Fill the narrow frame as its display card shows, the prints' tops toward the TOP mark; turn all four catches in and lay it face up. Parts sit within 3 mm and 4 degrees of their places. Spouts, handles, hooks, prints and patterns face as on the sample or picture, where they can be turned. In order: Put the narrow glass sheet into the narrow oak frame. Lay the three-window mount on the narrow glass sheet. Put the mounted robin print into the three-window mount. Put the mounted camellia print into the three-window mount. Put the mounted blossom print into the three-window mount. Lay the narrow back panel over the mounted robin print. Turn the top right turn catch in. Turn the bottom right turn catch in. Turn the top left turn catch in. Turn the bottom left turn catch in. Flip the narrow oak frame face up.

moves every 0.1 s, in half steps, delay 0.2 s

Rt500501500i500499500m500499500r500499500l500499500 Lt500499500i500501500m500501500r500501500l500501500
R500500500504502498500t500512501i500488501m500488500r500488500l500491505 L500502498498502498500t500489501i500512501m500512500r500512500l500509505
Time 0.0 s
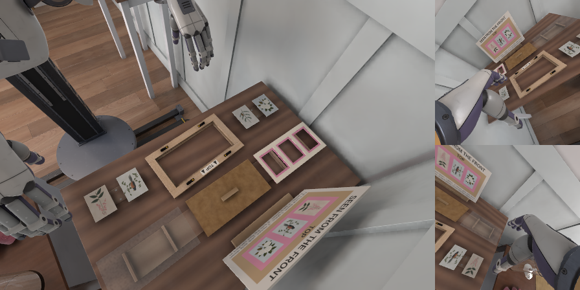C564 R436591271500600500558500418096t515488623i521606624m504606625r487607622l472604602e343565273 L485606370500600500442500582096t515512623i521394624m504394625r487393622l472396602e461609454

R498500500510508497500t500511501i500486501l500492504 L500506494494506496500t500488501i500514501r500512500l500508504
R498502498522516493500t500514501i500487501m500488500r500489500 L497514488488514495500t500486501i500513500m500512500r500512500
R496502496535526488500t500513500i500488500m500488500r500488500l501489503 L497522482479522491500t500487500i500512500m500512500r500512500l501511503
R494502494547534485500t500512500i500489500m500488500r500488500l500487502 L498528476471528486500t500488500i500512500m500512500r500512500l500513502
R494502494553538484500t500512500i500490500m500488500r500488500l500488501 L498532474467530482500t500488500i500512500m500512500r500512500l500512501
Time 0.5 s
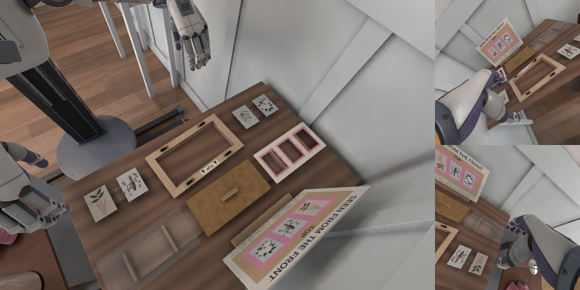C564 R436591271504599510552506415074t515502625i521590626m504593625r488593622l473593608e342566273 L485608369503600494448507585074t515498625i521410625m504407625r488407622l473407608e460613454

R494502494557542484500t500511500i500488500m500488500r500488500l499492499 L500532472464526476500t500489500i500512500m500512500r500512500l500508499
R491502493559542486500t500510500i500488500m500488500r500488500l500492499 L502532472464522472500t500490500i500512500m500512500r500512500l500508499
R489500491559542488500t500509500i500487500m500488500r500488500l500489500 L504534472464514470500t500491500i500512500m500512500r500512500l500511500
R489498491560540492500t500509500i500494500m500489500l500490500 L506536472464504468500t500491500i500505500m500510500r500507500l500510500
R491498493560538494500t500508500i500495500m500495500r500494500l500495500 L510536467468496468500t500492500i500504500m500505500r500505500l500505500
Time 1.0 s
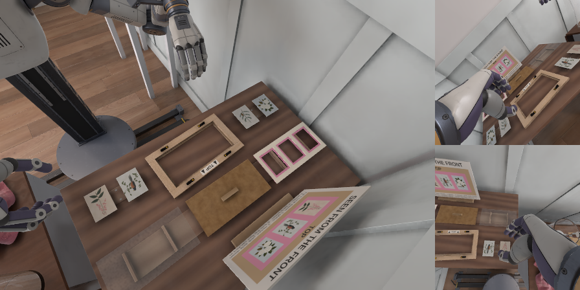C564 R435590271530580553522548415034t515521625i521569626m504571626r488571622l473573609e339575269 L486616360519590461474543586034t515479625i521431625m504429625r488429622l473427609e443642448

R491498493562538494500t500504500m500497500r500496500l500497500 L509538461474488470500t500496500m500503500r500504500l500503500
R491500491564538496500t500500499 L509536455482484475500t500500499
R491500491564536498500t500505499i500496499m500497499l500499500 L505532450489482481500t500495498i500504499m500503499l500501500
R491500489564532498500t500502500i500500499m500499500 L502528444493484486500t500499500i500501500m500501500
R491502493566530500500 L498526436493484492500t500495500i500502500m500501500
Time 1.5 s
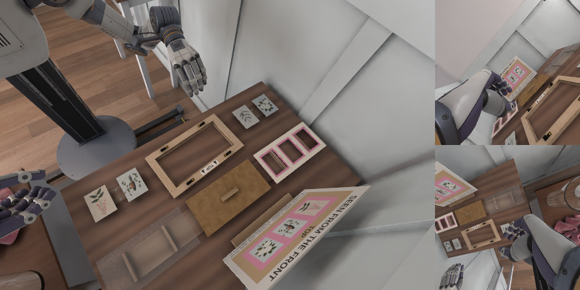C564 R433588270554543572501586449021t515528624i521564626m504564625r488565622l473567609e335584266 L489624349543573447480565573021t515472624i521436625m504435625r488435622l473433609e426658440

R491504493568528499500i500502500 L497526428496488496500t501492498i500503499m500502499
R494504494568524499500 L499526422498490498500t500501500i500499500m500499500
R494504496564520500500 L503528424m500499500
R496504500560518500500 L507530427t499505502
R498504500550514501500 L510528443502500500500e497508448
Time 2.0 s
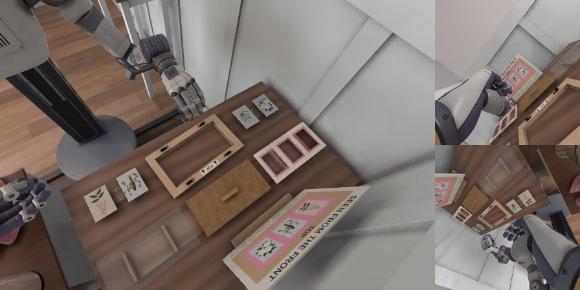C564 R432587268571500570495600505020t515529624i521565625m504564626r488565622l473567609e331596265 L489631331551570450475568569017t515469623i521437625m504436625r488435622l473433609e421666422

R498504500534508500500 L510520463e496506464
R500502500518504499500 L507510482e499502482
Le500500496
L500502500
hold
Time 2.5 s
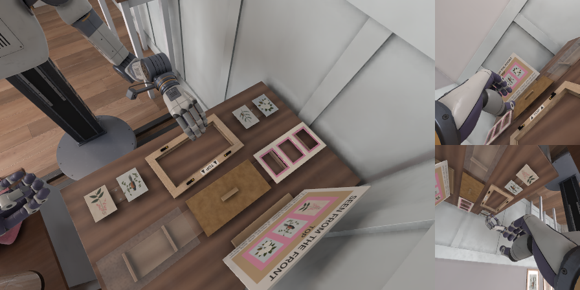C564 R432587267576482562496595532020t515529624i521565625m504564626r488565622l473567609e329604265 L491635323551570450475567570020t515471625i521436625m504436625r488435622l473433609e421667415

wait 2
B500501500
B500507500
B500518500
B500532500
R506500506500500500500 L506502504 B500544500
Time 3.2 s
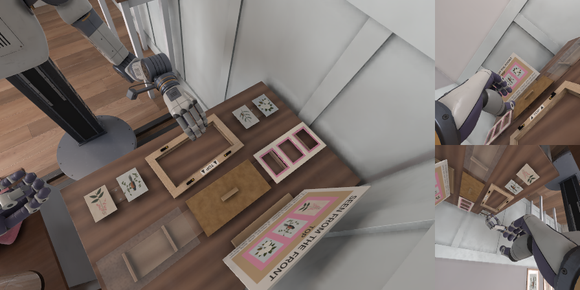C564 R432587268576482562497595532020t515529624i521565625m504564626r488565622l473567609e330604266 L491635323551570450475567570020t515471625i521436625m504436625r488435622l473433609e421667415

B499554500
B499561500
B500565500
B500567500
B499566500
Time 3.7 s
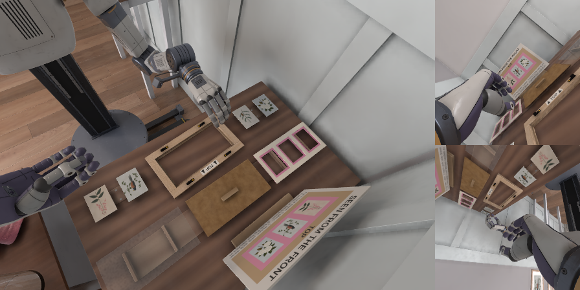C564 R454587284576482562497595532020t515529624i521565625m504564626r488565622l473567609e354604284 L513635339551570450475567570020t515471625i521436625m504436625r488435622l473433609e446667433

B499564500
B500558500
B500550500
B500539500
B500528500
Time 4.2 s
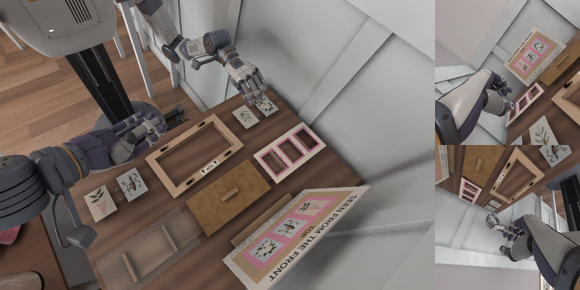C564 R479587302576482562497595532020t515529624i521565625m504564626r488565622l473567609e376604299 L538635357551570450475567569020t515471625i521436625m504436625r488435622l473433609e467667448

B500515500
hold
hold
hold
hold
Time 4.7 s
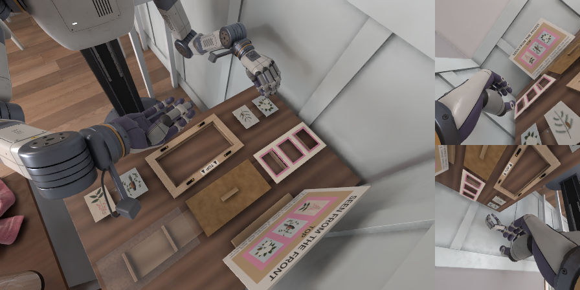C564 R489587309576482562497595532020t515529624i521565625m504564626r488565622l473567609e386604306 L548635364551570450475567570020t515471625i521436625m504436625r488435622l473433609e478667456

hold
hold
R500508498e500508500 L500508500e500508500
R498520498e500520500 L500520500e500520500
R500528500e500528500 L500528500e500528500
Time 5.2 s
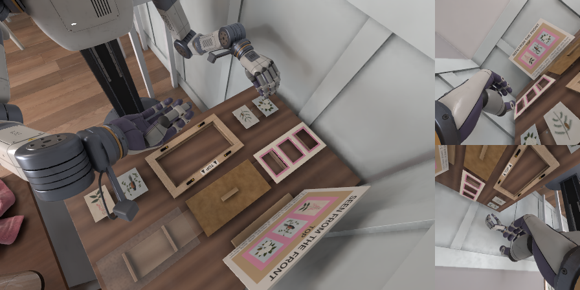C564 R489587309576482562497595532020t515529624i521565625m504564626r488565622l473567609e386604306 L548635364551570450475567570020t515471625i521436625m504436625r488435622l473433609e478667456

R500520500e500520500 L500520500e502520500
hold
hold
hold
hold
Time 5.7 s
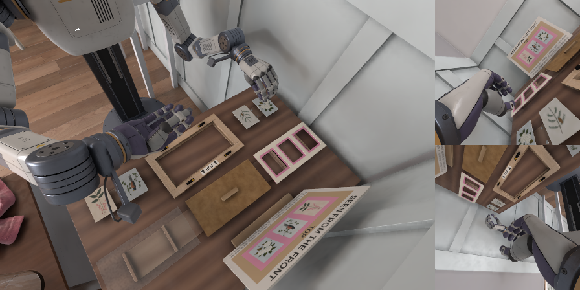C564 R489592308576482562497595532020t515529624i521565625m504564626r488565622l473567609e386608306 L548640364551570450475567570020t515471625i521436625m504436625r488435622l473433609e478671456

R502502500502500500500
R502502502508502499500 L502502498
R500502502518504499500 L504504496
R498504502536506498500 L507506491
R500506502554508494500 L509510487
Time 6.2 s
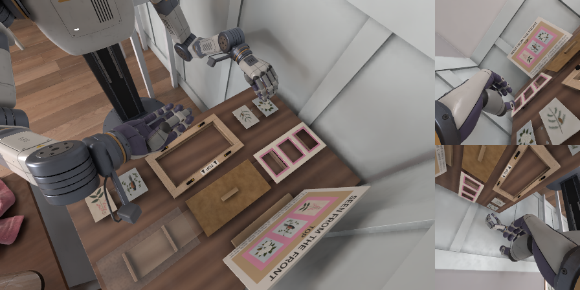C564 R489592309577479561497593535020t515529624i521565625m504564626r488565622l473567609e385610307 L548640363551570450475567570020t515471625i521436625m504436625r488435622l473433609e478671456

R500508504566510492500 L513512485502502502500
R500506506571512489500 L515514485
R498506506573512489500 L517514485
R496506504573512487500 L515514485
R494508500573514485500 L517512487500502502500
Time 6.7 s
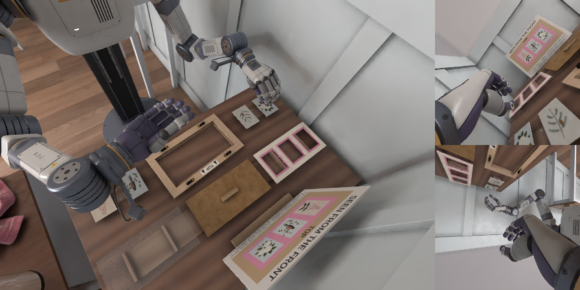C564 R489592309579453540505569572020t515529624i521565625m504564626r488565622l473567609e383624311 L551642361550571450475566570020t515471625i521436625m504436625r488435622l473433609e480670454

R492510495573514485500 L519512489
R489510489573516487500 L519512489500502502500
R485514481571518489500 L519512489
R480520473572520491500 L519510489498502502500
R478526465572522493500 L519512489
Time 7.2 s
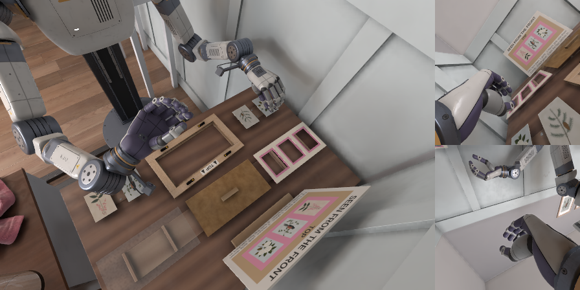C564 R487593305574433487522505597020t515529624i521565625m504564626r488565622l473567609e378651328 L555646357548572450475566571020t515471625i521436625m504436625r488435622l473433609e483669453

R475534460572522497500 L521512489498502502500
R471542454570520501500 L521510489
R466554448572520503500 L521508491498502502500
R464562442573518505500 L521510491496502502500
R464572440573516507500 L523510490
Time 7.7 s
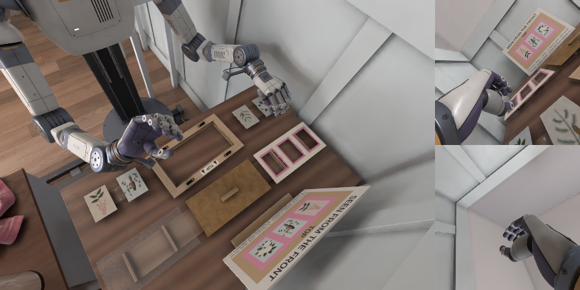C564 R481601295566452442536453580020t515529624i521565625m504564626r488565622l473567609e375663342 L560648354547572448475567570020t515471625i521436625m504436625r488435622l473433609e487667452

R462578438573516509500 L521510489496500502500
R458586437575514511500 L521508489496500502500
R454590437575514511500 L521510489494502502500
R450594439575514509500 L521508491494502502500
R448594443573514507500 L521510491494500502500
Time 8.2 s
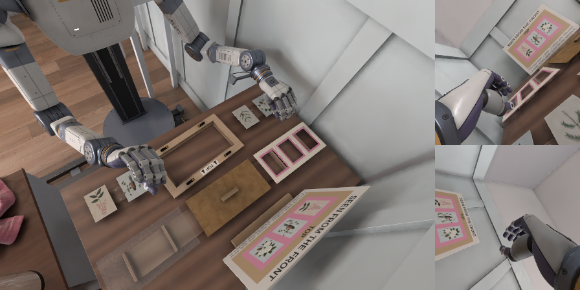C564 R472621279557503418549419531020t515529624i521565625m504564626r488565622l473567609e367668351 L565650351545571446475568569020t515471625i521436625m504436625r488435622l473433609e490665451

R444592446571514505500 L523510490494500502500
R447586451567514506500 L521512489494500502500e507496491
R455580461554514504500 L519518491
R470566470540510503500 L515524489496500500500
R487546481522506501500 L511522491
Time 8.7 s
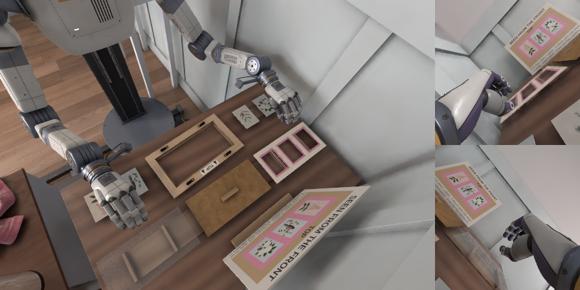C564 R458646265547555431554420473020t515529624i521565625m504564626r488565622l473567609e357667347 L571653349543569442474571565020t515471625i521436625m504436625r488435622l473433609e494663450

R495526488 L508518493
R500512496 L502510498
R500504500500500500500
hold
hold
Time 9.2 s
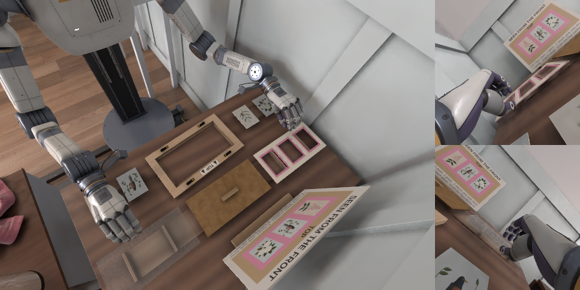C564 R454658261543568441553428456020t515529624i521565625m504564626r488565622l473567609e356667346 L574657347543568441474572564020t515471625i521436625m504436625r488435622l473433609e495663450

hold
hold
hold
L500500498
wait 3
R502508498 L498500500
R502516496
R504528494500502502500
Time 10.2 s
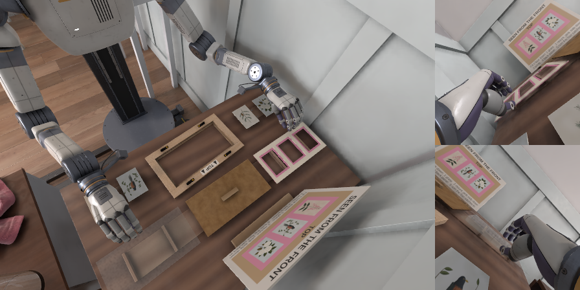C564 R454658261543568441553428456020t515529624i521565625m504564626r488565622l473567609e356667346 L573657347543568441474572564020t515471625i521436625m504436625r488435622l473433609e495663450

R505532492
R509528487
R511518483
R511510483
R509504487
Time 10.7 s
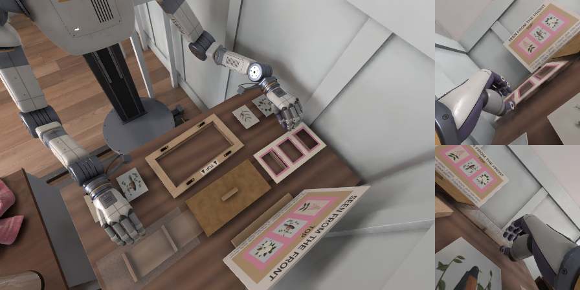C564 R455664258542568441553428455020t515529624i521565625m504564626r488565622l473567609e359667347 L573658347543568441474572564020t515471625i521436625m504436625r488435622l473433609e495663450

R506504494
hold
Rt500498501
hold
Rt500497501
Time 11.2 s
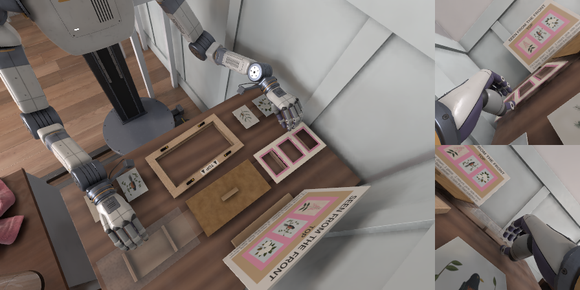C564 R457665256542568440553428456018t515531624i521565625m504564626r488565622l473567609e360667346 L573657347543568441474572564020t515471625i521436625m504436625r488435622l473433609e495663450

hold
Rt500496500
R500498498t500504500i500496500m500495500r500494500l500495500
R500494498
R500490500i500496500m500494499r500494500l500495500
Rt501500500i500496500m500494500r500494500l500495500
Rt500499500i500496500m500495500r500494500l500495500
Ri500496500m500495500r500494500l500495500
Ri500496500m500500499l500495500
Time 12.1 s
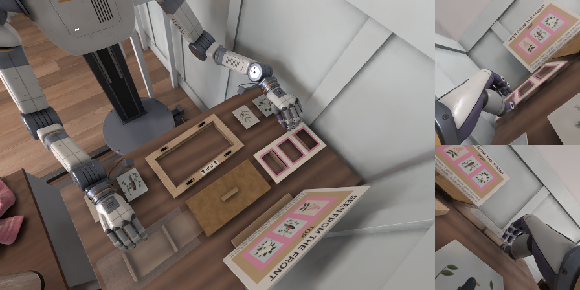C564 R457664256542568441554428455009t515533625i521559625m504556626r487556622l472560609e360666346 L573657347543568441474572564020t515471625i521436625m504436625r488435622l473433609e495663450

Ri500496500l500496500
Ri500495500m500501500
Rt500507498i500499499m500498500r500498500l500498500
Rt501514496i500497498m500496499
Rt502519494i499494497m500495498
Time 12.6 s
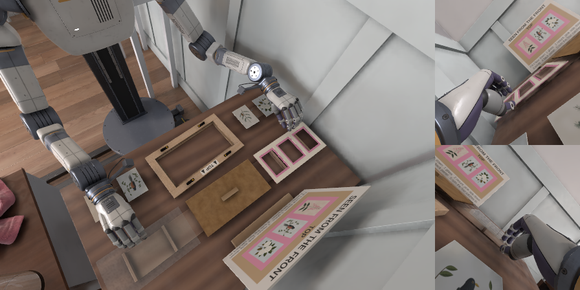C564 R457663256542568440553428456009t515531625i521554626m504555625r487551622l472553609e360666346 L573657347543568441474572564020t515471625i521436625m504436625r488435622l473433609e495663450

Ri499492497
Rt501515495m501495498
Rm501494497
R502500498
R502492496
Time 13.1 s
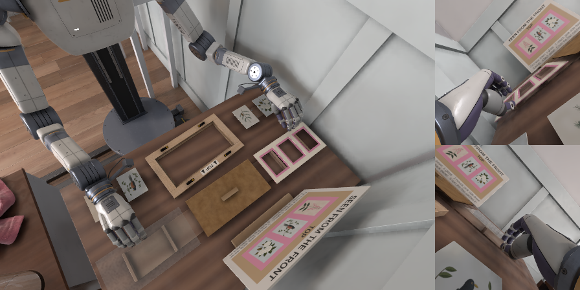C564 R457663256543568440553428456005t516535624i521555625m504555625r487550622l472552609e360666346 L573657347543568441474572564020t515471625i521436625m504436625r488435622l473433609e495663450

R504478494
R507462491
R509446489
R509432487t501511496i500491496m500495498l500499500
R505420492
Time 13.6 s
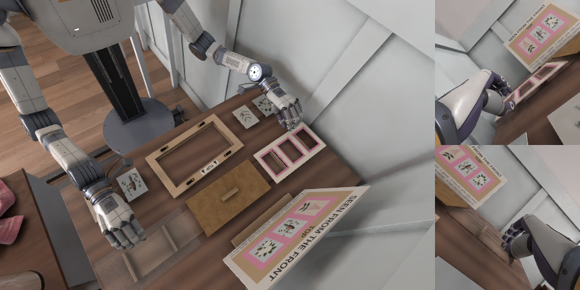C564 R458658255543568440553428456000t515539623i521555625m504553624r487550622l472552609e361665344 L573657347543568441474572564020t515471625i521436625m504436625r488435622l473433609e495663450

R502412502t500508498i499491497
R501420522500498500500
R507434548500496500500
R517456573500494500500t501510497i500491497m500496499r500498499l500499500e505506510
R530478594500492500500i500491496r501496498e512516525
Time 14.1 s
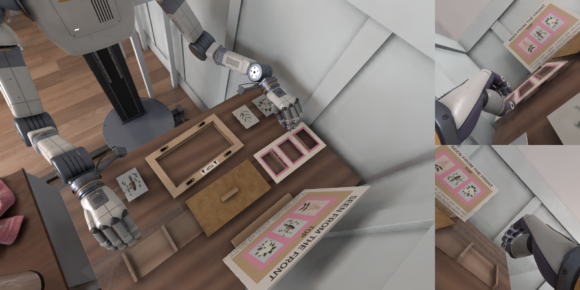C564 R459637258543568441554428456000t515540623i520553625m504552624r487550622l472551609e363660336 L573658347543568441474572564020t515471625i521436625m504436625r488435622l473433609e495663450

R537492604500490500500
R541498605500490500500
R541498605500490500500e512514527
R541500605500490500500e503504510
R539498606500490500500e500500500
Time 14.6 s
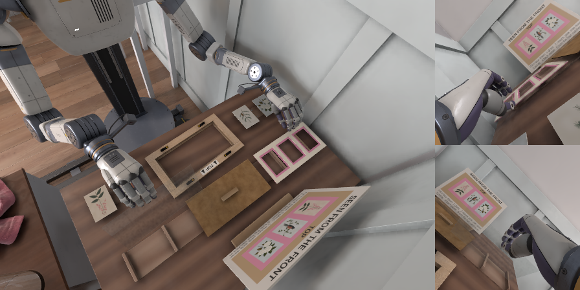C564 R468635283547569445557428460000t515540623i521553625m504551625r488549622l472551609e367665344 L573658347543568441474572564020t515471625i521436625m504436625r488435622l473433609e495663450

R539500606500490500500e506498498
R541498607500490500500e512494495
R541498605500490500500e515488483
R539498606502490500500e521486483
R535500602500490500500e525486482
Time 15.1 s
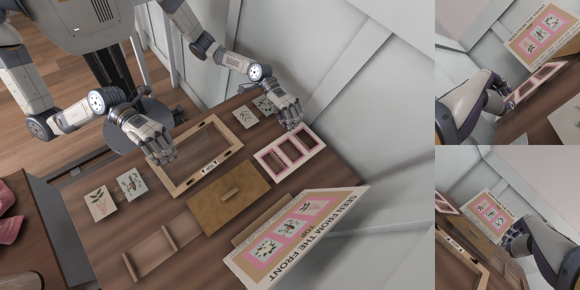C564 R479634310552568448561428465000t515540623i521553625m504551625r488549621l472551609e369664343 L573657347543568441474572564020t515471625i521436625m504436625r488435622l473433609e495663450

R524504591500492500500e522496501
R505508576e509508517
R488514559e494516526
R477516546502498500500e480518525
R474516532e477516522 L500500500
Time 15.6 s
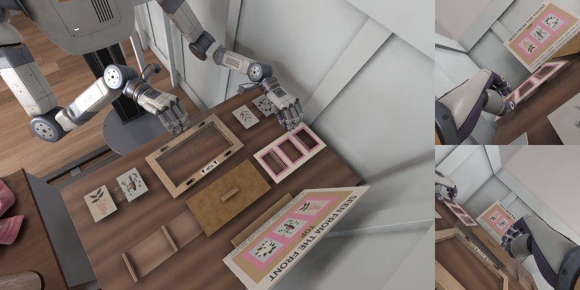C564 R483635330554568451562428468000t515540623i521553625m504551625r488549621l472551609e373663343 L573658347543568441474572564020t515471625i521436625m504436625r488435622l473433609e495663450

R479512521e481512515
R489506513t500509497m501496498r500499499
R496500506
hold
hold
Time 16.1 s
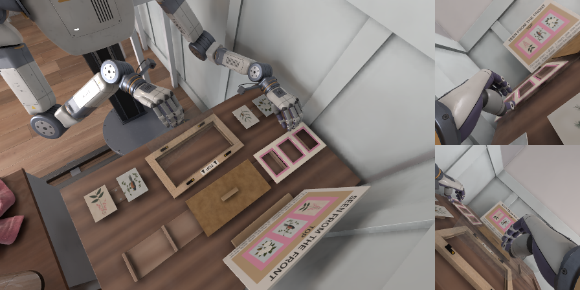C564 R479638337554569452562429468000t515539623i521553625m505551625r488549621l472551609e369667348 L573658347543568441474572564020t515471625i521436625m504436625r488435622l473433609e495663450

hold
hold
hold
hold
hold
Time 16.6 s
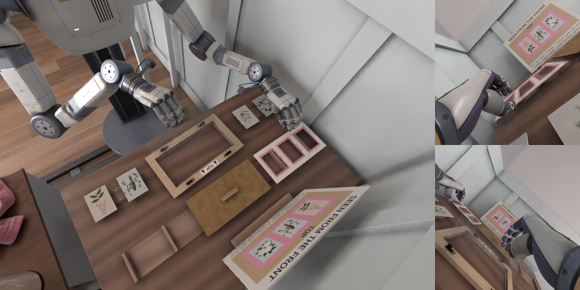C564 R479639337554569452562429468000t515539623i521553625m505551625r488549621l472551609e369667348 L573657347543568441474572564020t515471625i521436625m504436625r488435622l473433609e495663450

R498500498
hold
hold
hold
R509500489498500500500 L502506498
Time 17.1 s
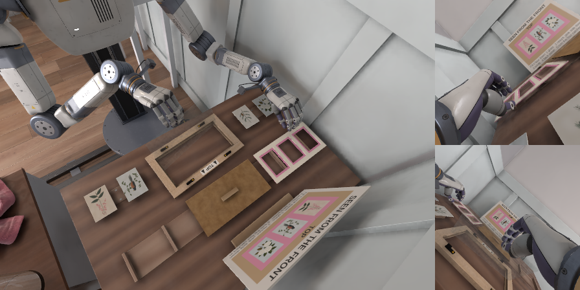C564 R478639337554569452562429468000t515539623i521553625m505551625r488549621l472551609e368667348 L573657347543568441474572564020t515471625i521436625m504436625r488435622l473433609e495663450

R520502477 L504514496
R532502462498500500500 L507522491500498502500
R535506456498498500500 L509528489
R533510458498498502500 L511524485
R528514464498500502500e511488481 L513518485
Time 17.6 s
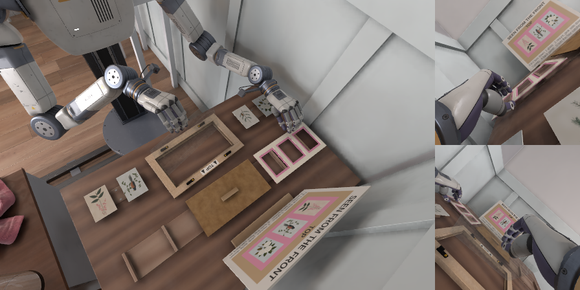C564 R484639330554568451563429469000t515539623i521553625m505551625r488549621l472551609e371665345 L574661345542569441473572564020t515471625i521436625m504436625r488435622l473433609e495663449

R526514474498506500500e518494497 L511508485
R527514480498512498500 L507504489
R529510482500520500500
R527508484500522500500 L502500500
R512512499500516500500
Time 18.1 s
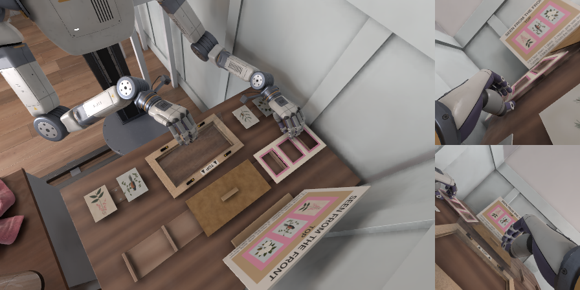C564 R491643323550568447561429466000t515539623i521553625m505551625r488549621l472551609e377664345 L577664342542569441473572564020t515471625i521436625m504436625r488435622l473433609e497661446

R493524516500508500500t499508497i500490496m500495497
R478534530500504500500
R474540532
R474548530i499492497m500497498e463518520
R478554528
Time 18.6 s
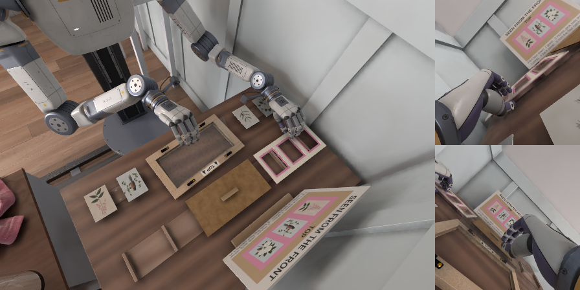C564 R490648326545569443558429461000t515538624i522552625m505550624r488548621l472551609e379666351 L577664342543569441473572564020t515471625i521436625m504436625r488435622l473433609e497661447

R483552519
R489546513t500511497m500498499
R492536507
R496526504
R498514502t499514495i499494497m500498499
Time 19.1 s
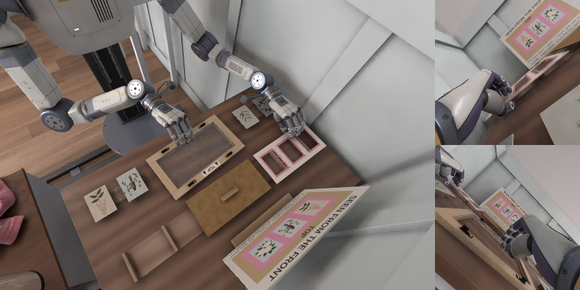C564 R485660331546568443558429461000t516536624i522551624m505549623r488548621l472551609e371670356 L577664342543569441473572564020t515471625i521436625m504436625r488435622l473433609e497661447

hold
hold
hold
R502500498504500504500t500507498i499497499m500499500 Lt500494500i500505500m500504500r500505500l500505500
R504498496511500507500t500499500i500499500m500499500
R508494493515500513500t500498500i500502500m500502500r500502500l500502500 Lt500494500i500505500m500505500r500505500l500505500
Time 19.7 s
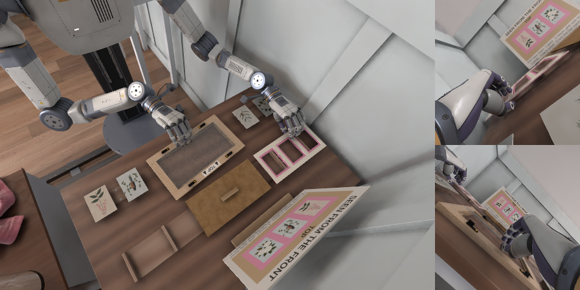C564 R485662331545569443558429460001t516535625i521552624m504551624r488548621l472551609e369671358 L577664342543569441473572564018t515470625i521437625m504437625r488436622l473434609e497661447

R508492493519500517500t500497500i501504500m500504500r500505500l500505500 Lt500494500i500505500m500505500r500506500l500505500
R506492496519500515500t500496499i500509500m500510500r500514501l500512500 Lt500495500i500505500m500505500r500505500l500505500
R502492500515500513500t499497499i500510501m500509501r500512501l500510500 Li500505500m500505500r500506500l500505500
R496496506509500507500t499499499i499506501m500507501r500509501l500506500 Lt500500499i500500499m500505500r500505500l500506500
R491496513504500504500m500503501l500504500e500498496 Li500500499m500505500
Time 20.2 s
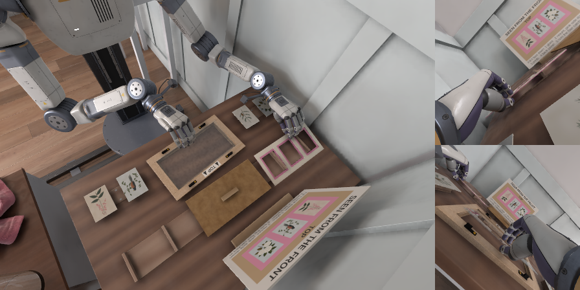C564 R486662331537581454566442451016t516528625i522560624m504559624r488559621l472560609e375669356 L577664342543569441473572564005t515463625i521443626m504444625r487445622l472443609e497661447

R487496515l500503500 Lt501491498i500505499m500500499r500504500l500504500
R487490515t499502500m500501501 Lt501485496i499508498m500501498
R489482515t500502500 Lt501481494i499510497m500503497
R491474513t500502500 Li499511496r500503499
R494478506
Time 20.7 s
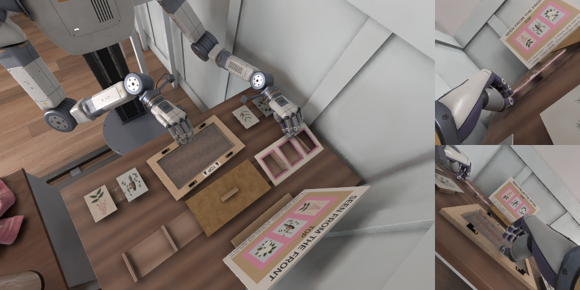C564 R483660334535582455566444450018t515529624i521562625m504562625r488562622l472565609e375669356 L577664342543568441473572564003t515462625i521444626m504445625r487450622l472448609e497661447

L500502500500500500500
R500498500 Lr501502499
hold
hold
R489498493500502498500 L502494498
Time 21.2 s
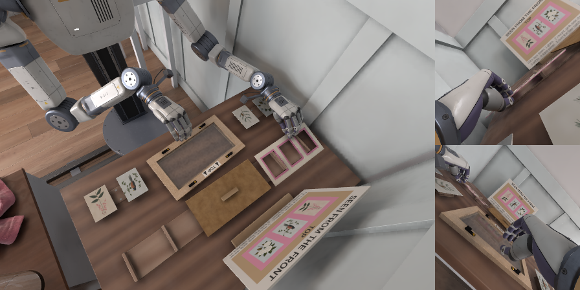C564 R482657335535582455566444450016t515531624i521562625m504562626r488562622l472565609e376669356 L577664342543568440473573563002t515461625i521444626m504445625r487450622l472448609e497661447

R473494482498504496500 L504484494
R446492468496508494500 L509468487
R425488457493512490500e431506489 L513454481
R410488448493516488500e417504487 L518438475
R408490444493516486500e409500490 L520428471t501486495i499511496r501503498
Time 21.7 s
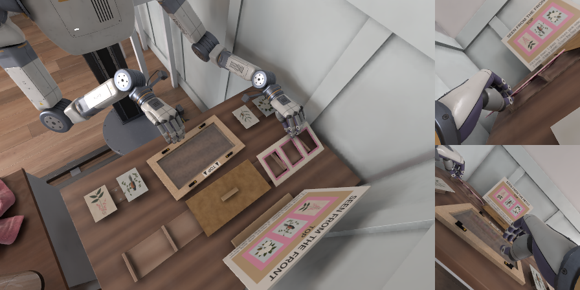C564 R473655329536579451561440449016t515531624i521562625m504562626r488562622l472565609e367670355 L578658340543568441473572563000t515460624i521444626m504446624r487450622l472448609e499660444

R406492442495516486500e405496492 L513416481
R408494442497514488500 L498412496
R408496438499512488500 L471422514500498500500t500488496m501502500
R412502438501510490500 L445444520500496500500
R424512441499506490500e407472490 L417474516500494500500e441542494
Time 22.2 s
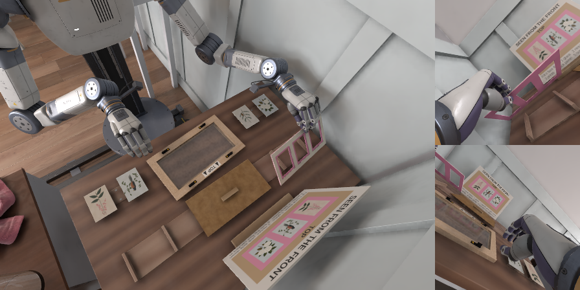C564 R452652316538574444549433444016t515531624i521562625m504562626r488562622l472565609e348669353 L580640337543568441473572564000t515458624i520444626m504446624r488450622l472448609e502656436

R441522450497504492500 L400490505500494500500e421550483
R464526466495502492500 L392502497500492500500e413548482
R485522483 L391504495500492500500e424538499
R496512496498500496500 L389506495500492500500e441530518
R500504500 L391506495500492500500e456522527
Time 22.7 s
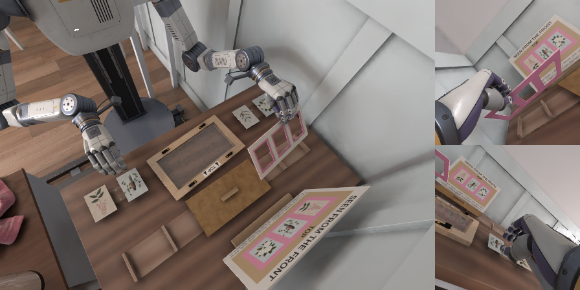C564 R437656304542570442541428443016t515531624i521562625m504562626r488562622l472565609e327664352 L558635339546568443469572562000t515458624i520444626m505446625r488450622l472448609e488665434

L387506493500490500500e462520525
L387504493500490500500e465516522
L389504493500492500500t500489496i500512495e471512518
L389504493500492500500e477508514
L389506493500492500500e483506509
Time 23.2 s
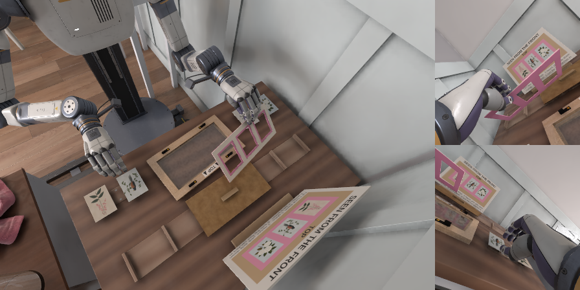C564 R437657304542569441540428444016t515531624i521562625m504562626r488562622l472565609e326663353 L527636338551568448464572559000t515458624i521444626m505446625r488450622l472448609e474672440

L391506493502492500500e490502503
L391506495502492500500e498500494
L395504495500492500500e507496487
L410512496500492500500e513494487
L430518497500494500500e519492491
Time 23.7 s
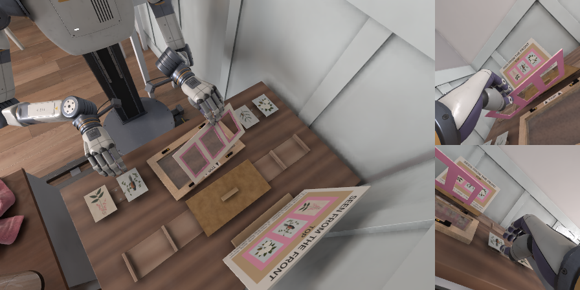C564 R437657304542569441540428444016t515531624i521562625m504562626r488562622l472565609e326663353 L502638337555568451460572557000t515459624i521445626m505447625r488450622l472448609e471672441

L460520501e520494499
L482518501e518496503
Le512498503
L500504500
hold
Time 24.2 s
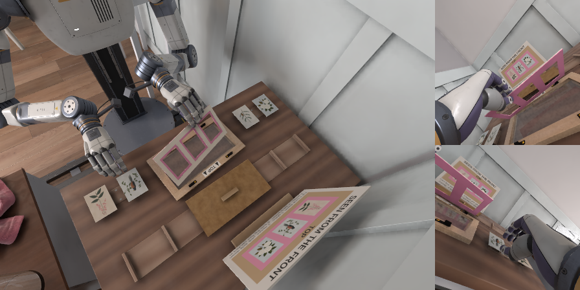C564 R437657304542569442540428444016t515531624i521562625m504562626r488562622l472565609e326663353 L490642337556568453458572555000t515459624i521445626m505447625r488450622l472448609e475671439

hold
hold
R500506500496500498500 L502514502500502502500
R500516500492500495500 L504526502498506502500
R500528500485500491500 L512530497498510502500
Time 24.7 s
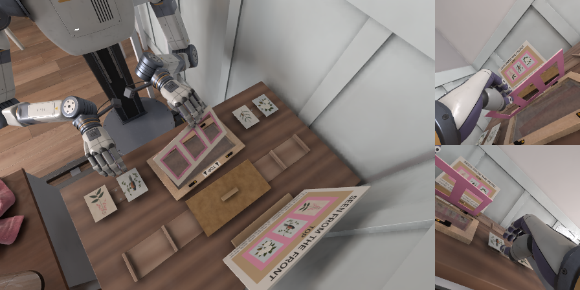C564 R437658304543568441540427444016t515531624i521562625m504562626r488562622l472565609e326664354 L490642337556568453458572555000t515459624i521445626m505447625r488450622l472448609e476671440

R500532498481500487500 L521522491500512500500
R503530492483500489500 L535512484500516500500
R507520487487500491500 L539506481500520500500
R509510487492500495500 L531510490500518500500
R507506491 L514520501500512500500e530486530
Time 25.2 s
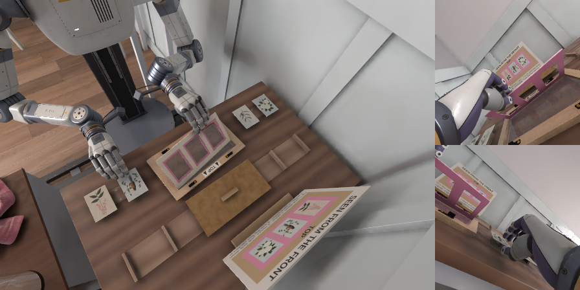C564 R438663302548556433533417454016t515531624i521562625m504562626r488562622l472565609e325667363 L496647334549568446465572560000t515459624i521445626m505447625r488450622l472448609e484669447

R504502494498500498500 L495538512498506500500
R502500498 L485552519
L483558519
L489550513
L494540506
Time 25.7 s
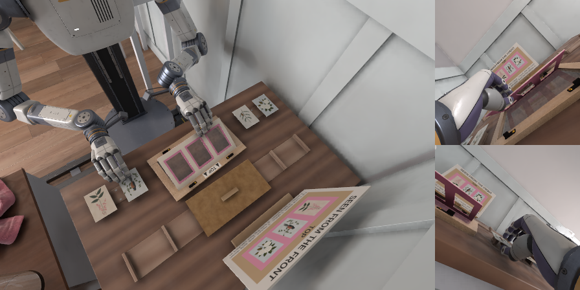C564 R439664301549554432532416456016t515531624i521562625m504562626r488562622l472565609e327667363 L495656336546568443468573561000t515460625i521446625m505447625r488451621l472448609e484668456

L496530502t501486495i499510496m500501499r500501499
hold
L500508500t500484495r499500500
hold
hold
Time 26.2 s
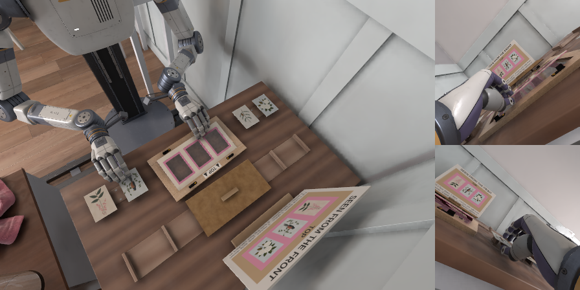C564 R439664301549554432532416456016t515531624i521562625m504562626r488562622l472565609e327667363 L494663337546568443468573561002t516463625i521446625m505446624r488451621l472448609e481669459

Rt500504500i500495500m500495500r500495500l500494500 L502500498506500504500t500492498i499505499m500501500
L504498496511500509500t500500499i500501500m500501500r501500500
Rt500504500i500495500m500494500r500495500l500494500 L505494492515500513500t500502500i500498500m500498500r501498500l500498500
Rt500504500i500495500m500494500r500495500l500494500 L507492491519500515500t500503500i500496500m500495500r500495500l500495500e532488466
Rt500504500i500495500m500494500r500495500l500494500 L506492494519500515500t500505499i500491500m500492500r500488501l500488500
Rt500504500i500495500m500495499r500495500 L500494498515500513500i500491500r500489500l500490500
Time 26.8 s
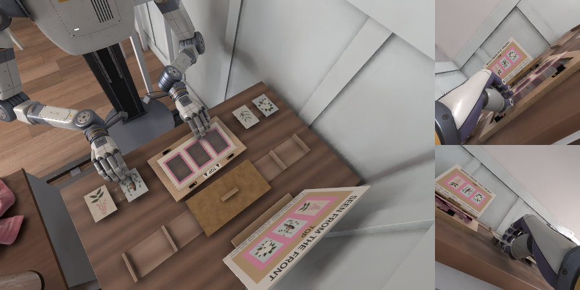C564 R439664301549554432532416456008t515535624i521558625m504557626r488558622l472559609e326667363 L494662337543573447465568565005t516466626i521446625m505446625r488451621l472448609e483669456

Rt500502499i500499499m500499499r500494500l501496500 L494496504509502509500t499502499i500495500m500496501r500492500
Rt501507497i500498498m500499498 L491496511504500504500t499499499i500499500l500497500
L489496515502500500500
R500500500t501507498i500496499m500497499l500498500 L485492515i500501500
Rt500506499r500498499 L487480513i500501500
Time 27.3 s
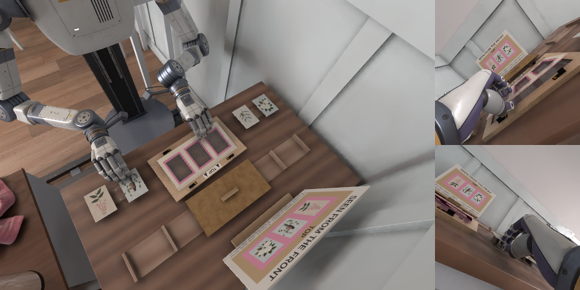C564 R439664301549554432532416456002t515537624i521554625m504554625r488550622l473552610e326667363 L494661337536582455459557572018t515470625i521436625m504438625r488438621l472436609e487667452

L489472511
L494478506
hold
hold
hold
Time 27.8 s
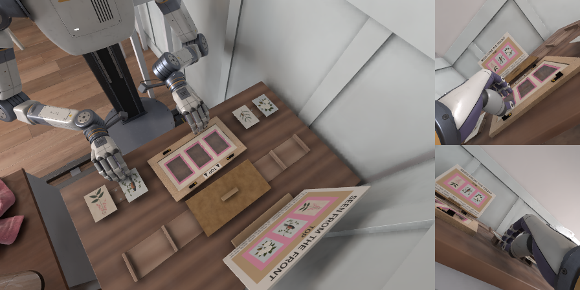C564 R439664301549554432532416456002t515537624i521554625m504553625r487549622l473550610e326667363 L491657341536582455460557572016t515469624i521438625m504438625r488438621l472436609e487667452

hold
R500492498 L498488500504500504500
R502482498 L498472500509502507500
R504460496 L498446500517502513500
R510440495498496504500t500507498i499495499e505488458 L500430506523504518500e533476420
R520428499493486513500t500506498l500499500e501474428 L513422515525506520500e542464415
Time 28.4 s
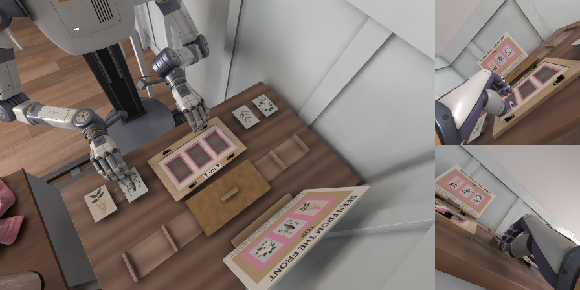C564 R439662300549554432532416456000t515538624i521554625m504552625r487549622l473550610e327667363 L491653341533585458458553574016t515469624i521438625m504438625r488438621l472436609e488667449

R532432506488474525500e498456404 L530424526525506520500e547456427
R543450517478462536500i500495498e492438386 L551434537523504518500
R550464525473452544500e494416374 L569444545519502515500
R552478529471448548500 L584460553513500511500
R552480529469444548500 L590470556507500508500
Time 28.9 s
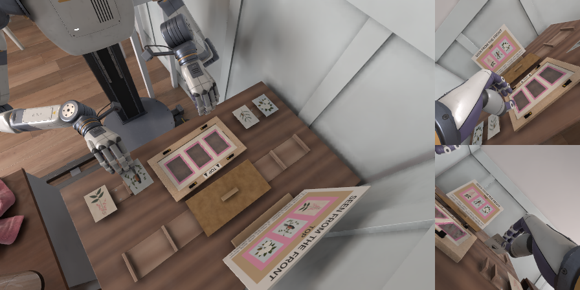C564 R446647302552556435555420474000t515540624i521553626m504552625r487549622l472549610e327659344 L497636347516596476454529584016t515469624i521438625m504438625r488438621l472436609e498659432

R552484527469444546500 L592484560
R550486525467444546500e534380402 L594492562500498500500
R550488525467444548500e547392419 L594502562496496498500
R548488525465442548500e556402434 L594510560492496497500
R548486525465442544500e566402443 L590522562487496493500
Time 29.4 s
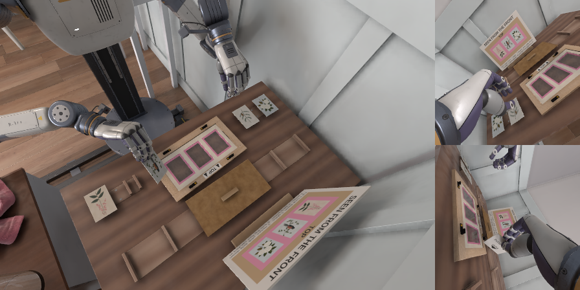C564 R460643310555562444583450527000t515539624i521553625m504552625r487549622l473549610e331633316 L520630362512597480453523585016t515469624i521438625m504438625r488438621l472436609e507653443

R546486523465442544500e575384447 L586530562483494491500e458526589
R544488523467442544500e583374456 L578544559479494487500e433540585
R540490521467444544500 L568556554475492484500
R539490519465444544500 L553568549471492480500
R537490520465444544500 L539574544469490480500
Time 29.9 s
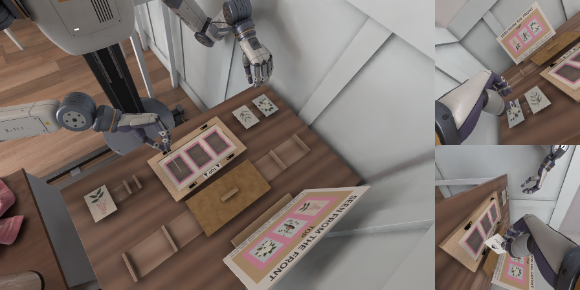C564 R471640315555568451568498574000t515540624i521553625m504552625r487549622l473549610e348606302 L541637377520592467452538579016t515469624i521438625m504438625r488438621l472436609e500657465

R537492520465442544500 L526576534471492480500
R535496520467442544500 L518570523473494482500
R535496520467442544500 L509554511479496487500
R535498518467444544500 L504534506487496491500
R535498518467444544500 L502516500
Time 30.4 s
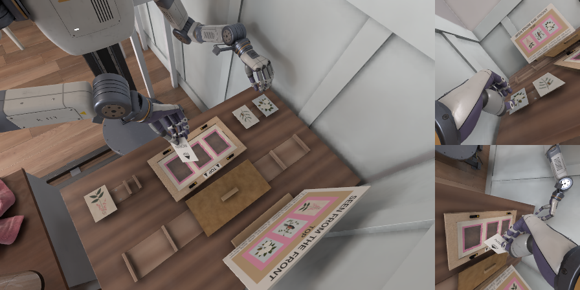C564 R481639321550575456512544589000t515539624i521553625m504552625r487549622l473549610e378586302 L550656385537576447456564562016t515469624i521438625m504438625r488438621l472436609e471667480

R533502516469442544500 L500504498498500498500
R531508516471444544500t499505498i499495498m500500501r500498499
R529516514475446540500e600482561
R523524511480460529500m500498499 L500500500
R514528505487474519500
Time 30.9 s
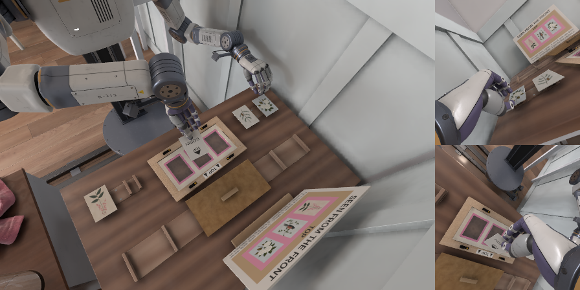C564 R488640324543580459458558569000t515539624i521553625m504552625r487548622l472549610e400581312 L551658385539574446457567560016t515469624i521438625m504438625r488438621l472436609e469668481

R506524502
R502518498498496504500
hold
R500504500
hold
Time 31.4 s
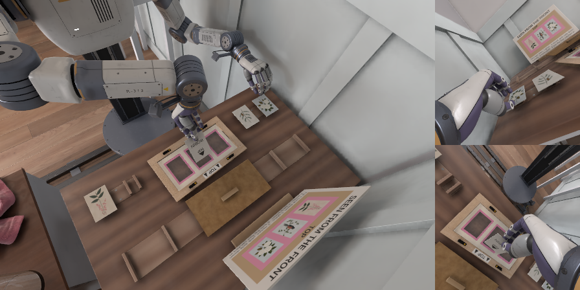C564 R491645325539582459440557556000t515539624i520552625m504551625r487548621l472549610e411581319 L550658385539574446457567560016t515469624i521438625m504438625r488438621l472436609e469667481

hold
hold
R508510495498498502500e508516505 L500506500496500498500
R513520489496496504500e519534511 L500516500492500495500
R517528489497496508500e525544518 L500528500485500491500
R515528489499496508500e523540518 L502532498481500487500
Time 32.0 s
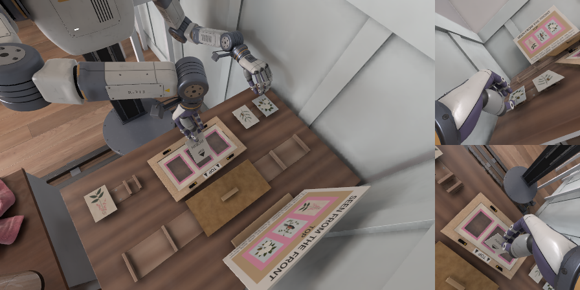C564 R491647325539582459439557555000t515539624i520552625m504551625r487548621l472549610e412583320 L550658385540573444457568559016t515469624i521438625m504438625r488438621l472436609e469667481

R508524493498496504500e513534509 L506528496483500487500e502488526
R498518500e500526500 L509520491487500491500e519484521
R488516505e489522491 L509510487492500495500e523486513
R480520507e485522487 L507504489496500496500e518492505
R479528515 Le508498497
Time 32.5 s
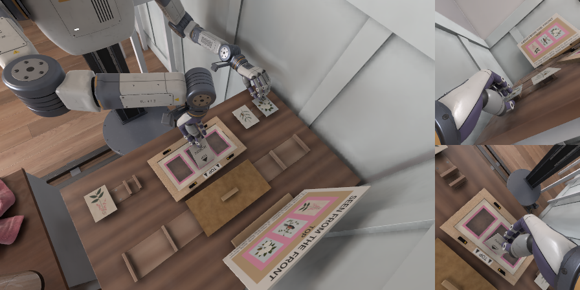C564 R493653323537583459435555553000t515539624i520553625m504551625r487548621l472549610e415593322 L552664383546561435464579550016t515469624i521438625m504438625r488438621l472436609e470664488

R481538519 L502500498
R487538519
R493534515
R499520508
R500508504
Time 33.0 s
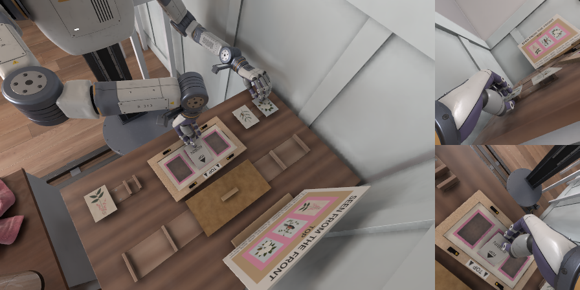C564 R489660327537583458435555552000t515539624i520553625m504551625r487549622l472549610e412597320 L553664382546560435465580549016t515469624i521438625m504438625r488438621l472436609e471664488

R500502502i500494498m500499500r501496498
hold
hold
hold
Rt500503500i500497499m500499500r501498499 Lt500496500i500505500m500505500r500504500l501506500
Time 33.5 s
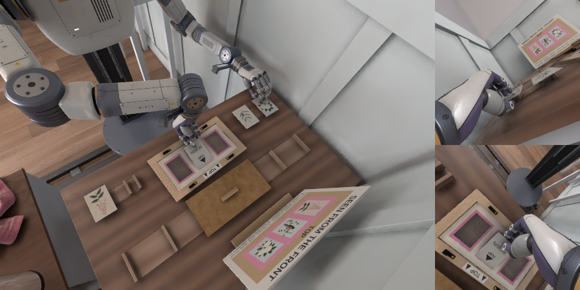C564 R489662328537583458435555552000t515538624i521554626m504552625r487550622l472549610e412599320 L553664382546560435465580549016t515469624i521438625m504438625r488438621l472436609e471664488

Rt499500500i499500500m500500499r500499500
Rt500498500i500502500m500502500r500502500l500502500 Lt500496500i500505500m500505500r500504500l500506500
Rt500496500i500504500m500505500r500503499l500505500 Lt500496500i500505500m500506500r500504500l500506500
Rt500494500i500507499m500509500r499510500l500511500 Lt500496500i500505500r500504500l500506500
Rt500493500i500506499r501509499l499513501 Lt500496500i500506500m500506500r500504500
Rt500498501i501503500m500504500r501508500l500509500 Lt501497499i500502499m500501499r500506500l500503500
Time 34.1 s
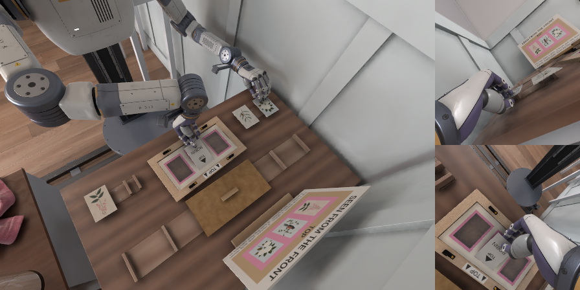C564 R489662328537583458435555553006t515535624i520557626m504555626r487553622l473552610e412599320 L553664382546560435465580549005t515464624i521444626m504444626r488443621l472444610e471664488

Rt500501500r501503499 Lt501492497i499503498m500502498
Rr500501500 Li499502498r500504500
R502500498i500499500 Lt500491498i500505499m500504499r500503500l500503500
Lm500505498r500501500
R506500494
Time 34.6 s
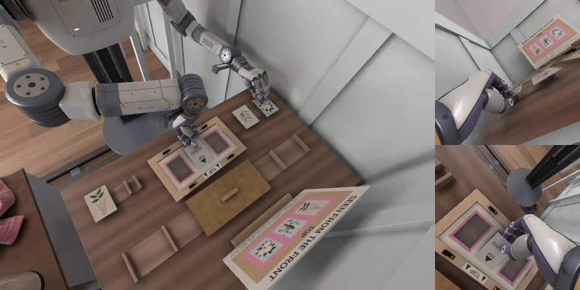C564 R489662328537583459435555553013t515533624i521562626m504561625r487562622l473563610e412599320 L553664382547560435465580549003t515463624i521445625m504445626r487449622l472448610e471664488

R507500491 L500502500i499505498m500504498r500502499
R509500489
R506500494
R500500500
R493500509
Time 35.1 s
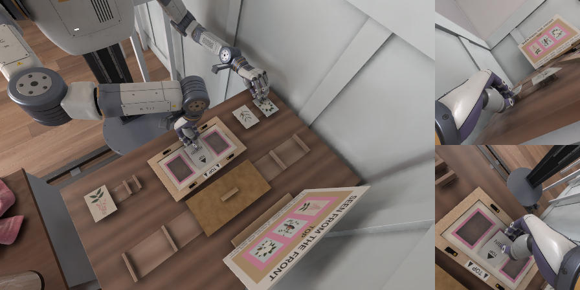C564 R490662326537583459435555553013t515533624i521561626m504561625r487562622l473563610e413599321 L553664382547560435465580549003t515464625i521446626m504446626r487450622l472451610e471664488

R489500513
R487496515
R487488517
R489478515
R491468511
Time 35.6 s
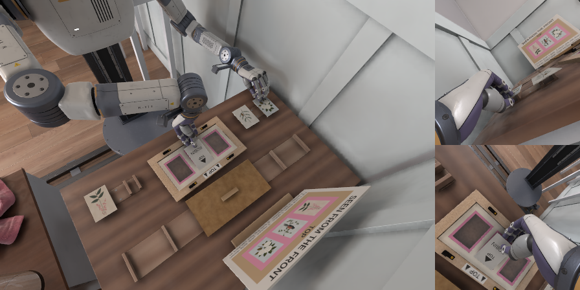C564 R488661329537583459435555553013t515533624i521561626m504561625r487562622l473563610e412599320 L553664382547560435465580549003t515464625i521446626m504446626r487450622l472451610e471663488

R494472506
R498484502
hold
R500500500
hold
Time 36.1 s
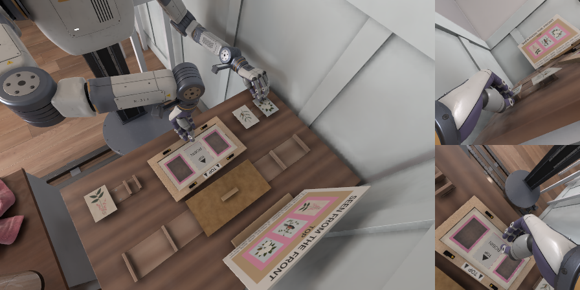C564 R486656331537583459435555553013t515533624i521561626m504561625r487562622l473563610e411596319 L553664382547560435465580549003t515464625i521446626m504446626r487450622l472451610e471663488

hold
hold
R492496495504510496500t500498501i500501500m500502500r500501500l500502500 L502494500
R479492487509520489500 L502482498
R456486475517536479500e426502449 L501460492
R440484466522550470500i500501500 L499442484502502498500t500492497m500502499r501502499
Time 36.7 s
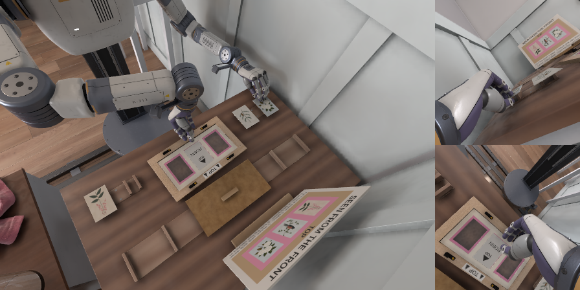C564 R486655330537583458439555556014t514532624i521561626m504562625r487562622l473564610e410596318 L553663382546560435465580549002t515463625i521446626m504446625r487450622l472451610e471664488

R429484459526560466500 L492432466503506490500
R427488459530564464500 L480438447505512482500
R429490459532566464500 L467454424506518474500
R431492460530566464500 L458472409510522467500i500506498m500501500
R433494460530564464500 L453482399511524461500
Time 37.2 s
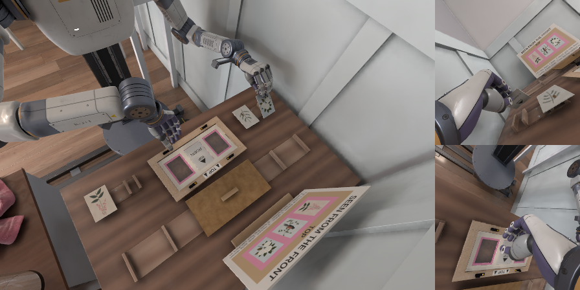C564 R470652321539582458488550586017t514531625i521562626m504563625r487563622l473565610e383600304 L551649374548558434475581553000t515460623i521447626m504448625r488451621l472451610e472667480

R433494462530564462500 L451486397513524459500
R437496464530562464500e362520511 L449488399515524459500
R440498466530562464500 L449490397517524457500
R442498468528562464500 L449490397519526455500
R444500468528562464500 L449490397521526453500
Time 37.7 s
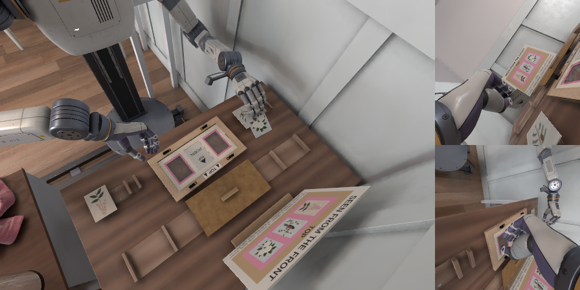C564 R453650312541580456549521585017t514531625i521562626m504563625r487563622l473565610e347608302 L539645349552549430514576563000t515460623i521447626m504448625r488451621l472451610e487664471

R446500468528562462500 L449490399523528450500e576454433
R446502468530564462500 L449490401527528448500
R448500471530562462500 L452488407532530446500
R450502471530564462500 L452488415538530443500
R452502473528562462500 L459490433540530445500
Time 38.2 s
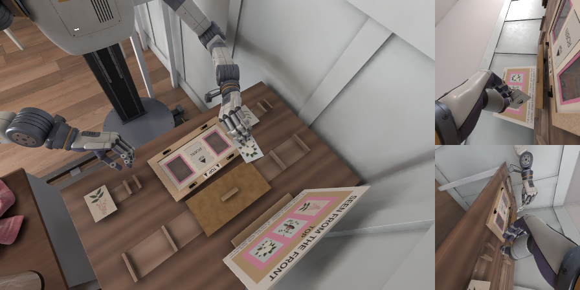C564 R438650303541578453588477541017t514531625i521562626m504563625r487563622l473565610e316613314 L525642320555540427561541568000t515460623i521447626m504448625r488451621l472451610e509652451

R454504473526560462500 L462492446543532447500
R456506473526560462500 L470490466545532449500e548414433
R456508473526562462500e475588576 L473490480549532453500e534422436
R454508473527564458500 L476492496553534454500
R452512471527566458500 L479492509555538456500
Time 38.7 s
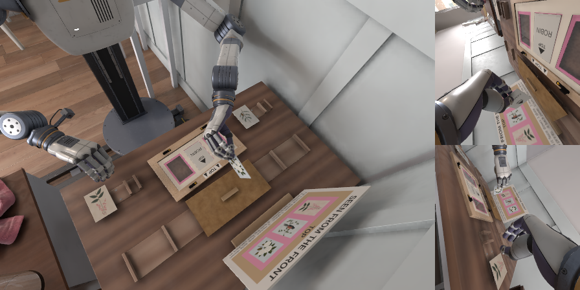C564 R427650296541576450582445485017t514531625i521562626m504563625r487563622l473565610e304628330 L516640308554542427583483553000t515460624i521447626m504448625r488451621l472451610e522631433

R458520473523558460500 L480492525555540460500
R464530476518550463500 L482492537556540464500
R477532484508536473500 L485496549556542466500
R487528491503520484500 L484498557558544468500t499495498r500502499
R498516496497508492500 L484498565558546472500
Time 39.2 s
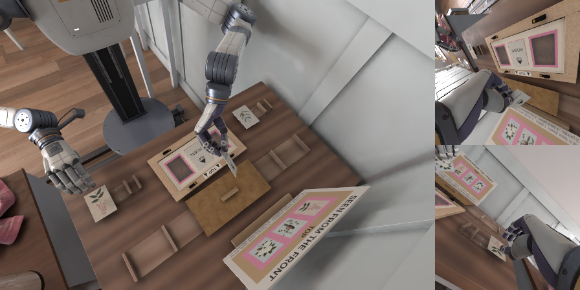C564 R417655290542572444545430444017t514531625i521562626m504563625r487563622l473565610e307652354 L511638315547558433579439504000t515460623i521447626m504448625r488451621l472451610e526613421

R500510498 L487500569557548476500
L487506571555550480500
L487512569551548483500
L490520555539538487500
L492528537528526492500e500490496
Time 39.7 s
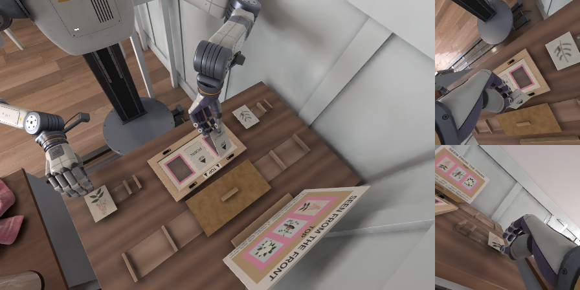C564 R416657289542569442540428443017t514531625i521562626m504563625r487563622l473565610e309656359 L508639331537576446557436449000t515461623i521448625m504448625r487451621l472451610e526605416

L495528518514514497500e502490502
L498520506e502488500
L500510502
hold
hold
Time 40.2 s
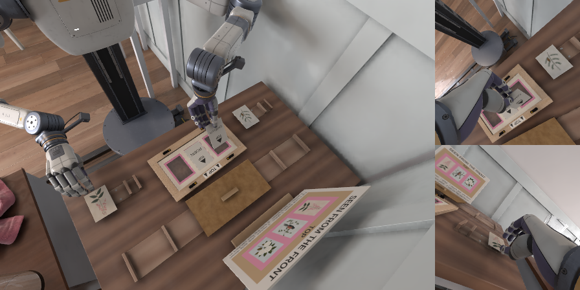C564 R417658289542570442540428443017t514531625i521562626m504563625r487563622l473565610e309656359 L506645338533582453543443430000t515461623i521448625m504448625r487451621l472451610e526601415

L500502498
hold
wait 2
R500506500496500498500 L504510494504500500500
R500514500492500495500 L509520487506500498500
R500528500487500489500 L513528481506500498500
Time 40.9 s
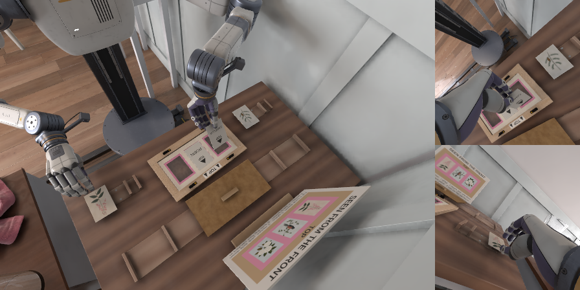C564 R417657289542569441540427444017t514531625i521562626m504563625r487563622l473565610e309657360 L506646338533582454544443430000t515461623i521448625m504448625r487451621l472451610e526602415

R502534498483500487500 L511528481506500498500
R506530496483500487500 L507524491
R509520491485500491500e548534559 L502518500
R509512489492500495500e536520530 L499516510
R507506489496500498500 L495518518
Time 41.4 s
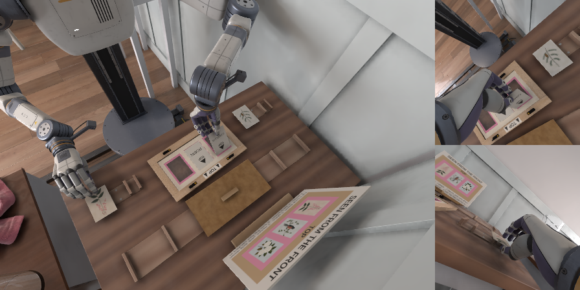C564 R418664288548557433533418454017t514531625i521562626m504563625r487563622l473565610e318666377 L509652335534584457543446428000t515461623i521448625m504448625r487451621l472451610e524604411

R504502494498500498500 L489526523
L485534523
L483536519
L487532511
L492520503
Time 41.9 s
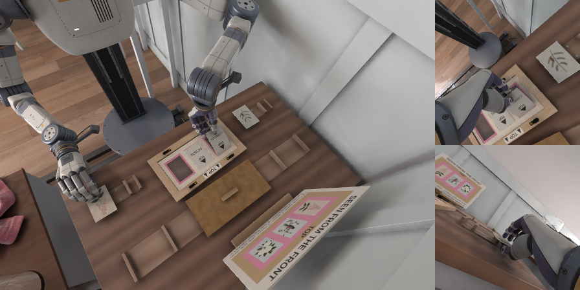C564 R419664286549554432532416456017t514531625i521562626m504563625r487563622l473565610e322668379 L506658340534584457543446428000t515461623i521447625m504448625r487450621l472451610e525606414

L496510500t500494499m500501499r501504498
hold
hold
hold
Rt501507500i500494500m500495500r500495500l500494500 Lt500496499i499505498m500501500r501503498
Lt500499500i500502500r500501499
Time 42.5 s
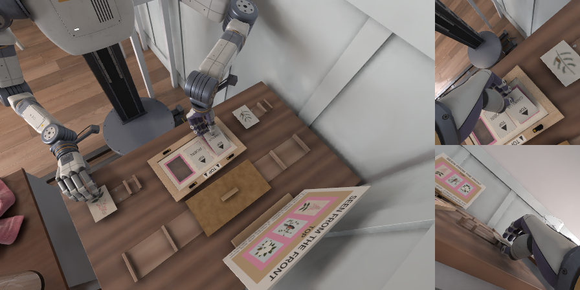C564 R419664286549555432532416456017t514531625i521562626m504563625r487563622l473565610e322668379 L505661341534583457543445428000t515462624i521447626m504448625r487449622l472451610e525609415

Rt500507500i500494500m500494500r500495500l500494499 Lt500501500i500499500m500499500r500499500l500499500
Rt500506500i500494500m500494500r500494500l500494499 Lt500503500i500497500m500497500r500497500l500496500
Rt500506500i500494500m500494500r500495500l500494500 Lt500505500i500493501m500495500r500496500l499495500
Rt500504499i500497499m500499499r500493500l500495500 Lt500506500i500492499m500493500r500490499l500488500
Rt501508497i499496498m500499498l500496500 Lt500504500i500496499r500492500
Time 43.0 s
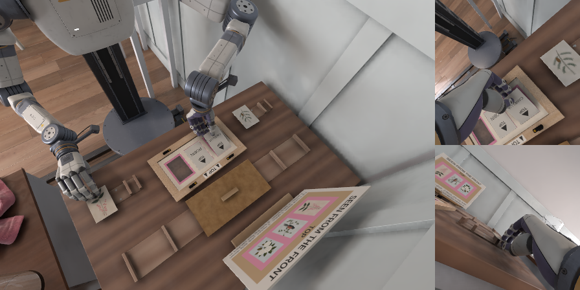C564 R419664286549555432532416456003t515538626i521556626m504556626r487555622l472556609e322668379 L505661341534584457543446428004t515464624i521444626m504446625r487447622l472449610e525609415

Rt501511495i499495497m500498498r500498499 Lt500501500
Rt501511496r501498499 Lt500499500i500501500r500499500l501497500
hold
Rt500509498i500494498 L502500498
L504500496
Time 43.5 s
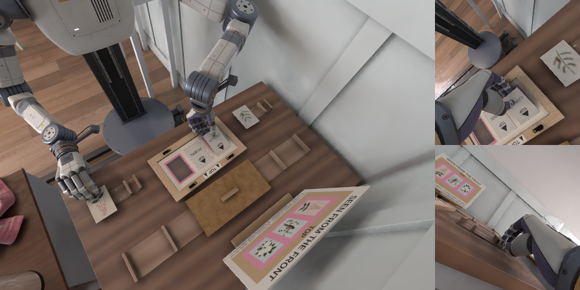C564 R419664286549554432532416456001t515540624i521556626m503555625r488551622l472551609e322668379 L505661340534584457543446428013t515468624i521439626m504440625r487438622l473437610e525609415

L505500492
L507500489
L507500489
L504500498
L496500506
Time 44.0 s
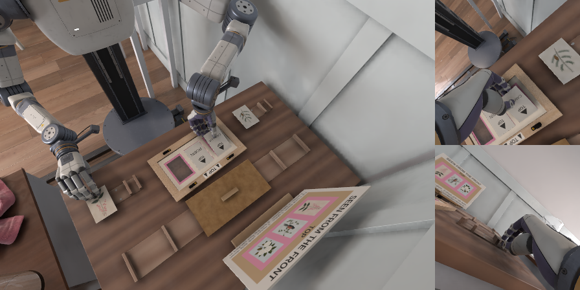C564 R419664286549554432532416456001t515540625i521556626m503555625r488552622l472551609e322668379 L506661339534584457543446428013t515467624i521439626m504440625r487439622l473437610e524608414

L489500515
L485498517
L485492517
L487486515
L491474513
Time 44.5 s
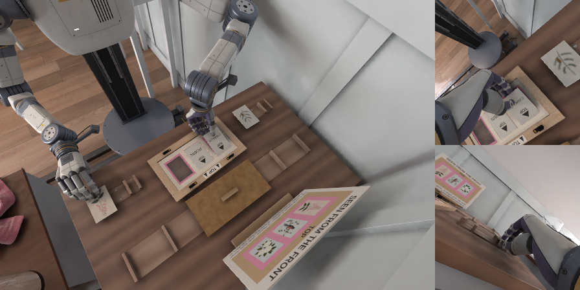C564 R419664286549554432532416456001t515540625i521556626m503555625r488552622l472551609e322668379 L504661342534584457543446428013t515467624i521439626m504440625r487439622l473437610e525609416

L493468511
L496476504
hold
hold
L500500500
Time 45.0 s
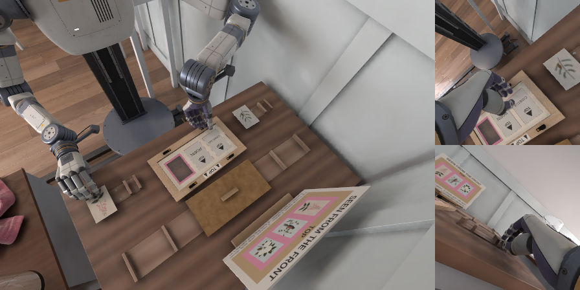C564 R419664286549554432532416456001t515540625i521556626m503555625r488552622l472551609e322668379 L502656344534584457543446428013t515467624i521439626m504440625r487439622l473437610e526607417

hold
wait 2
R500492498 L505498492496490502500t500505500i500494500m500494500r500495500l500494500
R502482498 L511492479488480505500
R506458496500498502500t501509497i499493498m501499500 L520488463478464507500
R512440495498496504500 L529484448469450512500e505498510
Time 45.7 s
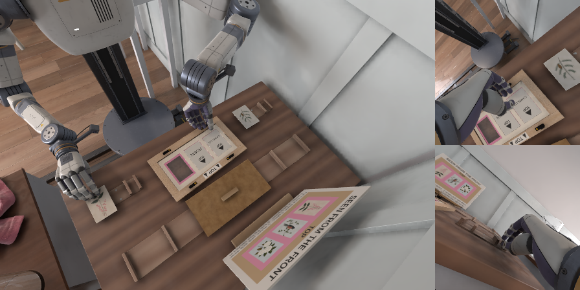C564 R419663286549554432532416456000t515540625i521556626m503555625r488552622l472551609e321668379 L503655343535583457546445431018t515470624i521436626m504437625r487436622l473434610e526607417

R524430502493486515500 L534484440463440516500e505504514
R539432513486474525500 L536484437459436519500
R554446524479460540500 L536490439457438519500
R564462534473450548500 L536490439453438521500
R567476536469446552500 L536490443453440523500
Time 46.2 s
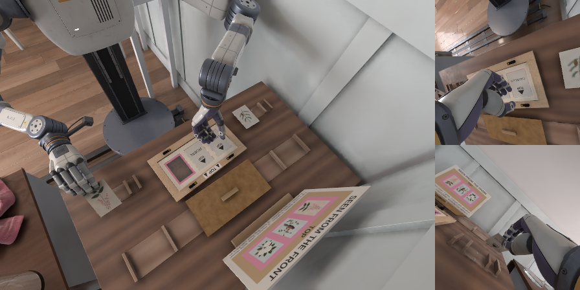C564 R425648288551556434547418467000t515542624i521555626m504554625r488551622l472551609e312658357 L511651329546575454576439477024t515472624i521433626m504434625r487434622l473431610e526608419

R567482536467446550500e516390381 L537490447453440523500
R562484534469446548500e532408404 L537492455453444523500
R560486532471446546500e545418417 L534492462454448525500
R558484530471446544500e553416422 L534492468454450527500
R554486528471448542500e560422432 L534494474456452529500
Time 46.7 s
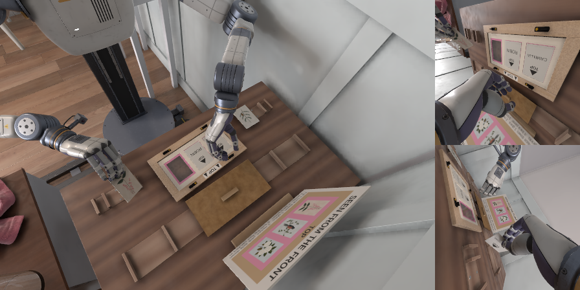C564 R441643296552562442582445515000t515542624i521555626m504554625r488551622l472551609e312631325 L520649316557567453582459540024t515472624i521433626m504434625r487434622l473431610e526615424

R554486526469446542500t500506498m500499499r500498499e568430439 L537494482456452533500
R554488526469444544500e578438445 L539494489456450537500
R552488527469442546500e591444452 L542492497459448541500
R548488527469442546500e598448459 L545492507461448543500
R544488523469442544500e598452467 L547492519465450546500
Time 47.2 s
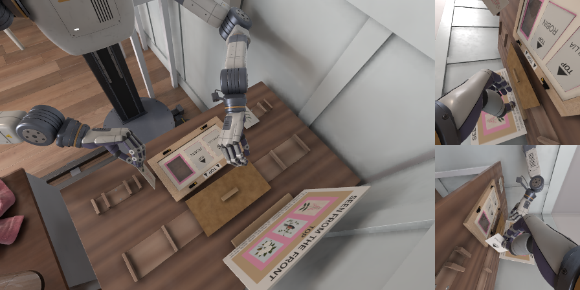C564 R454641303552568448577488562000t515542624i521555626m504554625r487551622l472551609e328613308 L530647311558566453560503580024t515472624i521433626m504434625r487434622l473431610e525625431

R542490521467442544500e607454475 L548494531469450550500
R539492519467440544500e609456483 L553494543473448552500
R539494517467440544500e610454491 L556494552480446555500
R535498514469442544500 L558498564488446557500
R531496512469442542500 L559496570496446556500
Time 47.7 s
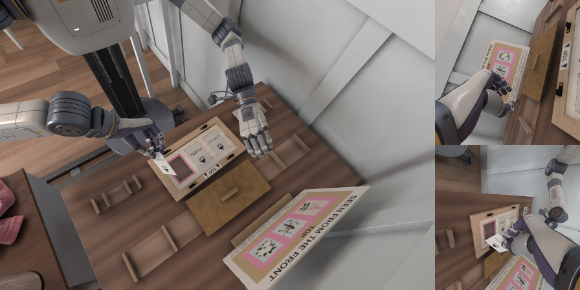C564 R465639309549574454533533588000t515542624i521555626m504554625r487551622l472551609e353601300 L542645318548577458510543590024t515472624i521433626m504434625r487434622l473431610e519639438

R529500512471440542500 L561500576502446554500
R527502512471442542500 L559504576507448550500
R527506510473444542500 L548506565511456541500
R525512508474446538500 L535508546510468529500
R518522507480454531500 L520506527507482516500
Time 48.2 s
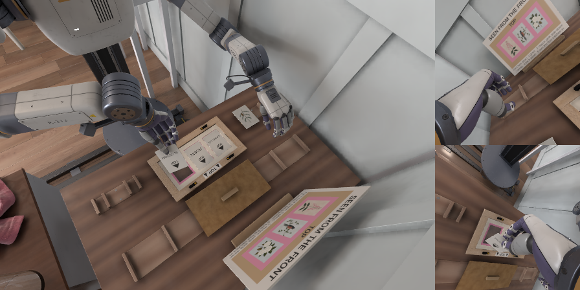C564 R473639312543580458466558574000t515542624i521555626m504554625r487551622l472551609e385589304 L556646338521595475447532578024t515472624i521433626m504434625r487434622l473431610e517642443

R512528503485470521500
R506526502493484511500
R502520500496494504500e510500505 L500498498500500498500
R500512500
hold
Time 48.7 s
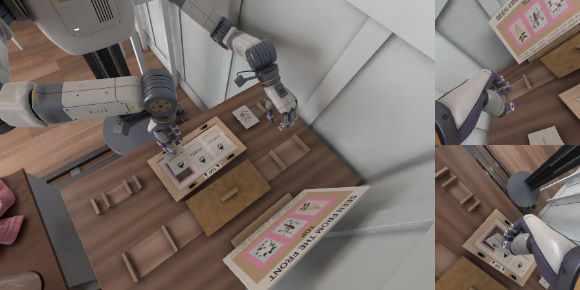C564 R476645313539582459440557556000t515542624i521555626m504554625r487551622l472551609e395588309 L559647342516597480439526575024t515472624i521433626m504434625r487434622l473431610e517642443

hold
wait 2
R506508494498498500500t499505498r500498499
R513520489496498500500
R517528485494498502500
R515530485492498503500
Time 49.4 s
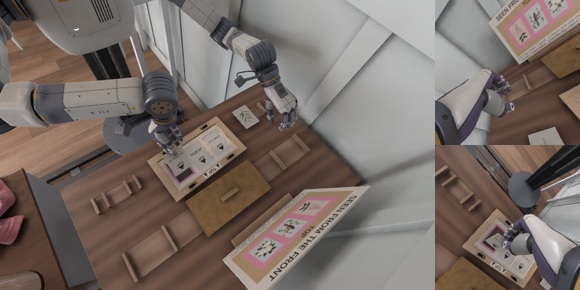C564 R476646313540582459440557556000t515542624i521555626m504554625r487551622l472551609e396588309 L559647342517596480439526574024t515472624i521433626m504434625r487434622l473431610e517642443

R507524491
R500518498
R490514505
R482518507
R479526513
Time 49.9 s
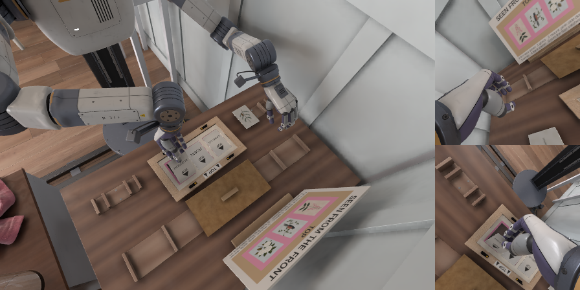C564 R479652310539581456438559552000t515541624i521555626m504554624r487550622l472551609e399591310 L559647342517596480439526574024t515472624i521433626m504434625r487434622l473431610e517642443

R479534519
R485536521
R493532516
R499520508
hold
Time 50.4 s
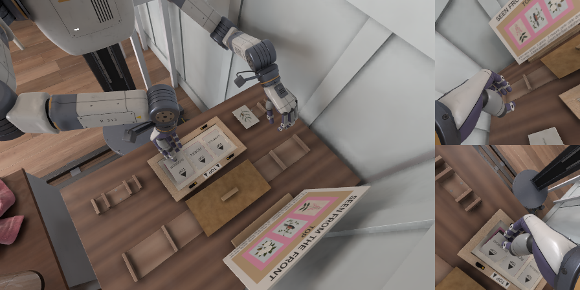C564 R474659314539581456438559552000t515541624i521555626m504554625r487551622l472551609e396595309 L559647342517596479439526575024t515472624i521433626m504434625r487434622l473431610e517642443

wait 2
Rt500503499i500497499r501498499
Rt500501500i500499500m500499500r500499500
Rt500498500i500502500m500502500r500502500l500502500
Rt500496500i500504500m500505500r500504500l500505500
Rt500492500i500508500m500508500r500510499l500510500
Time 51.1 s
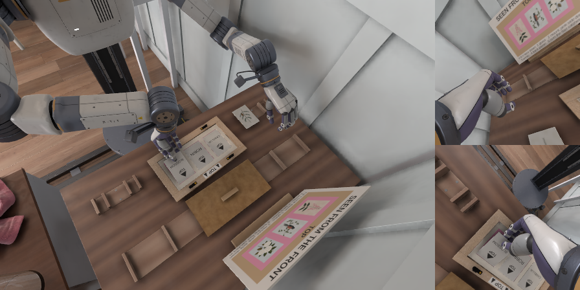C564 R474661315539580455438559552000t515540625i521556626m504554625r487553623l472551609e396596309 L559647342517596480439526574024t515472624i521433626m504434625r487434622l473431610e517642443

Ri500505499m500505500l500507500
Rt500496500i500502499m500502500r500505499l500507500
Ri500499499r501501500
Rt500501500r501499500
Ri500499500
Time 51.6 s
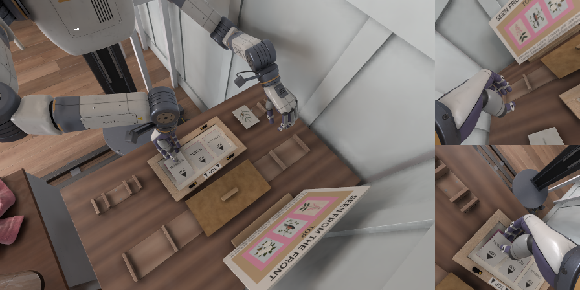C564 R474661315539581456438559552015t515532625i521562625m504561625r487562622l472562609e396596309 L559647342517596480439526574024t515472624i521433626m504434625r487434622l473431610e517642443

R502500498
R506500494
R507500489
R509500489
hold
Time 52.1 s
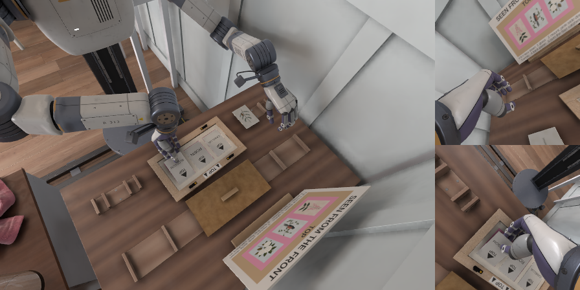C564 R475661314539581456438559552013t515533625i521561625m504561625r488561622l472563609e396596309 L559647342517596480439526574024t515472624i521433626m504434625r487434622l473431610e517642443

R498502504e502490500
R491502511e494492496
R487498515
R485494517
R485490517
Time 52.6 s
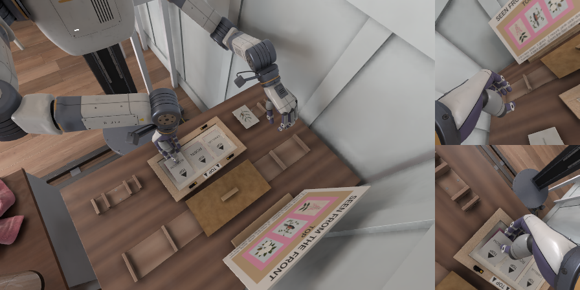C564 R474661315539581456438559552013t515533625i521561625m504561625r488561622l472563609e396595309 L559647342517596479439526574024t515472624i521433626m504434625r487434622l473431610e517642443

R487480515
R491470513
R495470508
R498484502
hold
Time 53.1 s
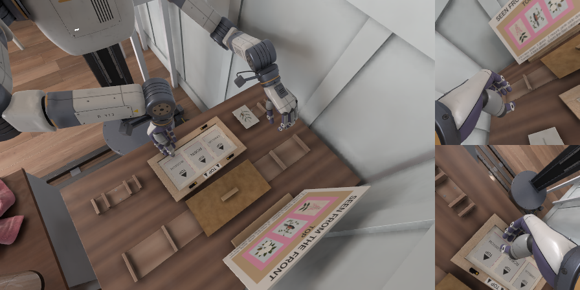C564 R471657318539581456438559552013t515533625i521561625m504561625r488561622l472563609e394593308 L559647342517596480439526575024t515472624i521433626m504434625r487434622l473431610e517642443

R500500498
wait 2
Lt500502500i499498500m500501500
Lt500510502i499489502m501508494r501504497l500501499
Lt500523502i497475502m501521476r502518485l503513494
Lt501530500i496468499m502522460r503528464l506525480
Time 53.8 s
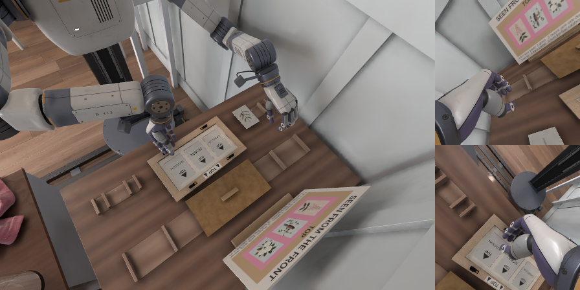C564 R471655318539581456438559552013t515533625i521561625m504561625r488561622l472563609e394593308 L559647342517596480439526575027t514475625i521430626m504436624r487435621l473432609e517642443

Lt500530497i495473496m501513460r502520455l506527463
Li498485496m501502475r500507463l501516460
Lt500510498i498495498m501499489r500500483l502504475
Lr500498494l500499489
Lr501499497l501500498
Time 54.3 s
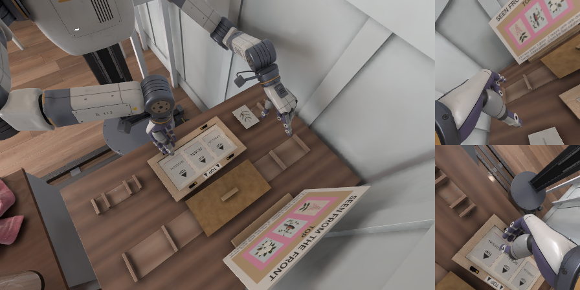C564 R471655318539581456438559552013t515533625i521561625m504561625r488561622l472563609e394593308 L559647342517596480439526574070t515511623i516396624m506457577r490461571l478462567e517642443

R498498498502504498500t500491500i500508500m500508501r500509500l500509500 L496500494502500502500t500488501i500511501m500500499l501499497
R493492492506512494500 L489500485t500486501i500517498
R485486481515526485500r500507500 L478502465506502506500t500486499i500515496
R476480468522542476500 L464506444511502507500t500489493i500515484l500500499
R469478458530556470500 L451506427511504509500t501488486i501512485
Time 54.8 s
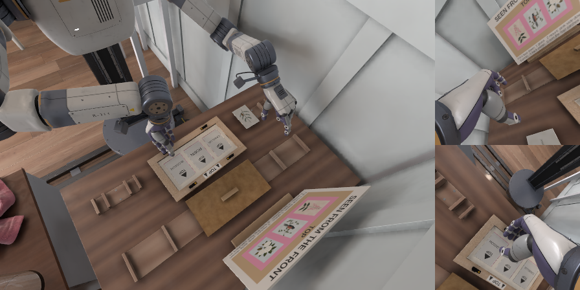C564 R470654317539581456443559557027t515526625i521568625m504568626r488569622l472571609e392593307 L558647340516597480439525575052t515500624i515410624m506457574r490460566l479461560e517642441

R465480456532562468500e402520474 L442510418511504507500t501489485i502510489
R465482458534564466500e400520481 L442512416511504507500t501489489i502510497
R467484460532564466500e401522487 L442514412511502507500t501488495i501505500
R469486462532564466500e399524493 L442514412509502507500i500505500
R471488462532564468500 L440514412508502505500t500497499i500504500
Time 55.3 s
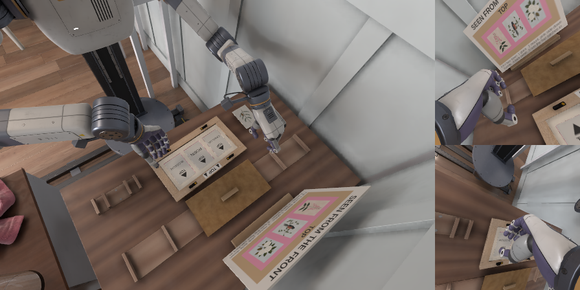C564 R462649306539582458502545589030t515524625i521569625m504569626r488570622l472572609e366598300 L543650319507599490439512579022t517480607i517429608m506457574r490460566l479461560e512638418

R474488464534564468500 L442512414506502506500
R474488468532564466500 L440514414506502506500t500501500
R474490470532564466500 L442514416506502504500t500497500
R476492472532564466500 L445514420506502504500t501496500
R478494473532564468500 L453514433504502504500t500499499i500502499r500500499
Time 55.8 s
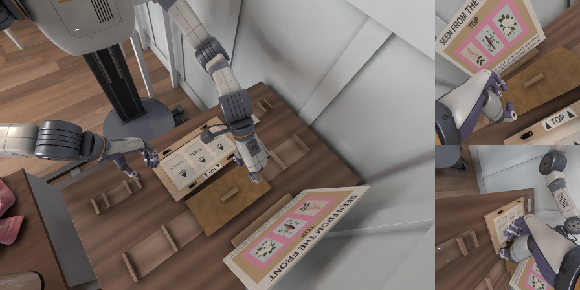C564 R456646298539582459555515582030t515524625i521569625m504569626r488570622l472572609e348603301 L530653299502600497440504580017t517477607i517433608m506457574r490460566l479461560e504633401

R480492475532564468500e437504518 L467510452502502504500t500498499i501504498m500500497r500500497l500500497
R482494477532564468500e445510520 L482506475t500500499i500501500m499500500r499500500l500500499
R483494479532564466500 L493502490500500500500t500497499i500502499m500500499r500500499l500500499
R485498481532564468500 Lt500500501i499498501m500500502r500500502l500500502
R485498481532564468500
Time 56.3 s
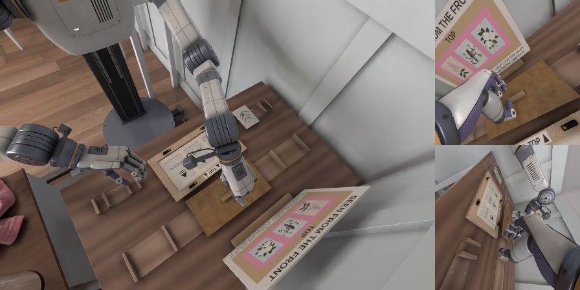C564 R450644291540583460590473533030t515524625i521569625m504569626r488570622l472572609e328608307 L521656287500600500442500581012t517473605i518435607m506457573r490460565l479461558e494625387

R487500481532564468500
R487500481532564466500 Li500499500
R487500481530562468500
R487506483530562470500
R489508485526552474500
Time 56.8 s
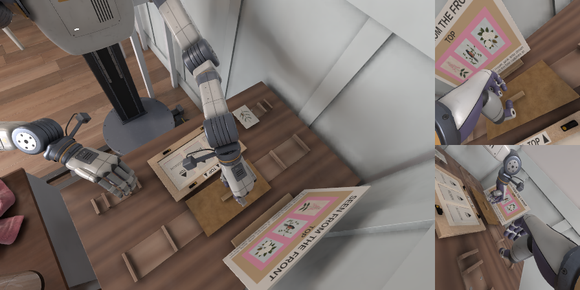C564 R447644287541582461583448479030t515524625i521569625m504569626r488570622l472572609e324623313 L521656287500600500441500581013t517473606i517433608m506457574r490460566l478461560e494626387

R493510488519538481500
R497506492509522489500
R500504498504510496500
hold
hold
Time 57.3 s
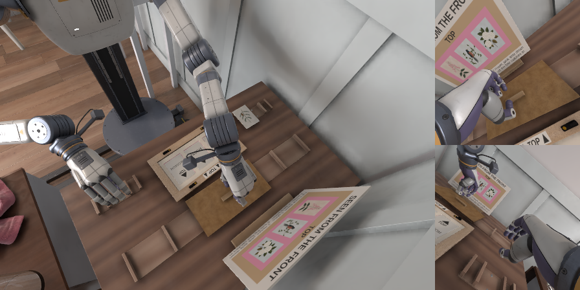C564 R445646284542582461560442445030t515524625i521569625m504569626r488570622l472572609e328638321 L521656287500600500441500581013t517473606i517433608m506457574r490460566l478461560e494626387

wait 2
L500510500
L502522498
L502536498
L502540498
L500536500
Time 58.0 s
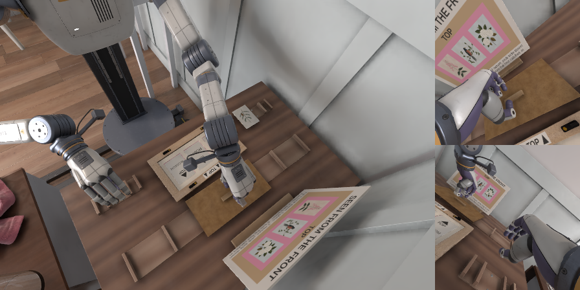C564 R445646284542582461560442445030t515524625i521569625m504569626r488570622l472572609e328639321 L521659286500600500441500581013t517473606i517433608m506457574r490460566l478461560e494626387

L500526500
L498516500
L500510500
L500506500
hold
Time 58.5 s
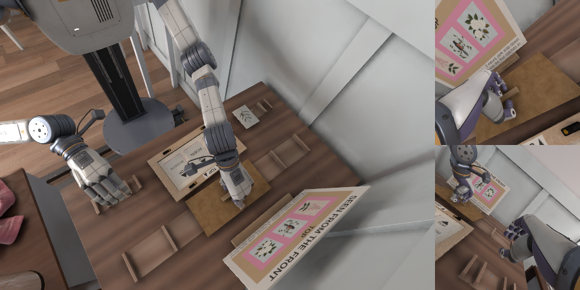C564 R445646284542582461560442445030t515524625i521569625m504569626r488570622l472572609e328639321 L521666286500600500441500581013t517473606i517433608m506457574r490460566l478461560e493629387

hold
Lt500495500i500505500
hold
hold
Li501505500
hold
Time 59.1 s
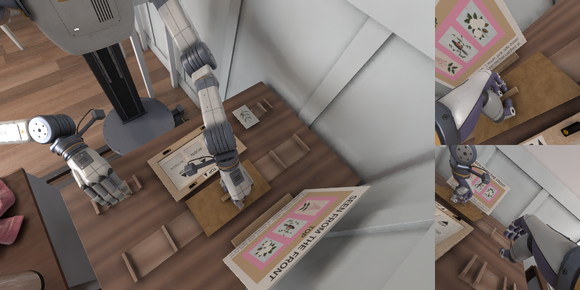C564 R445646284542582461560442445030t515524625i521569625m504569626r488570622l472572609e328639321 L521666286500600500441500581007t517469607i518437607m506457574r490460566l478461560e493629388

Lt501498500i501505501
Lt500501500i500505500
Lt501500499i500501499
Lt500497498i500502498m500500498r500500498l501500498
Lt501494497i501502498m500500497r500500497
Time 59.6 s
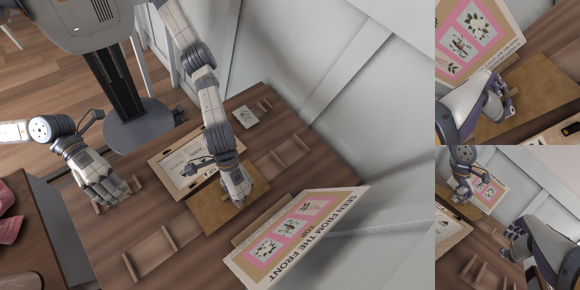C564 R445646284542582461560442445030t515524625i521569625m504569626r488570622l472572609e328639321 L521666286500600500441500581004t517469607i518443608m506457574r490460566l478461560e493629387

Lt500496498m500500497l501500497
Lt500495498i501505498m500500497r500500497l501500497
Lm500500497r500500497
Lm500500497r500500497l500500498
Lm500500497r500500497l500500498
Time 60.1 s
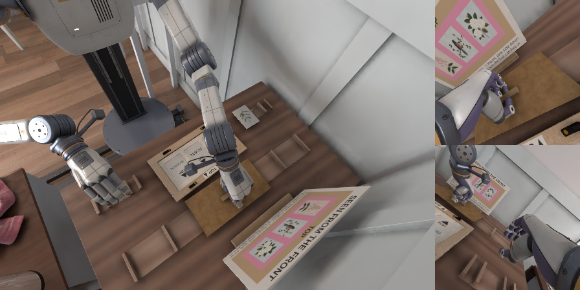C564 R445646284542582461560442445030t515524625i521569625m504569626r488570622l472572609e328639321 L521666286500600500441500581003t518467606i519442607m506457570r490460563l479461556e493629388

hold
L500498500m500500497r500499497l500499498
L500494500
L498486502m500500497l500499498
L496476504t500496498m500499498r499499498
L485474519502500500500
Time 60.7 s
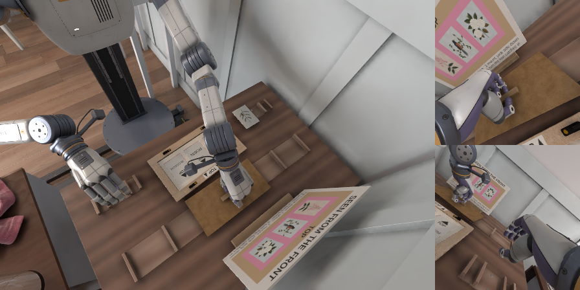C564 R445646284542582461560442445030t515524625i521569625m504569626r488570622l472572609e328639321 L521666286500600500441500581002t517466606i519442608m506457565r491459558l479460553e493629388

L469476540502498500500
L452484565502496500500m500499499r500498499l500499499
L441490580502496502500e516560559
L434496591502496502500e512558561
L432500591504494502500e518546563
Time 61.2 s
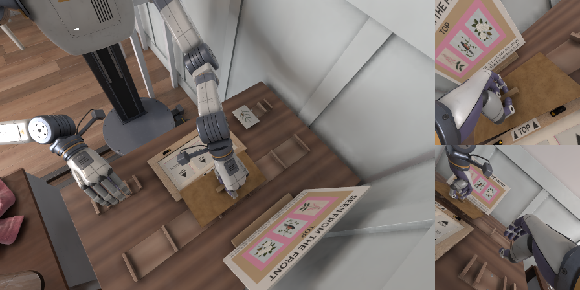C564 R445646284542582461560442445030t515524625i521569625m504569626r488570622l472572609e328639321 L515660294500600500440500580003t517466606i519442608m506455563r490458556l478459551e495635393

L434504587504494502500e520532559
L439510580504496504500e515528551
L452514563
L469520540502498502500
L483520519
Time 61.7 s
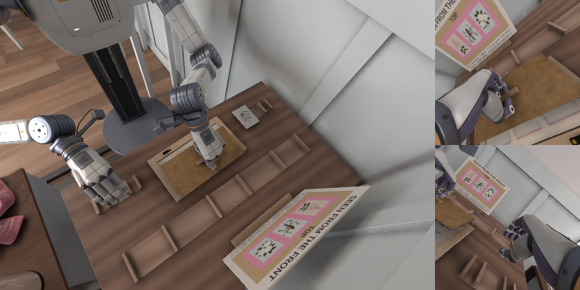C564 R445646284542582461560442445030t515524625i521569625m504569626r488570622l472572609e328639321 L499660315499600502437498578003t517466606i519442608m506455563r490457556l478458551e499646408

L492518507
hold
L500504500
hold
hold
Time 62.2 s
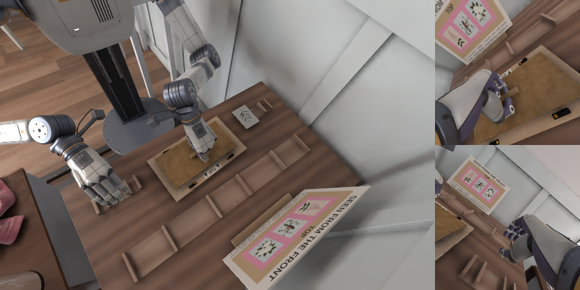C564 R445646284542582461560442445030t515524625i521569625m504569626r488570622l472572609e328639321 L495665321498600502436497577003t517466606i519442608m506455563r490457556l478458551e498650413

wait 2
L498502502504500506500
L496504504509500509500
L498506502509500509500
L500506502507498508500
L502506502
L506502504
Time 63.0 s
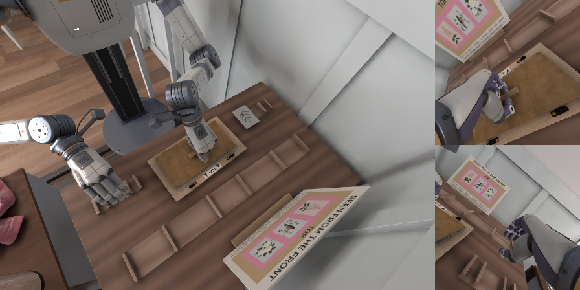C564 R445646284542582461560442445030t515524625i521569625m504569626r488570622l472572609e328639321 L494666322493599507437490577003t517466606i519442608m506455563r490457556l478458551e498649411

L508502505502500498500
L508502503
L506502498500502496500t500497499i501506497
L508502493498500496500
L505504492494500494500
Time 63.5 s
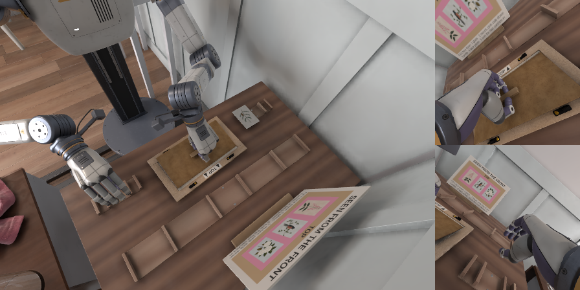C564 R445646284542582461560442445030t515524625i521569625m504569626r488570622l472572609e328639321 L495666322492599509436488576003t517466606i519442608m506455563r490457556l478458551e498649412

L504506494491500493500
L502510498487500491500
L500508500485500489500
L500506500
hold
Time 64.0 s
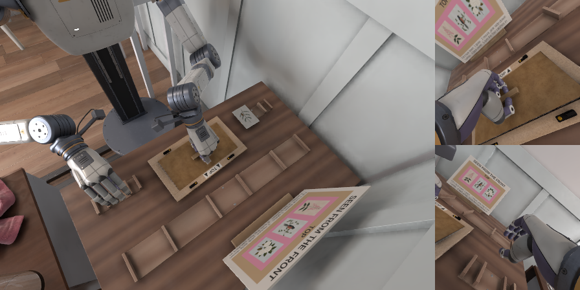C564 R445646284542582461560442445030t515524625i521569625m504569626r488570622l472572609e328639321 L497668321498600503436496577003t517467607i519442608m506455563r490457556l478458551e498650413

hold
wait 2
Lt500498499i500503498
L502500498t499500500i500501500
L504500496t500502500i500498500
L506500494t500505501i500496500
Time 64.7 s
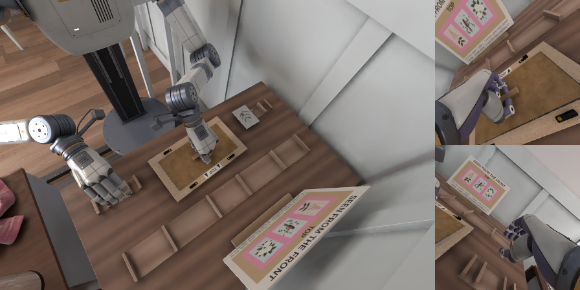C564 R445646284542582461560442445030t515524625i521569625m504569626r488570622l472572609e328639321 L497668321501600499436501577004t517467607i518442608m506455563r490457556l478458551e498651415

L508500493t500507501i499491499m500501503r500501502l500501501
L508500493t500506499i499493500m500501506r500504504l501503503
L506500494t500505499r500501505l501502505
L504500496t500502498m500500506r500501503
L502494498m500500505r500499505l500500502
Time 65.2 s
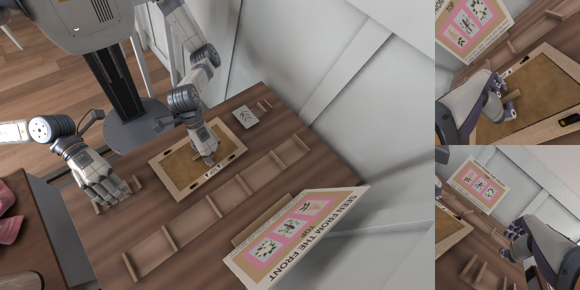C564 R445646284542582461560442445030t515524625i521569625m504569626r488570622l472572609e328639321 L498668319501600499436501577015t517475607i518434608m506456567r490459559l479461553e498651415

L500486500t500499499m500501505l500499503
L500474504500504500500t500498499
L503466510500508500500t500497500r500500502l500500503
L507456518500520500500t500497501
L509452521502528502500r500501501
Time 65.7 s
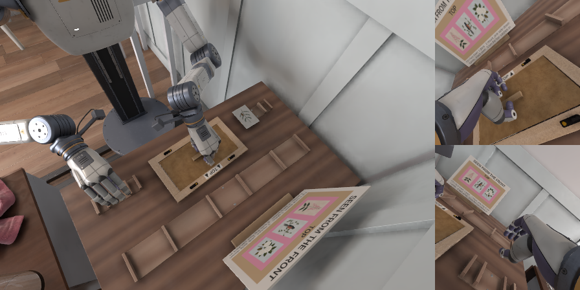C564 R445646284542582461560442445030t515524625i521569625m504569626r488570622l472572609e328639321 L499664320501600499438501578015t517475605i518433608m506457574r490459565l478460558e500649414

L509458521502528502500r500501501
L507470516502520502500
L503484510500512500500
L500494504500504500500
L500500500
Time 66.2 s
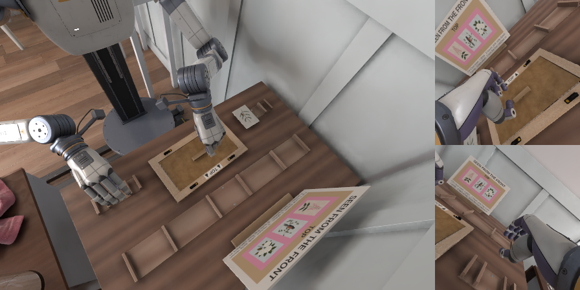C564 R445646284542582461560442445030t515524625i521569625m504569626r488570622l472572609e328639321 L500655324500600500454500589013t517473607i518433608m506457574r490460566l478461559e505646417

hold
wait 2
Lt500501501i499499502m500500501
Lt501506509i499491511m499499512r500501505l501501501
Lt500519516i500477517m498489532r499499524l502503513
Lt499531515i502469513m498460546r496472550l499491538
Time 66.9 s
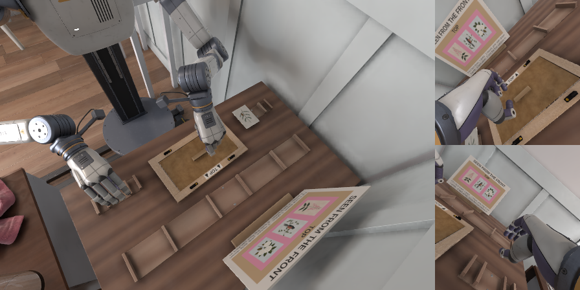C564 R445646284542582461560442445030t515524625i521569625m504569626r488570622l472572609e328639321 L500655324500600500454500589015t518474609i517430612m506457577r490460567l478461560e505646417

Lt500530508i504475505m498441537r496439549l493459547
Lt499521501m500449518r498440528l491438529
Lt498509499i503494499m500476502r501465506l494446505
Lt498504499i501497499m500491499r501485498l499474495
Lr500492499l501490495
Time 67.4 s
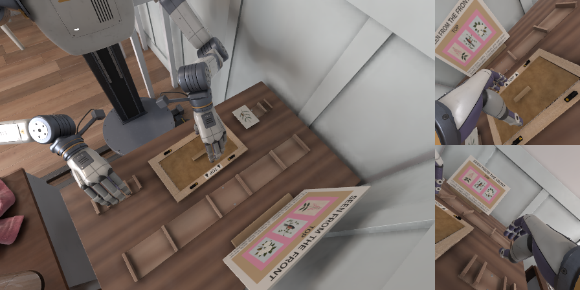C564 R445646284542582461560442445030t515524625i521569625m504569626r488570622l472572609e328639321 L500655324500600500454500589096t517510624i520397625m504399626r487404623l472414609e505646417

R504500500500498500500 Lt499489501i500515501m500511500r500508499l501508504
R512502495502494502500 L502502502500502500500i500516501m500512500r500510499l501510505
R527502488502488504500 L502504502502506500500t500486501i500513501m500512500r500510499l500512504
R545502481504480506500 L504506502502510502500t500488500i500511500m500512500r500511500l500512501
R559504478507472508500 L506508502500512502500t500488500i500512500m500512500r500512500l500513500
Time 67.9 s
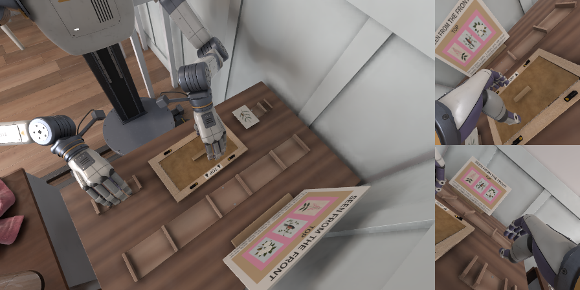C564 R446646284543582463562443446030t515524625i521569625m504569626r488570622l472572609e328638320 L501655324500600500455500589079t515502624i521409625m504406625r487405622l473408608e505646417

R569508475507468508500 L506510504500514502500t500488500i500510500m500512500r500512500l500511500
R577510477507468508500 L506510504502514500500t500489500i500512500m500512500r500512500l500505500
R585514482507470510500 L504510504502514500500t500490500i500505500m500512500r500512500l500505500
R590518492505476510500 L504510504500514500500t500490500i500506500m500505500r500507500l500504500
R592522502505484510500 L506510504500514502500t500497500i500504500m500505500r500505500
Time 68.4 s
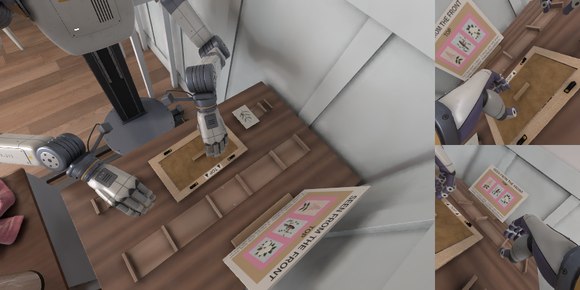C564 R465649278544588479579452462030t515524625i521569625m504569626r488570622l472572609e343629310 L502657325500600502466498594041t515482625i521427626m504426625r487425622l473425609e507646420

R591524514505492510500e596492492 L506510504500514502500t500496500r500503500
R590524524505500510500 L506508504502514500500t500497499i500503499
R584528532503506508500 L504510504502514500500t500492498i500504499m500503499
R576530535503512508500 L504508502500512500500t500499500i500499500m501500500
R560528532500514506500 L504508502500510502500i500498500m500499500
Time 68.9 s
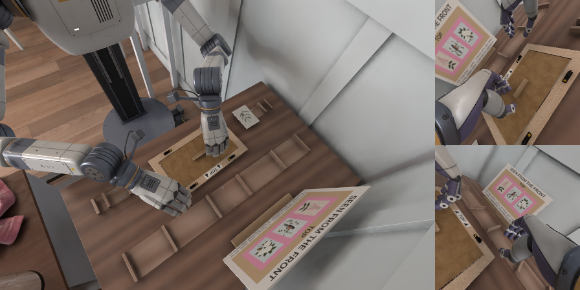C564 R487655282537592485585460465030t515524625i521569625m504569626r488570622l472572609e367628309 L503660326500600503478497597027t515474624i521432625m504431625r488430622l473428609e508645422

R542518523500510504500 L502504502500508500500
R523512513500506502500 L502502502
L500500500500502500500
hold
hold
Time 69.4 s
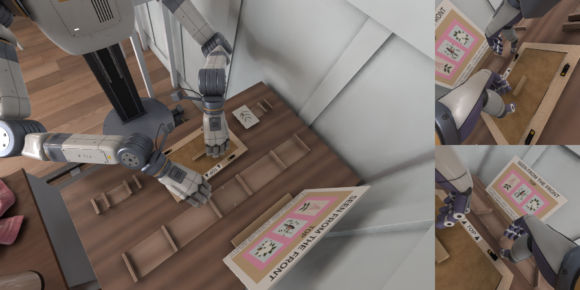C564 R497659287533593483583463459030t515524625i521569625m504569626r488570622l472572609e378632313 L504661326499600503484497599030t515475624i521430625m504430625r488430622l473428609e509645424

R500500502
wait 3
Re502510506
Re507532522 Le506494502
R502500500e515550537
Re519556545
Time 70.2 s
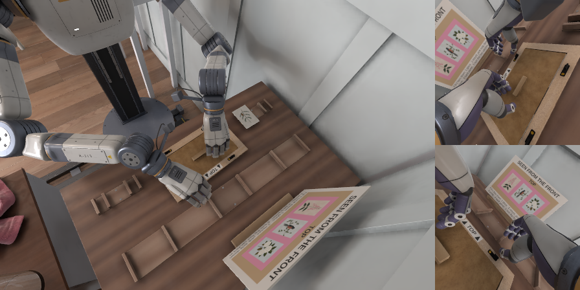C564 R497659287533593483583463459030t515524625i521569625m504569626r488570622l472572609e378632313 L504661326499600503484497599030t515475624i521430625m504430625r488430622l473428609e509645423

Re523554551
Re526552554
Re530546556
Re534542558
Re536536562
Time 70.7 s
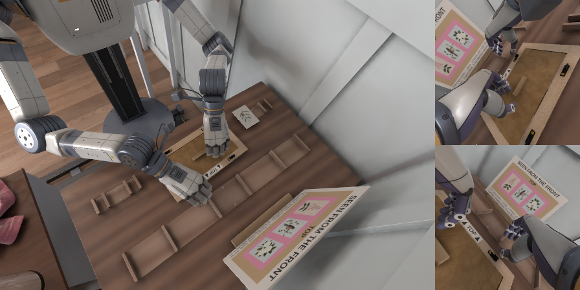C564 R497659287533593484583463459030t515524625i521569625m504569626r488570622l472572609e385647327 L504661326499600503484497599030t515475624i521430625m504430625r488430622l473428609e510645424

Re540532563
Re540524561
Re529514542
R500500500
hold
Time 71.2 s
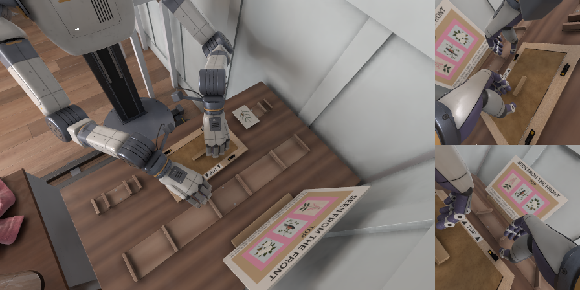C564 R497659287533593484583463459030t515524625i521569625m504569626r488570622l472572609e393654340 L504661326499600503484497599030t515475624i521430625m504430625r488430622l473428609e510645424

hold
hold
R500500500 L500502500
R498508500 L498516500
R498516500500502498500e486504495 L498532500
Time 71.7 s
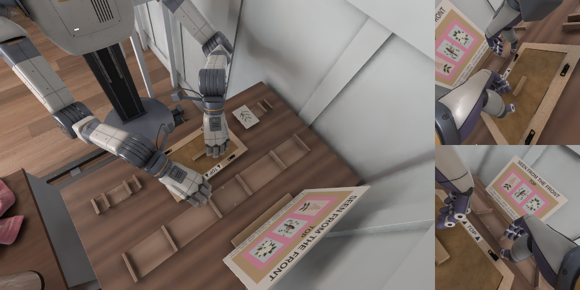C564 R497659287533593483583463459030t515524625i521569625m504569626r488570622l472572609e394654342 L504661326499600503484497599030t515475624i521430625m504430625r488430622l473428609e510644424

R498518502e481504491 L498544500
R496514504e481504489 L500542500
R491508509e479506491 L500544502i500498501
R487508515t501498500e476510496 L500544502m500499501
R489508517e476510496 Lt501497500
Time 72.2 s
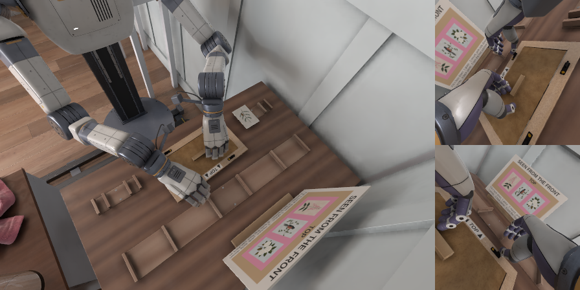C564 R495661289534592482582462458026t514528624i521569625m504569626r488570622l472572609e390655340 L504664326500600501483499599029t515476624i521432624m504431625r488430622l473428609e509646425

R493508516t502493501e480508495 Lt501492499i500500501m500500501
R499508516t502492501e484504495 Lt501491498i500501500
R503508518t503490501e488502495 Lt501491499
R507508520t503490501e492500495 Lt501492499
R511508517t504490502e496500494
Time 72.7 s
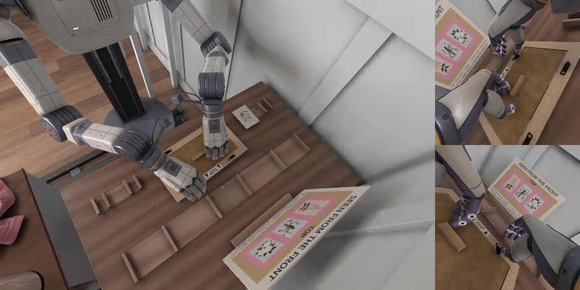C564 R493661293534592482582462458026t513528623i521569625m504569626r488570622l472572609e386656339 L503665326500600501483499599029t515476624i521433624m504432625r488430622l473428609e509646425

R511508511e495496492
R510508505e495494490 Li500500501
Rt506495501 Lt501493499
hold
R502506496e493498492
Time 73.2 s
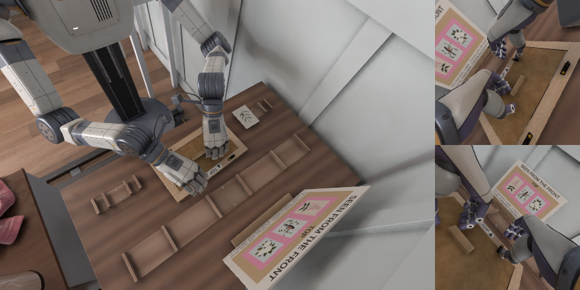C564 R494661296534592482582462458031t513523624i521569625m504569626r488570622l472572609e384656337 L503664326500600501483499599029t514476624i520433624m504432625r488430622l473428609e509646425

R497500492t506496501e489492483 Lt501494499
R497490490e488488477
R497484492t501501500e488486477 Li500499500
R486486507t497504499e476492478
R472494526t496505499e459500483
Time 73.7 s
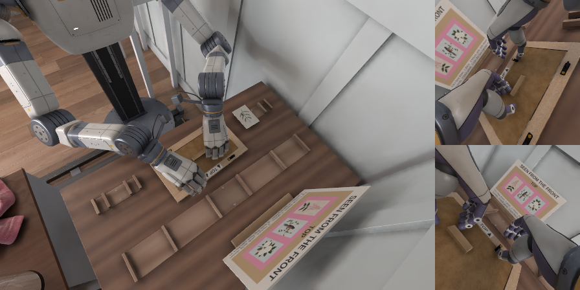C564 R493659296534593483582462458035t519519625i521569625m504569626r488570622l472572609e382654333 L503664326500600500483500599029t514476624i520433625m504432625r488430622l473428609e509646425

R449500553e442518500 Lt501492499i500501500
R433500575 Lt501489498i500502500m500501500
R424504585 Lt501488498
R425510583
R438512566
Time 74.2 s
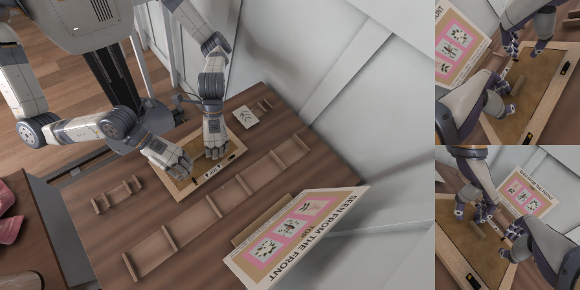C564 R479657310534592483582462458030t515524624i521569625m504569626r488570622l472572609e368658334 L503665325500600501484499599026t515474623i520433624m504433624r488430622l473428609e509646425

R457512547 Lt501495500
R481516521 Lt501498500i500500501
R496522504 Lt500501501m500499501
R506522494 Lt500504501i500499501m500498501
R507518491 Lt500505501i501498501
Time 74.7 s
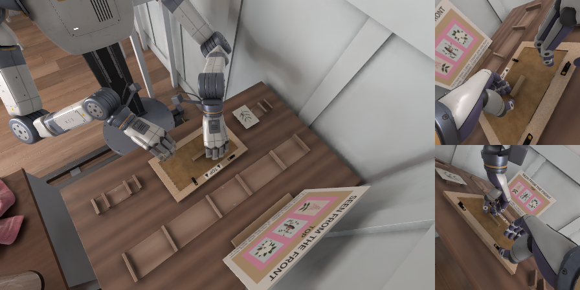C564 R469660321534592483582462458030t515524624i521569625m504569626r488570622l472572609e359663340 L504665325500600500483500599018t515467622i520434624m504434624r488430622l473428609e509647425

R513512483 L500542506508502499500
R517506479 Lt500506502i500497502
R520504477
R523506480 Lt500507502
R525508484t499503500
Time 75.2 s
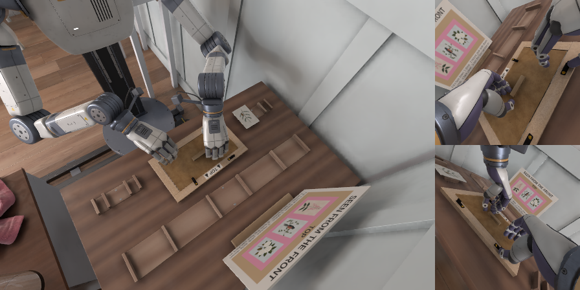C564 R471662319534593483583462458033t516522625i521569625m504569626r488570622l472572609e360663339 L504665325500600499484501599018t515467622i520434624m504434624r488430622l473428609e509646425

R525508488t499505500 L500542506t500507502m500498501
R526508494t499506500
R526510496t500507499
R522510499t501508499
R516510499t502508499 Li501496501
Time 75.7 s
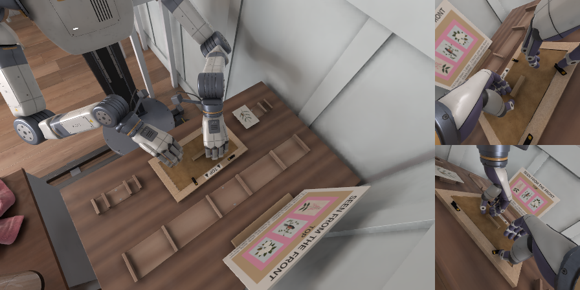C564 R475661317534593483583463458034t513520625i521569625m504569626r488570622l472572609e364662338 L503665325500600499484501599019t515468622i520435624m504433624r488430622l473428609e509647425

Rt504508499
R508506497 L500540506
R504502494t505508499 L500524506508500501500m500498501
R499496492t506507499 L500506506
R497486492 L500490506
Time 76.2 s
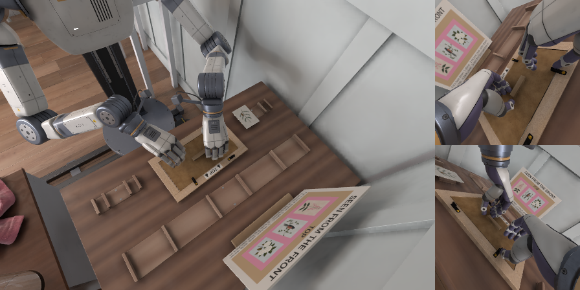C564 R476662317533593483583462458030t512524624i521569625m504569626r488570622l472572609e365662339 L504665325500600500484500599019t515467622i521434624m504433624r488430622l473428609e509646425

R500478494500500500500t505504499 L502476502502500500500
R508482495502498506500t503502500 L514472495494498498500t500502500
R518492495507496514500t499497501 L529480486486496497500
R532498492510494523500t497495501 L554490474476494494500
R544502491514490533500e571442451 L574492465465492492500
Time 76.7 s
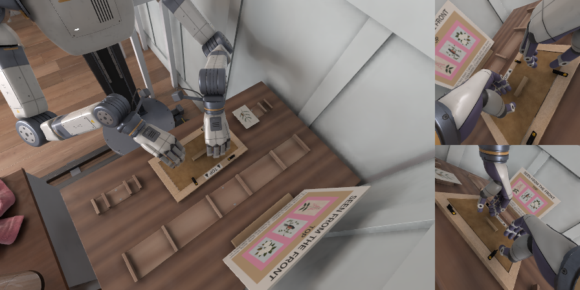C564 R477659316530594485585467458025t518529624i521569625m504569626r488570622l472572609e369659335 L506660325501600498483502598029t515475624i521431625m504431625r488430622l473428609e510645425

R551506491516490537500e576420437 L584494460461490491500
R549510489516490537500t499498500e575418447 L580500463461490493500
R538512491512492529500 L564504470467492492500
R526508494509494521500 L547504479476494496500
R512506497 L523502488486496497500
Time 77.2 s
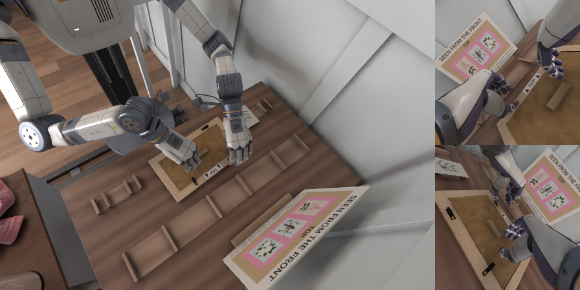C564 R487660314502600499593498463030t515524624i521569625m504569626r488570622l472572609e387643324 L525659315508595470477531592029t515475624i521431625m504431625r488430622l473428609e510647430

hold
R500502500500500500500
hold
L500502500
hold
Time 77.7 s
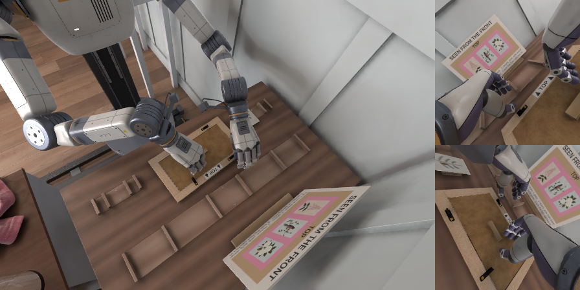C564 R489661314497600501593503464030t515524624i521569625m504569626r488570622l472572609e390641324 L528659313510593464476537590029t515475624i521431625m504431625r488430622l473428609e509648430

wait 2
Re505510512
R500500500e514528533
Re526542554
Re530542564
Re534536566
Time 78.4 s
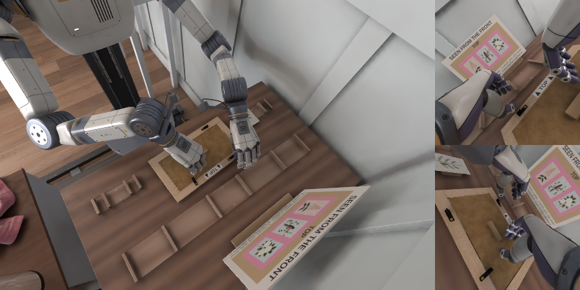C564 R489661314498600501593503464030t515524624i521569625m504569626r488570622l472572609e392646330 L528659313510593464476537590029t515475624i521431625m504431625r488430622l473428609e509648430

Re535530568
Re536526566
hold
Re511506519
hold
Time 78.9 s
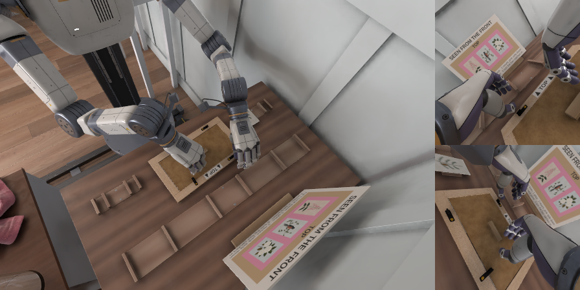C564 R489661314498600502593503464030t515524624i521569625m504569626r488570622l472572609e400653345 L528659313510593464476537590029t515475624i521431625m504431625r488430622l473428609e509648430

hold
hold
R500516500e487502491 L500510500
R498534500e475506484 L498518500
R498546498e466506478 L496520502
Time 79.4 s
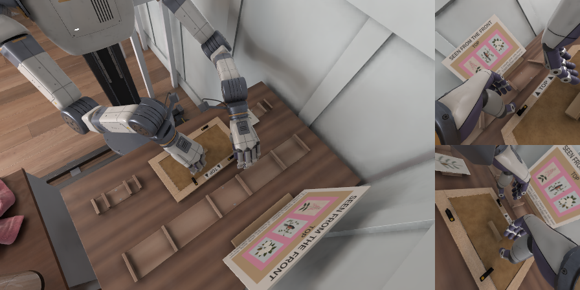C564 R489662314497600501593503465030t515524624i521569625m504569626r488570622l472572609e400653345 L528660313510593464476537589029t515475624i521431625m504431625r488430622l473428609e509648430

R498544500e471506480 L496514504
R496544500i500502501e477506487 L493508511
Rm499502501 L489508515
R498546498t501500501 L487508515t501505501
Ri500503501m500503501 L487508513t502507501
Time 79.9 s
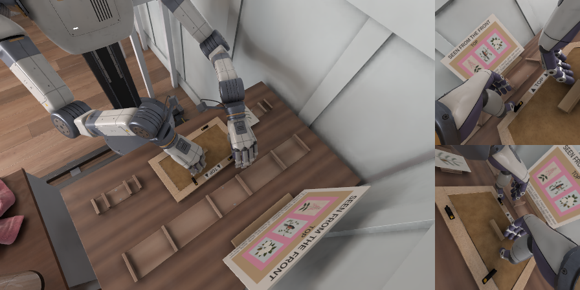C564 R489664314500600500593500464029t514524624i521568625m504568625r488570622l472572609e396652341 L526662315510593463476538589024t514470623i521431625m504431625r488430622l473428609e508650433

Rm500504501 L484508507t502509502
Rt501501501i501504501 L482508501t503510502
L482508495t503511502
Rm500504501 L481510491t504511502
Rt501500501i501504502 L485510491t505509501
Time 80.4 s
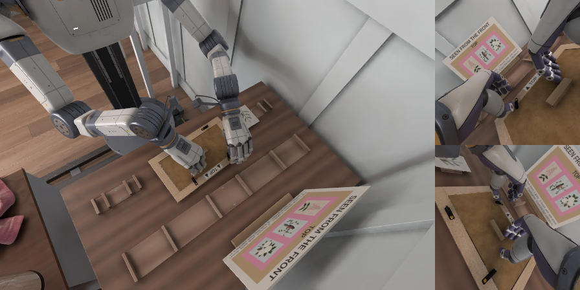C564 R489664314499600500593501464029t514524624i521568625m504569625r488570622l472572609e396652340 L522661318511592463476538589027t513473624i521431625m504431625r488430622l473428609e507651435

L491510491t506506501
Lt506505501
Rt501500500i501505501 L502508494t506502501
Ri501506501 L506504498t507501500
Rm500501501 L510500501t507500500
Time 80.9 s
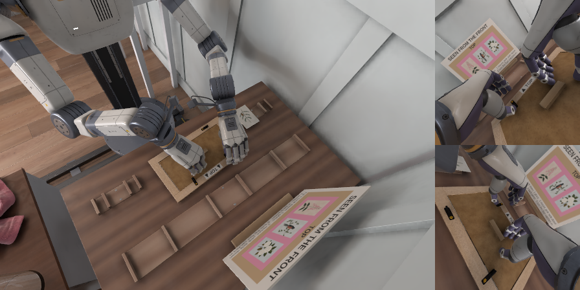C564 R489664314500600500593500464030t515524625i521567625m504571625r488570622l472572609e396652340 L520661317511593464476538589034t513480625i521431625m504431625r488430622l473428609e506652434

R496546500i501507501 L510490501t506499500
Rm499500501 L508484501t502496500
L495486514t497495499
Rt502500501 L478494534t496496499
Rm500499501 L458500561t496498499
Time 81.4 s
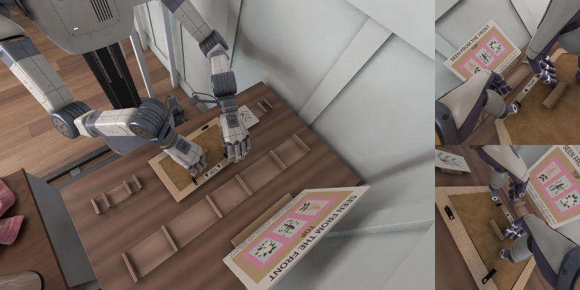C564 R489664314500600500593500464031t515524624i521569625m504571625r488570622l472572609e396653340 L520659319510593464476538589033t520479625i521431625m504431625r488430622l473428609e507651435

L443502582t498499500
Rt502500500 L434506595
Ri500503501 L434508593
Ri499502501 L447512574
Rm500499500 L463512549
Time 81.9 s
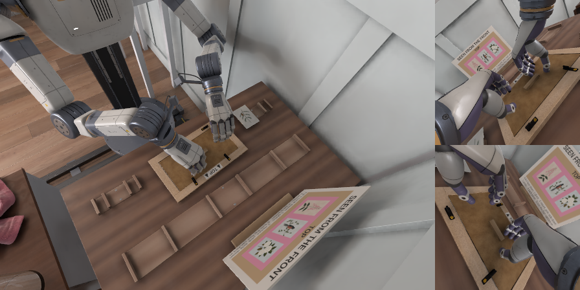C564 R489664314500600500594500465032t515524624i522571625m504570625r488570622l472572609e396653340 L505658340511592463476538589030t515476624i521431625m504431625r488430622l473428609e504656454

Ri499502501 L484518523
Rt503501500i499501501m501499500 L498524504
L506524494
Rm501499501 L507518489
Rt504501501i500500501 L513512485
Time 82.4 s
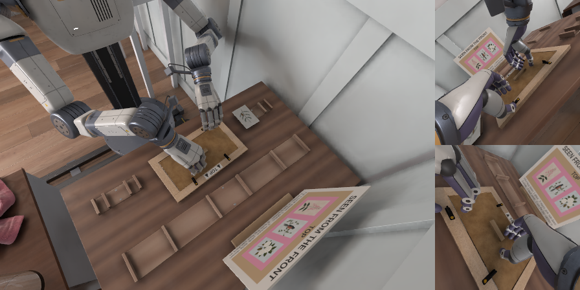C564 R489664314501600500594499465031t514524624i521571626m504569625r488570622l472572609e396653341 L500661347510593464476538589030t515476624i521431625m504431625r488430622l473428609e501657462

Rt504502501m499500500 L521506479
L520504475
L514506473
Rt504501500i499499500 L510508473
Rt505501500 L506508474t498495499
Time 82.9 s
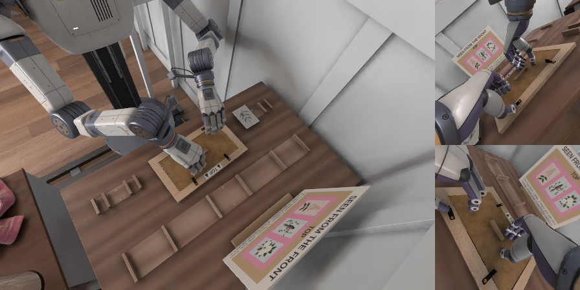C564 R489664314501600500594499465031t514525625i521571626m503569626r488570622l472572609e395653341 L502661344510593464476537589034t516480625i521431625m504431625r488430622l473428609e502657458

Ri499498500 L504510472t499493499
L500510474t500492499
Ri500497500 L499510478t501491499
Rt506501500 L499510484t503490499
Lt505489499
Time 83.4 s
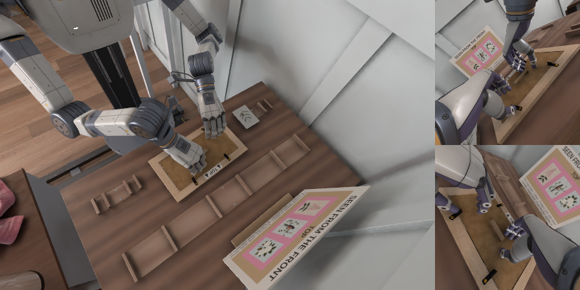C564 R489664314501600500594499465031t514524624i521571626m503569626r488570622l472572609e395653341 L502661340510593464476537590035t512481624i521431625m504431625r488430622l473428609e502658454

R496544498 L501508490t506488499
R496528498i500496500e491500491 L506504494t506489499
R496510498t506502500m501501500e490488475 L510496497t507490499
R496494498i500496499e490478465 L510486501
R494480498500500504500t497500500e489474463 L506480504498500500500t505496499
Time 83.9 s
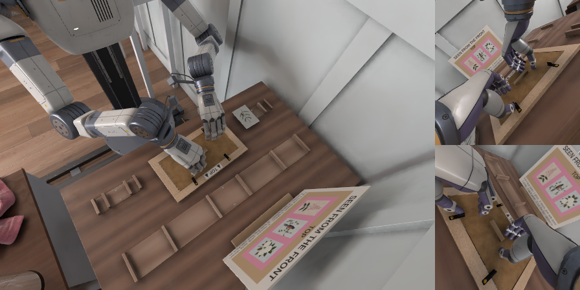C564 R489664314500600501594501465030t519525624i521570626m504569625r488570622l472572609e395652338 L503662339510593464476537590026t514472624i521431625m504431625r488430622l473428609e502658454

R484474497498502494500t496499500e472484466 L509482513490498499500t502501500
R474482496493506484500t496499500i500502500e446502470 L518488527480494499500t499505501
R457492493490508473500e414522480 L531494546468490498500t497507501
R445492492487510463500e394542499 L540496559458488497500
R427492489483514453500 L545500567452488495500
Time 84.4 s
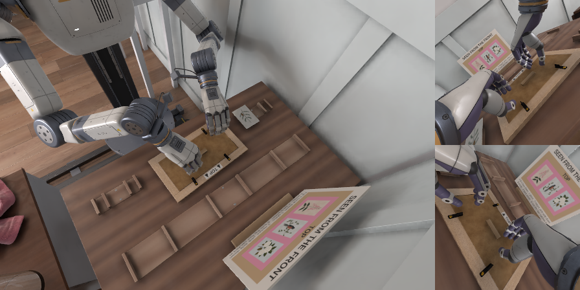C564 R484660312508600497592491462029t516525624i521568625m504570625r488570622l472572609e384651330 L507658343512588453473548583026t517472624i521431625m504431625r488430622l473428609e500658463

R415492488480516443500 L545504567452488495500
R409496484478518439500 L538508554460490495500t499501500
R411500484478518439500 L526508536472492496500
R423504485480516447500 L515506519
R435506488483512455500 L507504508494498500500
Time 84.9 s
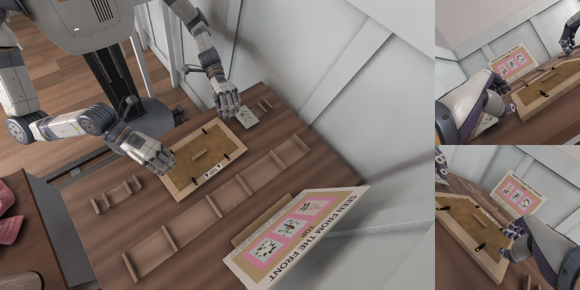C564 R468657309546586479574449456030t515524624i521569625m504570625r488570622l472572609e357662339 L516657356519567428470574560029t515475624i521431625m504431625r488430622l473428609e486660483

R451506491488510467500
R464506494490508477500
R482504495495504486500
R494504496
hold
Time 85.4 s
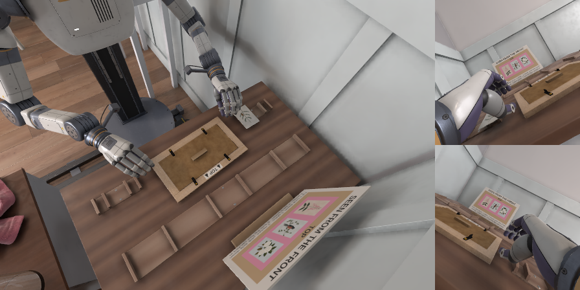C564 R455657306569564465550424458030t515524624i521569625m504570625r488570622l472572609e336670362 L518657357520563425469577556030t515476624i521431625m504431625r488430622l473428609e482661486

hold
hold
Le492506497
R500500500 L500502500e477514489
Le465522484
Le461524481
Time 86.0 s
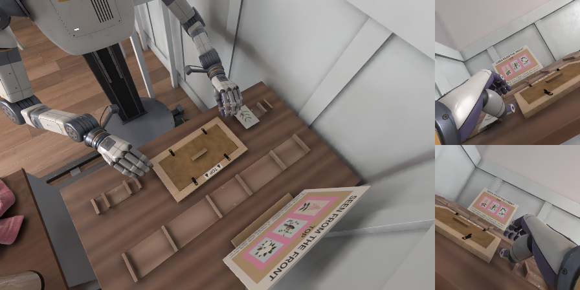C564 R455658306569564465549424458030t515524624i521569625m504570625r488570622l472572609e336670362 L518657357520563425469576556030t515476624i521431625m504431625r488430622l473428609e480662485

Le456526477
Le452526473
Le448528467
Le445528462
Le439526456
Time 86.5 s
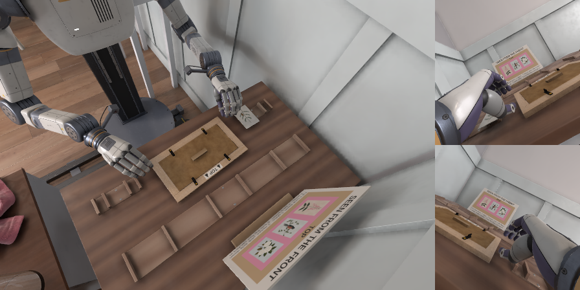C564 R455658306569564465549424458030t515524624i521569625m504570625r488570622l472572609e336670362 L518658357520563425469576556030t515476624i521431625m504431625r488430622l473428609e471667481

Le434524446
L500500500e428524437
Le431520434
hold
hold
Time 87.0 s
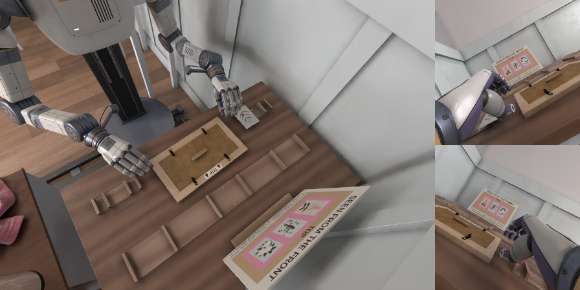C564 R455658306569564465549424458030t515524624i521569625m504570625r488570622l472572609e336670362 L518658357520563425469576556030t515476624i521431625m504431625r488430622l473428609e456674469

hold
R502514500 L500514500e505498514
R500526500500502500500 L500528500502498500500e516494531
R500530500 L500532502e520492537
R500524502 L502526502e520492531
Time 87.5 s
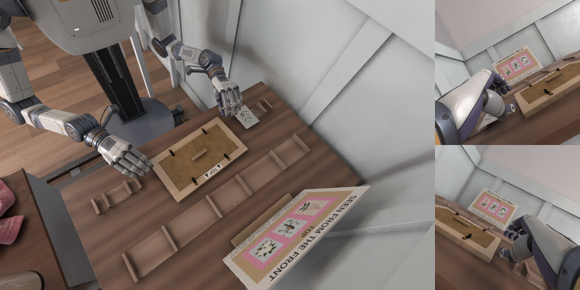C564 R455659306569564465549424458030t515524624i521569625m504570625r488570622l472572609e336671363 L518659357521563426469576556030t515476624i521431625m504431625r488430622l473428609e452674466

R502518502 L498518500e515494521
R504510502 L496510496e511496513
R511504507 L489504491e504498504
R517502513 L485502487e498500496
R519502515 L483502485e496502494
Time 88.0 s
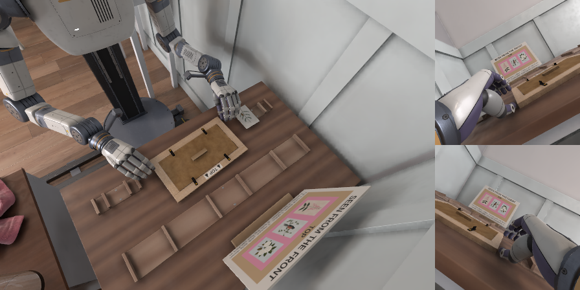C564 R455664306568564464549424458030t515525624i521569625m504570625r488570622l472572609e337671366 L517664357521564426468576557029t515475624i521431625m504431625r488430622l473428609e455673471

R517500513 L483500485e496502494
R515498509 L487498487t505502501e500502496
R510492505t508499501 L493492490t509502501e506500498
R508482503t511500501 L495482492t512501501e512500497
R506470504502500500500t513501501 L497470492500502502500t514499501e520500495
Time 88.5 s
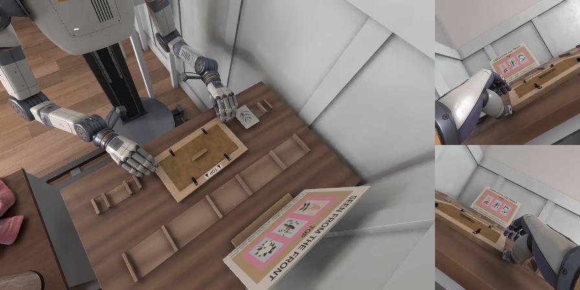C564 R458663309568564464549424458031t507524624i521569625m504570625r488570622l472572609e340672367 L514663355522564426469576557030t506476623i521431625m504431625r488430622l473428609e455673471

R506448506504500502500t515503501 L497450492504504504500t516497501e527500482
R507430508506500506500t516504501 L499432490508506505500t517495501e532502464
R509416509509502509500t518506500 L501416488510506505500t518494500e540504445
R511412509511502511500t519508500 L501412486513506507500t519492500
R511408511511502511500t520509499 L501410488513506509500t519491499
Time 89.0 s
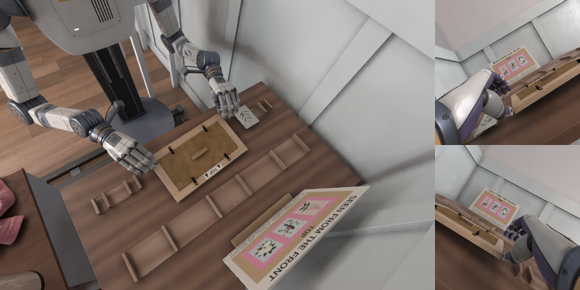C564 R458653308565567465552427456035t507519625i521569625m504570625r488570622l472572609e343671359 L515653354519568429469573561035t508481625i521431625m504431625r488430622l473428609e464673465

R511410511513502511500t521510499 L499412486515506509500t520490499
R513420509515500513500t521511498 L499420484519508509500t521489498
R515428507517500517500t522512498 L499426482521508511500t521489498
R516444505519498521500t522513497 L497444482525506512500t522488498
R516456505520498523500t523512497 L495458482527506512500t522487497
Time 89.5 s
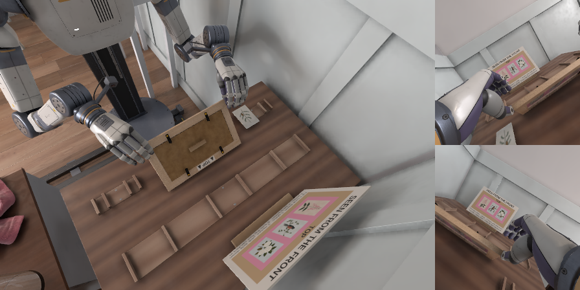C564 R459634308556577469559437449034t509520625i521569625m504570625r488570622l472572609e355667346 L517634352513577438469563572034t510480625i521431625m504431625r488430622l473428609e480670453

R515472507517498517500t523513497 L493474486523504511500t523487497
R513484509513498511500t523513497 L491484489515502509500t524486496
R511492509t524513496 Lt524485496
Rt524514496 Lt524485496
Lt524485496
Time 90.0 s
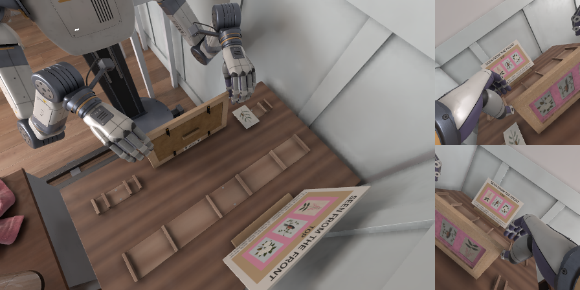C564 R460626308541589480569455443032t511522624i521569625m504570625r488570622l472572609e370657333 L519626351505589455468544584033t511479625i521431625m504431625r488430622l473428609e498660440

Rt524514496 L485496493t525485496
Rt525514496
Rt525514495 Lt525485495
Rt525515495 Lt525485495
Rt525515495 Lt525484495
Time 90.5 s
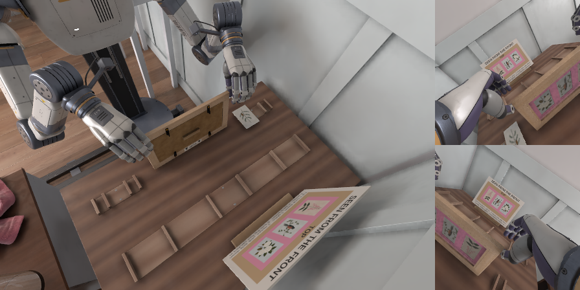C564 R460626307540590481570457443031t512523624i521569625m504570625r488570622l472572609e370657332 L519626351505590456468543584031t513477624i521431625m504431625r488430622l473428609e499659439

hold
R513498513504500498500 L483498491498502504500
R517500509506498502500 L487500487504502506500
R522502503508498505500 L493502478508502505500
R530504492513498509500 L500506468513502507500
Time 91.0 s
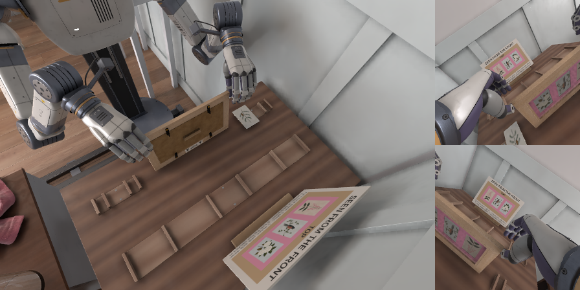C564 R459626307540590481570457443030t513524624i521569625m504570625r488570622l472572609e370657332 L520626351505590456469543585030t513476624i521431625m504431625r488430622l473428609e499659439

R537506484513498511500t525515496 L505506458515502509500t524484495
R544506473513498511500 L513508447515502509500e514474445
R550508465511498507500e535468480 L520510439511500507500
R555512454e518462469 L525514430504500506500t524484495
R559518448504500498500t525515495e512468473 L529518426
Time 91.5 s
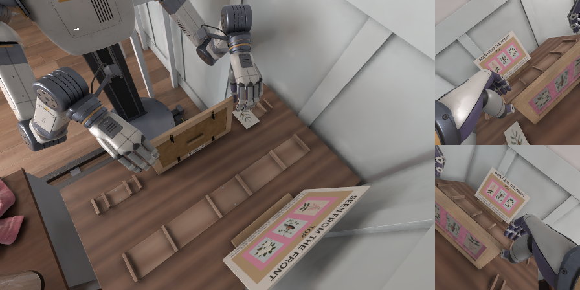C564 R464628301530595489575469441030t513524624i521569625m504570625r488570622l472572609e376651328 L524628345500595468469531590030t513476624i521431625m504431625r488430622l473428609e504653432

R563532446500502496500 L531530422496500502500
R565546446497502490500t523513495 L531546420490500501500
R563560450495502486500t523510496 L529562422486498499500t523489496
R555572460493502484500 L520574433482498497500t523492496
R545586477491502483500t522504498 L509586447480498497500t523495497
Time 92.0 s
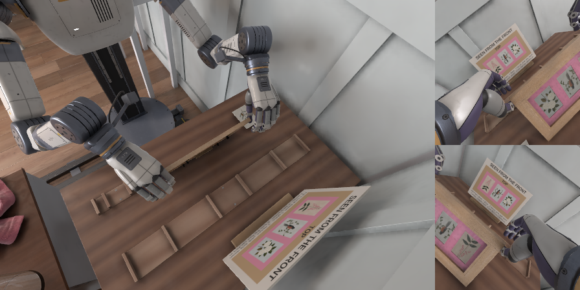C564 R475633285530595489575470441024t514530623i521569625m504570625r488570622l472572609e379645322 L536633329500595469468530590024t514470623i521431625m504431625r488430622l473428609e505649423

R533590490489502481500t522505498 L499590462478498495500t523495497
R524588502489502479500t522506498 L492590476478498495500t523494497
R519582511489502479500t522506497 L487584485478498495500t523493497
R515566515493502480500 L483566489480498499500t522492498
R513546517495500486500t522507497 L481546489486498501500
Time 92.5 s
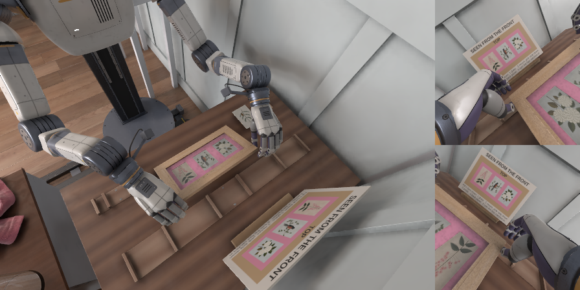C564 R482653275540590481570457443028t514526624i521569625m504570625r488570622l472572609e376653329 L543653319505589456469544584028t514474624i521431625m504431625r488430622l473428609e498656426

R513526515497500490500t522508497 L481528489490498501500
R513512515 L481516489t521490497
Rt521509497
R515502515 L483504489t521490497
hold
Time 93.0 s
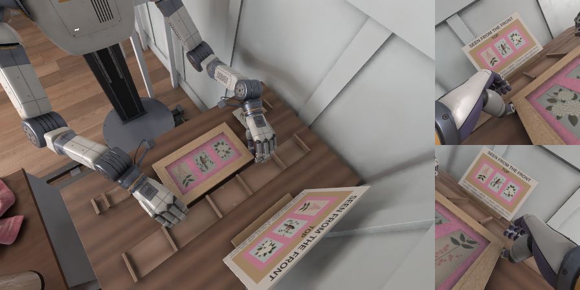C564 R482663275547585475566448446030t514524624i521569625m504570625r488570622l472572609e372658335 L543663319509585448469552580030t514476625i521431625m504431625r488430622l473428609e493661431

Lt520490497
Rt520508498
hold
Lt519491497
R511500507 L491502491
R502500498 L502502496
R493500490t519508498 L512500501
R487498487 L518500507t515492498
R487492489t511506498 L515494507t510493498
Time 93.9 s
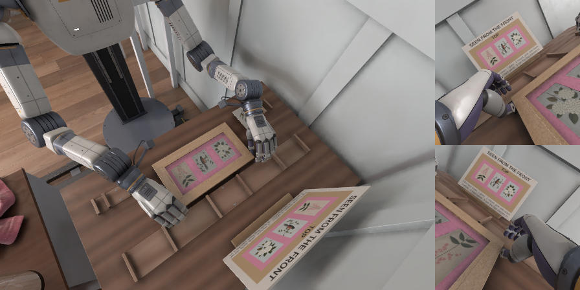C564 R481664274547585476566448446029t517525624i521569625m504570625r488570622l472572609e371658334 L544664319508585448469552580029t517475624i521431625m504431625r488430622l473428609e494661431

R492484495t506504499 L508486505t508495498
R492468503500502496500t501502499 L503470508t504498499
R489452509t499500500 L497452514496500500500t501500500
R479434519498500496500t497499500 L488432525494500498500t499502501e501502510
R472418530496500494500t491496501 L480418535492498499500t490505502
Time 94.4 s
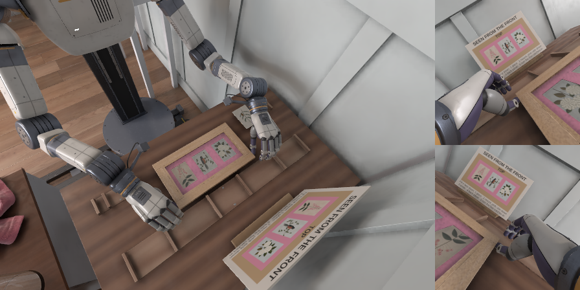C564 R479661272548584476565447445025t529530623i521569625m504570625r488570622l472572609e369657333 L547662321507584447469552579023t530469623i521431625m504431625r488430622l473428609e496660432

R468412536495502492500t488495501 L475412542492498499500t487506501
R468412538495502492500t490496501 L473410542492500499500t488504500
R476426534496500494500 L476426536494500498500t493502500
R484446523496500496500 L484448525496500498500
R491472511t499499500 L491474513
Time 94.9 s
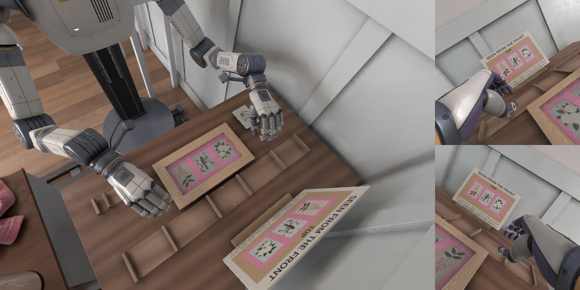C564 R472641279553581473561442446028t517526624i521569625m504570625r488570622l472572609e365658332 L542642329509581442469558575029t518475624i521431625m504431625r488430622l473428609e497660436

L498488504
R500500500
hold
hold
hold
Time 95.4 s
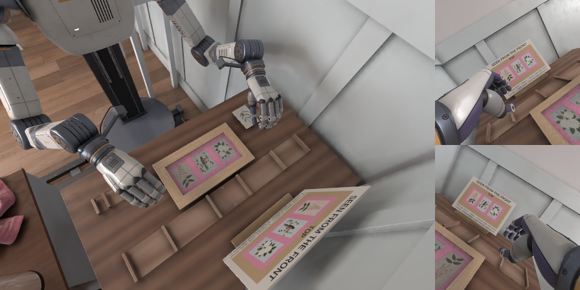C564 R470634282554579471560440447030t515524624i521569625m504570625r488570622l472572609e365657332 L540634333510580440469560574029t515475624i521431625m504431625r488430622l473428609e498660437

hold
hold
hold
hold
hold
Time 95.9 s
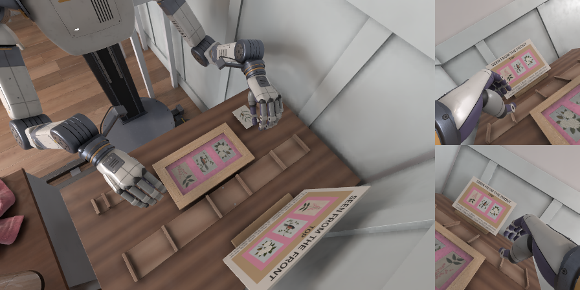C564 R470634282554579471560440447030t515524624i521569625m504570625r488570622l472572609e365657332 L540634333510580440469560574029t515475624i521431625m504431625r488430622l473428609e498660437

hold
hold
hold
hold
hold
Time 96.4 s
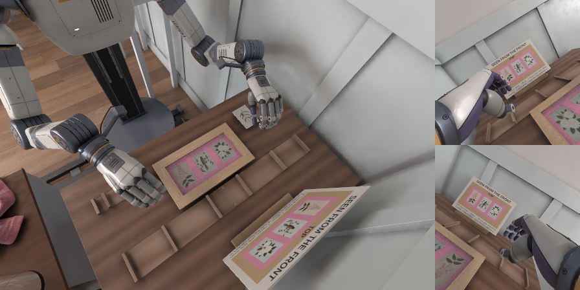C564 R470634282554579471560440447030t515524624i521569625m504570625r488570622l472572609e365657332 L540634333510580440469560574029t515475624i521431625m504431625r488430622l473428609e498660437

done
